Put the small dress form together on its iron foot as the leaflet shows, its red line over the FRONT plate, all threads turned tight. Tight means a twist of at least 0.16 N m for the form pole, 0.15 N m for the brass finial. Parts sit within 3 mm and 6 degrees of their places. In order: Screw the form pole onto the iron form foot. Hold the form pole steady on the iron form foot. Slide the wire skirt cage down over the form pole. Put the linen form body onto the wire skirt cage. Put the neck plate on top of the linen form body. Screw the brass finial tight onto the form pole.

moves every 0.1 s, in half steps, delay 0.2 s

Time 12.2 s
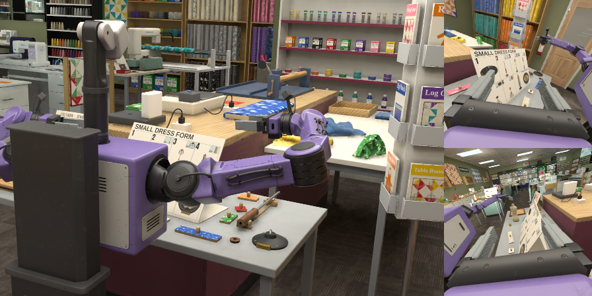C514 R520576637411509545545498589094e552578530 L382594678600507503503495400094e299613601

hold
R500496500 L500496500
R500490500e500490500 L500490500e500490500
R500478500e500478500 L500478500e500478500
R500466500e500464500 L500466500e500464500
R500454500e500454500 L500454500e500454500
R500442500e500446500 L500442500e501448502
R500434500e500442500 L500434500e501442502
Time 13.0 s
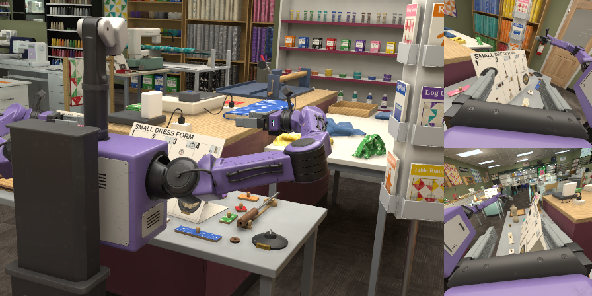C514 R520573637411509545545498589094e552575531 L382590678600507503503495400094e299610601

R500436500e500440500 L500436500e500442500
R499438498e500440500 L500438500e500440500
R499442498e500442500 L500442500e500442500
R500440500e500442500 L500440500e500442500
R500442500e500442500 L499442498e500442500
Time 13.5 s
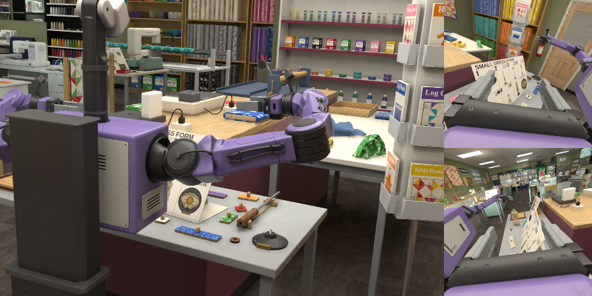C514 R520560637411509545545498589094e552563531 L382577678600507503503495400094e299598601

R500442500e500442500 L499442498e500442500
R500444500e500444500 L500444500e500444500
R500444500e500444500 L500444500e500444500
R500446500e500444500 L500444500e500444500
R500446500e500444500 L500446500e500444500
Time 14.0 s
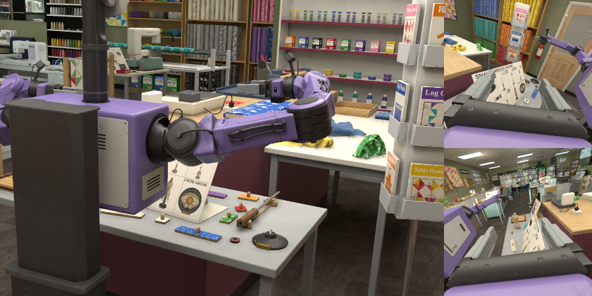C514 R520547637411509545545498589094e552551531 L382565678600507503503495400094e299585601

R500444500e500446500 L500444500e500444500
R500446500e500446500 L500446500e500446500
R500446500e500446500 L500446500e500446500
R500446500e500446500 L500448500e500446500
R500446500e500446500 L500446500e500446500
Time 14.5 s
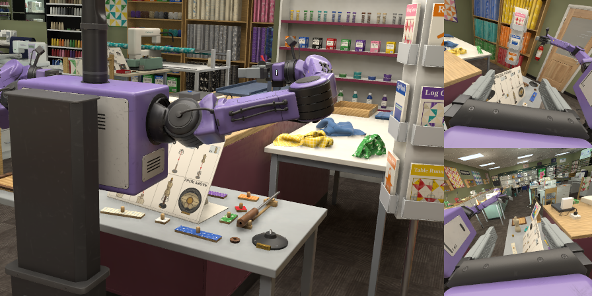C514 R520536637411509545545498589094e552539531 L382553678600507503503495400094e299574601

R500448500e500446500 L500448500e500446500
R500454500e499448498 L500452500e499448498
R499462498e501454498 L500462500e499454496
R500474500e501468498 L500474500e499468496
hold
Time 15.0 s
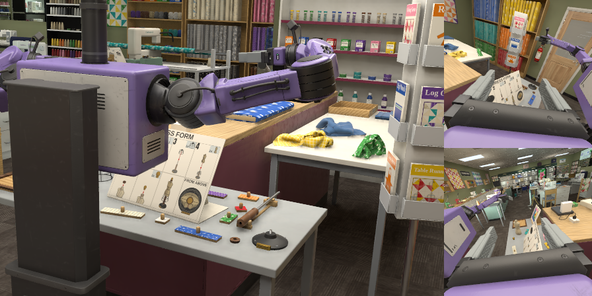C514 R520524637411509545545498589094e552527531 L382542678600507503503495400094e299562601

R500496500
hold
hold
R500498500
hold
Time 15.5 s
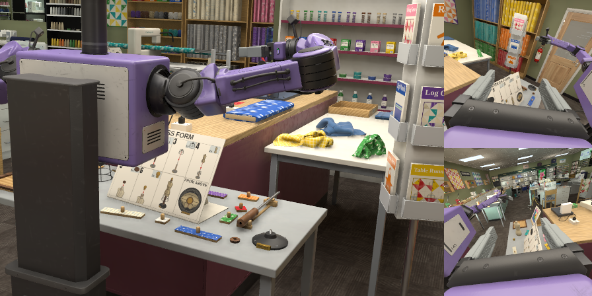C514 R520521637411509545545498589094e552524530 L382539678600507503503495400094e299558601

hold
B500500496
B499500488
B497500477
B496500466
R503498495 L503498497 B495500456
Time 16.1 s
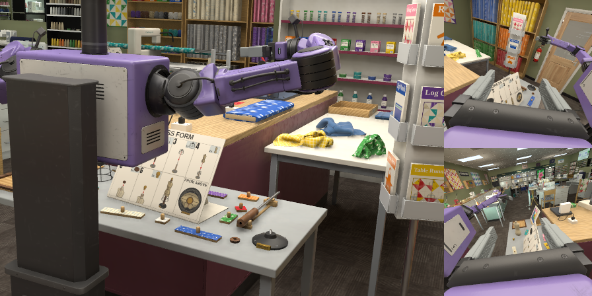C514 R522521635412509547547498588094e552523529 L385539679600507500501495400094e299558603

B494500447
R503500497 B493500439
B492500432
L501500498 B492501426
B492501422
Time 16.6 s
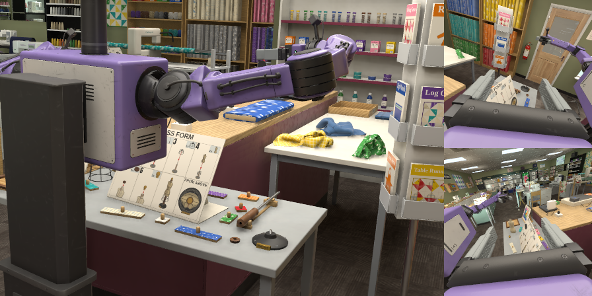C514 R535521611423509563563498578094e545524504 L409539680598507482482495402094e309558620

B491501420
R499500498 B491501420
B491501421
B491501423
B491501426
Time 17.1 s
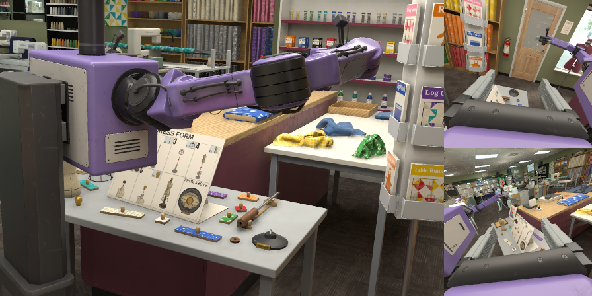C514 R546521570444509582583498556094e525524465 L446539673589507454454495411094e332558644

B492501431
B493500439
B494500447
L499500502 B495500455
R499498504 B496500464
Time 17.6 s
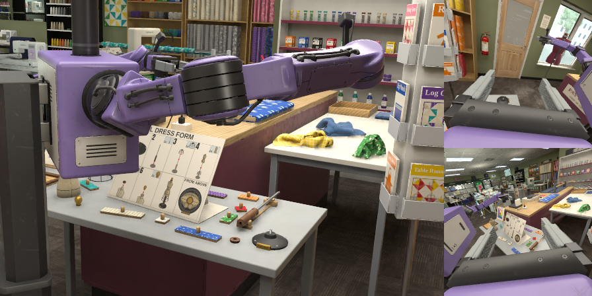C514 R545521533467509594594498534094e497524436 L474539658574507433433495426094e358558659

L499500502 B498500475
R501500504 L499500502 B499500486
R502500506 L499500504
hold
hold
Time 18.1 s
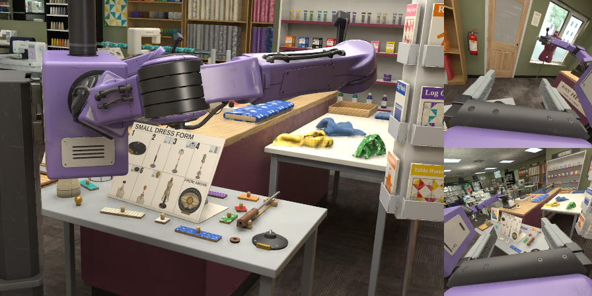C514 R543521519476509597597498524094e483524426 L484539651567507426426495433094e371558664

hold
R499500498
hold
hold
hold
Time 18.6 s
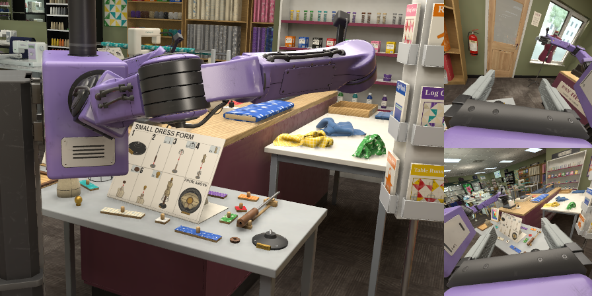C514 R543521520476509597597498524094e483523426 L484539651567507426426495433094e371558664

hold
L502498499
L510492497496498499500
L519484494489496499500
L533478492481492499500e511482509
L547472490475490501500e514476512
L562468490470486503500e517468516
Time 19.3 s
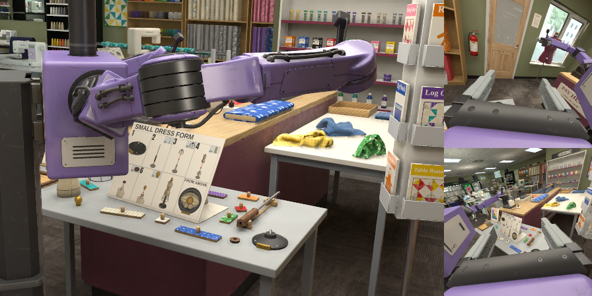C514 R543521520476509597597498524094e483523426 L485537651568505427427494432094e372558664

L574470490464482507500e524466518
L586476495459476510500e533466519
L598490498457470515500e537462520
L607508501454466522500e544462520
L611534502455462530500e551462522
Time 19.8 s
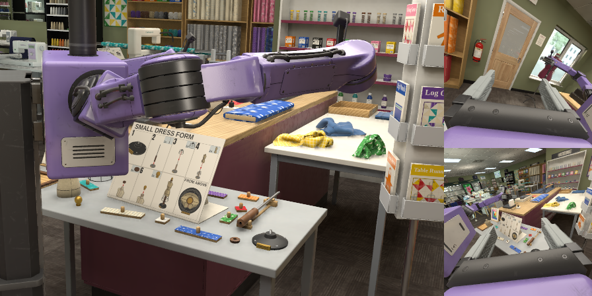C514 R543521520476509597597498524094e483523426 L499531649575491435435476428094e376551668

L612564504455458539500
L607596501458454548500
L595626496463454557500
L576654488469454564500
L552676480475458570500e571486512
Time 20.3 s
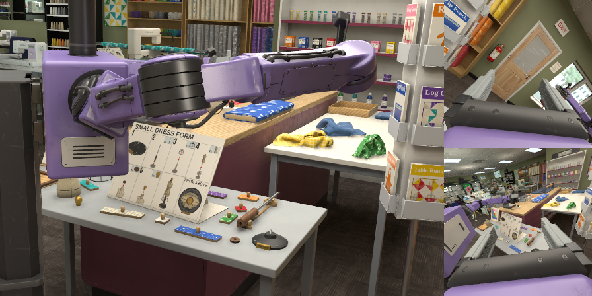C514 R543521520476509597597498524094e483523426 L522539650592492461464440428094e388543673

L526690469479460575500e571494508
L499696461484466578500
L473688454490472578500
L454674451493478575500e561500500
L441652449495482568500e554508498
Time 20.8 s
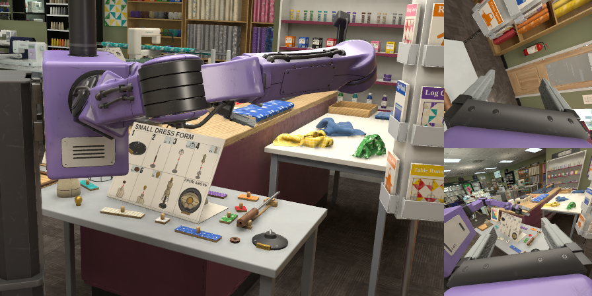C514 R543521520476509597597498524094e483524426 L533575646593535487521423440094e403540675

L434630453498488561500e545512497
L435604459499492552500
L444578467500494542500
L457554475501496531500
L475530485501498518500
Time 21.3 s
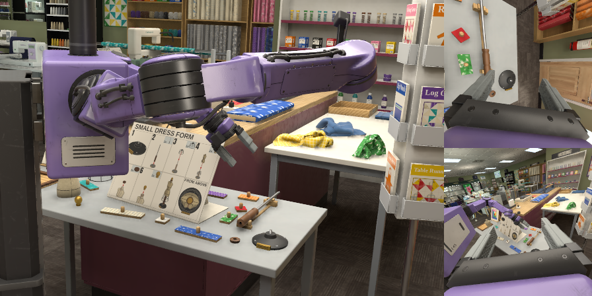C514 R543521520476509597597498524094e483523426 L522607635567574495562441448094e414541674

hold
hold
hold
hold
R501500502 L500500500
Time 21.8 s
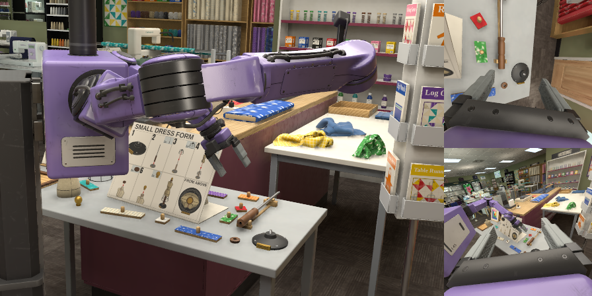C514 R543521520476509597597498524094e483523426 L516614632556583497570451449094e417541674

R505502509502502499500
R510506520504504499500
R514510533505506496500e513502509
R521516548507510496500e518504511
R529522560510514493500e525508515
R534532571510518493500e529506519
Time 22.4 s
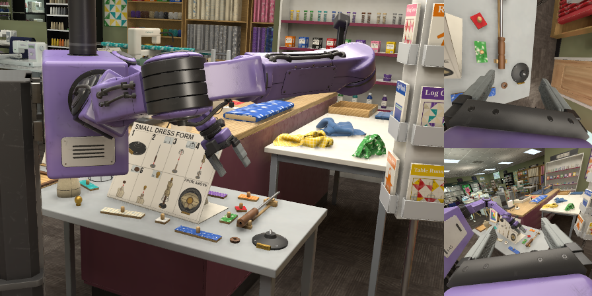C514 R544522523478508597597497522094e484523427 L516614632556583497570451449094e417541674

R537544581510520491500e534508523
R539558588508524491500e537514524
R540574597505526490500e545524530
R536590600502530491500e545530532
R531606601497532490500e546538534
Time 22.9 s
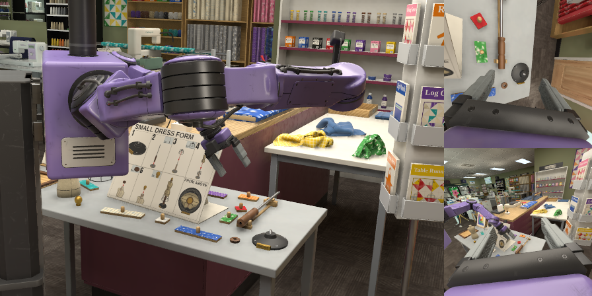C514 R551529538490502599599490510094e491524432 L516614632556583497570451449094e417541674

R522620600491534492500e547548538
R512634595485532492500e545558539
R499646586477530494500e541568538
R485654575472528498500e534574536 Le501500502
R472656565468524499500
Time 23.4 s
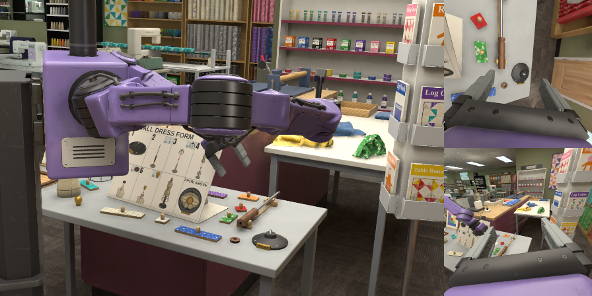C514 R557552560512504599598484489094e501532440 L516614632556583497570451449094e417541674

R458654554465520500500
R446650543463514503500e511588528
R437640534462510505500e504588526
R430630523462506507500e499580523
R429614515464502507500e493572519
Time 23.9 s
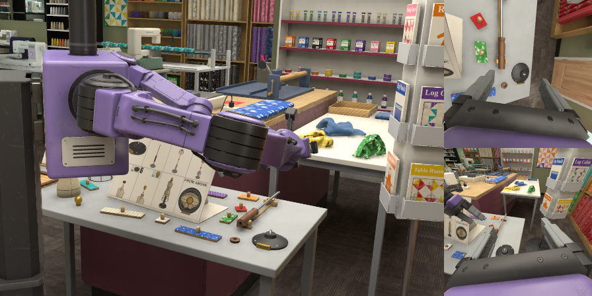C514 R551584574528526592595478477094e507549447 L516614632556583497570450449094e417541674

R430598509469498507500e490564516
R436580503473496508500e487556512
R444564500478496509500e488546510
R458548498483496507500e490534507
R470532499489496505500e493522506
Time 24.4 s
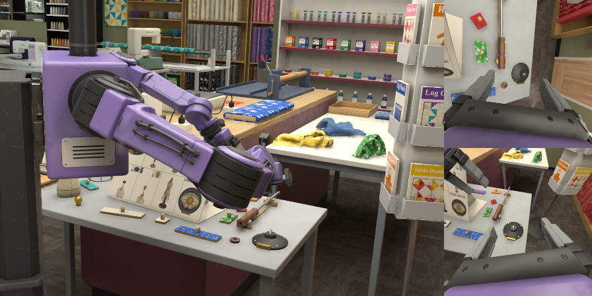C514 R537608577528549583596477482094e505564451 L516614632556583497570450449094e417541674

R484516501494498502500
hold
hold
hold
R500502500498498501496 L501502502499500502491
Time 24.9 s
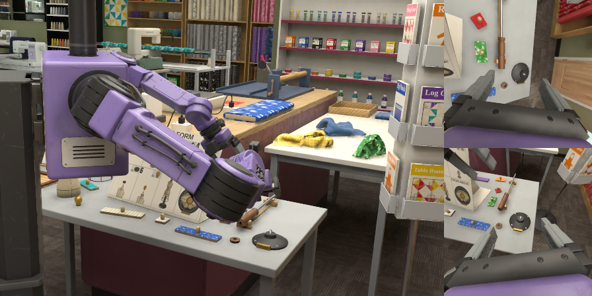C514 R530615577524556579597479485094e504569452 L516614632556583497570450449094e417541674

R509514508495492504500 L515520516499498511500
R520528517491484505494 L533540532498498521491
R530536524485476507500 L552558547497496532500
R534538529481472506496 L562566552496494541490
R537538533484470511500 L564564552497494545500
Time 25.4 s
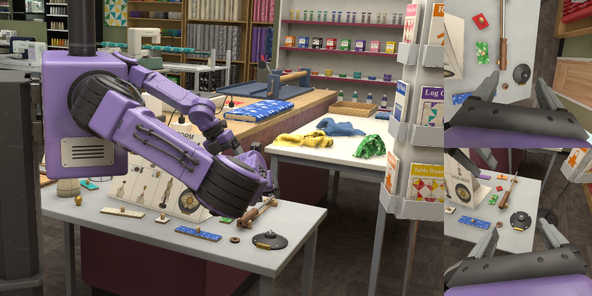C514 R531617578521559578597480490087e506568454 L518617634552586497573454450076e421541673

R536538537493472517497 L560560547497494545491
R536536537507480523500 L555560544497496545500
R536534535520488523497 L548564542496498543493
R537540526521492523500 L535566540495498539500
R538546522518494518500 L519564536498498534500
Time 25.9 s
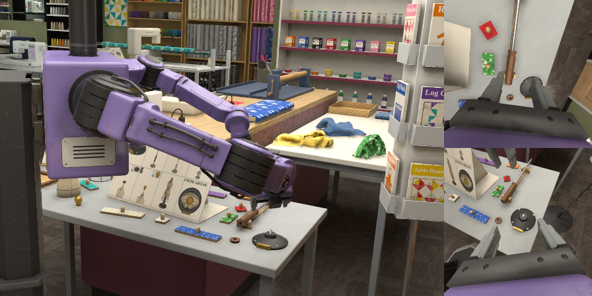C514 R539625586499566575599489511080e512565469 L531631645522597495586478454057e444543664

R532542515512496511500 L507554529497498526500
R522532512 L498540521499498519500
R512518505502498501500 L495522512
hold
L499502502
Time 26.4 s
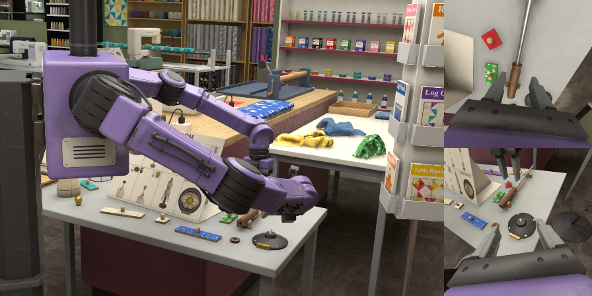C514 R546634590488556582599500515077e509576479 L535644652498600491589498455050e460554649

hold
hold
hold
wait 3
L499518498500502500500
L499538498
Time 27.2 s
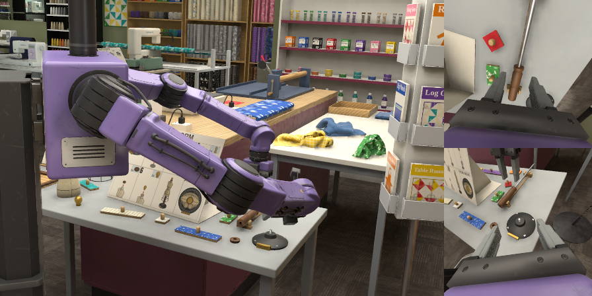C514 R547635591487556582599500515077e508577480 L535645653496600492590500456050e461555647

L499554496
L499556496
L499552496
L497546497502502499500
L498540499
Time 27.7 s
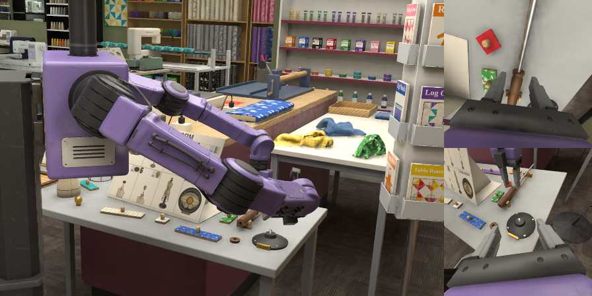C514 R547635591487556582599500515077e509577480 L535654652496600492589500455050e463561643

L499534496
L499522498
hold
hold
hold
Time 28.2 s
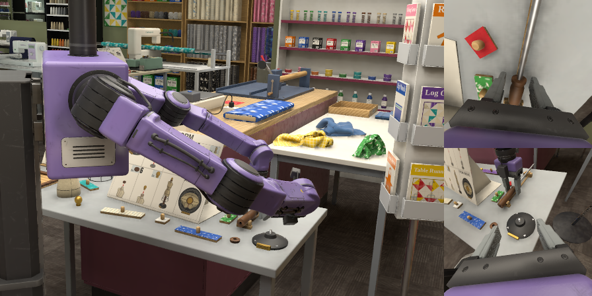C514 R547635590487556582599500515077e509577480 L534661652496600492589500454050e465568636

L500500500499500498460
L500500500500500500460
L500500500500500500468
hold
hold
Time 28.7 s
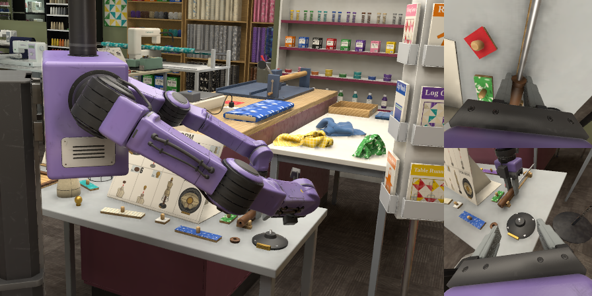C514 R547635591487556582599500515077e509577480 L534661652496600492589500454027e464568637

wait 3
L500470500
L500442500499500498500
R500498500 L504418499503504491500
L502416491507510483500
L504426480513516475500
L507440467516520470500
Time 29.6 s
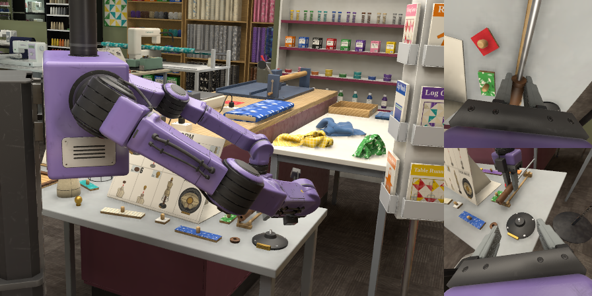C514 R547635591487556582599500515077e509577480 L535654652498600493589499454027e462561644

L509454460517522468500
L511462459517524466500
L511470461517524466500
L511472461516524464500
L510476464516524464500
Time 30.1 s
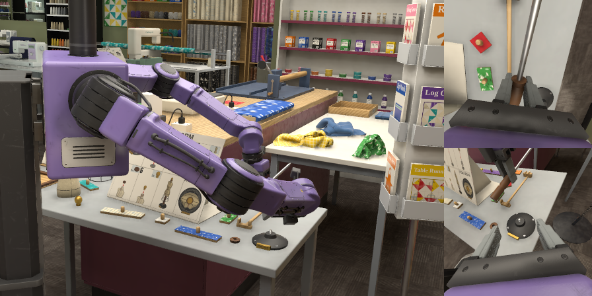C514 R547635591487556582599500515077e509577480 L536642646519598505580488441027e454547657

R500500500 L510476466517522466500
L510478466517522466500
L511480467517524466500
L511482467518524463500
L512482469518524463500
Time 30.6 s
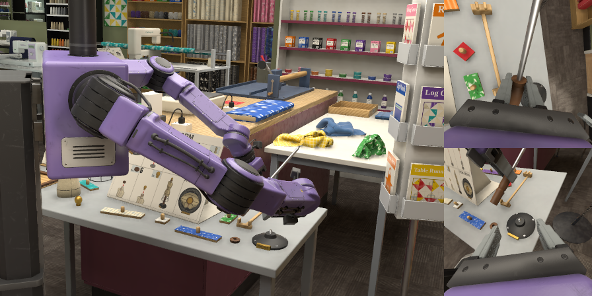C514 R547635591487556582599500515077e509577480 L539637639545589512564478426027e449543661

L514480469518524463500
L514478469518524463500
L514476469518524463500
L512474469518522463500
L512472469516522464500
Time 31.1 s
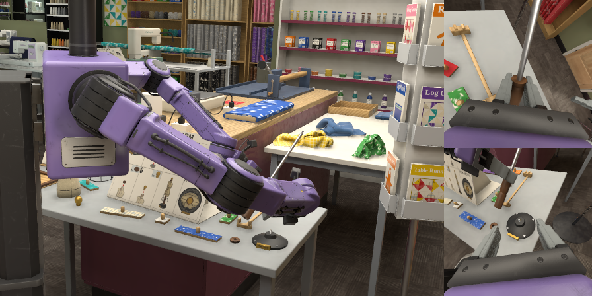C514 R547635591487556582599500515077e509577480 L542633632569572513543475413027e446546663

L512472469518522463500
L511470467518524463500
L510468464518524463500
L507468462519524465500
L508466458518524463500
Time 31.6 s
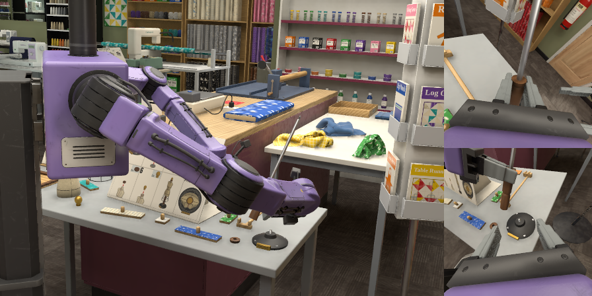C514 R547635591487556582599500515077e509577480 L545627625587549509521479404027e443553664

L509464453518524463500
L507462448516524464500
L507462441517522466500
L506468438515520468500
L504496451511516476500
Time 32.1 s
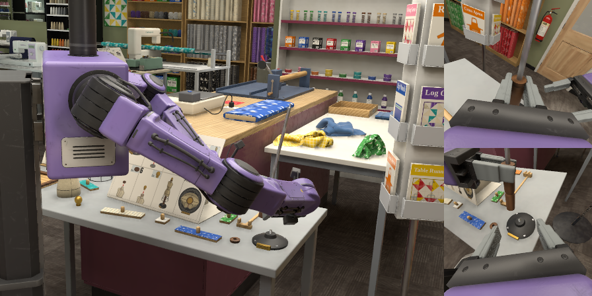C514 R547635591487556582599500515077e509577480 L547620616597524497500490400027e442558663

L503524468508510485500
L500542487e507536481
L501540496
L500526500
hold
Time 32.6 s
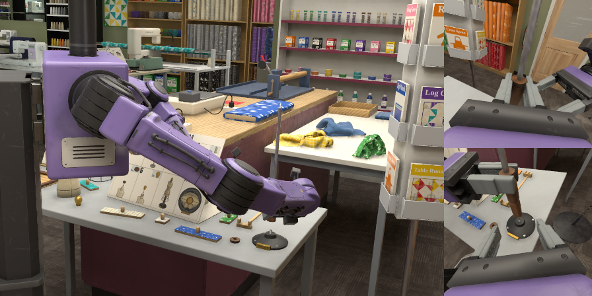C514 R547635591487556582599500515077e509577480 L548621607599509488488500401027e445564659

hold
hold
hold
L498498501499500498500
hold
hold
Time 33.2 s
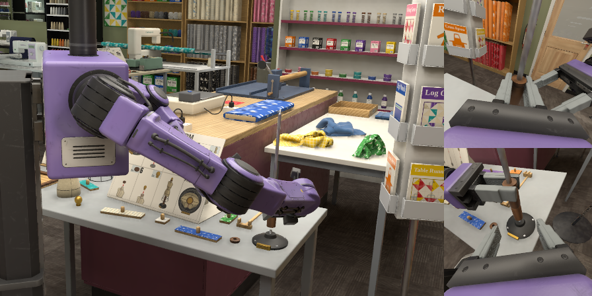C514 R547635591487556582599500515077e509577481 L548624607599509488488500401027e445567658

hold
L500500500
L500504500
L499508498
L499510498
L500510500
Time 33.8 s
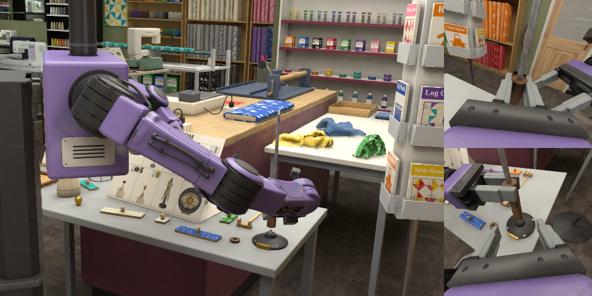C514 R547635591487556582599500515077e509577481 L548624607599508488488500401027e445567658

L500510500
L500510500
L499510498
L499508498
L498508501
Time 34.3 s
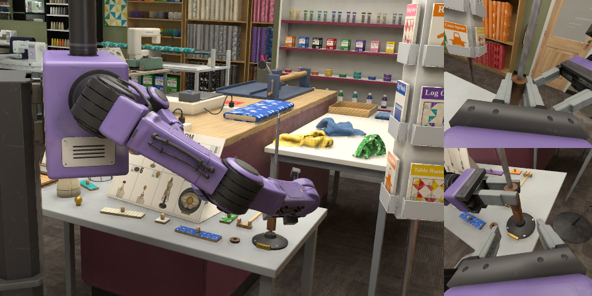C514 R547635591487556582599500515077e509577481 L548627607599508488488500401027e446568657

L498510501
L500510500
L500510500
hold
hold
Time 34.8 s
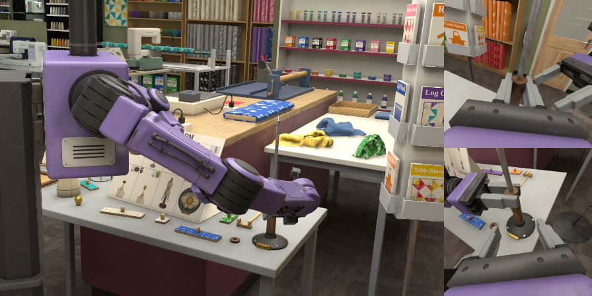C514 R547635591487556582599500515077e509577481 L548629607599508488488500401027e446569656

L502500499
L500500500
hold
hold
hold
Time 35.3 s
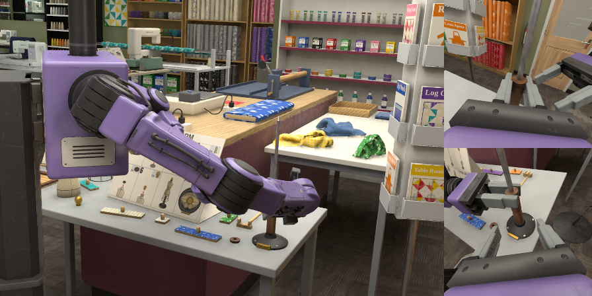C514 R547635591487556582599500515077e509577481 L548629607599508488488500401027e446569656

hold
L500502500500500500523
hold
hold
hold
hold
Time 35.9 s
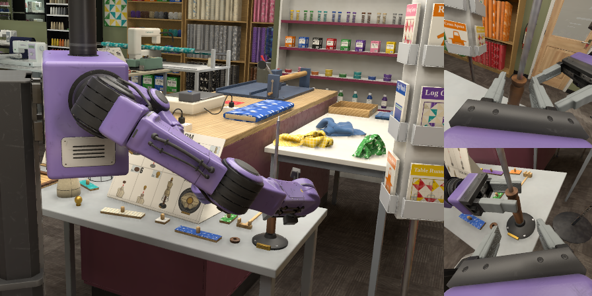C514 R547635591487556582599500515077e509577481 L548629607599508488488500401050e446569656

L480494504
L454488506
L437474506497496509500
L438456502494490523500
L455436495491484532500
L469426486489482539500
L482424482489482541500
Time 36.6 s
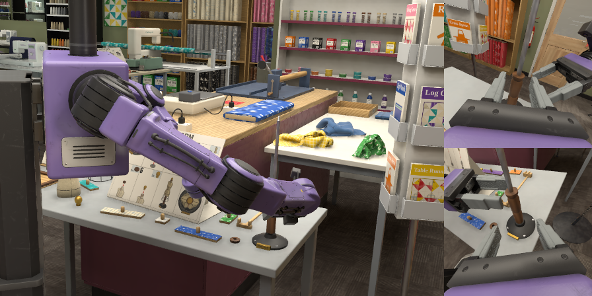C514 R547635591487556582599500515077e509577481 L539625608599513491491498400050e441566661

L488426483487484541497
L493430483487484541497
L493434485488482543500
L493436485488482543500
L495438485490482543497
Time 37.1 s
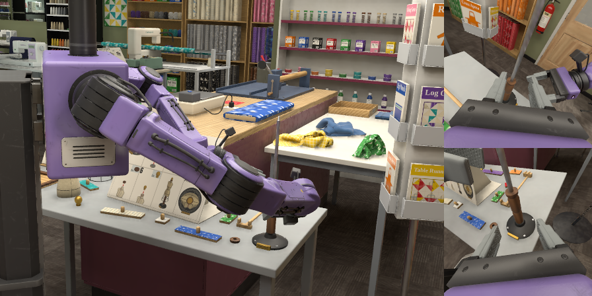C514 R547635591487556582599500515077e509577481 L535610605592540501506488401047e440551666

L496442487490482543500
L497444489488482543497
L497446490488482543500
L497444490487484541500
L499444490487484541500
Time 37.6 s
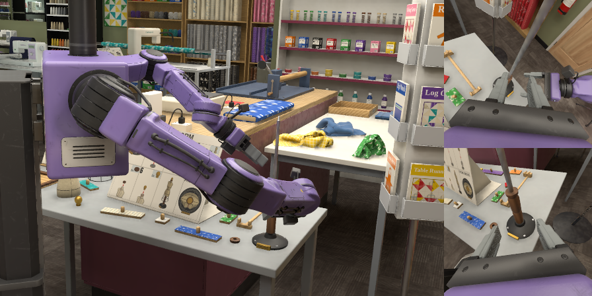C514 R547635591487556582599500515077e509577481 L534598603574566507523484404041e445536663

L500444492488484543496
L502444493490482543500
L503442495490484543500
L508440498490484543500
L511438503488484543497
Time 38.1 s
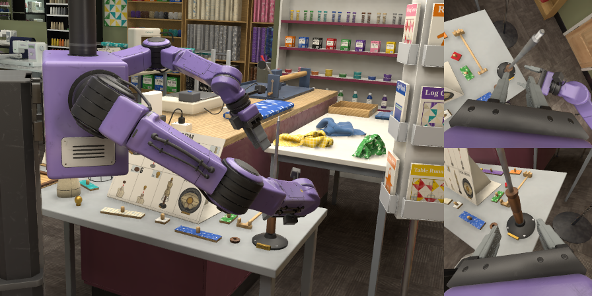C514 R547635591487556582599500515077e509577481 L534586602549587508540486410037e450526658

L519434509487482541500
L527432515489482541500
L535438521491484538500
L541448525491486534500
L539462524494488527500
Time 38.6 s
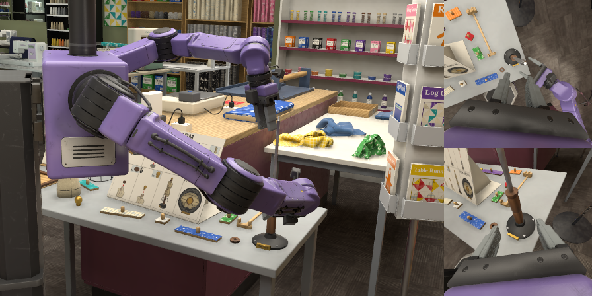C514 R547635591487556582599500515077e509577481 L537573603520598505555493417034e457519648

L532472522495492518500
L519482515497496509500
L509490508499498504500
hold
hold
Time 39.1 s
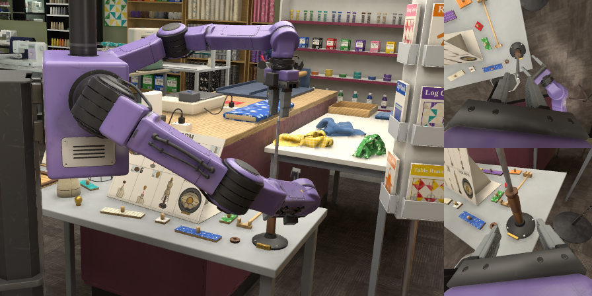C514 R547635591487556582599500515077e509577481 L544564607500600500562500421034e465516636

hold
hold
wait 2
L498516501
L500534500499500498500
L500546500
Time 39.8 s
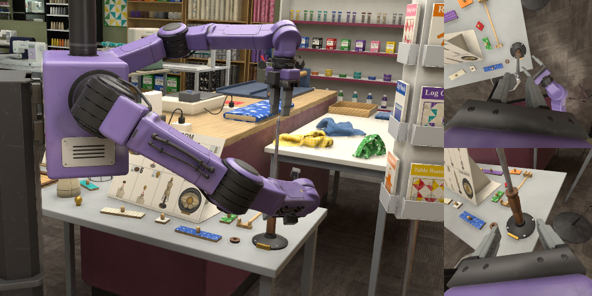C514 R547635591487556582599500515077e509577481 L544564608499600500562500421034e465516635

L501548502499500498494
L498544501
L498540501500500500495
L499536498
L500532500
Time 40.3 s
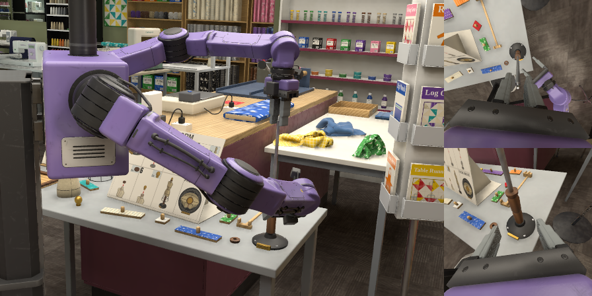C514 R547635591487556582599500515077e509577481 L544572608500600500562500421028e466519637

L500522500
hold
hold
hold
L499500498500516500476
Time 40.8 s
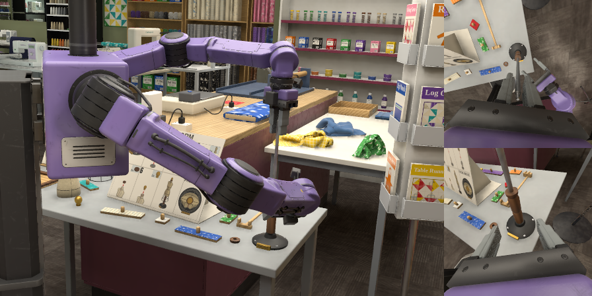C514 R547635591487556582599500515077e509577481 L544578608500600500562500421024e466522638

L500500500500534500500
L500500500500568500500
L500500500500598500500
L500500500500618500500
L500500500500626500500
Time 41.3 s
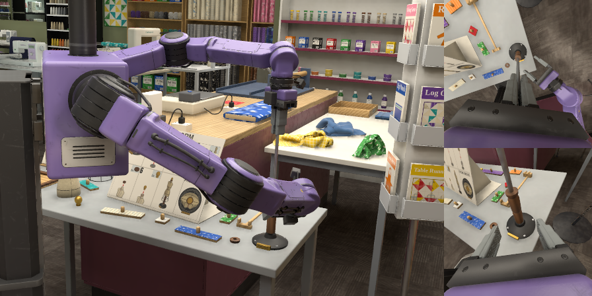C514 R547635591487556582599500515077e509577481 L544578608500600500547500412010e466522638

L500500500500628500500
L500500500500628500500
L500500500500628500500
L500500500500628500500
L500500500500628500500
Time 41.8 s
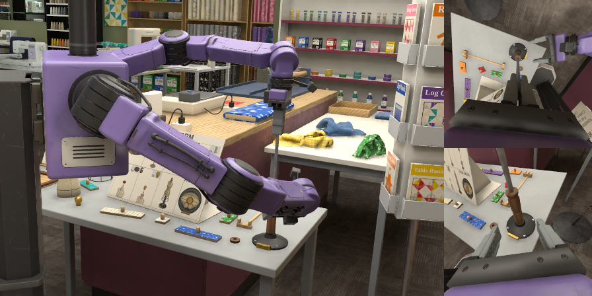C514 R547635591487556582599500515077e509577481 L544578608500600500459500409010e466521637

L500500500500628500500
L500500500500628500500
L500500500500628500500
L500500500500628500500
L500500500500628500500
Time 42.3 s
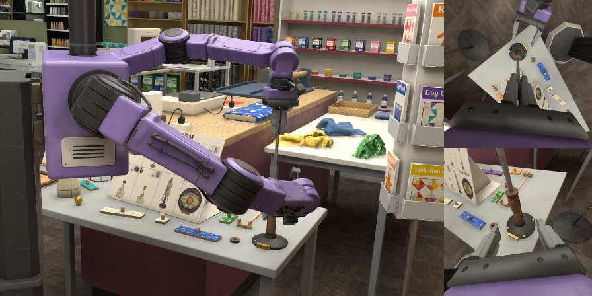C514 R547635591487556582599500515077e509577481 L544578608500600500402500480010e466520637

L500500500500628500500
L500500500500628500500
L500500500502628499500
L500500500502620499500
L501500502500586500500
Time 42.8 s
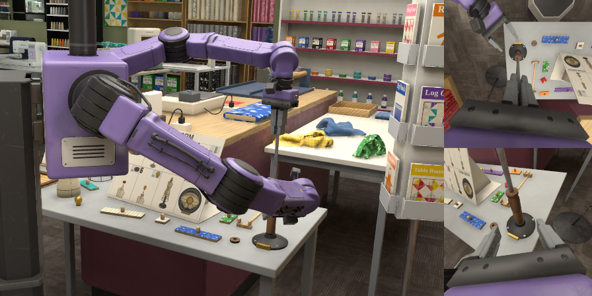C514 R547635591487556582599500515077e509577481 L544578608500600500427500568010e466519637

hold
hold
hold
hold
L500500500500486500510
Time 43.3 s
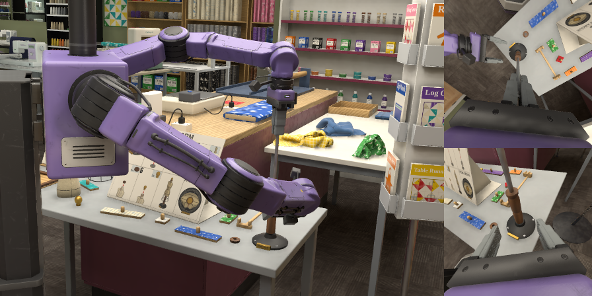C514 R547635591487556582599500515077e509577481 L544578608500600500474500597010e466518636

L500500500502464499500
L500500500502428499500
L500500500500398500500
L500500500499378498500
L500500500499370498500
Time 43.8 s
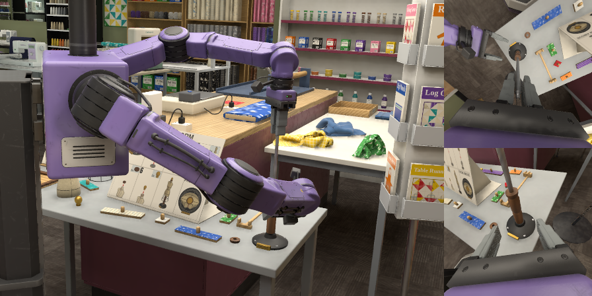C514 R547635591487556582599500515077e509577481 L544579608500600501457499590020e466518636

L500500500500366500500
L498500499500366500500
L498500499500366500500
L498500501500366500500
L500500500500366500500
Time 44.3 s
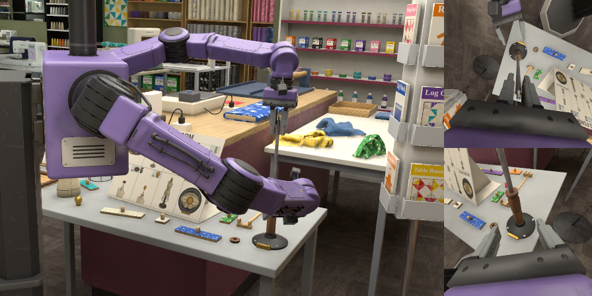C514 R547635591487556582599500515077e509577481 L544578608500600501402500518020e466519637

L500500500500366500500
L500500500500366500500e501510504
L500500500500366500500
L500500500500366500500
L500500500500366500500
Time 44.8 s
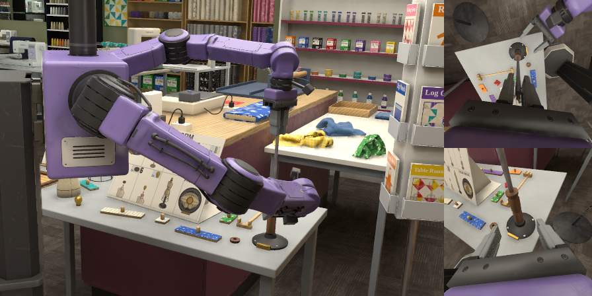C514 R547635591487556582599500515077e509577481 L544579608499600500431500428020e466520637

L500500500502366499500
L500500500502366499500
L500500500500366500500
L500500500500366500500
L500498500500366500500
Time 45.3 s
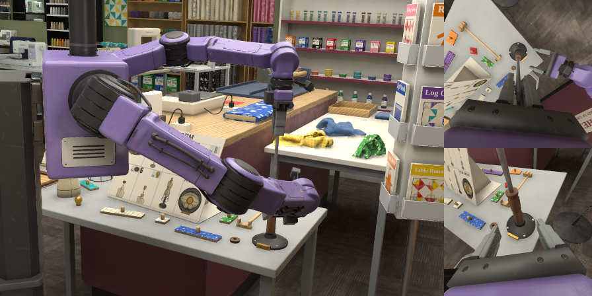C514 R547635591487556582599500515077e509577481 L544579608499600500523500403020e466522638

L498500501500366500500
L498500501500366500500
L500500500500366500500
L500500500500366500500
L499500498500366500500e503514503
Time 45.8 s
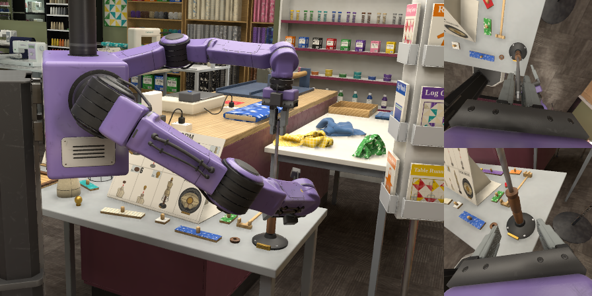C514 R547635591487556582599500515077e509577481 L544579608500600499594500467020e466523639

L499500498500368500500
L499500498500368500500
L500500500500366500500
L500500500500370500500
L500498500500388500500
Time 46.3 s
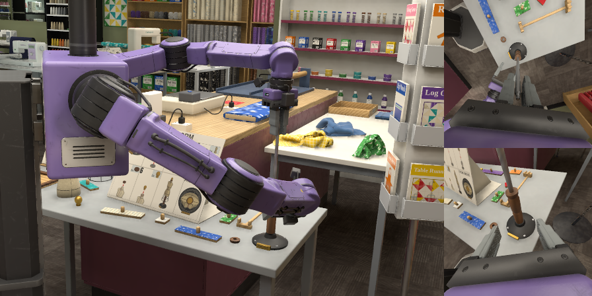C514 R547635591487556582599500515077e509577480 L544579608501600500580500560020e466526639

L500500500500410500500
L500500500500426500500
L498500499500436500500e506536505
L498500501500454500500e507544504
hold
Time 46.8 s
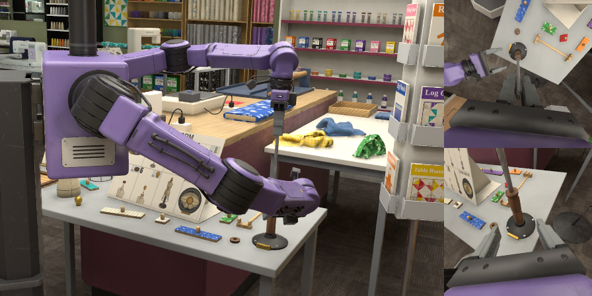C514 R547635591487556582599500515077e509577480 L544579608501600500513500599020e467527640

hold
hold
hold
L500498500500516500480
L500500500500536500500
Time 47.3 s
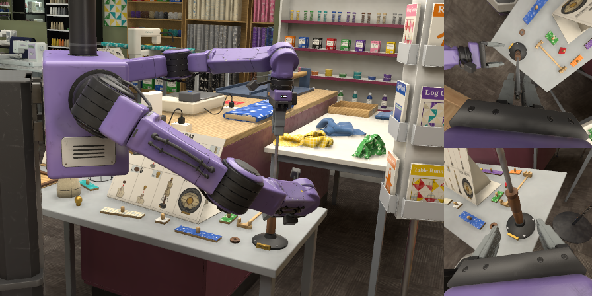C514 R547635591487556582599500515077e509577481 L544579608500600500492500600020e467533640

L500500500500572500500
L500500500500602500500
L500500500500624500500
L500500500502632499500
L500500500502634499500
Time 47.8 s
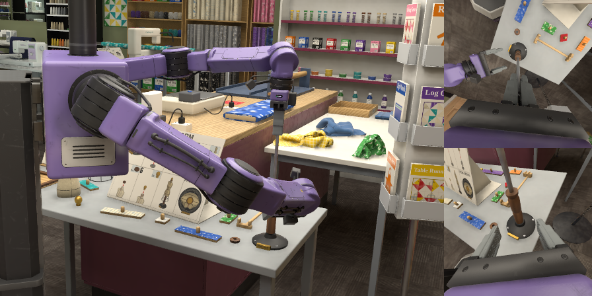C514 R547635591487556582599500515077e509577481 L544579608500600500527500596010e467532640

L500500500502634499500
L501500502502634499500
L501500502502634499500
L501500502502634499500
L500500500502634499500
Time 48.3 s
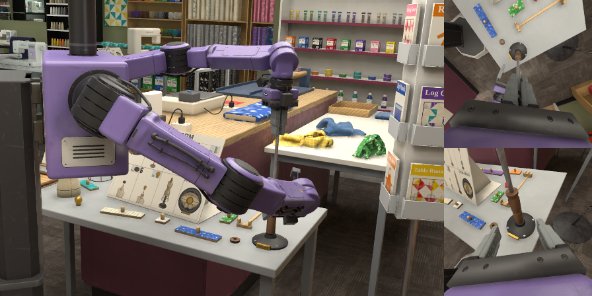C514 R547635591487556582599500515077e509577481 L544579608500600500595500531010e467529640

L500500500502634499500
L500500500502634499500
L501500502502634499500
L500500500501634498500
L501500502501634498500
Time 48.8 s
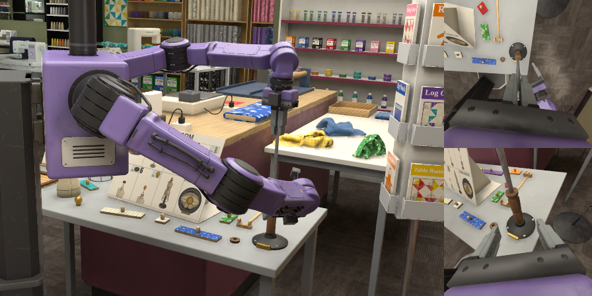C514 R547635591487556582599500515077e509577481 L544579608500600500578500437010e466526639

L500500500501634498500
L500500500501634498500
L500500500501634498500
L501500502501634498500
L500500500502634499500
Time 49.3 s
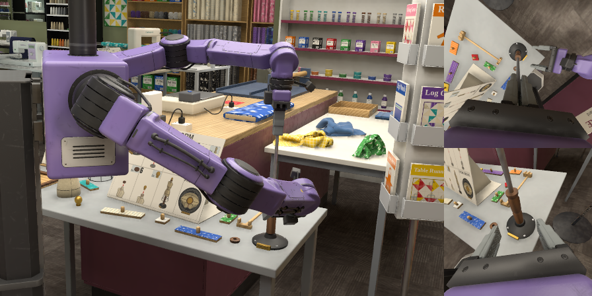C514 R547635591487556582599500515077e509577481 L544579608500600500490500401010e466524639

L500500500502634499500
L500500500500634500500
L501500502500634500500
L500500500500634500500
L500500500500634500500
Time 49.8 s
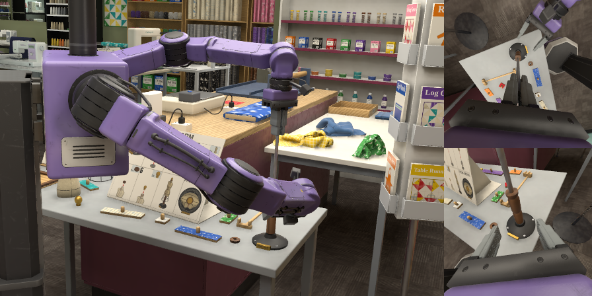C514 R547635591487556582599500515077e509577481 L544579608500600500411500455010e466522638

L500500500500634500500
L500500500500634500500
L500500500500634500500
L500500500502634499500
L500500500502628499500
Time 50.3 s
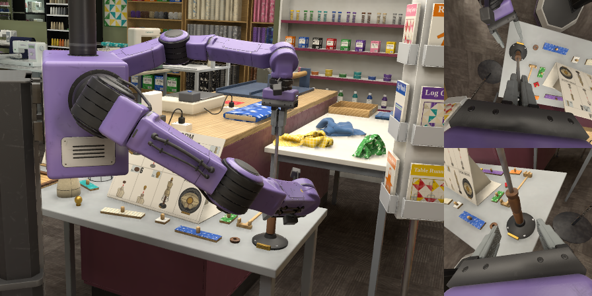C514 R547635591487556582599500515077e509577481 L544579608500600500413500550010e466520638

L500500500502590499500
L500500500500548500500
hold
hold
hold
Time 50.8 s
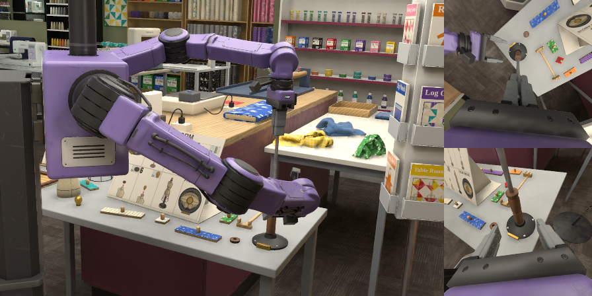C514 R547635591487556582599500515077e509577481 L544579608500600500474500596010e466519637

hold
L500500500500484500510
L500500500500464500500
L500500500500430500500
L500500500500398500500
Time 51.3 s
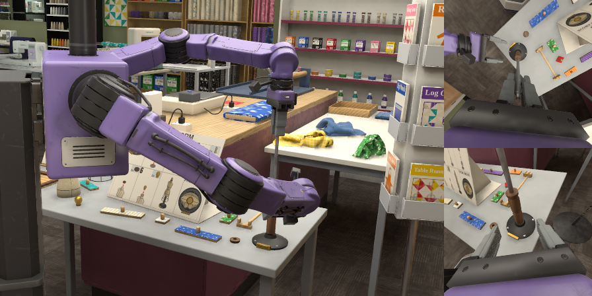C514 R547635591487556582599500515077e509577481 L544579608500600500471500596020e466519637

L500500500500378500500e501510504
L500500500500368500500
L500500500500366500500
L500500500500366500500
L498500501500366500500
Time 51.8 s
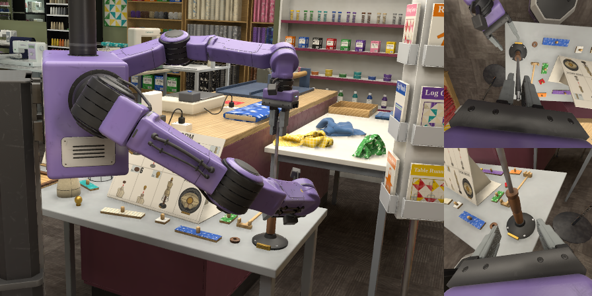C514 R547635591487556582599500515077e509577481 L544579608500600500412500547020e466521637

L498500501500366500500
L498500501500366500500
L500498500500366500500
L500498500500366500500
L500498500500366500500
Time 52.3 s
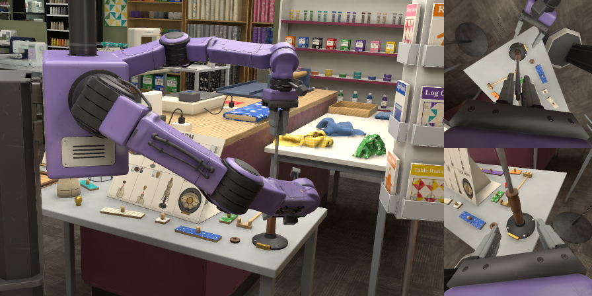C514 R547635591487556582599500515077e509577481 L544579608500600500413500451020e466522638

L500500500500366500500
L500500500500366500500
L500500500500366500500
L500500500501366502500e501518504
L500500500501366502500
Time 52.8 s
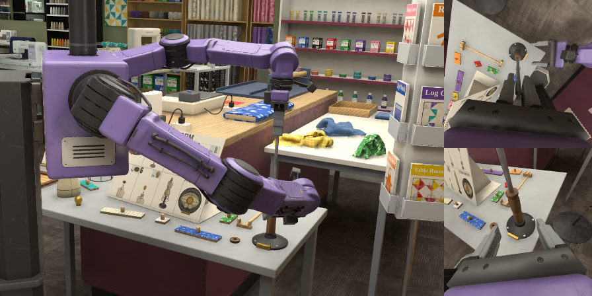C514 R547635591487556582599500515077e509577481 L544579608500600499493499400020e466523638

L500500500500366500500
L500500500500366500500
L500500500500366500500
L499500498500366500500
L500502500501366502500
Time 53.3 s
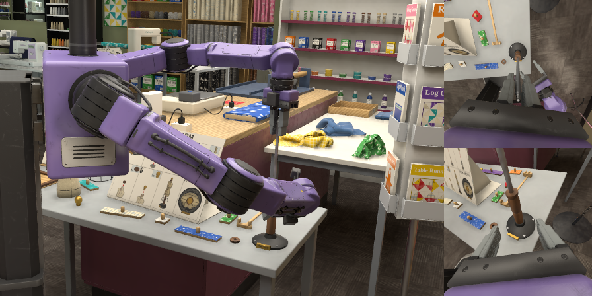C514 R547635591487556582599500515077e509577481 L544579608500600499580499440020e466526639

L500500500500368500500
L500500500500366500500
L498500501500366500500
L498500501500366500500
L498500501500366500500
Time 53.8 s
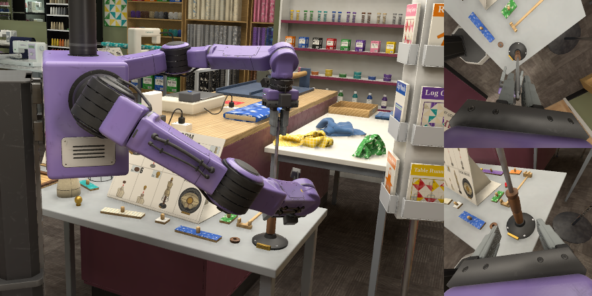C514 R547635591487556582599500515077e509577481 L544579608501600500594500534020e467529640

L500498500500366500500
L500500500500366500500
L500500500498374501500
L500500500498410501500
hold
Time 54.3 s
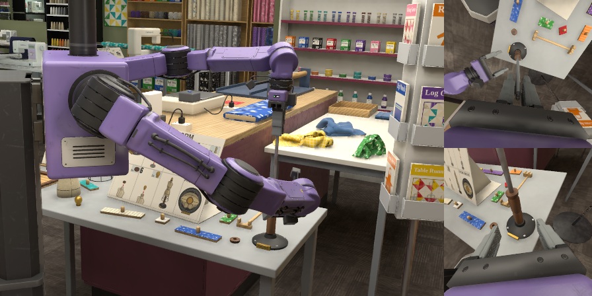C514 R547635591487556582599500515077e509577481 L544579608501600500523499597020e467531640

hold
hold
hold
L499500498500516500481
L500500500502536499500
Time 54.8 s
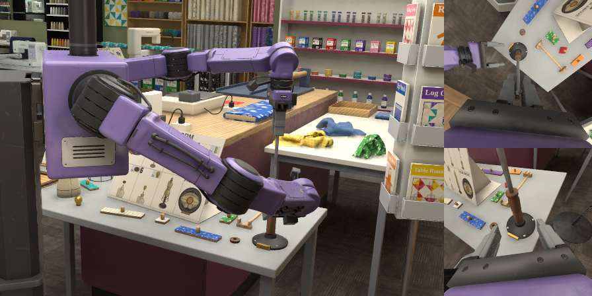C514 R547635591487556582599500515077e509577481 L544579608501600500493500600020e467533640

L500500500502572499500
L500500500502602499500
L500500500502622499500
L500500500502630499500
L501500502502634499500
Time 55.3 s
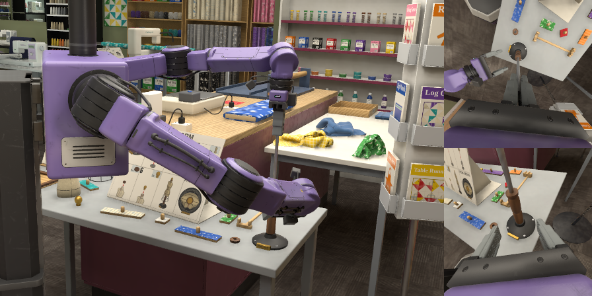C514 R547635591487556582599500515077e509577481 L544579607501600500537500593010e467531640

L501500502501634498500
L500500500501634498500
L500500500501634498500
L501500502501634498500
L501500502501634498500
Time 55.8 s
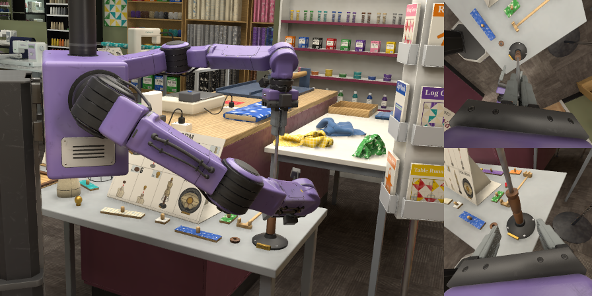C514 R547635591487556582599500515077e509577481 L544579607500600499598500521010e467528640

L501500502501634498500
L500500500501634498500
L502500499501634498500
L502500501499634496500
L502500499499636496500
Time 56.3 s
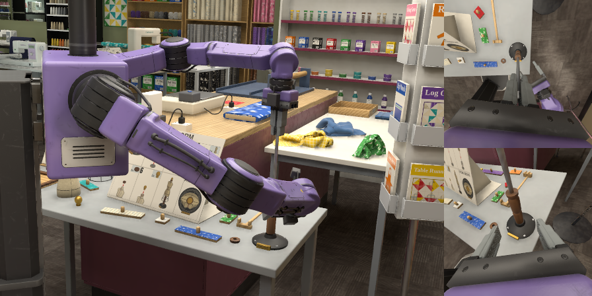C514 R547635591487556582599500515077e509577481 L544579607500600499571500429010e466526639

L502500499499636496500
L502500499499634496500
L502500499499634498500
L500500500499634498500
L500500500499634498500
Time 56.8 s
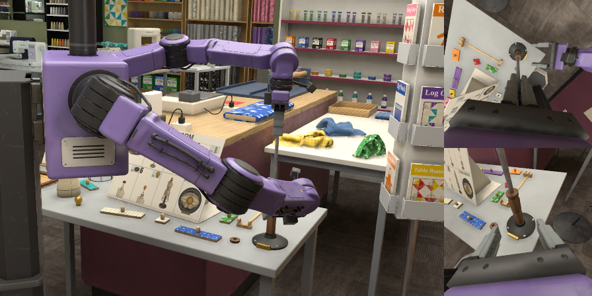C514 R547635591487556582599500515077e509577481 L544579608500600500479500402010e466523638

L500500500498634499500
L500500500498634499500
L500500500499634498500
L500500500500634500500
L500500500500634500500
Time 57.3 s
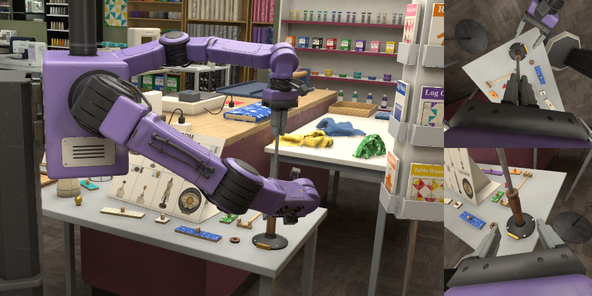C514 R547635591487556582599500515077e509577481 L544579608500600500407500464010e466522638

L500500500500634500500
L500500500500634500500
L500500500500634500500
L500500500500634500500
L500500500500628500500
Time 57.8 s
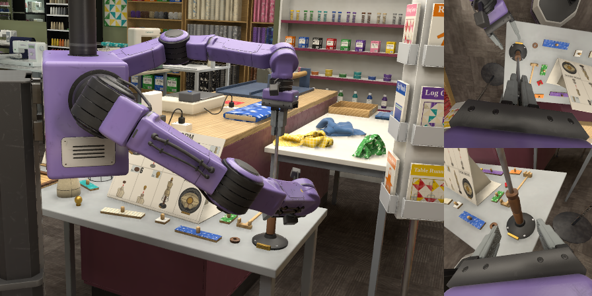C514 R547635591487556582599500515077e509577481 L544579608500600500419500559010e466520637

L500500500500590500500
L500500500500548500500
hold
hold
hold
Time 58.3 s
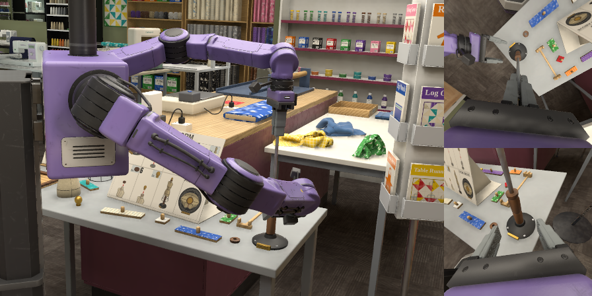C514 R547635591487556582599500515077e509577481 L544579608500600500475500597010e466520637

hold
L500500500500484500510
L500500500500464500500
L500500500500428500500
L500500500500398500500
L498500501500376500500
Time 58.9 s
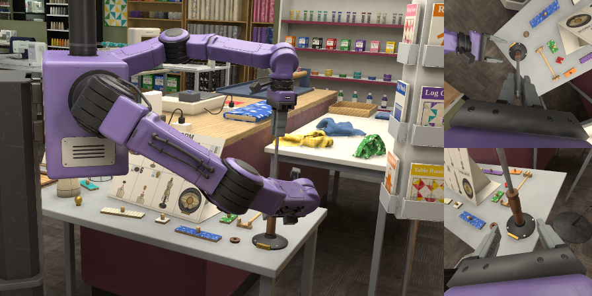C514 R547635591487556582599500515077e509577481 L544579608500600500468500595020e466520637

L498500501500370500500
L500500500500366500500
L500498500500366500500
L500498500500366500500
L500500500502366499500
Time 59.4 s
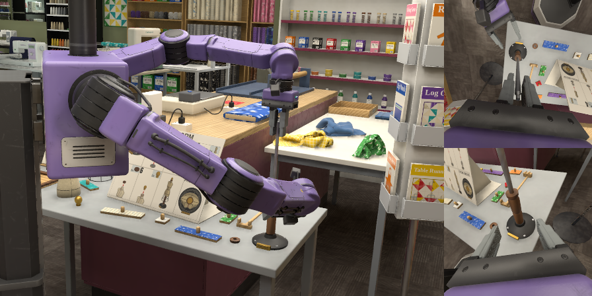C514 R547635591487556582599500515077e509577481 L544579608500600500408500538020e466520637

L500500500502366499500
L500500500500366500500
L499500498500366500500
L500500500500366500500
L500500500500366500500
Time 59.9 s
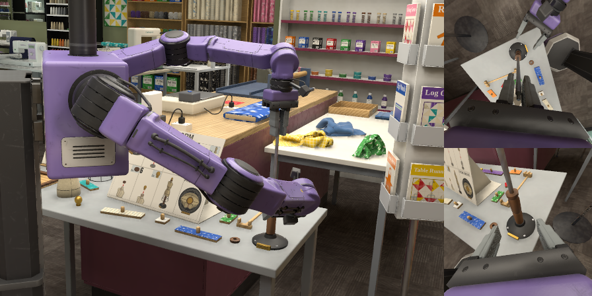C514 R547635591487556582599500515077e509577481 L544579608500600500418500443020e466521637

L500500500500366500500
L498500501500366500500
L498500501500366500500
L498500501500366500500e498514509
L500500500500366500500
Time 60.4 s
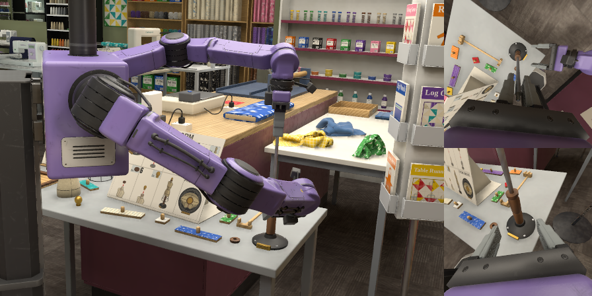C514 R547635591487556582599500515077e509577481 L544579608499600500503500400020e466523638

L500500500500366500500
L500500500500366500500
L499500498501366502500
L499500498501366502500
L499498498500366500500
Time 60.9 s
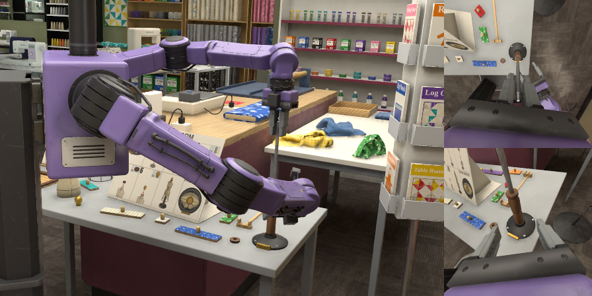C514 R547635591487556582599500515077e509577481 L544579608500600499585499448020e466525639

L500500500500366500500
L500500500500366500500
L500500500500366500500
L500500500500366500500
L500500500500368500500
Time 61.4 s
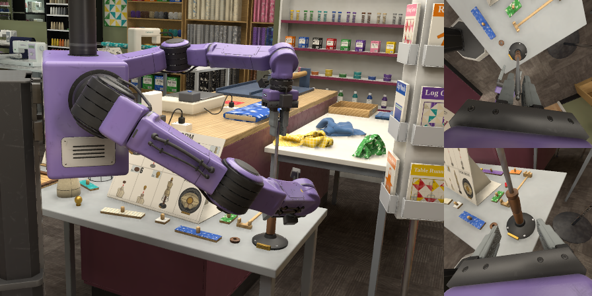C514 R547635591487556582599500515077e509577481 L544579607500600499590500543020e466527640

L498500501500378500500
L498500501500390500500
L500500500500408500500e503536503
L500500500500440500500
hold
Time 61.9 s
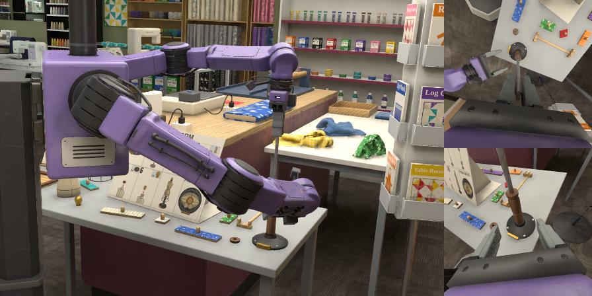C514 R547635591487556582599500515077e509577481 L544579608501600500519500598020e467529640

hold
hold
hold
L500500500500516500480
L500500500500536500500
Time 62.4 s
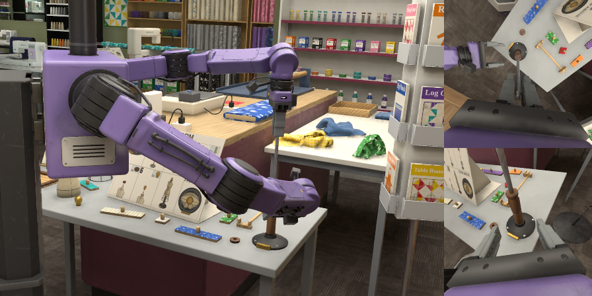C514 R547635591487556582599500515077e508577481 L544579608501600500492500600020e467533640

L500500500500572500500
L500498500500602500500
L500498500501624502500
L500500500501630502500
L500500500501634502500
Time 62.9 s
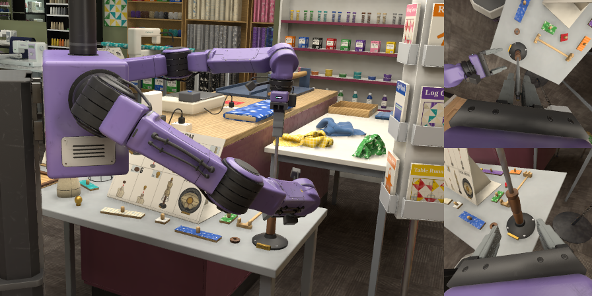C514 R547635591487556582599500515077e508577481 L544579608501600500528500596020e467532640

L499500502502634499500
L499500502502634499500
L501500502502634499500
L500500500502634499500
L500500500502634499500
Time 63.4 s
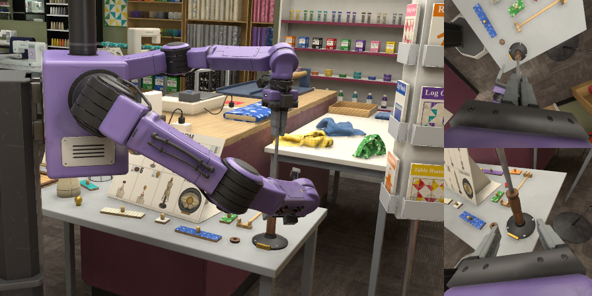C514 R547635591487556582599500515077e508577481 L544579608500600500595500531010e467529640

L501500502502634499500
L501500502502634499500
L501500502502634499500
L500500500502634499500
L501500502502634499500
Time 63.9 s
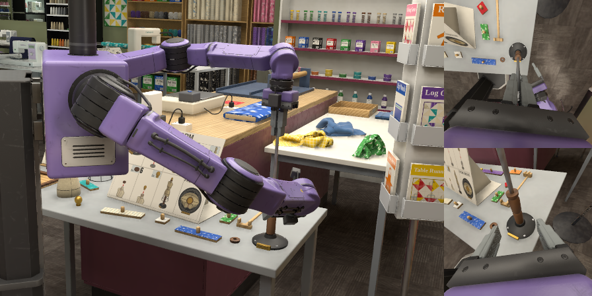C514 R547635591487556582599500515077e508577481 L544579608500600500578500437010e467526639

L501500502501634498500
L501500502501634498500
L502500499501636498500
L502500499501636498500
L500500500501634498500
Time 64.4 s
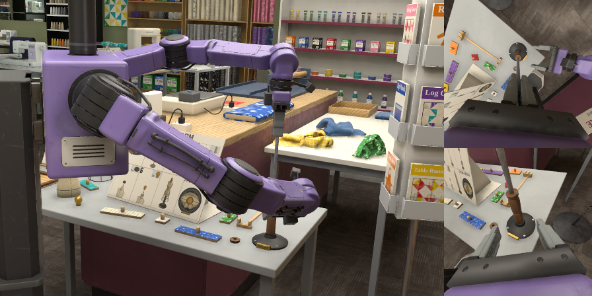C514 R547635591487556582599500515077e508577481 L544579608500600500490500401010e466524639

L500500500501634498500
L500500500499634498500
L502500499500634500500
L500500500500634500500
L500500500500634500500
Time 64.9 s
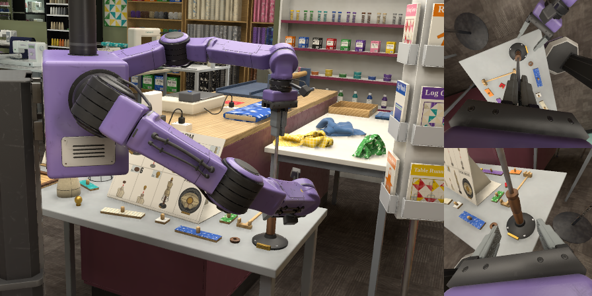C514 R547635591487556582599500515077e508577481 L544579608500600500411500455010e466522638

L500500500500634500500
L500500500500634500500
L500500500500634500500
L500500500500634500500
L500500500500628500500
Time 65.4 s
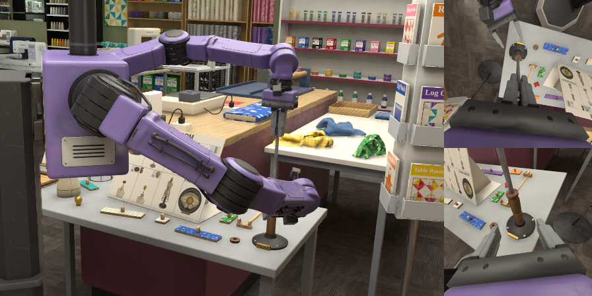C514 R547635591487556582599500515077e508577481 L544580608500600500414500550010e466521638

L500500500500590500500
L500500500500548500500
hold
hold
hold
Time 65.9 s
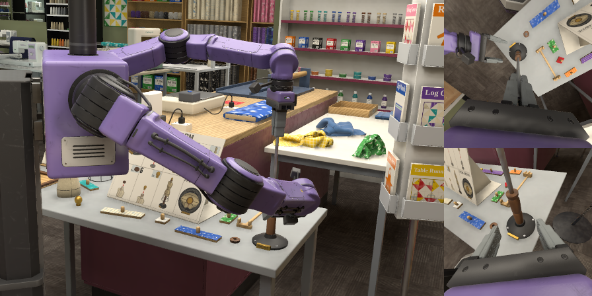C514 R547635591487556582599500515077e508577481 L544580608500600500474500597010e466520637

hold
L500500500500486500510
L500500500500466500500e499510504
L500500500500430500500
L500500500500400500500
L500500500500380500500
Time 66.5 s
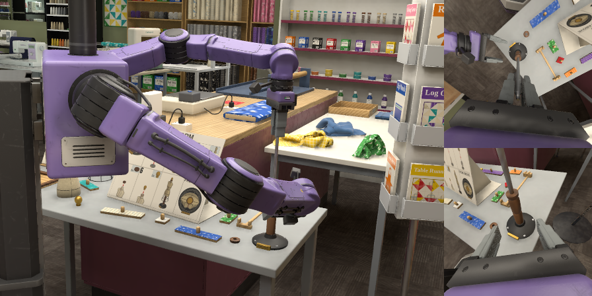C514 R547635591487556582599500515077e508577481 L544580608500600500469500595020e466520637

L498500501500374500500
L498500501500372500500
L498500501500372500500
L500500500500372500500
L500500500500372500500
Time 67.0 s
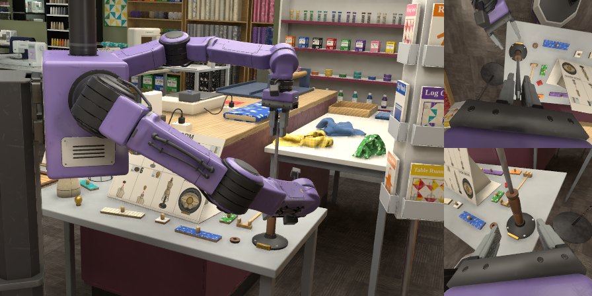C514 R547635591487556582599500515077e509577481 L544580608500600500409500541020e466522638

L500500500500372500500
L500500500500370500500
L500500500500370500500
L500500500500370500500
L500500500500372500500
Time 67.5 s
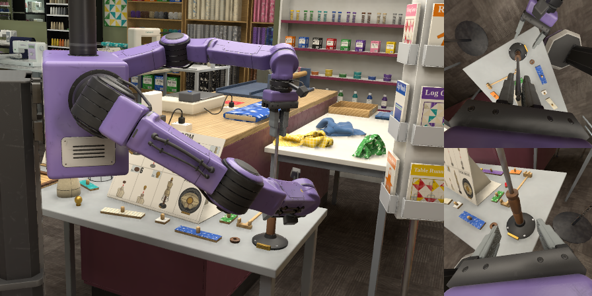C514 R547635591487556582599500515077e509577481 L544580608500600500414500450020e466523638

L500498500500372500500
L500498500500372500500
L499500498500372500500
L499500498500372500500
L500500500500372500500
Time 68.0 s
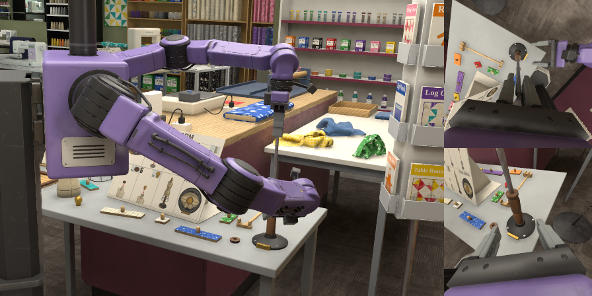C514 R547635591487556582599500515077e509577481 L544580608500600500492500400020e466524639

L498500501500370500500
L498500501500370500500
L500500500500372500500e501516504
L500500500500378500500
L500500500500414500500
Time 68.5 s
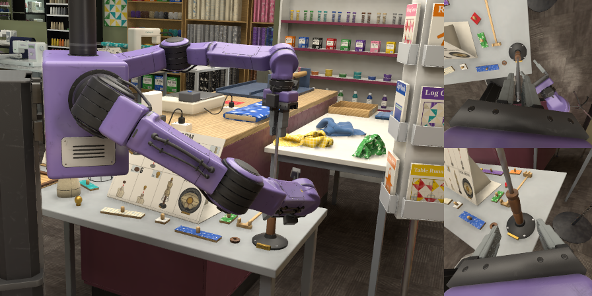C514 R547635591487556582599500515077e509577481 L544580608500600500577500436020e466526639

L500500500500454500500
hold
hold
hold
hold
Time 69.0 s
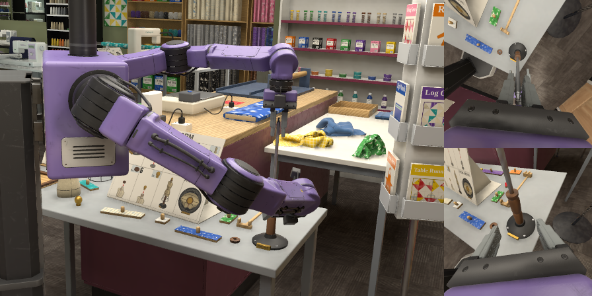C514 R547635591487556582599500515077e509577480 L544580608501600500599499488020e466528640

L500500500500516500481
L500500500500536500500
L500500500500570500500
L500500500500600500500
L500500500502622499500
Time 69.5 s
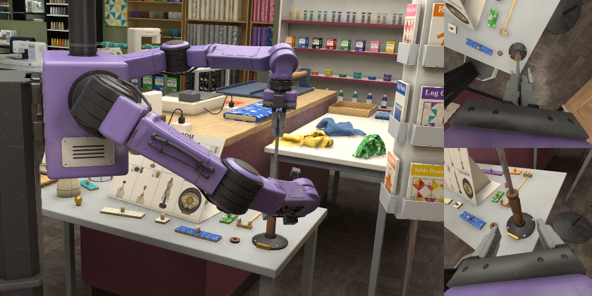C514 R547635591487556582599500515077e509577480 L544580608500600500597500476009e466528640

L500500500502630499500
L500500500501630498500
L500500500501630498500
L500500500501632498500
L500500500501632498500
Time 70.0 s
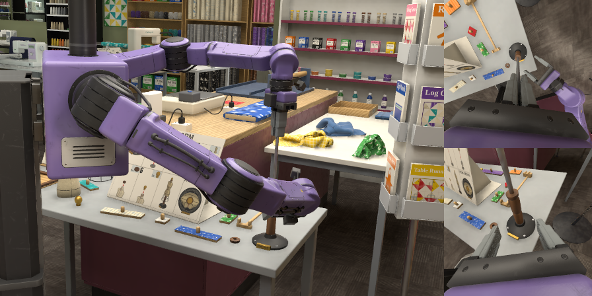C514 R547635591487556582599500515077e509577480 L544580608500600500542500409010e466526639

L500500500501632498500
L500500500501632498500
L500500500501632498500
L500500500499630498500
L500500500499630498500
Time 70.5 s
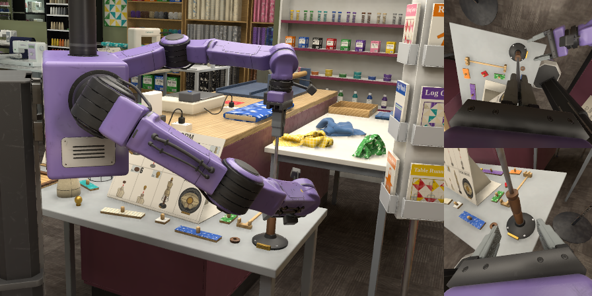C514 R547635591487556582599500515077e509577480 L544580608500600500448500415010e466523639

L500500500499632498500
L501500502499632498500
L501500502499632498500
L500500500499630498500
L500500500499630498500
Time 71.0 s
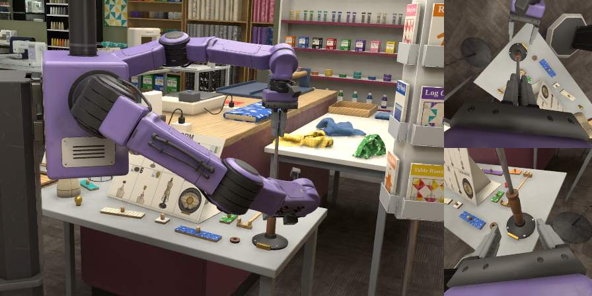C514 R547635591487556582599500515077e509577480 L544580608500600500400500495010e466522638

L500500500499632498500
L502500501499624498500
L502500501501590498500
hold
hold
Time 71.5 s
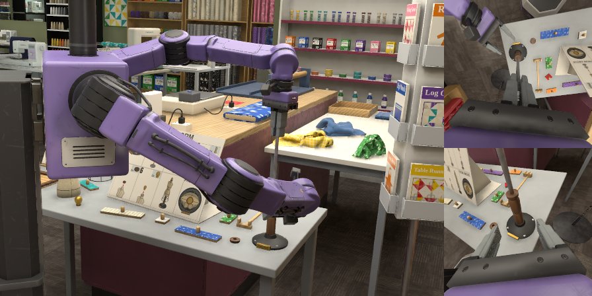C514 R547635591487556582599500515077e509577480 L544580608500600500437500578010e466521637

L499500498498504499500
hold
hold
Re496508501
Re488522502
Re478534503
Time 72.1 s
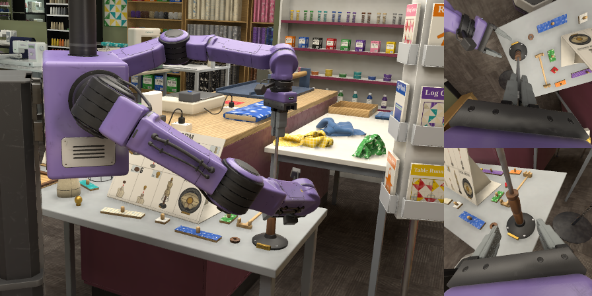C514 R547635591487556582599500515077e509577480 L544580608501600500447500585010e466520637

Re475540506
Re471542509
Re470544511
Re472538512
hold
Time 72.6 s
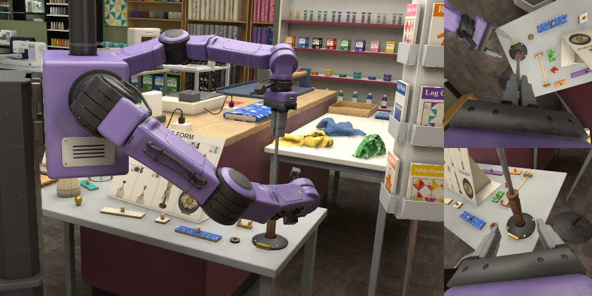C514 R547635591487556582599500515077e504583481 L544580608501600500447500585010e466520638

hold
hold
hold
L500500500498500499520
hold
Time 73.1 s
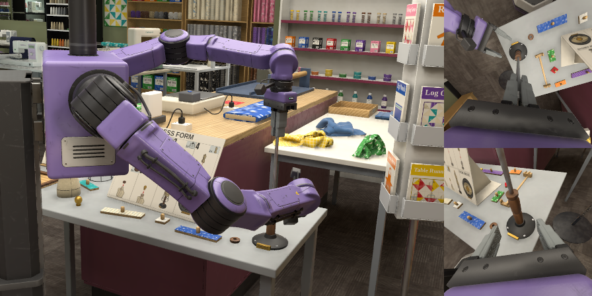C514 R547635591487556582599500515077e501588483 L544580608501600500447500585010e466520638

hold
hold
R499498504500500500489 L500494500
R496496522504500501500 L500470500
R492492544508500500483 L500440500
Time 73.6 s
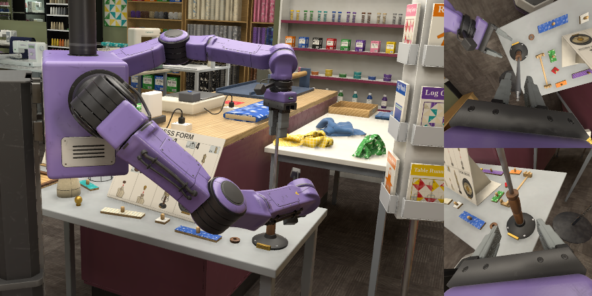C514 R547635591487556582599500515077e501588483 L544580608501600499447501585030e466520638

R489494562511502501500 L498416501500498500500
R489496568509502502500 L496408499498492501500
R491502561506502500500 L489420499494480502500
R493508552504500501500 L482442497488466502500
R494514543 L475464499486458502500
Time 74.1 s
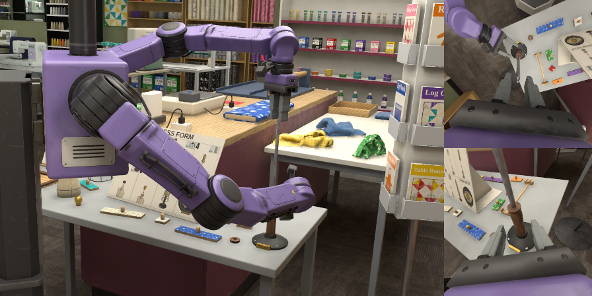C514 R545634601487551585599500515054e500589490 L544566608501600498445502584030e464515636

R494518542502500499500 L468478499484456503500
R494518537 L466488500484456503500
R495518533 L466494500484454503500
R498512521 L468498499484454503500e473518548
R499506511500502500460 L470500499486454502500
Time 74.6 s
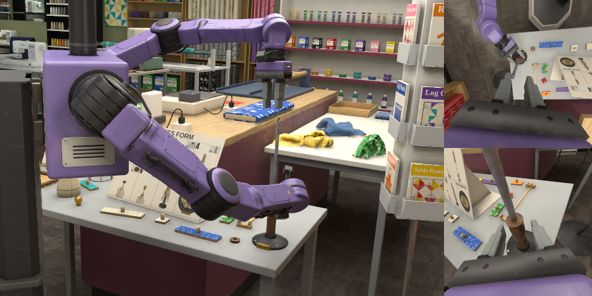C514 R544637610487550586599500515054e499588500 L538559607502599488423509563030e460512642

R499502502500500500460 L473500500484456503500
R499502498500500500460 L475502499484456503500
R499500498500500500490 L475502499484454503500
R499500498500500500490 L477504499484454503500
R499500498500500500490 L477504499484454503500
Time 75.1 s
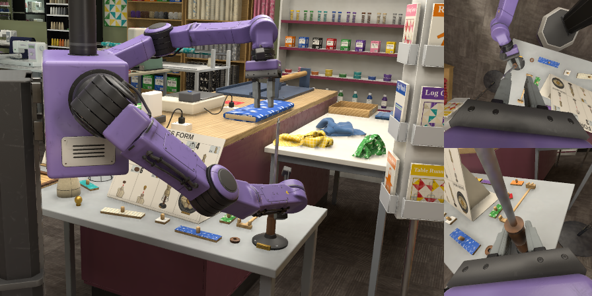C514 R544638612487550586599500515032e498588504 L532559607506597478406513532030e453516651

L479504498484456503500
L479506498485456500500
L479506498485456500500
L477508499484454503500
L477508501484454503500
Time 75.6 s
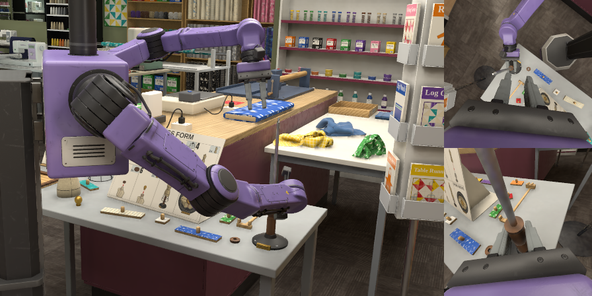C514 R544638612487550586599500515032e498588504 L528560607514595471401514497030e446520659

L477508501484454503500
L477510501484456503500
L475510499484456503500
L473510500484456503500
L471510500485454500500
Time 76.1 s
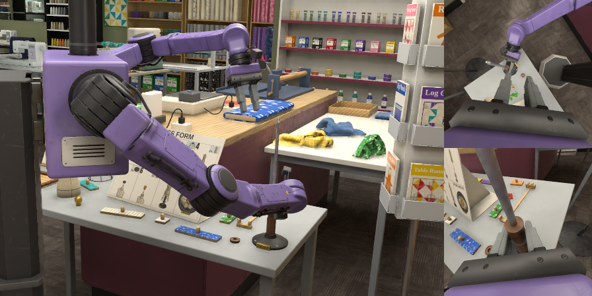C514 R544638612487550586599500515032e498588504 L523562607523591467408510463030e438524665

L470512503485456500500
L470510503486460502500
L471510502486464502500
L477506501490472501500
L481506499494480502500
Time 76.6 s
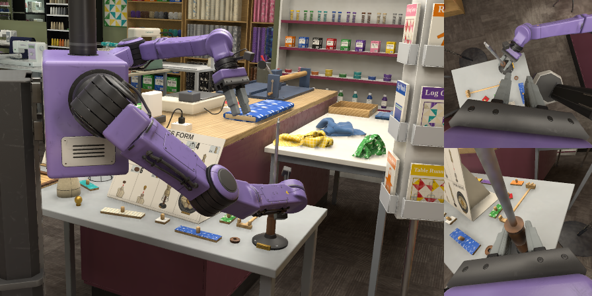C514 R544638612487550586599500515032e498588504 L517565607534588466424504435030e429528670

L489502499
hold
hold
L499500498500500500500
hold
hold
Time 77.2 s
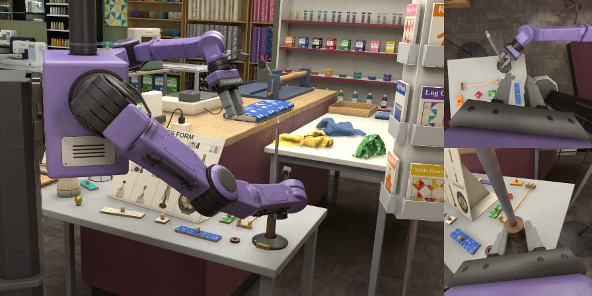C514 R544638612487550586599500515032e498588504 L514566608537587467432501426030e424529672

R504502499500514500500
R506502498500530500500
R508502498499542498500
R508502498500544500500e482532455
R508502498500544500500e483528463
R508502498500546500500e479526473
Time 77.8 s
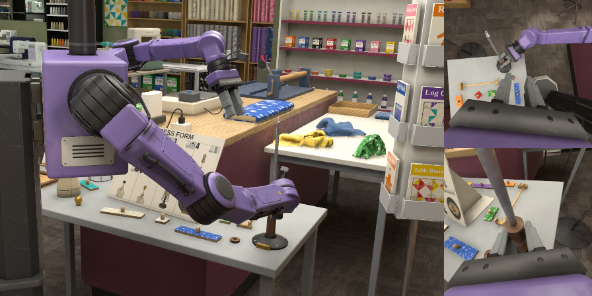C514 R544638612501550586600500499032e497591499 L514566607537587467432501426030e424529672

R508502498500546500500
R506502498502546499500
R506502498502546499500
R508502500502544499500
R506502500501532502500
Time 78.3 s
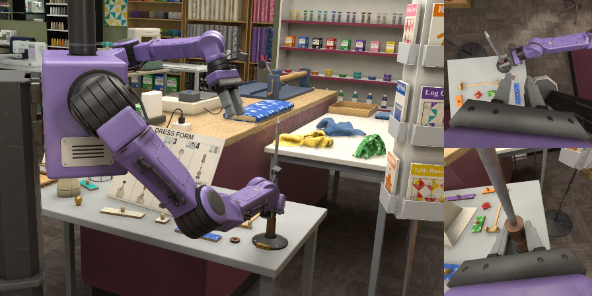C514 R546638612529550581594499467032e492596494 L514566607537587467432501426030e424530672

hold
R502502499501508502500
hold
hold
hold
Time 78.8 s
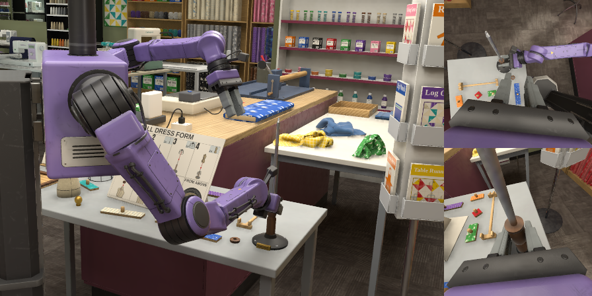C514 R547638612541550576588500452031e484602497 L514566607537587467432501426030e424530672

R502502499500502500523
hold
hold
R501498502
hold
hold
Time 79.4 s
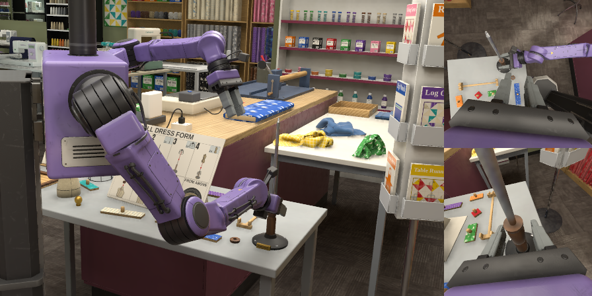C514 R547639612542550576588500452054e483602497 L514566607537587467432501426030e424530672

hold
R487486479e510498466
R475472458e512500436 L499500504500498500500
R464460429495502504500 L495502526501490498500
R459458414490504509500 L492506550503478495503
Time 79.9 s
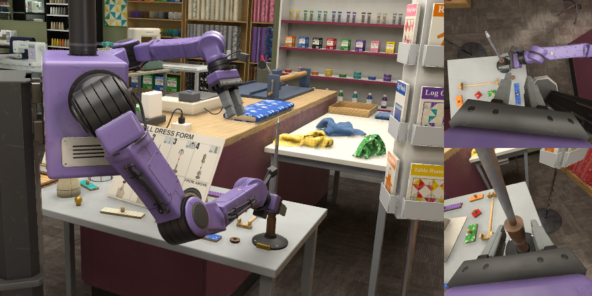C514 R546638611542550576588500452054e484602496 L514566608537587467432501426030e424530672

R468466395481508514500 L487508581502466493500
R477480382475510520500e512482407 L482512599502460491504
R490498371470514524500e515472412 L478514613499456490500
R498510367468514524500e517466418 L476514616497456489500
R501516366466514525500e528452419 L473514617495456489500
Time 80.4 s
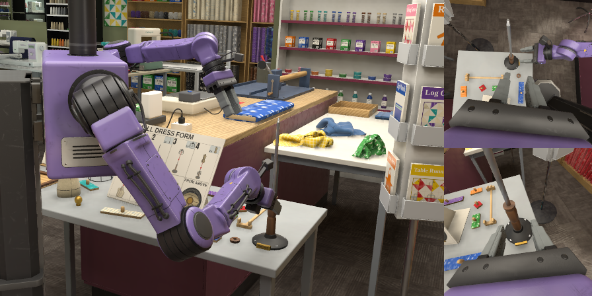C514 R540631592542559569585501448054e486601476 L512567619545585475446504416034e414532674

R499518366465514523500e531442422 L468514616495456489500
R499516379469514522500 L462516616493456490500
R499514394472512519500 L456514616492454488503
R499510419479510515500 L449516614491454490500
R499506442484506511500 L444516613489456491500
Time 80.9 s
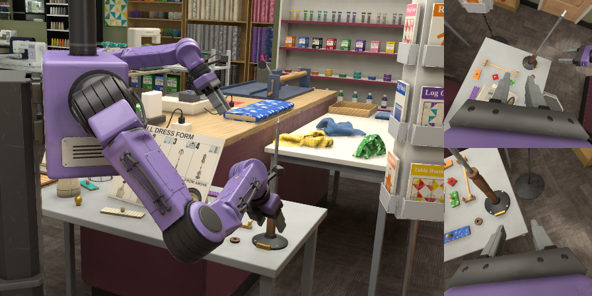C514 R540633564537579549579501439054e491592459 L505570644558580488476504403034e394539674

R498502467 L439516610489456493500
L432516608489456493500
L427516604492454494500e421522459
L421516599493454496504e427516457
L418516596494454500500
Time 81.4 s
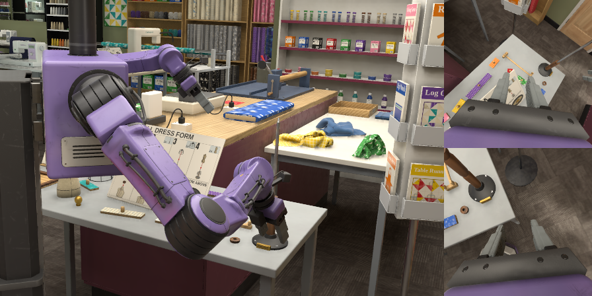C514 R540635553533586539576500435054e492587453 L493573668566575503509496400037e374546667

L415516592496454501500
R502500499 L414516589498452501500
L411518585501452502500
L410518583501452504500
L410518582503454503503
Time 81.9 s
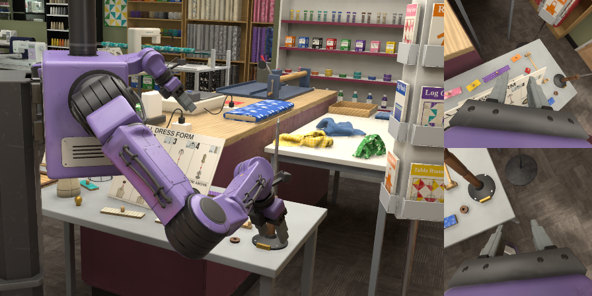C514 R540635552532587538576500435054e492587453 L475577688563575522542492409041e360549658

L409518580506454505500e464496465
L408518576506454505500
L405518574508454506500
L405518573510454505500
L404520571512454505500
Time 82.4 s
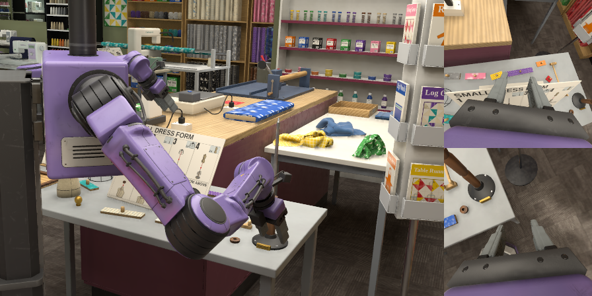C514 R540635553532587538576500435054e492587453 L455581706550575543570494429044e351550649

L404522569512454505503
L402524569512454505500
L401526567512454505500
L399528566513454502500
L396532565513456502503
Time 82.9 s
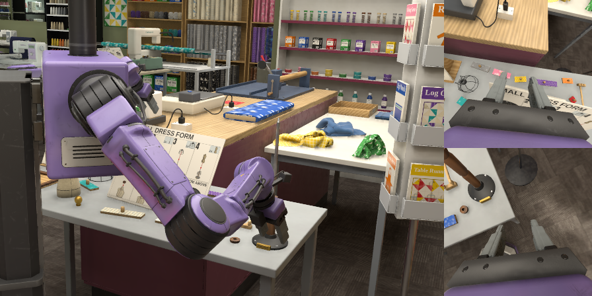C514 R540635553532587538576500435054e492587453 L435585721529573562590501456047e346550643

L394538565515456502500
L394546563515456502500e495508491
L395556559515456500500
L395568555512456498500
L403582546512456498500
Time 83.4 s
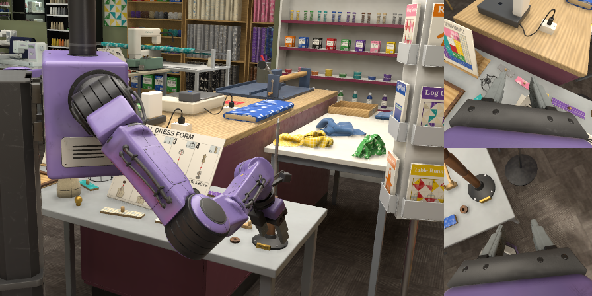C514 R540635552532587538576500435054e492587453 L412593734505566575599505488050e345553640

L411594537510458499500
L424606525510460497500
L436612515509464495500
L450610507507468496500
L463598501505474496500
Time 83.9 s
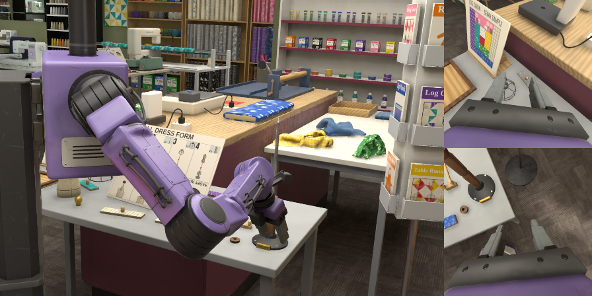C514 R540635553532587538576500435054e492587453 L391610744482560578598504520050e346559640

L474576497503480497500
L484554496501486498500
L491530498
L498512499500496500500
hold
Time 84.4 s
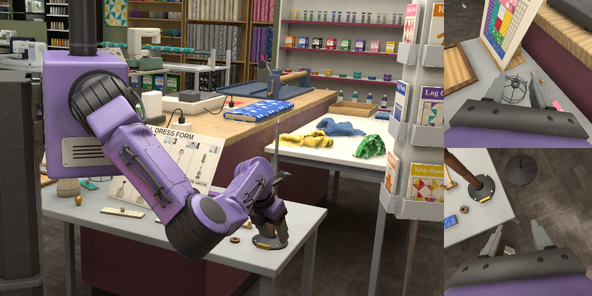C514 R540635553532587538576500435054e492587453 L383630744469558576592500538050e351566643

hold
L500500500
hold
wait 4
L497516511
L494532523
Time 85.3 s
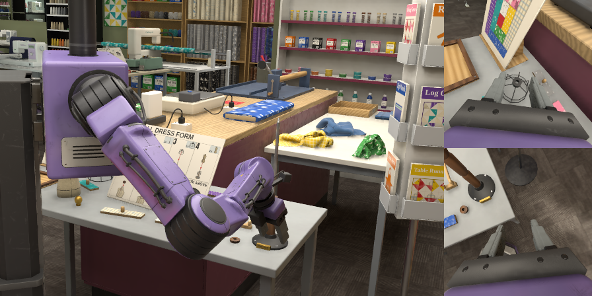C514 R540635553532587538576500435054e492587453 L383631744467558575592500540050e351567643

L493548531
L491552534
L492548530
L493540525
L493534519
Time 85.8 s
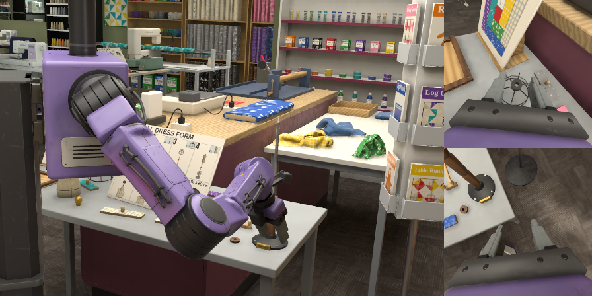C514 R540635553532587538576500435054e492587453 L381639750467557575592500540050e355570646

L494528516
L495518510
L497510505
hold
hold
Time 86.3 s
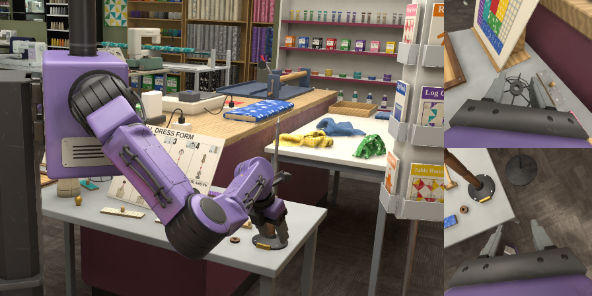C514 R540635553532587538576500435054e492587453 L380645754467557575592500540050e360574649

hold
L500498500500500500460
L500500500500500500460
L500500500500500500471
hold
hold
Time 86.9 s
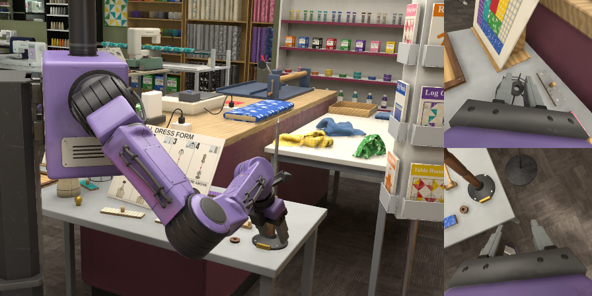C514 R540635553532587538576500435054e492587453 L380646754467558575592500540027e360574649

hold
L500470500
L500438500
L506402500500502500500
L516382499500504500500
L534374500500506500500
L551374501501506502500
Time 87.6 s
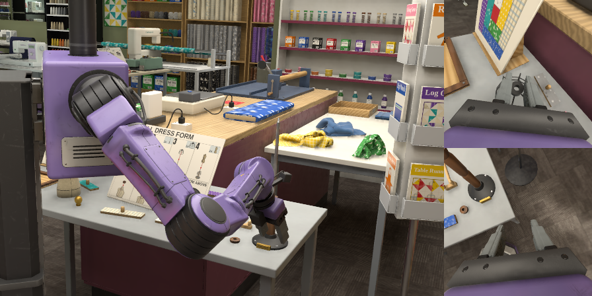C514 R540635553532587538576500435054e492587453 L380637754468558575592500540027e357570648

L569382500502508501500
L583388498502508501500
L594398493500510500500
L601404488500510500500
L607412482500512500500
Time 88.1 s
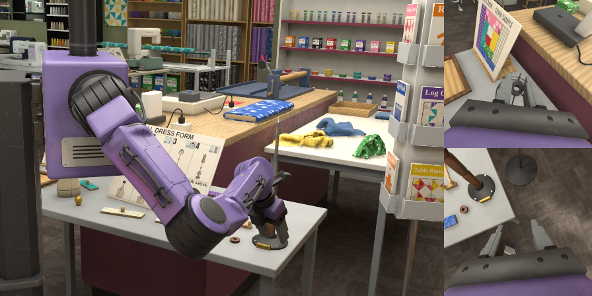C514 R540635553532587538576500435054e492587453 L391612754471557577594500535027e354560649

L610418477500514500500
L614424470500516500500
L614430463500518500500
L616436455500520500500
L615440446500522500500
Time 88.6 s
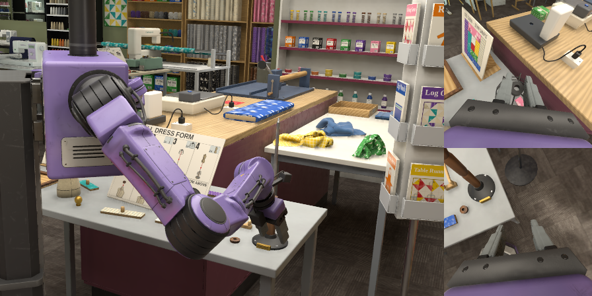C514 R540635553532587538576500435054e492587453 L414593750479557579597500526027e358555656

L613444437500524500500
L610448429500526500500
L606454422500528500500
L604458416500530500500
L601460411500530500500
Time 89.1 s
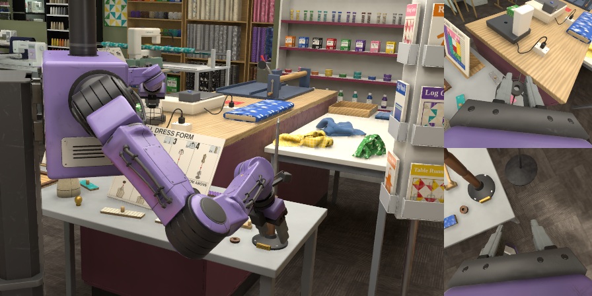C514 R540635553532587538576500435054e492587453 L438580739492557582600500510027e365551662

L597462406500530500500
L596466402500530500500
L593470399500530500500
L590472396500528500500
L587472392499524498500
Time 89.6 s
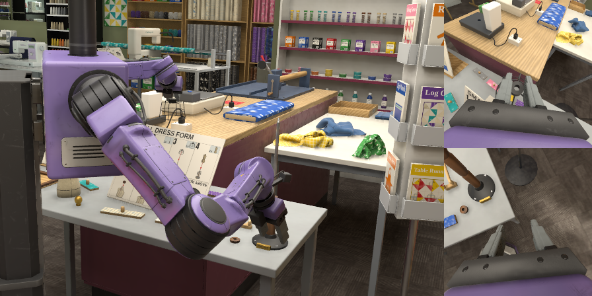C514 R540635553532587538576500435054e492587453 L460572720510557582599500488027e372548666

L584472391499522498500
L584472389500520500500
L582474390498518501500
L581474388498516501500
L580474390500512500500
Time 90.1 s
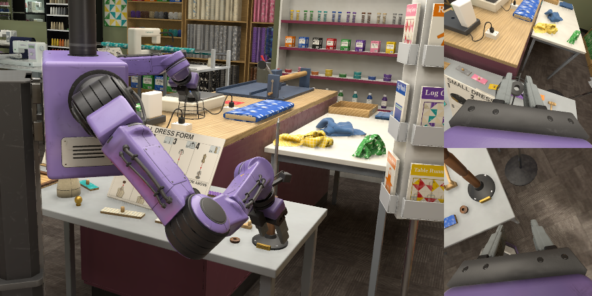C514 R540635553532587538576500435054e492587453 L479566697525557578595500470027e384543671

L579472388500510500500
L580472390500510500500
L580470390500510500500e619454487
L580470390500510500500
L580468390500508500500
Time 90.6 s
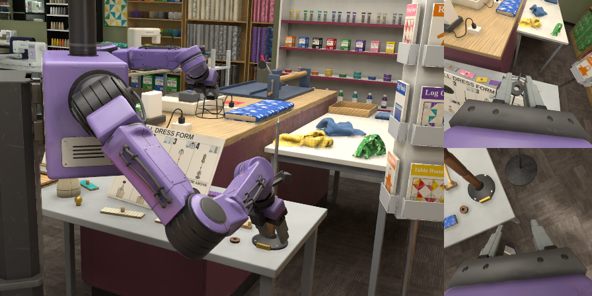C514 R540635553532587538576500435054e492587453 L497560674532557576592500461027e407533674

L578468391500508500500
L578466391499508498500
L580464392499508498500
L580462392499508498500
L581462394500510500500
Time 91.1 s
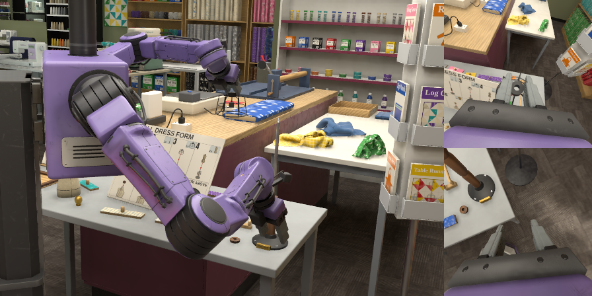C514 R540635553532587538576500435054e492587453 L514554651536557574590501456027e433523667

L581462394500510500500
L581460396500510500500
L580460397499510498500
L574462407499512498500
L565466418499510498500
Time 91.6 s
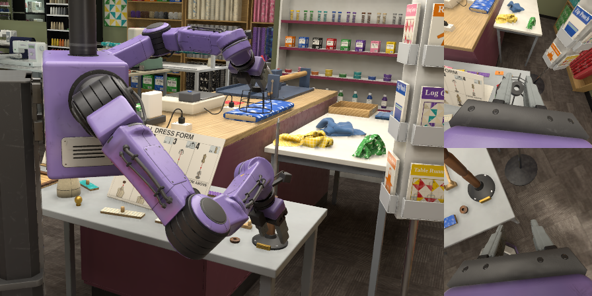C514 R540635553532587538576500435054e492587453 L532546628540557572587501451027e453515651

L550474439499508498500
L535482458500506500500
L521490479
hold
L502498499
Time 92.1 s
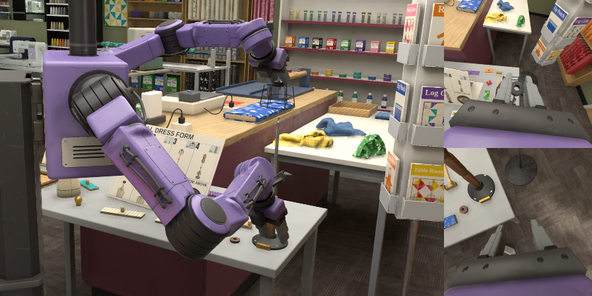C514 R540635552532587538576500435054e492587453 L545539612544557569584500446027e464513635

hold
hold
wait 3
L498510501e504514505
L498520501e504518507
L498530501
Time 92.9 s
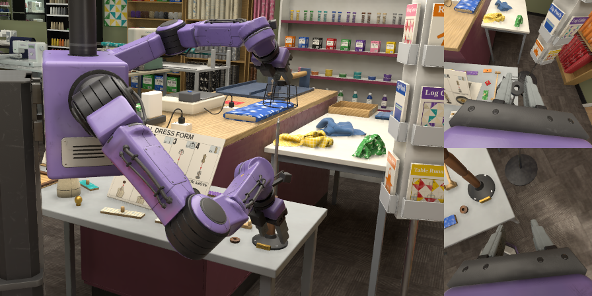C514 R540635552532587538576500435054e492587453 L547539611545557569584500445027e465513634

L501530502
L500534500
L500532500
L500534500
L498534501
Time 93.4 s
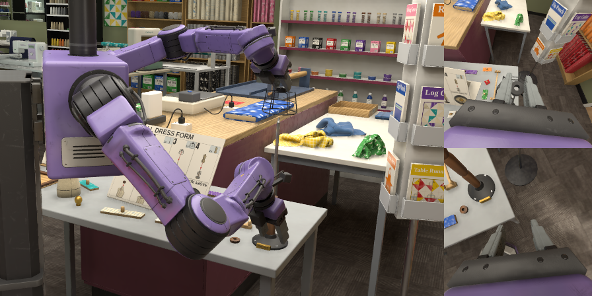C514 R540635552532587538576500435054e492587453 L547544611545557569584500445027e466517635

L498534501499500498500
L498532501
L500532500
L500532500
L500530500
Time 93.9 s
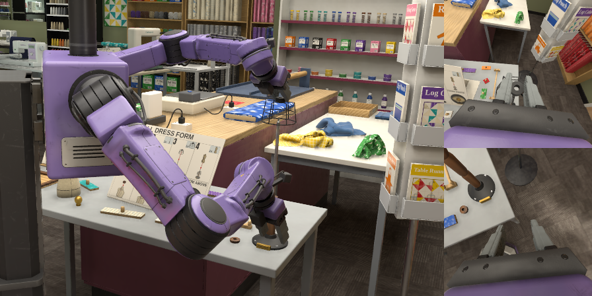C514 R540635552532587538576500435054e492587453 L546552611545557568584500445027e466521637

L500530500
L500526500
L498526501
L498524501
L498526501
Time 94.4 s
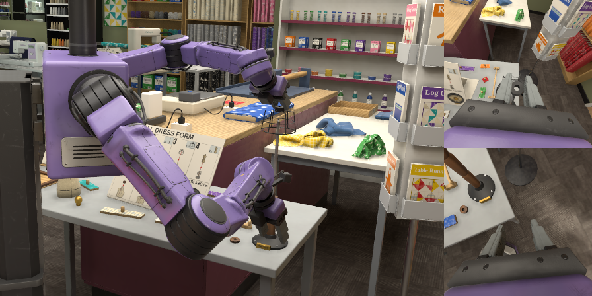C514 R540635552532587538576500435054e492587453 L547558611545557568584499445027e467524637

L500526500
L500530500
L500550500
L500572500
L500592500500498500500
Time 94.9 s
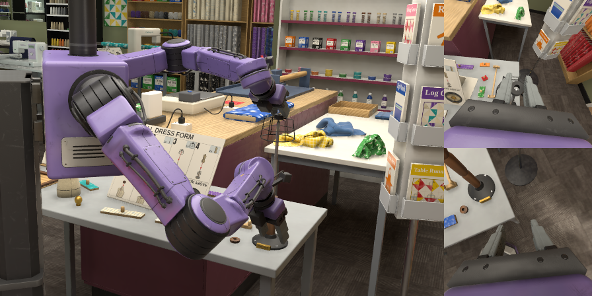C514 R540635552532587538576500435054e492587453 L546564611545557568584500445027e468527638

L498602501
L498606501500498500500
L498606499
L500606500500498500500
L500606500
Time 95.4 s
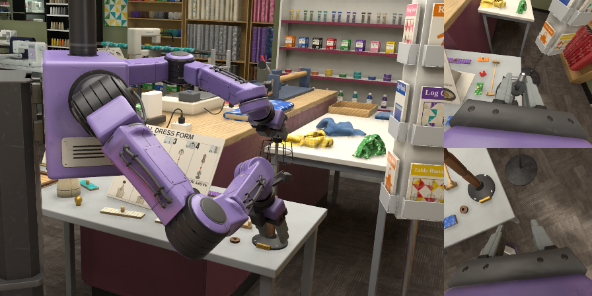C514 R540635552532587538576500435054e492587453 L546582611544557569584500446027e469537637

L500606500500498500500
L498606501500498500500e498570486
L498602501
L498594501500498500500
L498576501
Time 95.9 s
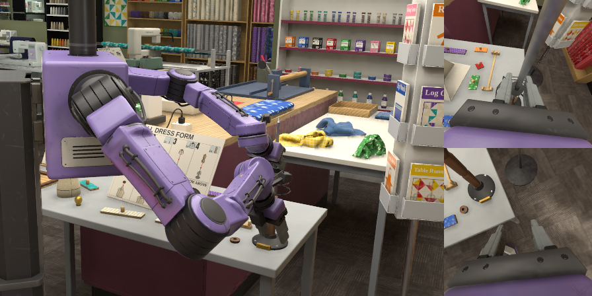C514 R540635552532587538576500435054e492587453 L547605611543557570585500448027e471551634

L500556500
L500538500
L500524500
L498514501
hold
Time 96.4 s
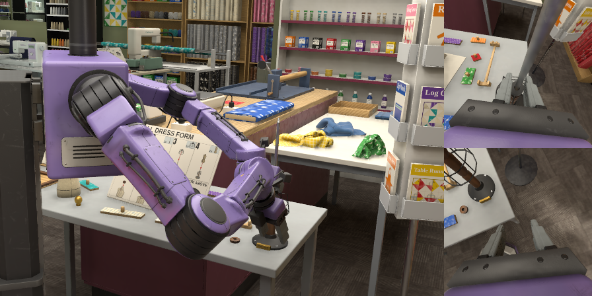C514 R540635552532587538576500435054e492587453 L546621611542557570586500449027e470561631

hold
hold
L500502500500500500519
hold
hold
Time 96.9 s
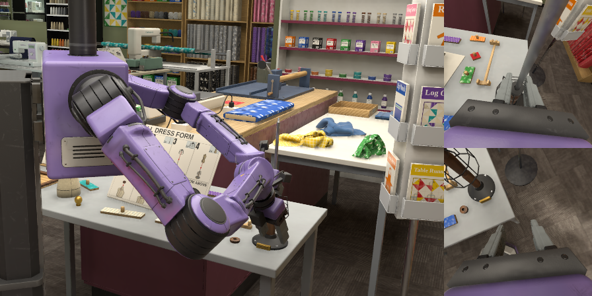C514 R540635552532587538576500435054e492587453 L546623611543557570586500448027e470562631

hold
L492490488
L480472468
L460458456497500503500
L437450456494502508500
L415456482489504514500
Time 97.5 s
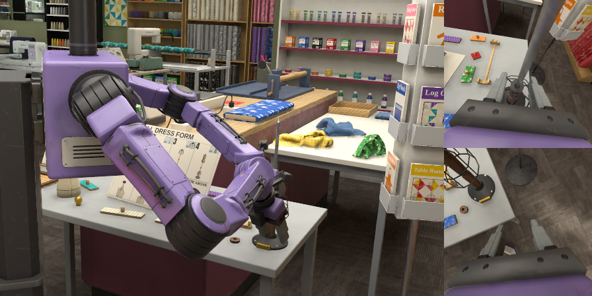C514 R540635553532587538576500435054e492587453 L545621609543557570586500448046e470561630

L398470520485506519500
L389486554480506525500
L385496574477508528500
L386500580477508528500
L385502583477508528500
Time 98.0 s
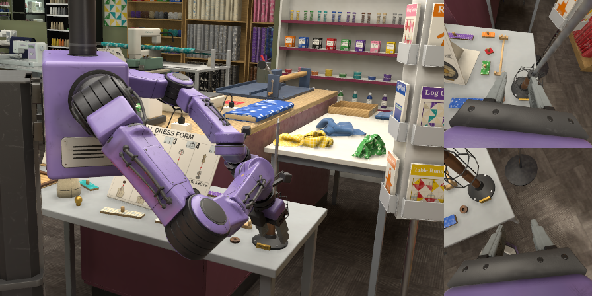C514 R540635552532586538576500435054e492587453 L528614607539567563583503445046e466553642

L387502582478508530500e372502601
L385502583476508532500
L384504581474510533503
L384502581474510533500
L382502579472510533500
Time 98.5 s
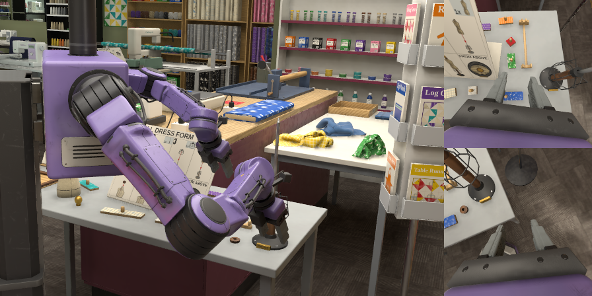C514 R540635552532587538576500435054e492587453 L503614624527584548578510438046e441552665

L381500578472510533500
L378498574471510534500
L377496570471512534500
L377492569471512534503
L374490567472512533500
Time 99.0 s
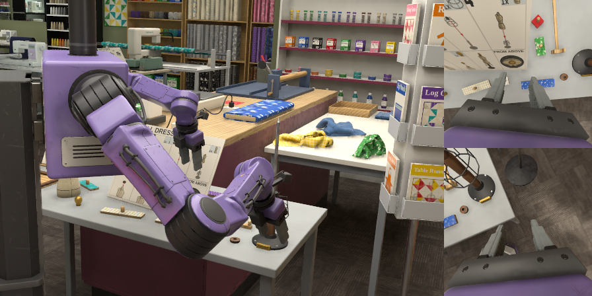C514 R540635553532587538576500435054e492587453 L478614640509596528570514430049e407547675

L373488565472512531500
L373488563474512531500
L372486561473512529500
L370484562475512528500e408464452
L371482564477512528503e421462453
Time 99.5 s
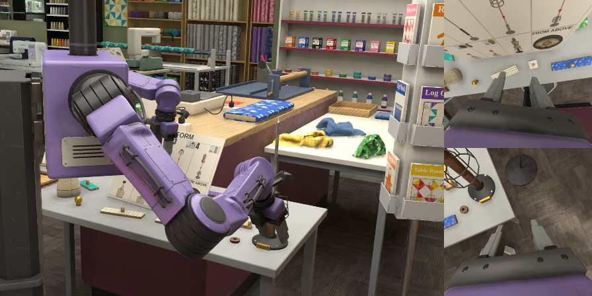C514 R540635553532587538576500435054e492587453 L452612654488599507559513421052e378541669

L372482566479510527500e436460454
L373482565478510525500e445460456
L374482567480510523500
L375482569482510522500
L375482571483508520500
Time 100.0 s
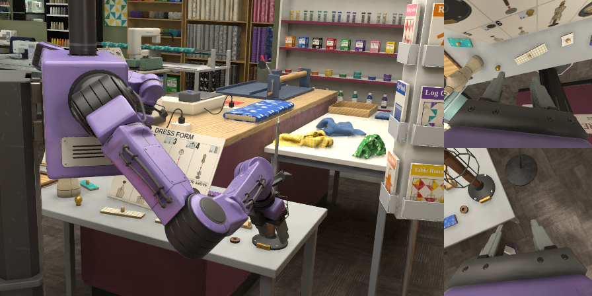C514 R540635552532587538576500435054e492587453 L425609667470595492550509414055e361534659

L375484571485508519500
L376484573486506517500
L378484572488506516500
L378482572490506516500
L383484569491506513500
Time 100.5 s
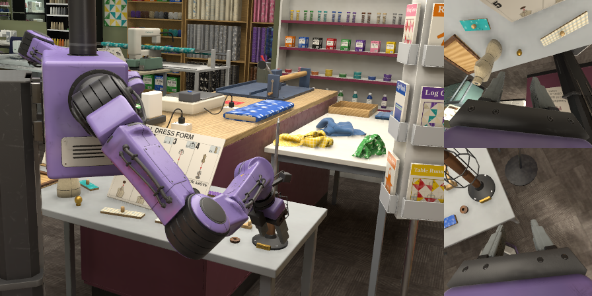C514 R540635552532587538576500435054e492587453 L398606681457588482544503410055e355525652

L394484563493504511500e504472493
L414488553494504508500
L435490541
L460494527499502504500
L479496513
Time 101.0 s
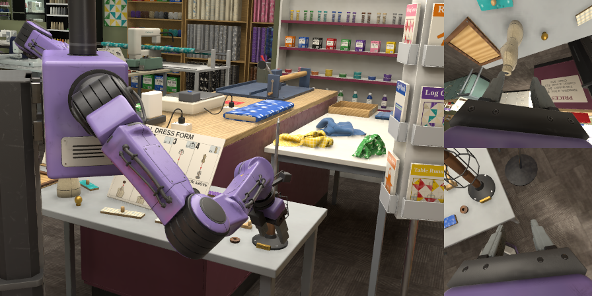C514 R540635553532587538576500435054e492587453 L375603694449583477541500409055e355519649

L491498505
hold
hold
hold
hold
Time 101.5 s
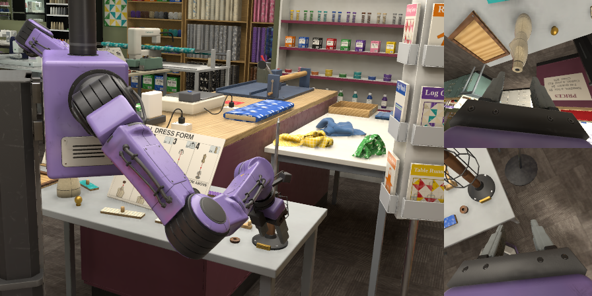C514 R540635553532587538576500435054e492587453 L369602698447582477540501408055e355519649

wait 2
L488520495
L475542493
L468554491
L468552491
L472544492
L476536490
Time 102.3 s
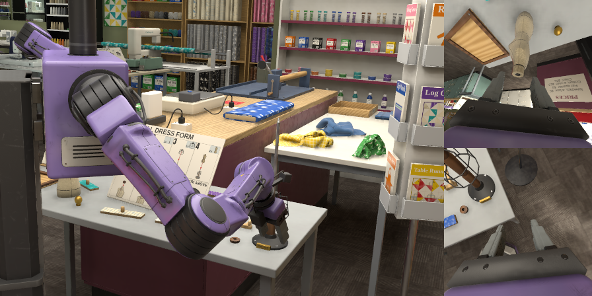C514 R540635553532587538576500435054e492587453 L366608697447582477540500408055e354521649

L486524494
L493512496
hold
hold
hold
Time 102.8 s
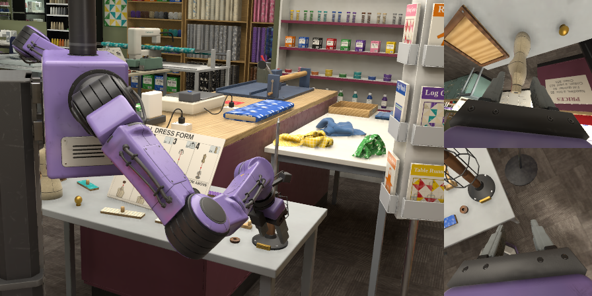C514 R540635552532587538576500435054e492587453 L362614695447582477540501408055e353523649

hold
hold
L476478490495498504500
L454456480492498507500
L438440468495498504500
L441440463501502498500
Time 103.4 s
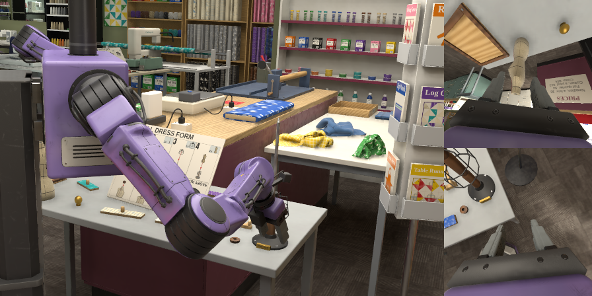C514 R540635553532587538576500435054e492587453 L360613694446581476541500409055e353523648

L452450466505502494500
L467464472503502495500
L483480484
hold
hold
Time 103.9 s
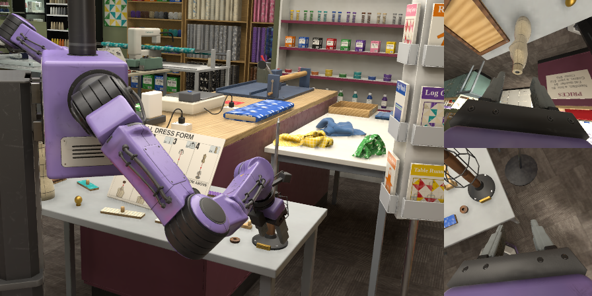C514 R540635552532586538576500435054e492587453 L350602688448582477540500408055e347515636

hold
hold
hold
hold
hold
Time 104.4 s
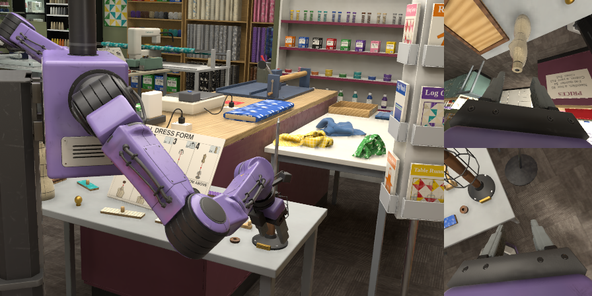C514 R540635552532587538576500435054e492587453 L349602687448582477540499408055e347514635

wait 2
L486522496
L472542492502500499500
L464556490
L466554490
L470548490
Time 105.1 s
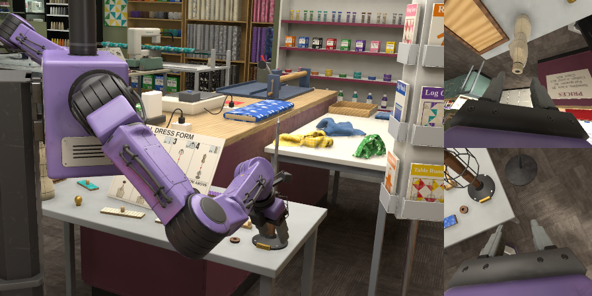C514 R540635552532587538576500435054e492587453 L347605687448582477540499408055e346515635

L474538489501500502500
L485524492
L493512496
hold
hold
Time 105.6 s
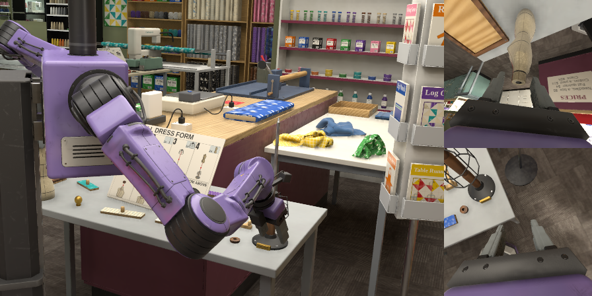C514 R540635553532587538576500435054e492587453 L341614685447582477540500408055e344520634

hold
L500498500500500500460
L500498500500500500460
L500500500500500500460
hold
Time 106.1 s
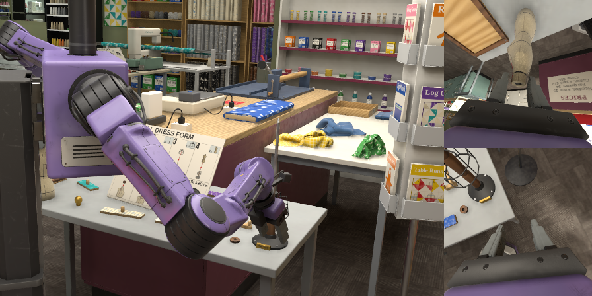C514 R540635553532587538576500435054e492587453 L341615685447582477540500408028e344520634

hold
hold
L500500500
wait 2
L500470500
L506440498
L529418493502490499500
L559416488502480499500
L595430482500468500500
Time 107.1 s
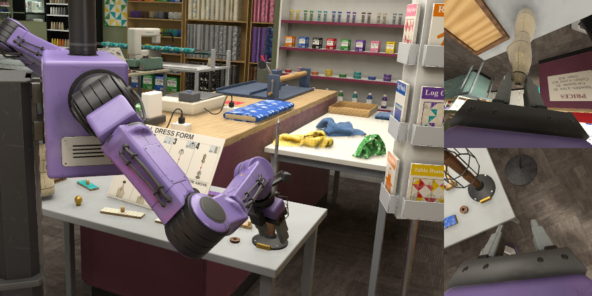C514 R540635553532587538576500435054e492587453 L341609685447582477540500408028e344518633

L617444479498462501500
L633458477498458501500e527494540
L637462475500456500500
L638464471500454500500
L636462467500454500500
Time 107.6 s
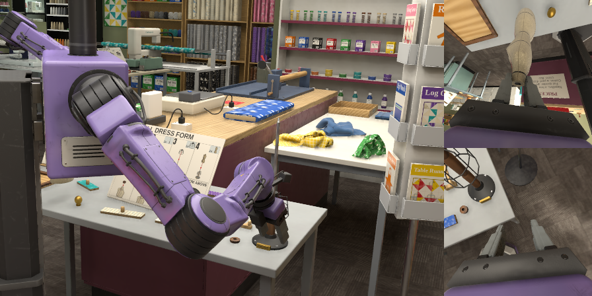C514 R540635553532587538576500435054e492587453 L363596681455582465561500421028e348513635

L636460465500454500500
L638460465500454500500
L636456465498454501500
L635454461498454499500
L632448458499454498500
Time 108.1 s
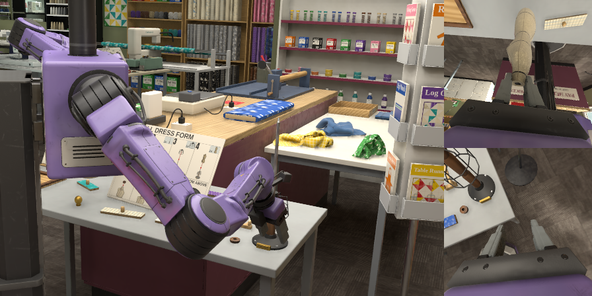C514 R540635553532587538576500435054e492587453 L392588675468582453584501445028e352517644

L628444455499454498500e520548538
L625438452500454500500e522548537
L622436448498456501500e527552540
L619430445500456500500e531552539
L615428444499456498500
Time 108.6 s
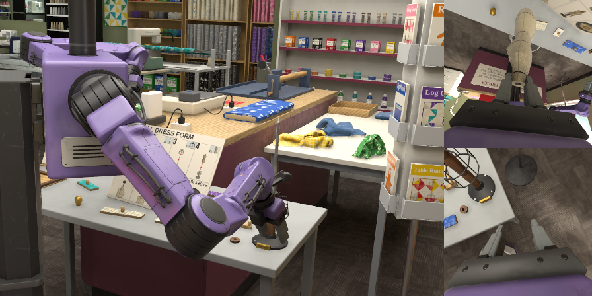C514 R540635553532587538576500435054e492587453 L419576666485582445597501475028e355527652

L612424441499456498500
L609422440498458499500
L607422439498460499500
L606422437498460499500
L606422437499460498500
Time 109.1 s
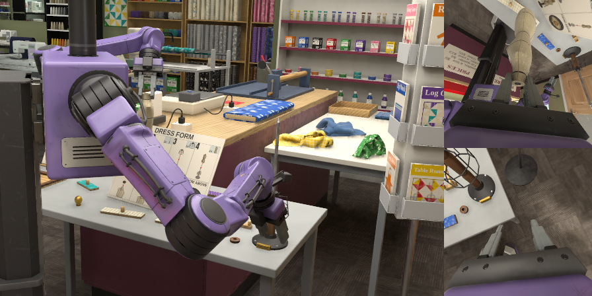C514 R540635553532587538576500435054e492587453 L444561655503582443600501506028e363537661

L606422435500462500500
L608426436500464500500
L608428436498464499500
L613432437499466498500
L613434439499466498500
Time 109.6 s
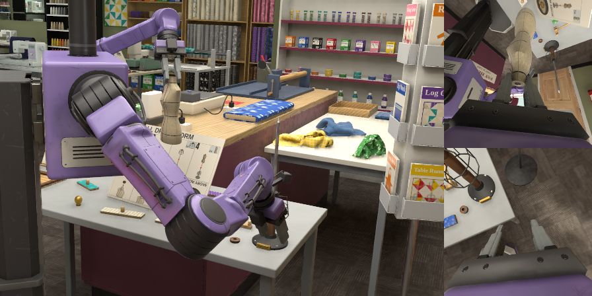C514 R540635553532587538576500435054e492587453 L466546642518582446594501533028e380539670

L617438438499468498500
L619440439499470498500
L620444441499472498500e625470494
L621446443499472498500e624468483
L623448442499474498500e624468473
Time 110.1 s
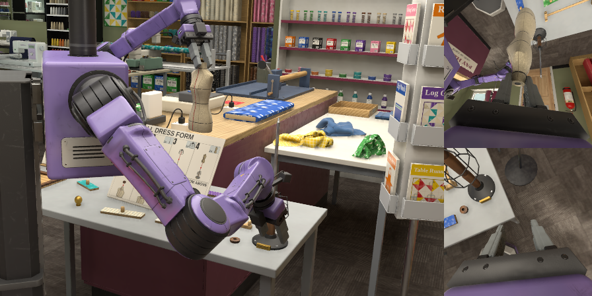C514 R540635553532587538576500435054e492587453 L491533630530582452584501554027e404534674

L623450442499474498500
L625452444499476498500
L625454444499476498500
L625456444499478498500
L624456446501478498500
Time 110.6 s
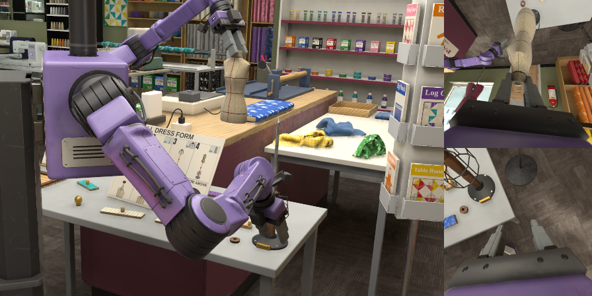C514 R540635553532587538576500435054e492587453 L517522619538582458573501568027e430527669

L615460451501480498500
L600466457501484498500
L576474467499488498500
L553480476499492498500
L529486487499494498500
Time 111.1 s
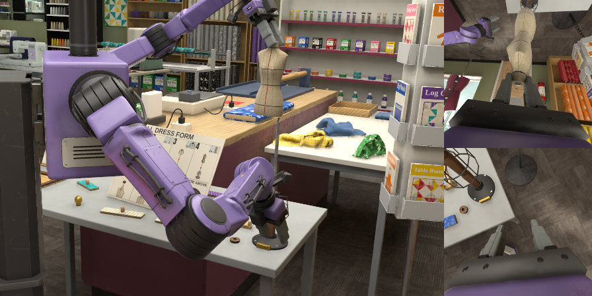C514 R540635552532587538576500435054e492587453 L541515608543583464563501577028e450517654

hold
L504496499501498498500
hold
hold
L498510501
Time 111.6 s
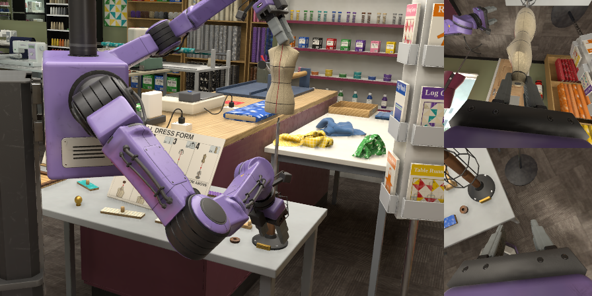C514 R540635553532587538576500435054e492587453 L546513606545582465561500579028e455514648

L498520501
L498532501
L500538500
L500554500
L500570500
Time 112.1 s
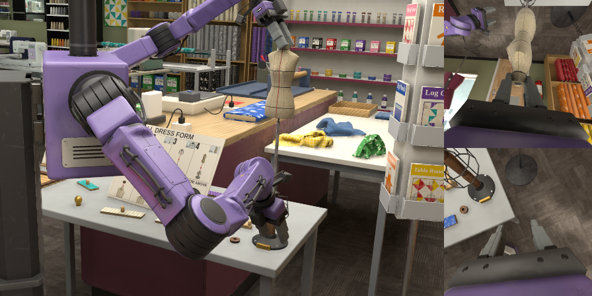C514 R540635552532587538576500435054e492587453 L546516606546582465561500579028e455516649

L498586501
L498598501500500500500
L498602501
L498604501
L498604501
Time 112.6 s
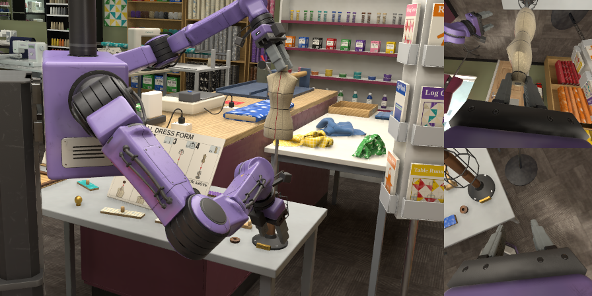C514 R540635552532587538576500435054e492587453 L547533606546582465561500580028e453525655

L498604501e489560518
L498604501
L498602501
L498596501
L498584501
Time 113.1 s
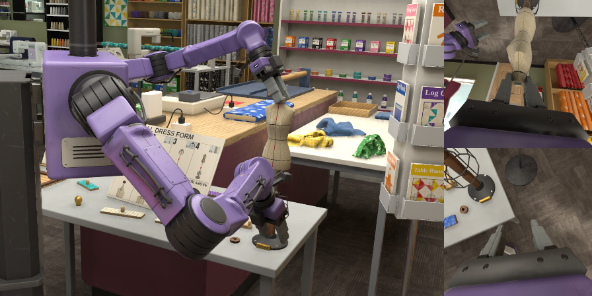C514 R540635552532587538576500435054e492587453 L546556606546582465561500580028e450538660

L498562501
L498544501
L499528498
L499520498
hold
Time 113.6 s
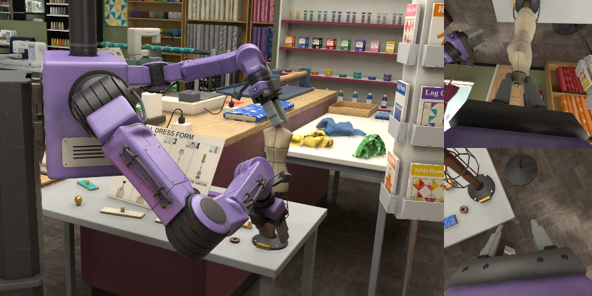C514 R540635553532587538576500435054e492587453 L546571606546582465561500579028e448546661

hold
L498500501
hold
hold
hold
L500500500500500500524
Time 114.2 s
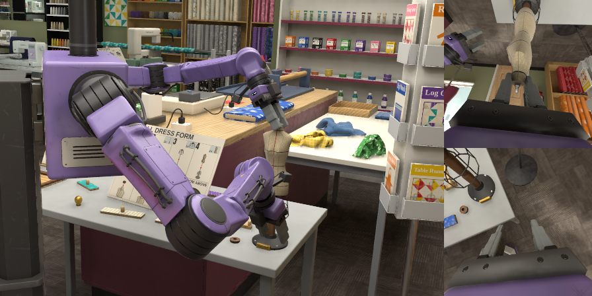C514 R540635552532587538576500435054e492587453 L546574606546582465561500579028e448547661

hold
hold
hold
L496496501
L486476510
L471454521
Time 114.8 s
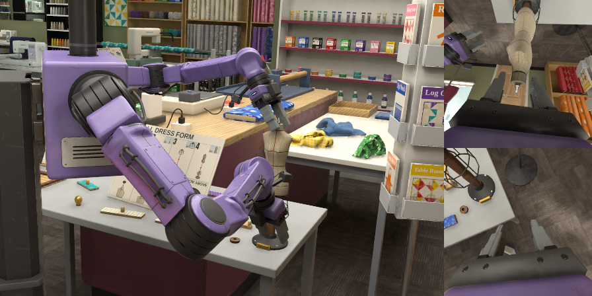C514 R540635552532587538576500435054e492587453 L546574606546582465561500579052e448547661

L450442530504506501500
L431448529510514499500
L417480521518524499500
L409518511523530499500
L413550501528536502500
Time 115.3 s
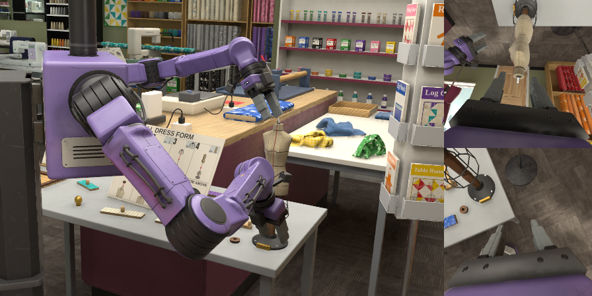C514 R540635553532587538576500435054e492587453 L539565610545582465563498578052e442543665

L420564497528538502500
L432570495530538501500
L442570495527538500500
L452570492529538500500
L460572491529538500500
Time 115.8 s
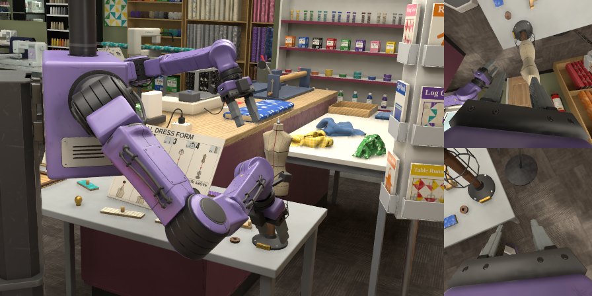C514 R540635552532587538576500435054e492587453 L522574611537588472580485558052e432543670

L468570491530536501500
L475570493528536502500
L481568493527536500500
L485570492529538500500
L489568493529538500500e526512488
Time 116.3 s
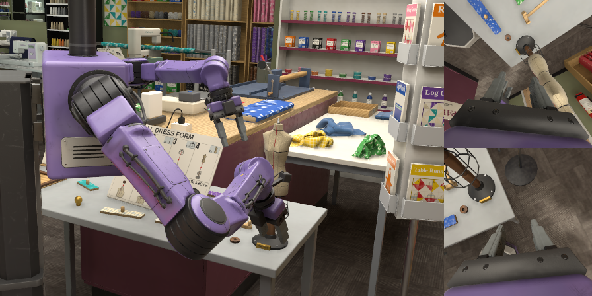C514 R540635552532587538576500435054e492587453 L513589609531593482592476530052e430544671

L494568493529536500500e528512488
L496568493527536500500e529516485
L498568492527536500500
L498568492527538500500
L500568492527538500503
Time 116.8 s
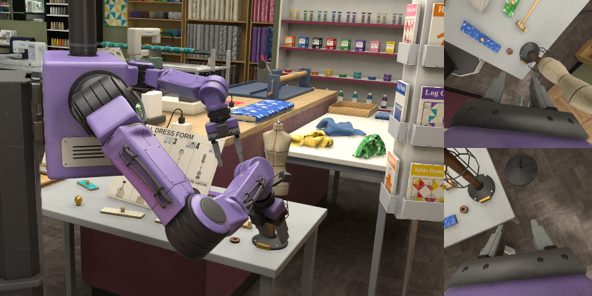C514 R540635552532587538576500435054e492587453 L511604608527596494596473498052e435546669

L502570493528538502500
L502570493528536502500
L502570493527536500500
L502570491527538500500
L502572491527538500500
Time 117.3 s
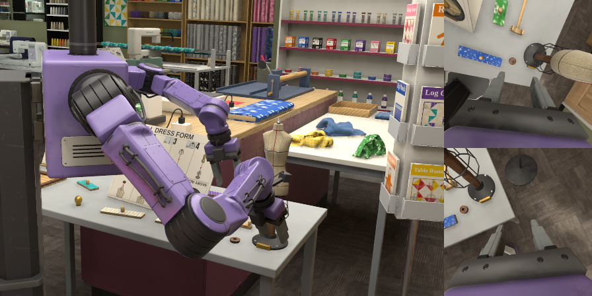C514 R540635552532587538576500435054e492587453 L512619606526596506591478466055e443549664

L502572491527538500500
L504570493527538500500
L504568493527536498500
L504562493525534499500
L503554495521530500500
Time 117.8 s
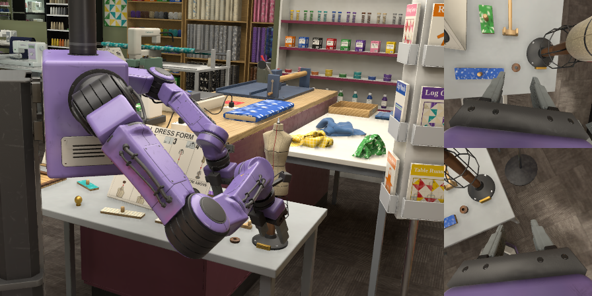C514 R540635552532587538576500435054e492587453 L512634605528594518578488438055e451552658

L503540495516522499500
L501528498510516499500
L501516498
hold
hold
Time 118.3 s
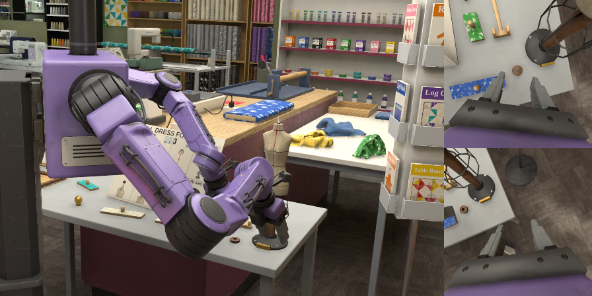C514 R540635552532587538576500435054e492587453 L513645603533591526564499423055e457555652

L500500500502500499500
hold
hold
hold
hold
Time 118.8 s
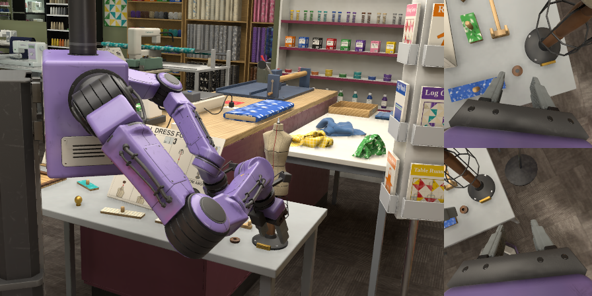C514 R540635552532587538576500435054e492587453 L513646603534590526562500422055e457555652

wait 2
L506518505
L512538511499500502500
L517552516
L520556517
L519550515
L516544512
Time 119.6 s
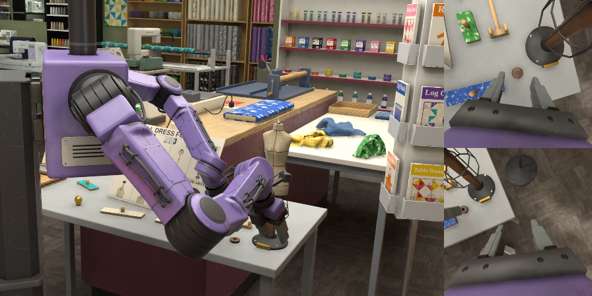C514 R540635552532587538576500435054e492587453 L515651605533591526562500422055e457558651

L514538511
L511532509
L506522507
hold
hold
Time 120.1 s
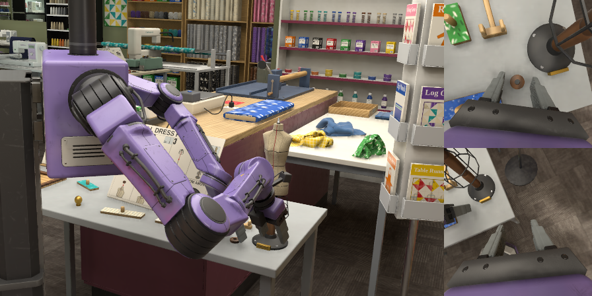C514 R540635552532587538576500435054e492587453 L518661608532591526562500422055e458564648

hold
L500500500500500500460
L500500500500500500460
L500500500500500500460
L500500500500500500490
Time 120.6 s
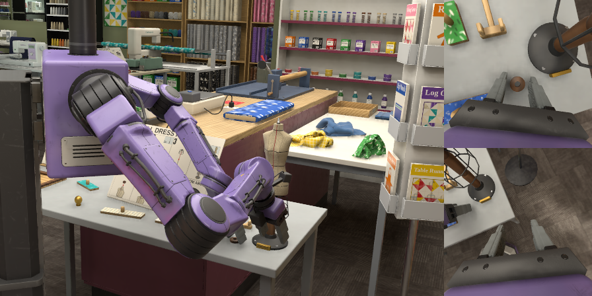C514 R540635552532587538576500435054e492587453 L519662608533591526562500422032e457565648

L500500500500500500490
L500500500500500500490
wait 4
L500472500
L500442500
L500408500
L498390499500502500500
L497378497
L497374497501504502500
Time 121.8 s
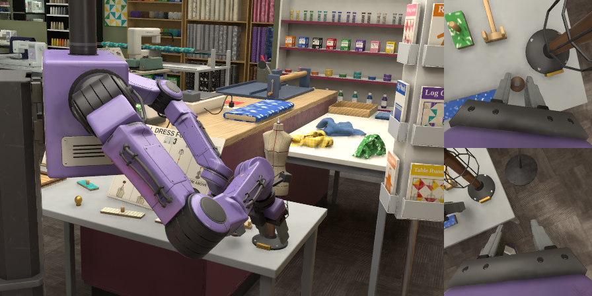C514 R540635552532587538576500435054e492587453 L519654608533591526562500422031e457560650

L496372495501506502500
L496372493501508502500
L498372492502508499500e481436520
L499370490502510499500
L503370491500510500500
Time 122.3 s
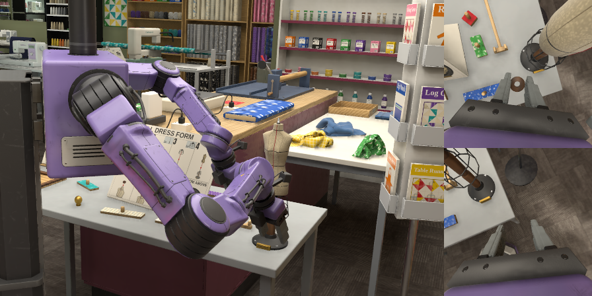C514 R540635552532587538576500435054e492587453 L518628607534591524559500420031e454544656

L507370489501512502500
L512372490501512502500
L517372488500512500500
L522374489500512500500
L529374491500512500500
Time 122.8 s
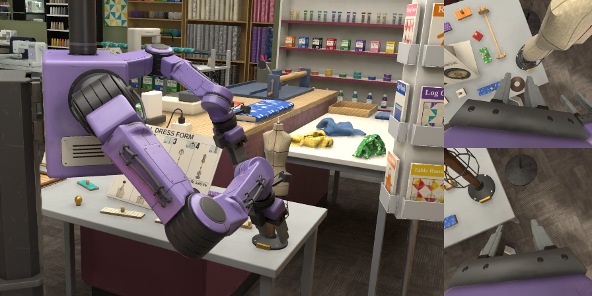C514 R540635553532587538576500435054e492587453 L519600605536591522553500415031e451531659

L540378494500510500500
L552384499500510500500
L571398506500508500500
L585414512500510500500
L589440519500508500500
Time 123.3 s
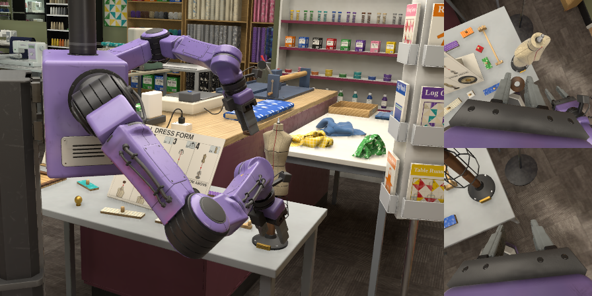C514 R540635552532587538576500435054e492587453 L526574604537591519546500411031e450519656

L584460521499506498500
L567478520499504498500
L548488515499504498500
L528494508
hold
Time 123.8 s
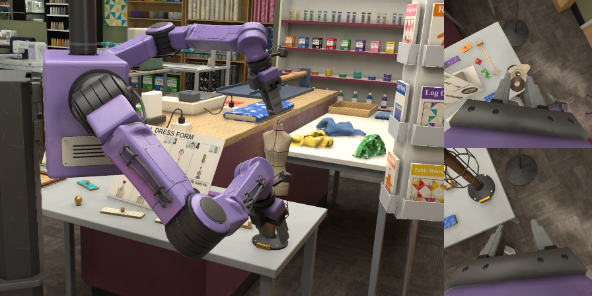C514 R540635552532587538576500435054e492587453 L543561607537591517541500409031e455515649

hold
hold
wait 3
L500510500
L500520500
L500528500
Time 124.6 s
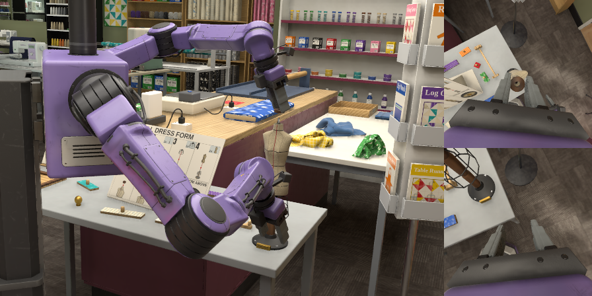C514 R540635552532587538576500435054e492587453 L546560608538591516540500408031e457516648

L500526500
L500526500
L498526501
L498524501
L498520501
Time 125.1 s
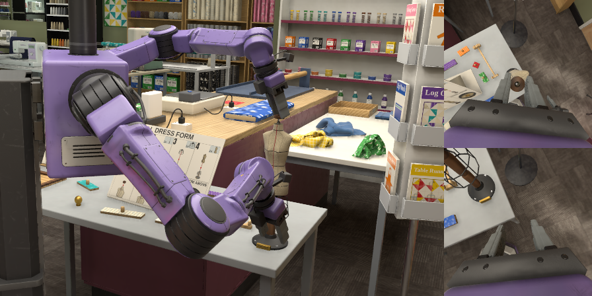C514 R540635552532587538576500435054e492587453 L546565608538591516540500408031e457518648

L500514500
hold
hold
L500502500502500499519
hold
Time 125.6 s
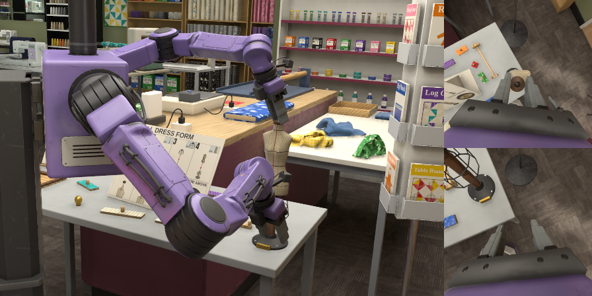C514 R540635552532587538576500435054e492587453 L546569608538591516540500408031e457519649

hold
hold
L498494499
L488472495
L474448491
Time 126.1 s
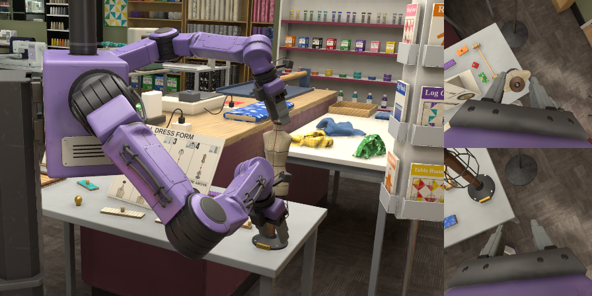C514 R540635552532587538576500435054e492587453 L546569608539591517540500408050e457519649

L452444492498496501500
L430462496494492502500
L414510507492486502500e456512547
L410554519489482503500e449534559
L409588525484478503500
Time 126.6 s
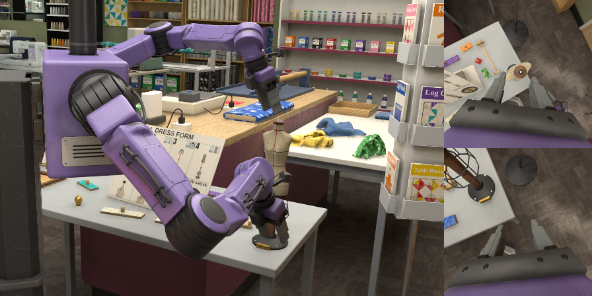C514 R540635552532587538576500435054e492587453 L538561607538591517542499409050e453515651

L412602528480476502500
L412606527477474501500
L411606525475474499500
L413606524470472499500
L414606526468472499500
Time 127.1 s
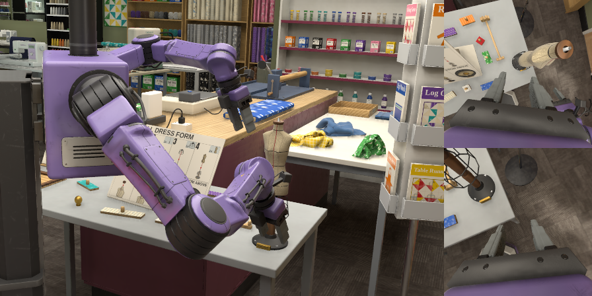C514 R540635553532587538576500435054e492587453 L519579612536593511557488418050e441525664

L414604528466472500500
L414604528466472500500
L414602528466472500500
L412600528469472501500
L411598529470474503500
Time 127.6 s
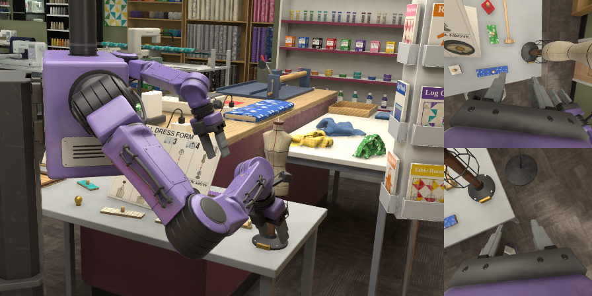C514 R540635553532587538576500435054e492587453 L501602617537593496571469437050e420539673

L409596532473476506500
L407592537477478507500
L403590540482480510500
L400586543489482514500
L396582544494484516500
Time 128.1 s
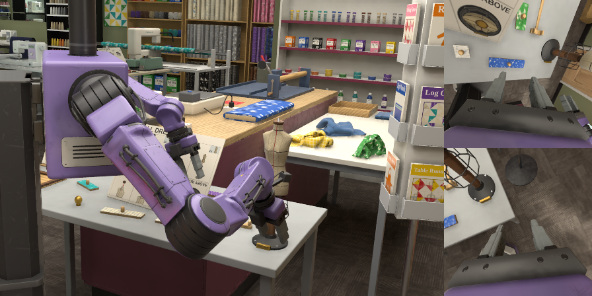C514 R540635553532587538576500435054e492587453 L481623624536592484582460459050e395545674

L391576547499486517500
L388570552503488518500
L383562554506490521500e439480479
L379554557509490522500
L376544558513490521500
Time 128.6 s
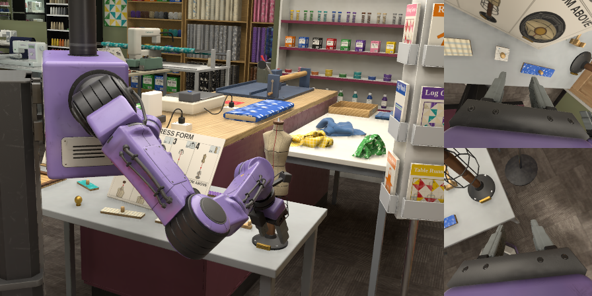C514 R540635553532587538576500435054e492587453 L458640634527595484590469470050e378544669

L376534560515492521500
L374524561514492519500
L372516561512492519500
L370508562511490516500e443446450
L372502560508490514500
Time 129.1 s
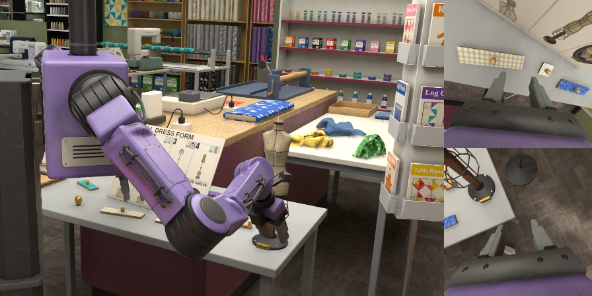C514 R540635553532587538576500435054e492587453 L432648646514599494595485474050e365538662

L372496560508490512500
L374492559506490513500
L374488559505488511500
L376486558502488508500
L385484554500490506500
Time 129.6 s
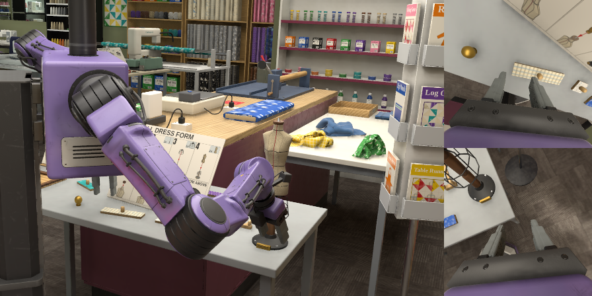C514 R540635552532587538576500435054e492587453 L404648659504600500598496481050e354526650

L399486547499490504500
L425488535
L447492526499494502500e499482490
L471496513
hold
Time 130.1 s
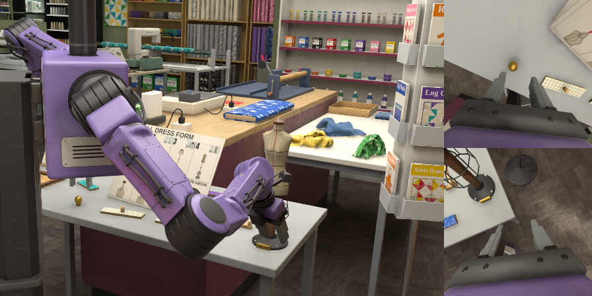C514 R540635552532587538576500435054e492587453 L382645668501600500599500488050e350518642

hold
hold
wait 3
L501520502
L501542504
L502558506
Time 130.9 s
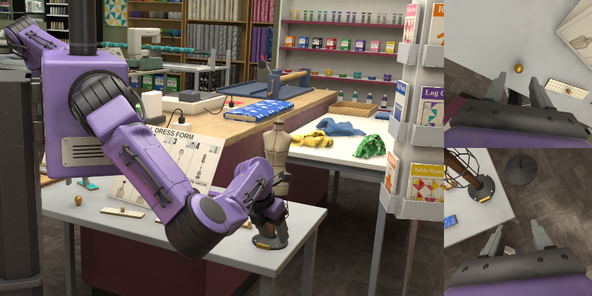C514 R540635552532587538576500435054e492587453 L379645669500600500599500489050e350516641

L502562506
L501556504502500499500
L501548502
L500540500
L500534500
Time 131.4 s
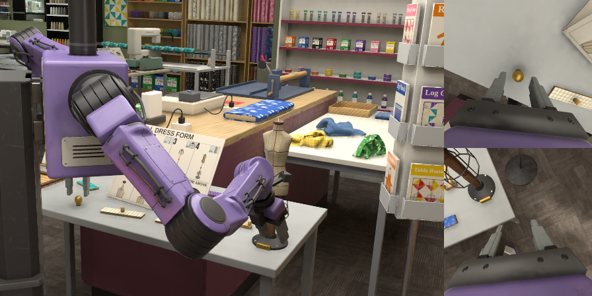C514 R540635553532587538576500435054e492587453 L380656670500600500599500489050e352525648

L500524500
hold
hold
hold
hold
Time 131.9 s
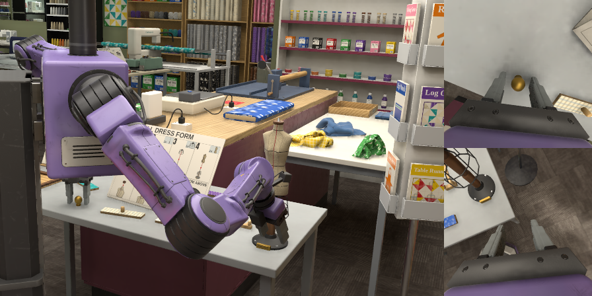C514 R540635553532587538576500435054e492587453 L380663671500600500599500489050e353530651

L502498499500500500460
L500500500500500500460
L500500500500500500460
hold
hold
hold
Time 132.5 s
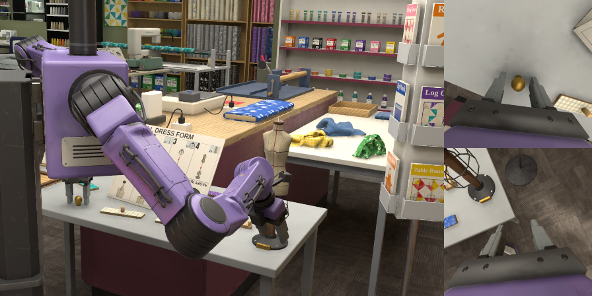C514 R540635553532587538576500435054e492587453 L380663671500600501599500489050e353530651

L500500500500500500474
hold
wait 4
L500468500
L506438498500498500500e490450474
L530412495500492500500
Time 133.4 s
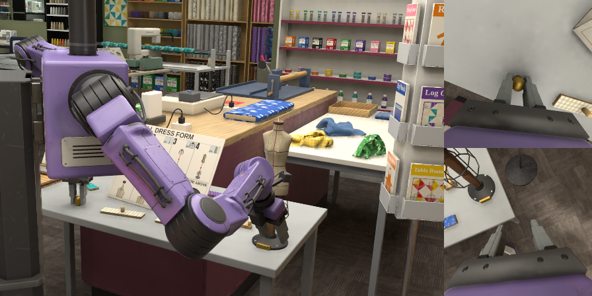C514 R540635553532587538576500435054e492587453 L380662670500600501599500489025e353530651

L563408487500484500500
L593414484500478500500
L611426481498474501500
L621436478498472501500e510500512
L627442476499470498500e515512523
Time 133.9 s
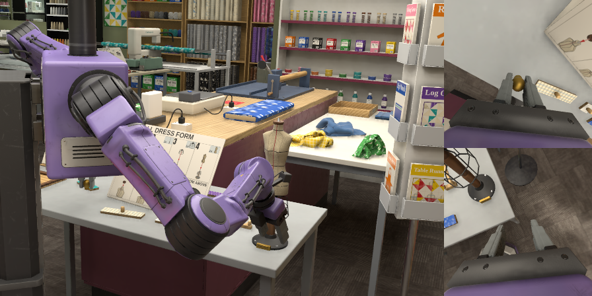C514 R540635552532587538576500435054e492587453 L390645669500600501600500498025e351520645

L628444474499470498500e522522533
L627444472499470498500e524528539
L625444471500470500500
L624444469500468500500
L624444467500466500500
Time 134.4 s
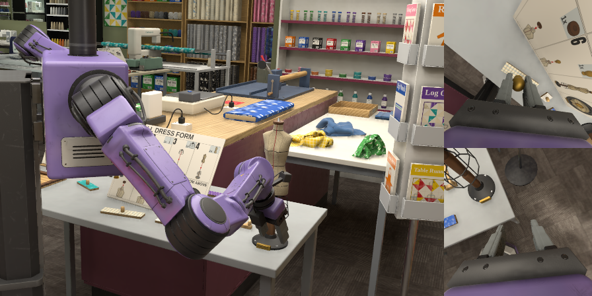C514 R540635552532587538576500435054e492587453 L417632664500600500598500520025e354523649

L623442465500466500500
L620440462500464500500
L617436458500464500500
L614434455499462498500
L613430451499462498500
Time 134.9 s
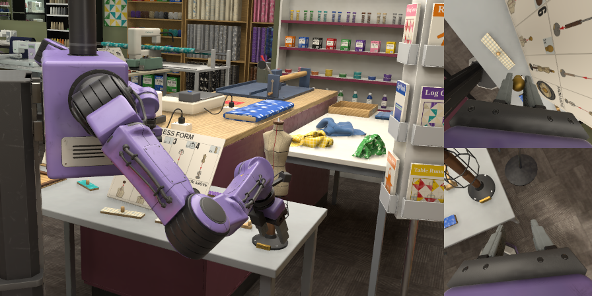C514 R540635553532587538576500435054e492587453 L444620657499600500590500544025e365533661

L610428448499462498500
L607426447500462500500
L604426444500462500500
L602424442500462500500
L601424440500462500500e630522509
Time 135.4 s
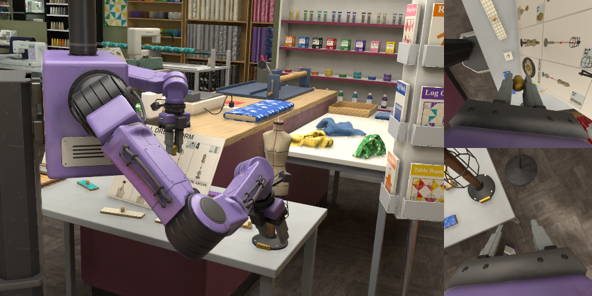C514 R540635553532587538576500435054e492587453 L468605647500600500573500568025e385541672

L600424438499464498500
L600426438499466498500
L602426438499466498500
L605428439500468500500
L605430439500470500500
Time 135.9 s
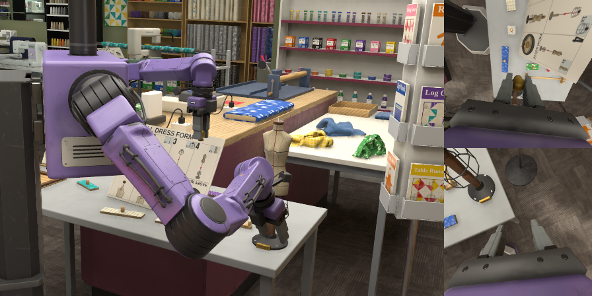C514 R540635553532587538576500435054e492587453 L490589635500600500552500585025e413545674

L607432440500472500500
L608434442499472498500
L610434444499474498500
L610436444501476498500
L610438444501478498500
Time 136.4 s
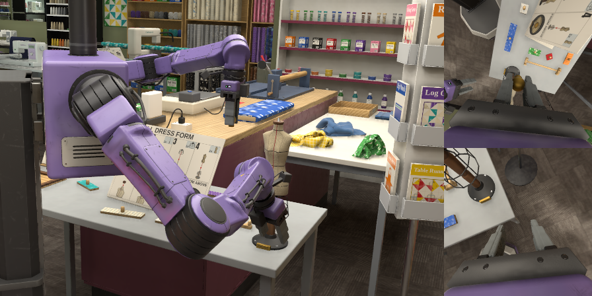C514 R540635553532587538576500435054e492587453 L513574623499600500532501595025e441541666

L609440444501478498500
L602444450499480498500
L591450456499484498500
L570462468501488496500
L548474479
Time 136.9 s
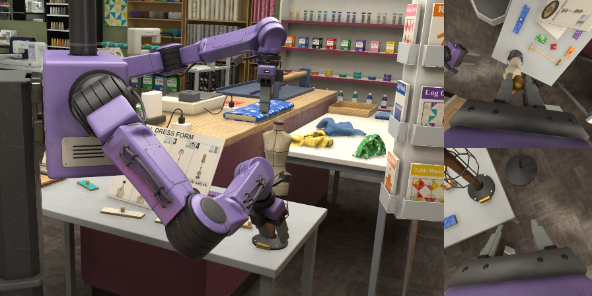C514 R540635552532587538576500435054e492587453 L536561611498600500516500599025e462531647

L527486492501496498500
L512494498
hold
hold
hold
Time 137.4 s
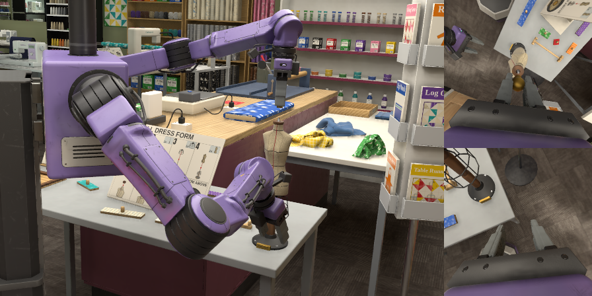C514 R540635552532587538576500435054e492587453 L544557607499600500511500599025e469526635

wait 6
L498516501
L498530501498500501500
L498538501
L498532501
L500520500
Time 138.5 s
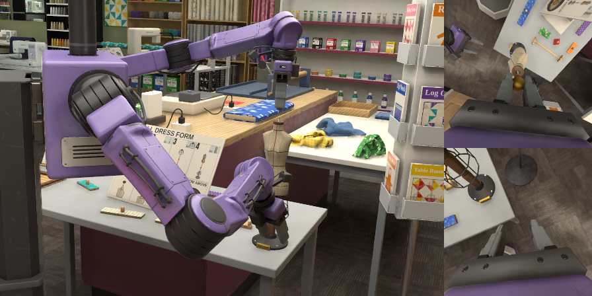C514 R540635552532587538576500435054e492587453 L544559607499600500511500599025e469527636

L500510500
hold
hold
hold
hold
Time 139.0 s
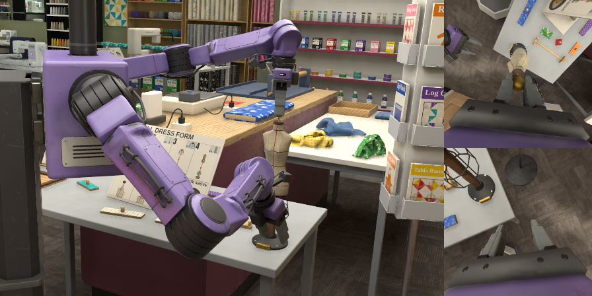C514 R540635552532587538576500435054e492587453 L544564608499600500511501599025e469530637

L498502501
L498506501
L498508501
L500510500
L500510500
L500510500
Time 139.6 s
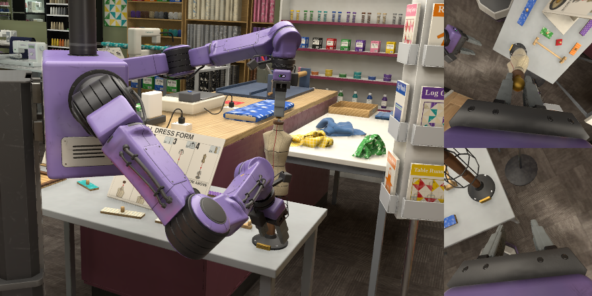C514 R540635552532587538576500435054e492587453 L544565608499600500511500599025e469531637

hold
L500498500
hold
hold
hold
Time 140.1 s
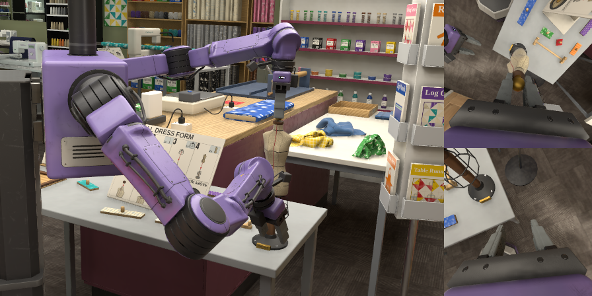C514 R540635552532587538576500435054e492587453 L544566608499600500511500599025e469532637

hold
hold
L498498501499546498500
L498498501499592498500
L498500501499626498500
L500500500499634498500
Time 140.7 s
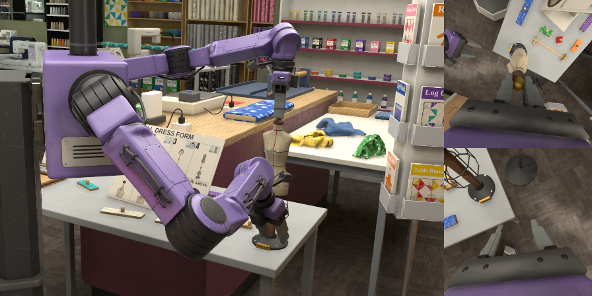C514 R540635552532587538576500435054e492587453 L544566608499600500524500597025e469531637

L500500500498636499500
L500500500498636501500
L498500501498638501500
L498500501498638501500
L498500501498638499500
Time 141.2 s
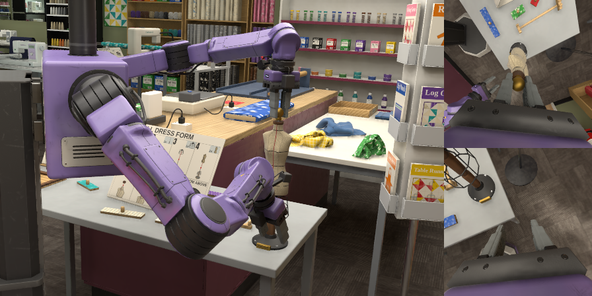C514 R540635552532587538576500435054e492587453 L544566608500600500594501533025e468527638

L498500501498638501500
L498500501498638501500
L498500501498638499500
L498500499498638499500
L498500499498638499500
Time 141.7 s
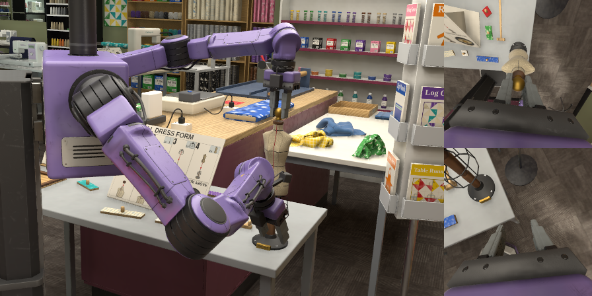C514 R540635552532587538576500435054e492587453 L544566608499600500577501436025e467524637

L498500501498638499500
L498500501498638499500
L498500501498638499500
L498500501498638501500
L498500501498638501500
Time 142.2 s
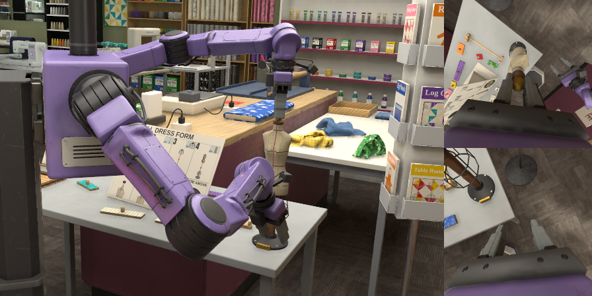C514 R540635552532587538576500435054e492587453 L544566608499600500486500401025e466521637

L498500501498636501500
L498500501498636501500e498498501
L498500501498638501500
L498500501498638501500
L498500501498638501500
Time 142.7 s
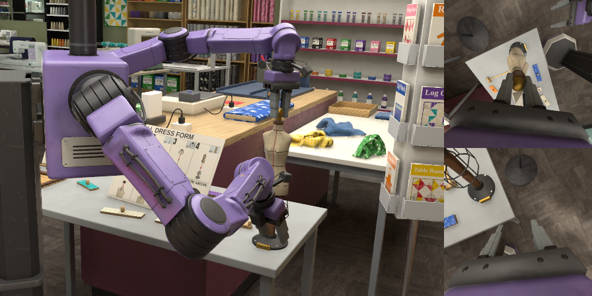C514 R540635552532587538576500435054e492587453 L544566608499600501408500460025e466519636

L498500501498638501500
L498500501498638501500
L498500501498638501500
L498500501498630501500
L498500501500592500500
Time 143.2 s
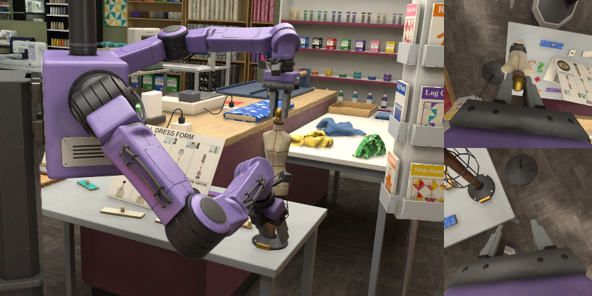C514 R540635552532587538576500435054e492587453 L544566608500600500418500558025e465517636

L498500501500550500500
hold
hold
hold
hold
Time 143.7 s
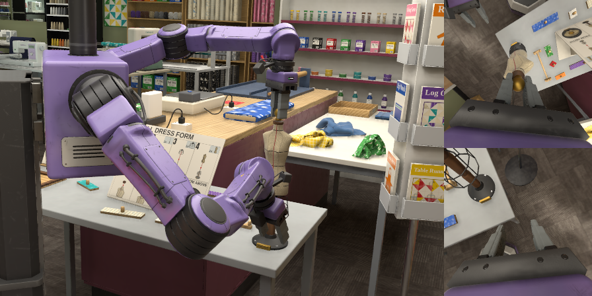C514 R540635552532587538576500435054e492587453 L544566608500600500457500590025e465516636

L498500501500484500510
L500500500500464500500
L500500500500428500500
L500500500500400500500
L500500500500380500500
L500500500500372500500
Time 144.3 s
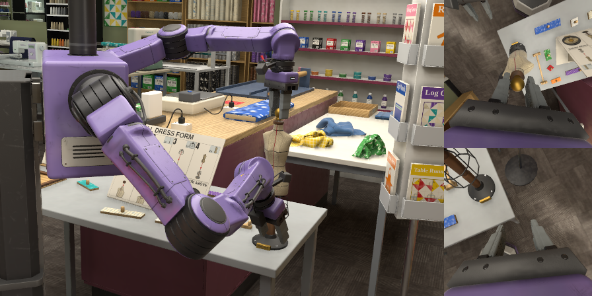C514 R540635553532587538576500435054e492587453 L544566608500600500441500581035e465516636

L500500500500368500500
L500500500500368500500e502514506
L500500500500368500500
L500500500500368500500
L500500500500368500500
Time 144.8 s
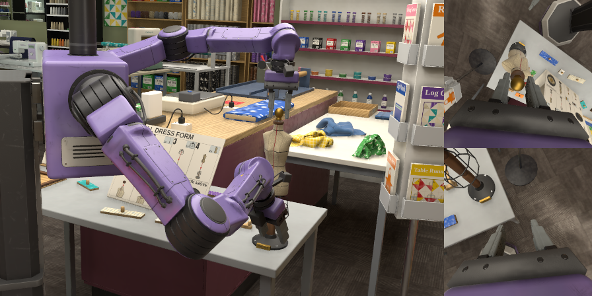C514 R540635552532587538576500435054e492587453 L544566608500600500400500501035e466518636

L500498500502368499500
L498500501502368499500
L500500500502368499500
L500500500500368500500
L500500500500368500500
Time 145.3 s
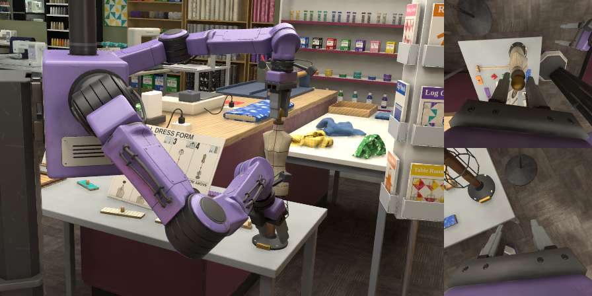C514 R540635552532587538576500435054e492587453 L544566608500600500443500418035e466520637

L500500500499368498500
L500500500502370499500
L498500501502370499500e503518503
L498500501500368500500
L500500500500368500500
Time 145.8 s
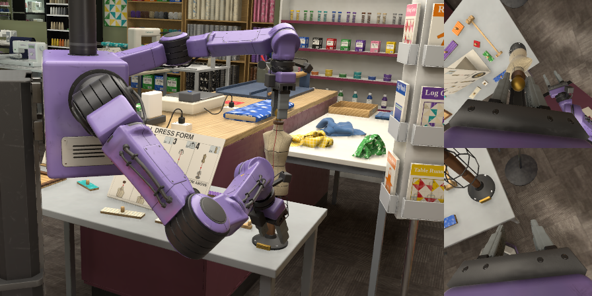C514 R540635552532587538576500435054e492587453 L544566608500600500537500407035e466522638

L501500502500368500500
L500500500500368500500
L498500501500368500500
L498500501500368500500
L500500500500368500500
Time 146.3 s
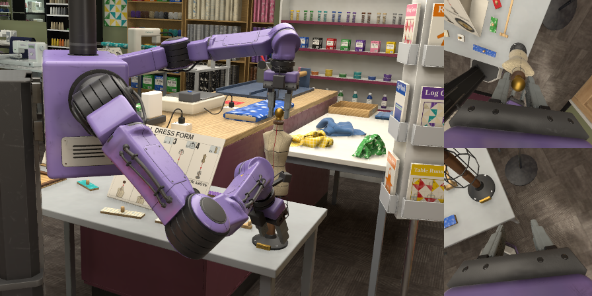C514 R540635553532587538576500435054e492587453 L544566608500600500598500478035e467525638

L500500500500368500500
L500500500501370502500
L500500500501370502500
L500500500500368500500
L499500498502368499500
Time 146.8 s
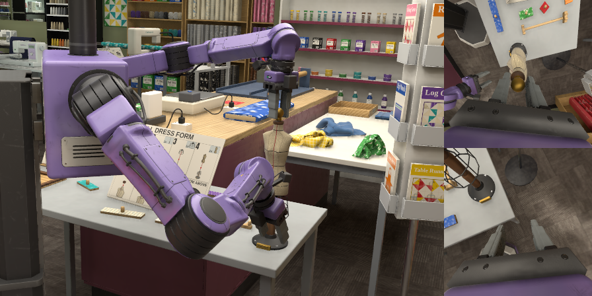C514 R540635552532587538576500435054e492587453 L544566608500600500572500569035e468528638

L498500501502376499500
L500500500500412500500
hold
L500500500500484500500
hold
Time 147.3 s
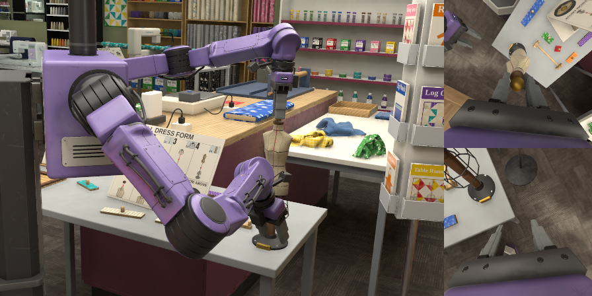C514 R540635552532587538576500435054e492587453 L544566608499600500490500600035e469532638

hold
hold
L500498500500516500465
L500500500500536500500
L500500500500570500500
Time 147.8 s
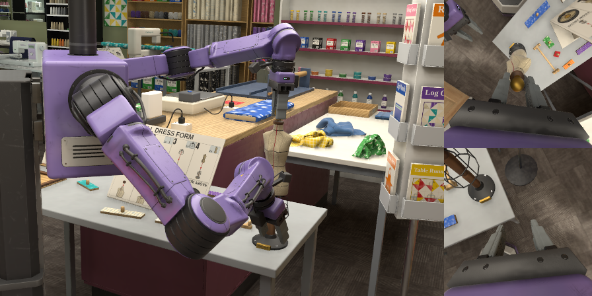C514 R540635552532587538576500435054e492587453 L544566608499600500484500599035e469532638

L500500500498602501500
L500500500498622501500
L500500500498630501500
L500500500498632501500
L498500501498632501500
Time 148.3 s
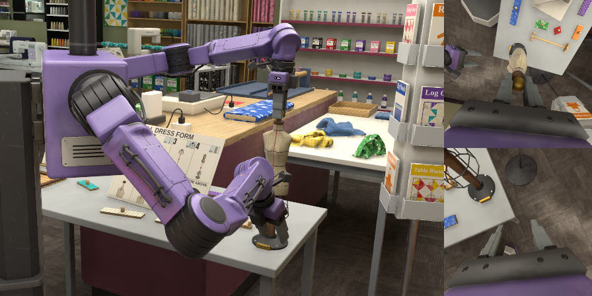C514 R540635553532587538576500435054e492587453 L544566608499600501545500589026e468530637

L498500501498632501500
L498500501498632501500
L498500499499632502500e498494499
L498500499499632502500
L498500499499632502500
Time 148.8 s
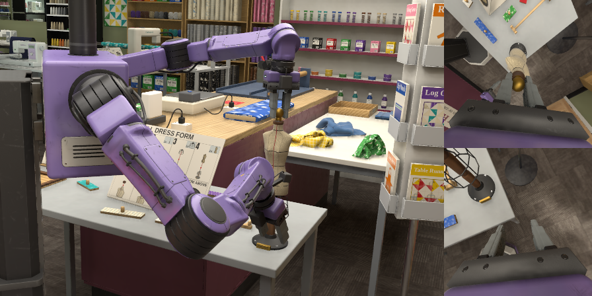C514 R540635552532587538576500435054e492587453 L544566608500600500599500512026e467526638

L498500501499632502500
L498500501501632502500
L498500501500632500500
L498500501500632500500
L498500501500632500500
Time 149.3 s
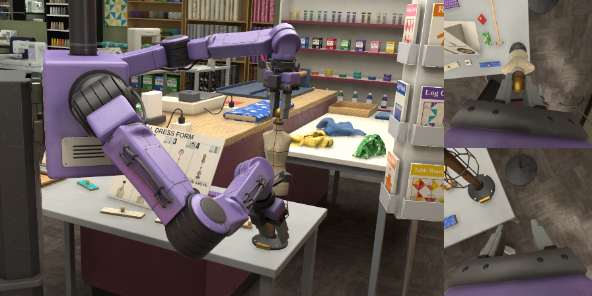C514 R540635552532587538576500435054e492587453 L544566608500600500566500425026e467524638

L498500501501632502500
L496500501500632500500
L496500501500632500500
L496500501498632501500
L496500501501632502500
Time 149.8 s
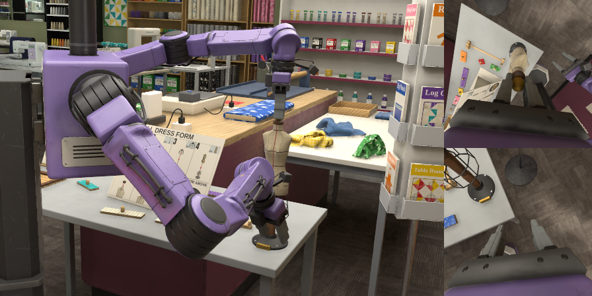C514 R540635552532587538576500435054e492587453 L544566608500600500474500403026e466521637

L496500501499632502500
L496500501499632502500
L498500501499632502500
L498500501499632502500
L499500502499632502500
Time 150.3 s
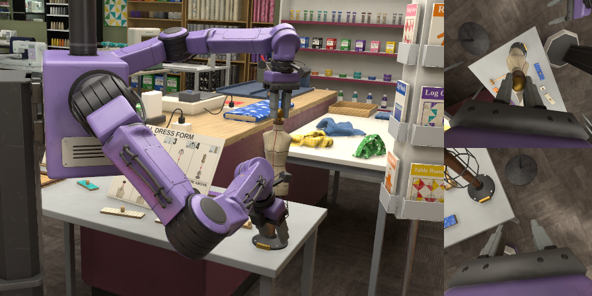C514 R540635552532587538576500435054e492587453 L544566607500600501405500468026e466519637

L499500502499632502500
L499500502501632502500
L499500502500632500500
L499500502500624500500
L499500502500588500500
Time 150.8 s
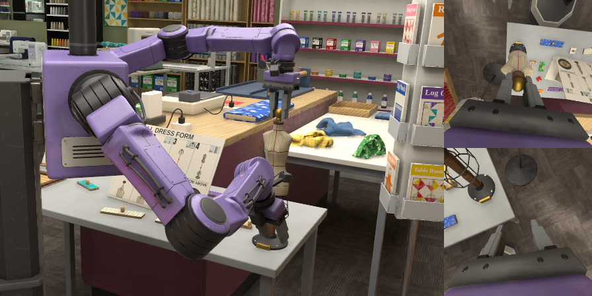C514 R540635552532587538576500435054e492587453 L544566607500600500421500561026e465517636

L498500501501546502500
hold
hold
hold
hold
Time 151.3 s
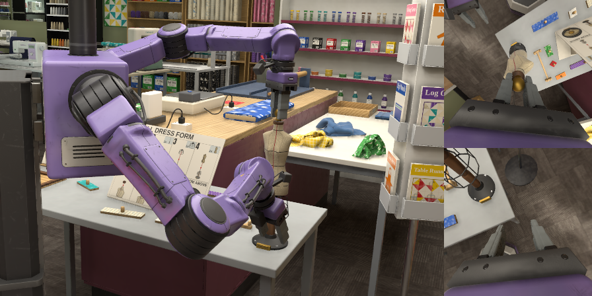C514 R540635552532587538576500435054e492587453 L544566608500600500458500591026e465516636

L499500502500486500510
L499500502500466500509
L500500500500430500500e503510503
L499500498501398502500
L499500498501378502500
L500500500500370500500
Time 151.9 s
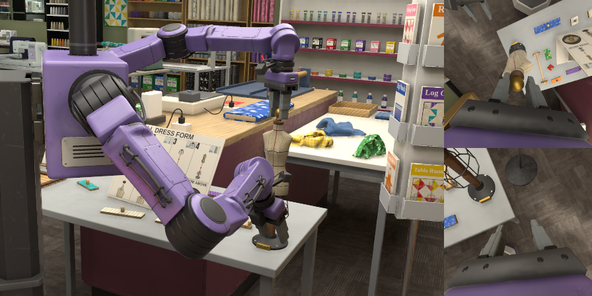C514 R540635553532587538576500435054e492587453 L544566608500600500443500582035e465516636

L500500500500368500500
L500500500500368500500
L500500500500370500500
L500500500502370499500
L500500500502368499500
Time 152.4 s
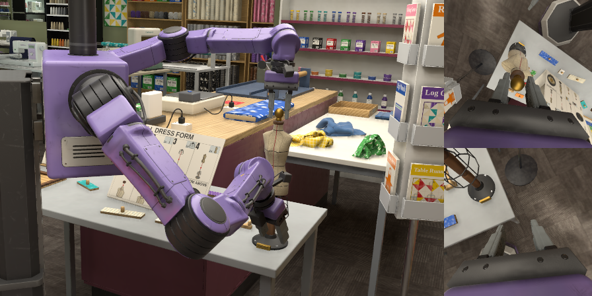C514 R540635552532587538576500435054e492587453 L544566608499600499400499502035e466518636

L500500500500368500500
L500500500500368500500
L500500500500368500500e502518506
L500500500500368500500
L500500500500368500500
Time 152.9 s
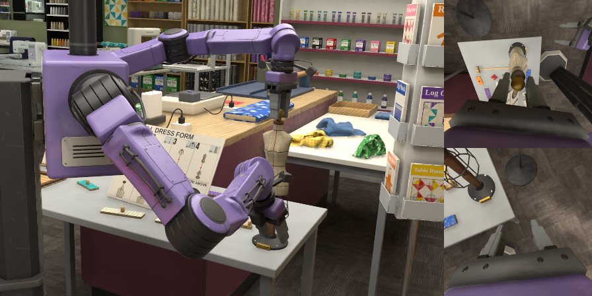C514 R540635552532587538576500435054e492587453 L544566608500600499442499418035e466520637

L500500500500368500500
L498500501500368500500
L498500501502368499500
L498498501501368502500
L500500500501368502500
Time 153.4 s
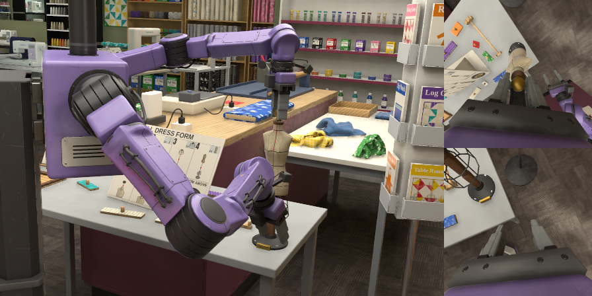C514 R540635552532587538576500435054e492587453 L544566608500600499536499407035e466523638

L500500500500368500500
L500500500502368499500
L500500500502368499500
L500500500500368500500
L500500500500368500500
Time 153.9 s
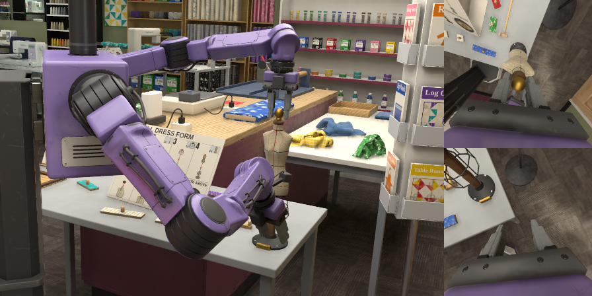C514 R540635552532587538576500435054e492587453 L544566608500600500597500478035e467525638

L500500500500368500500
L498500501500368500500
L498500501500370500500
L498500501500370500500
L500500500500368500500e507524496
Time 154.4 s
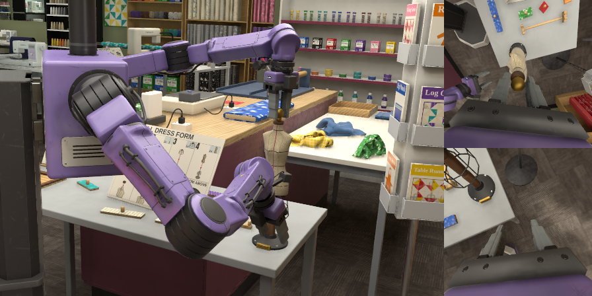C514 R540635552532587538576500435054e492587453 L544566608500600501573500569035e468528638

L500500500500374500500
L500500500500412500500
L500500500500454500500
hold
L499500498
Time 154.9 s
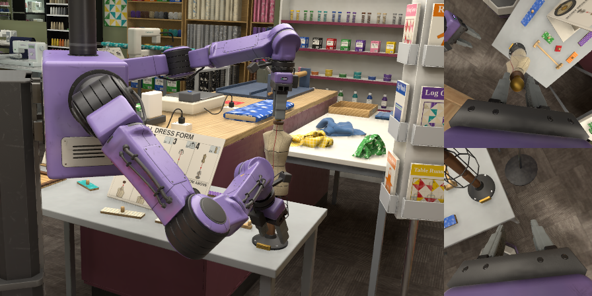C514 R540635552532587538576500435054e492587453 L544566608500600500491499600035e469532638

hold
hold
L500500500500516500465
L500500500500536500500
L498500501500570500500
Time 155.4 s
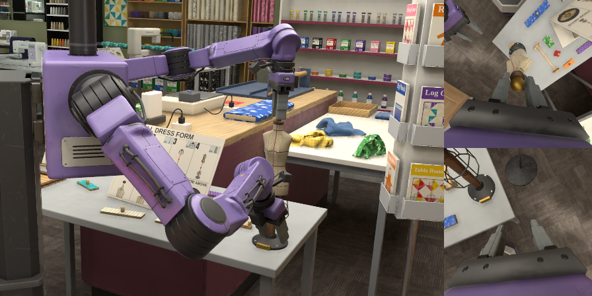C514 R540635552532587538576500435054e492587453 L544566608500600500484499599035e469532638

L498500501500600500500
L498500501499622502500
L500500500499630502500
L500500500499632502500
L500500500500632500500
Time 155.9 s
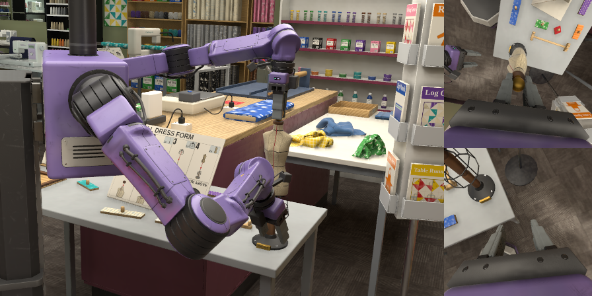C514 R540635552532587538576500435054e492587453 L544566608499600501545500589025e468530638

L498500501500630500500
L498500501498630501500
L498500501498632501500
L498500501501632502500
L498500501501632502500
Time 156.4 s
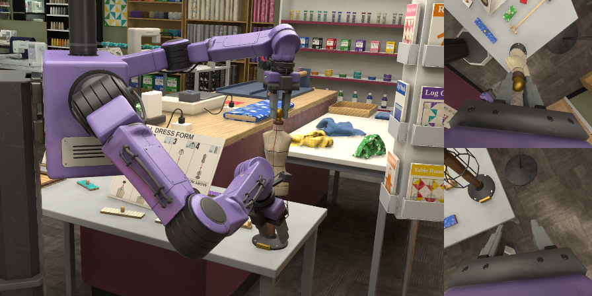C514 R540635552532587538576500435054e492587453 L544567608500600501599500513025e467526638

L498500501501632502500
L498500501501632502500
L498500501501632502500
L498500501501632502500
L498500501501632502500
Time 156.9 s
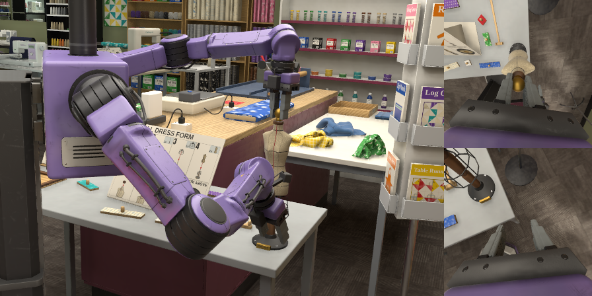C514 R540635552532587538576500435054e492587453 L544567608500600501566500425025e467523638

L498500501501632502500
L498500501501632502500
L498500501501632502500
L498500501501632502500
L498500501500632500500
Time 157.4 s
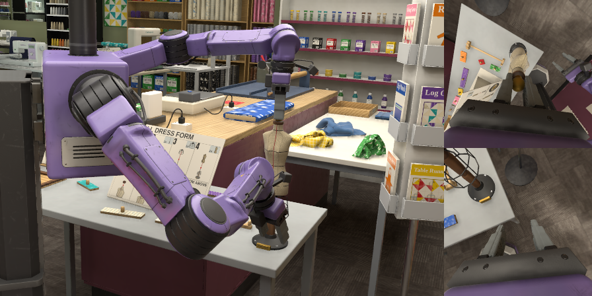C514 R540635552532587538576500435054e492587453 L544567608500600500474500403025e466520637

L498500501500632500500e498496501
L498500501500632500500
L498500501500632500500
L499500502501632502500
L498500501501630502500
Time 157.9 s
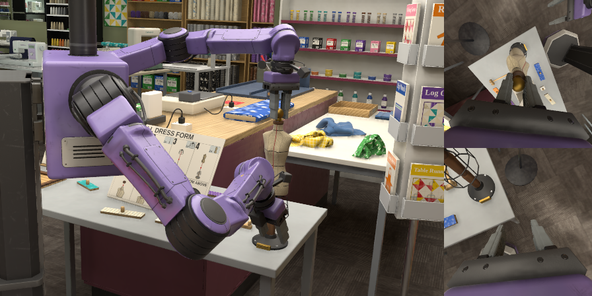C514 R540635552532587538576500435054e492587453 L544567607500600500405500468025e466519637

L498500501501630502500
L498500501501632502500
L499500502501632502500
L498500501501624502500
L498500501501588502500
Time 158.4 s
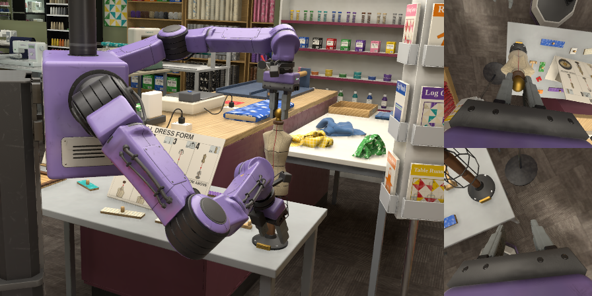C514 R540635552532587538576500435054e492587453 L544567608500600500420500560025e465517636

L498500501501548502500
hold
hold
hold
hold
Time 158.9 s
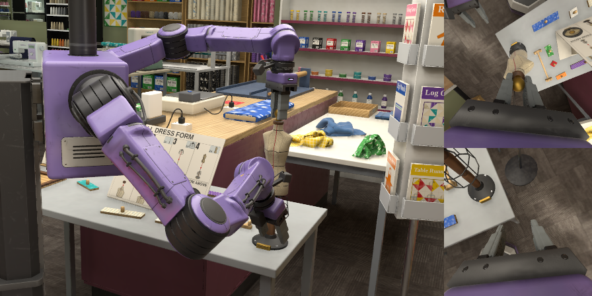C514 R540635552532587538576500435054e492587453 L544567608500600500458500591025e465516636

L498500501501484502510
L498500501501464502500
L498500501501428502500
L500500500500400500500
L500500500500378500500
L500500500500372500500e502514506
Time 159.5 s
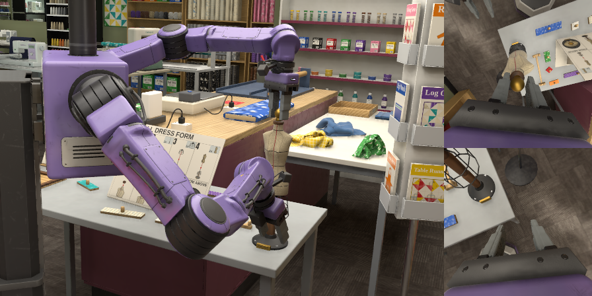C514 R540635552532587538576500435054e492587453 L544567608499600500436500577035e465516636

L500500500500368500500
L500500500500368500500
L500500500500368500500
L500500500500368500500
L500500500500368500500
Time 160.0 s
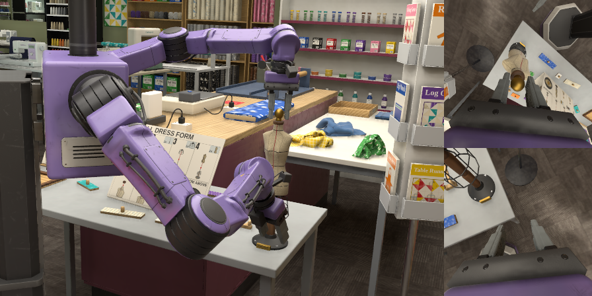C514 R540635553532587538576500435054e492587453 L544567608500600500400499492035e466519636

L500500500500368500500
L500500500500370500500
L498500501500370500500
L498500501500368500500
L500500500500368500500
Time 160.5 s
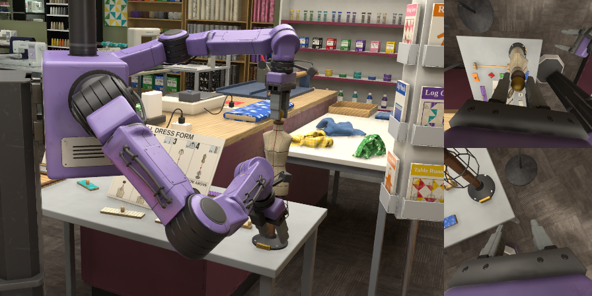C514 R540635552532587538576500435054e492587453 L544567608500600499451499413035e466520637

L500500500500368500500
L500500500500368500500
L500498500500368500500e503516503
L500500500500368500500
L500500500500368500500
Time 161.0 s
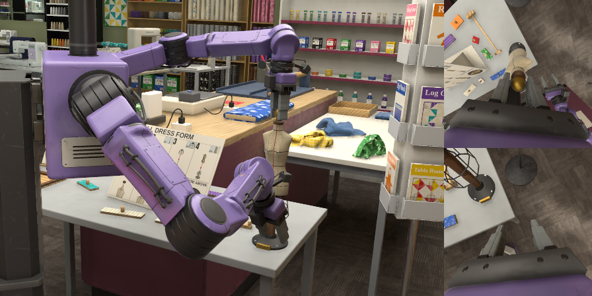C514 R540635552532587538576500435054e492587453 L544567608501600500545499411035e466522638

L500500500500368500500
L500500500501370502500
L498500501501370502500
L500500500500368500500
L498500501500368500500
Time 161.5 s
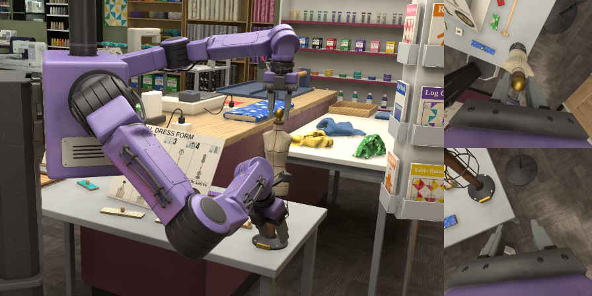C514 R540635552532587538576500435054e492587453 L544567608500600500599500487035e467525638

L500500500500368500500
L500500500500368500500
L500500500500368500500
L500500500500368500500
L498500501500370500500e508524498
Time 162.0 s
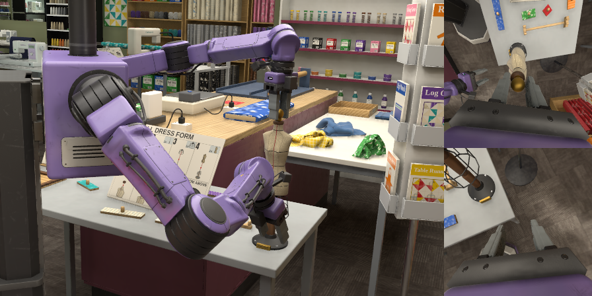C514 R540635553532587538576500435054e492587453 L544567608500600501566500575035e468528638

L498500501500376500500
L498500501500412500500
L500500500
hold
hold
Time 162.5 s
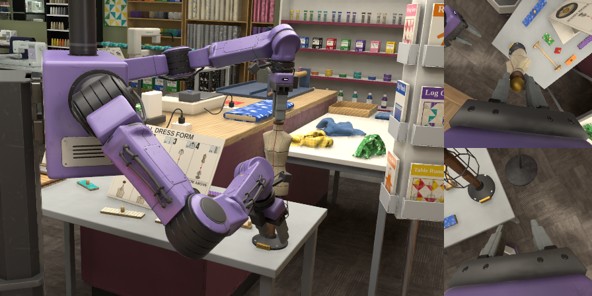C514 R540635552532587538576500435054e492587453 L544567608500600501488499599035e468532638

L500500500500500500500
hold
L500500500500508500465
L500500500500524500500
L499500498500552500500
L498500501500586500500
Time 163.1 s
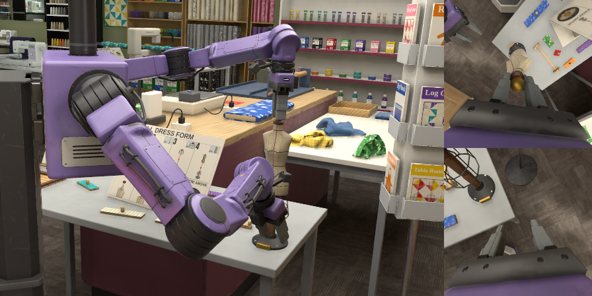C514 R540635552532587538576500435054e492587453 L544567608500600500487499599026e469532638

L498500501498612501500
L500500500499626502500
L500500500499630502500
L498500501499632502500
L498500501499632502500
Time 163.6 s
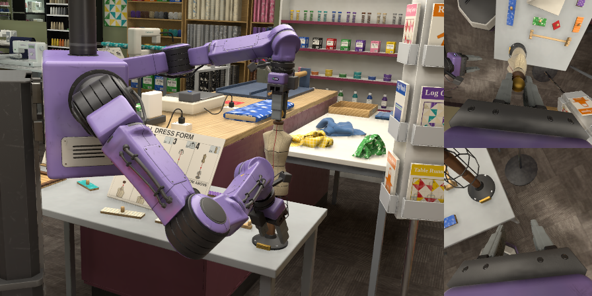C514 R540635552532587538576500435054e492587453 L544567608500600501554500584026e468530638

L498500501499632502500
L498500501499632502500
L498500501499632502500
L498500501501632502500
L498500501501630502500
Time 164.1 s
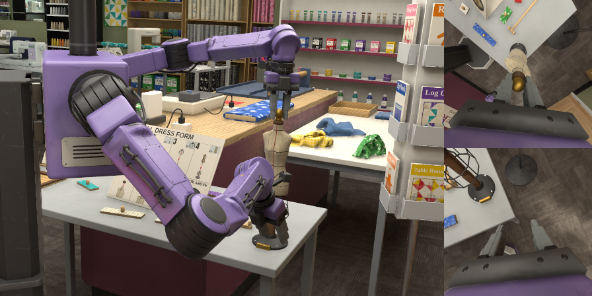C514 R540635552532587538576500435054e492587453 L544567608500600501600500502026e467526638

L498500501501632502500
L498500501501632502500
L498500501501632502500
L498500501501632502500
L498500501501632502500
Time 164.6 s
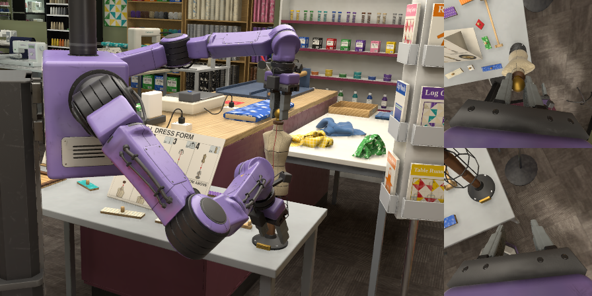C514 R540635552532587538576500435054e492587453 L544567608500600501557501418026e467523638

L498500501501632502500
L498500501501632502500
L498500501501632502500
L498500501501632502500
L498500501501632502500
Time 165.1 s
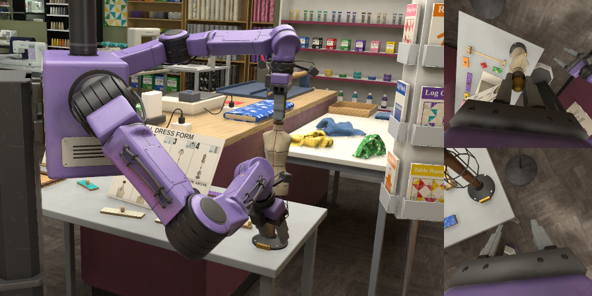C514 R540635552532587538576500435054e492587453 L544567608500600501464501407026e466520637

L498500501500632500500
L498500501498632501500
L498500501499632502500
L499500502499632502500
L499500502499632502500e500502500
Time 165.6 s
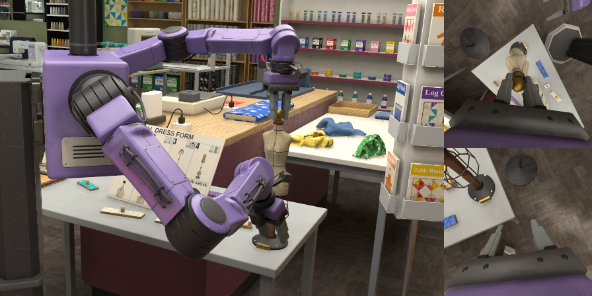C514 R540635552532587538576500435054e492587453 L544567608500600501402501478026e466518636

L498500501501630502500
L498500501501630502500
L499500502501632502500
L499500502501610502500
L498500501501568502500
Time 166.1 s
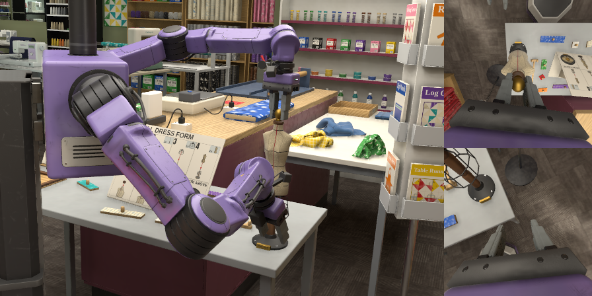C514 R540635552532587538576500435054e492587453 L544567608500600500427500568026e465517637

hold
hold
hold
hold
L498500501501484502510
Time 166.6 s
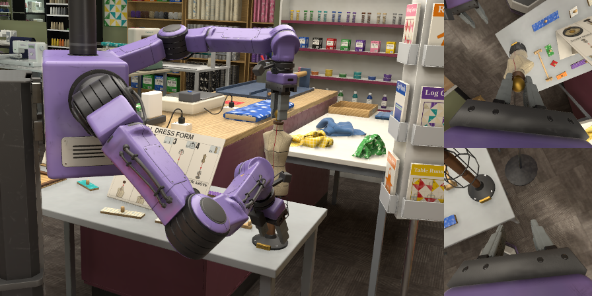C514 R540635552532587538576500435054e492587453 L544567608500600500459500591026e465517636

L499500502501464502509
L498500501501430502500
L500500500500400500500
L500500500500382500500
L500500500500374500500
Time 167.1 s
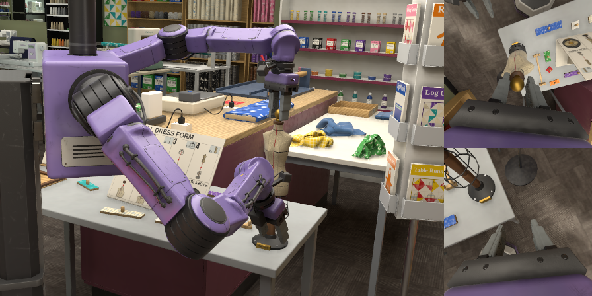C514 R540635553532587538576500435054e492587453 L544567608499600500437500577035e465517636

L500500500500372500500
L500500500500370500500
L500500500500370500500
L500500500500370500500
L499500498500370500500
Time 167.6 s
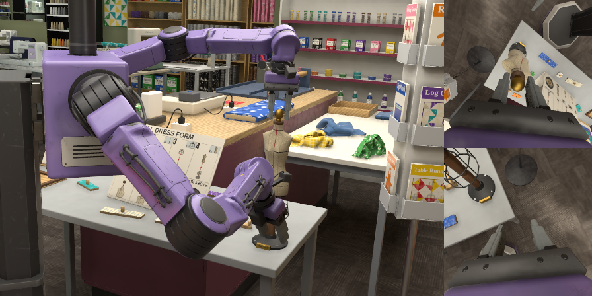C514 R540635552532587538576500435054e492587453 L544567608500600500400500495035e466518637

L499500498500372500500
L500500500500372500500
L500500500500372500500e502516506
L500498500500370500500
L498500501500376500500
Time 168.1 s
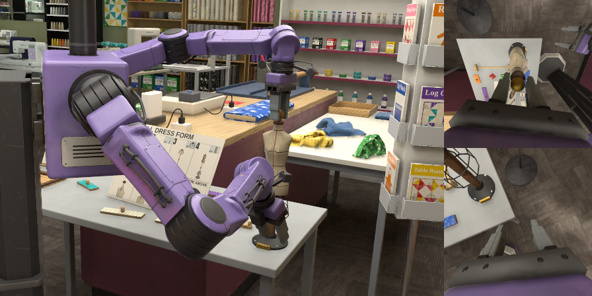C514 R540635552532587538576500435054e492587453 L544567608500600499447499415035e466519637

L500500500500412500500
L500500500
hold
hold
hold
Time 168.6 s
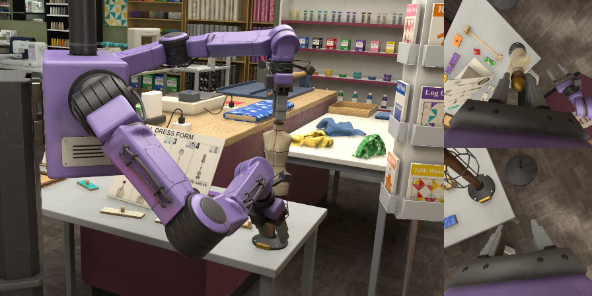C514 R540635552532587538576500435054e492587453 L544567608500600499511499401035e466522638

L498500501500516500465
L498500501500534500500
L500500500500566500500
L500500500500592500500
L500500500500610500500
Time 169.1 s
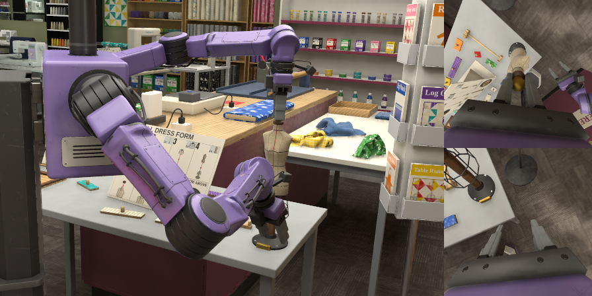C514 R540635552532587538576500435054e492587453 L544567608500600499499499400025e466522638

L500500500499618498500
L500500500499620498500
L500500500499618498500
L500500500499606498500
L500500500499594498500
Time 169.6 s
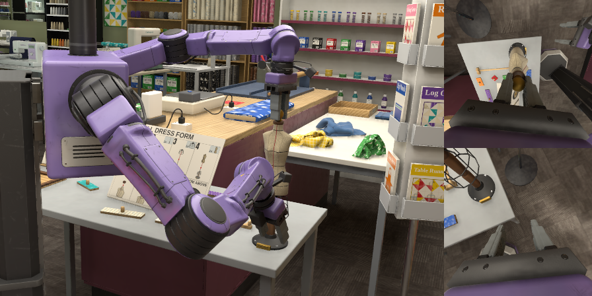C514 R540635552532587538576500435054e492587453 L544567608500600499427499432025e466520637

L500500500501578498500
L500500500501568498500
L500500500501556498500
L500500500500546500500
L498500501500530500500
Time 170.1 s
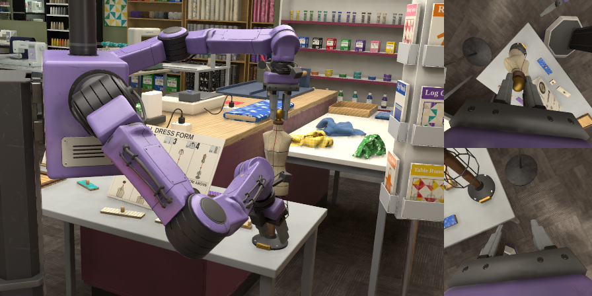C514 R540635552532587538576500435054e492587453 L544567608500600499401500488025e465518637

hold
hold
hold
hold
L500500500500502500519
hold
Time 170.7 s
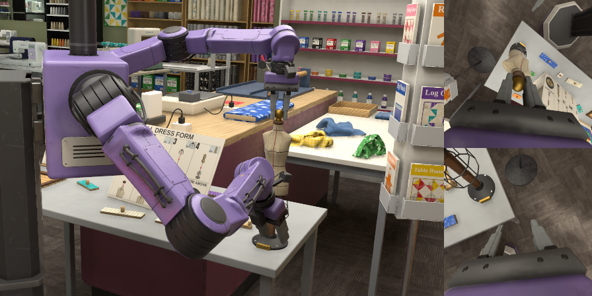C514 R540635552532587538576500435054e492587453 L544567608500600499400500505025e465518637

hold
hold
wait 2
L498470501
L496442501499500498500
L489416503498500492500
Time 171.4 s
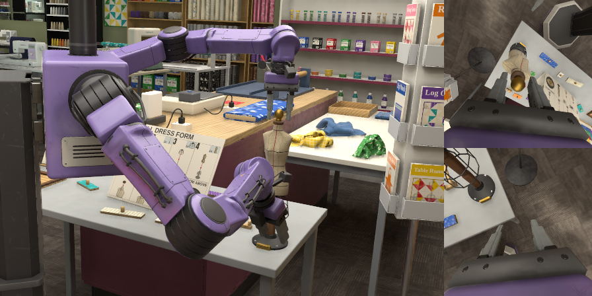C514 R540635552532587538576500435054e492587453 L544567608500600499400500506044e465518637

L476412509494500487500
L453432525487502479500
L432458537481502470500
L421486549477500465500e390540635
L421500551476500463500
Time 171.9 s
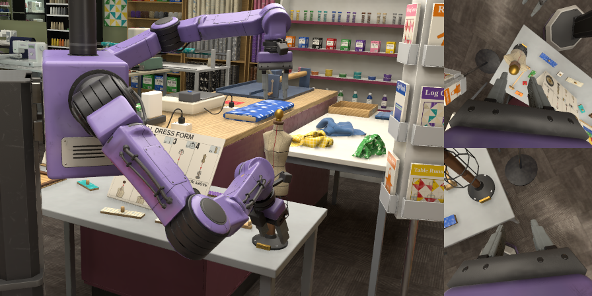C514 R540635552532586538576500435054e492587453 L539552610509599495401509506044e460512641

L426508545481498466500
L433510535484498469500
L444508523489498476500
L459506517491500484500
L476504509
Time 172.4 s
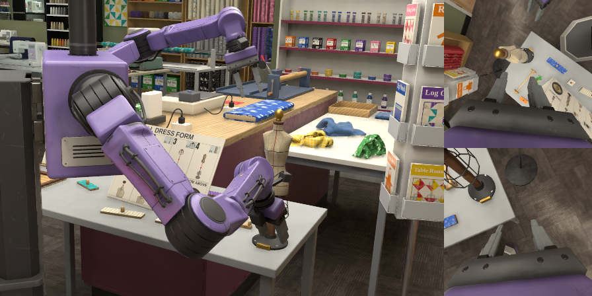C514 R540635553532587538576500435054e492587453 L524552619534592482407535503044e435521666

hold
hold
hold
hold
hold
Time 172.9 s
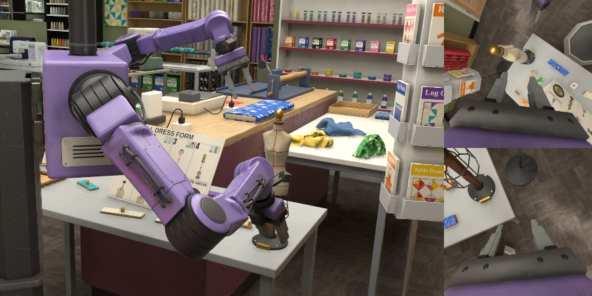C514 R540635553532587538576500435054e492587453 L519553621539590479408540502044e426525670

hold
hold
hold
hold
hold
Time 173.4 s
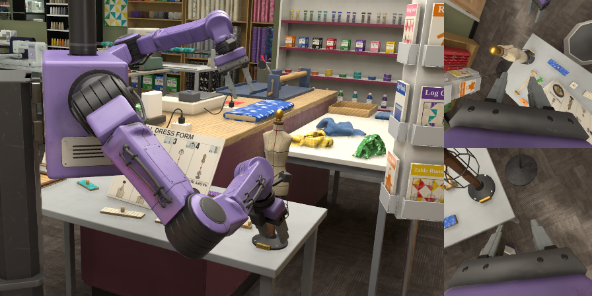C514 R540635553532587538576500435054e492587453 L519553621539590479408540502044e426525670

hold
hold
hold
hold
hold
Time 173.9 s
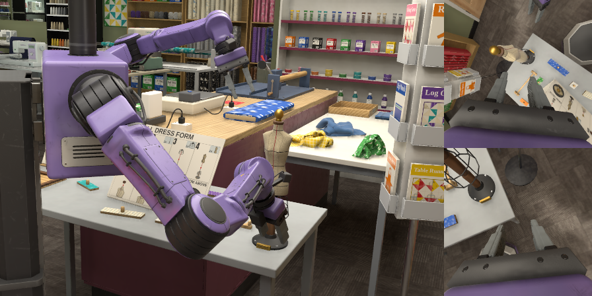C514 R540635553532587538576500435054e492587453 L519553621539590479408540502044e426525670

done
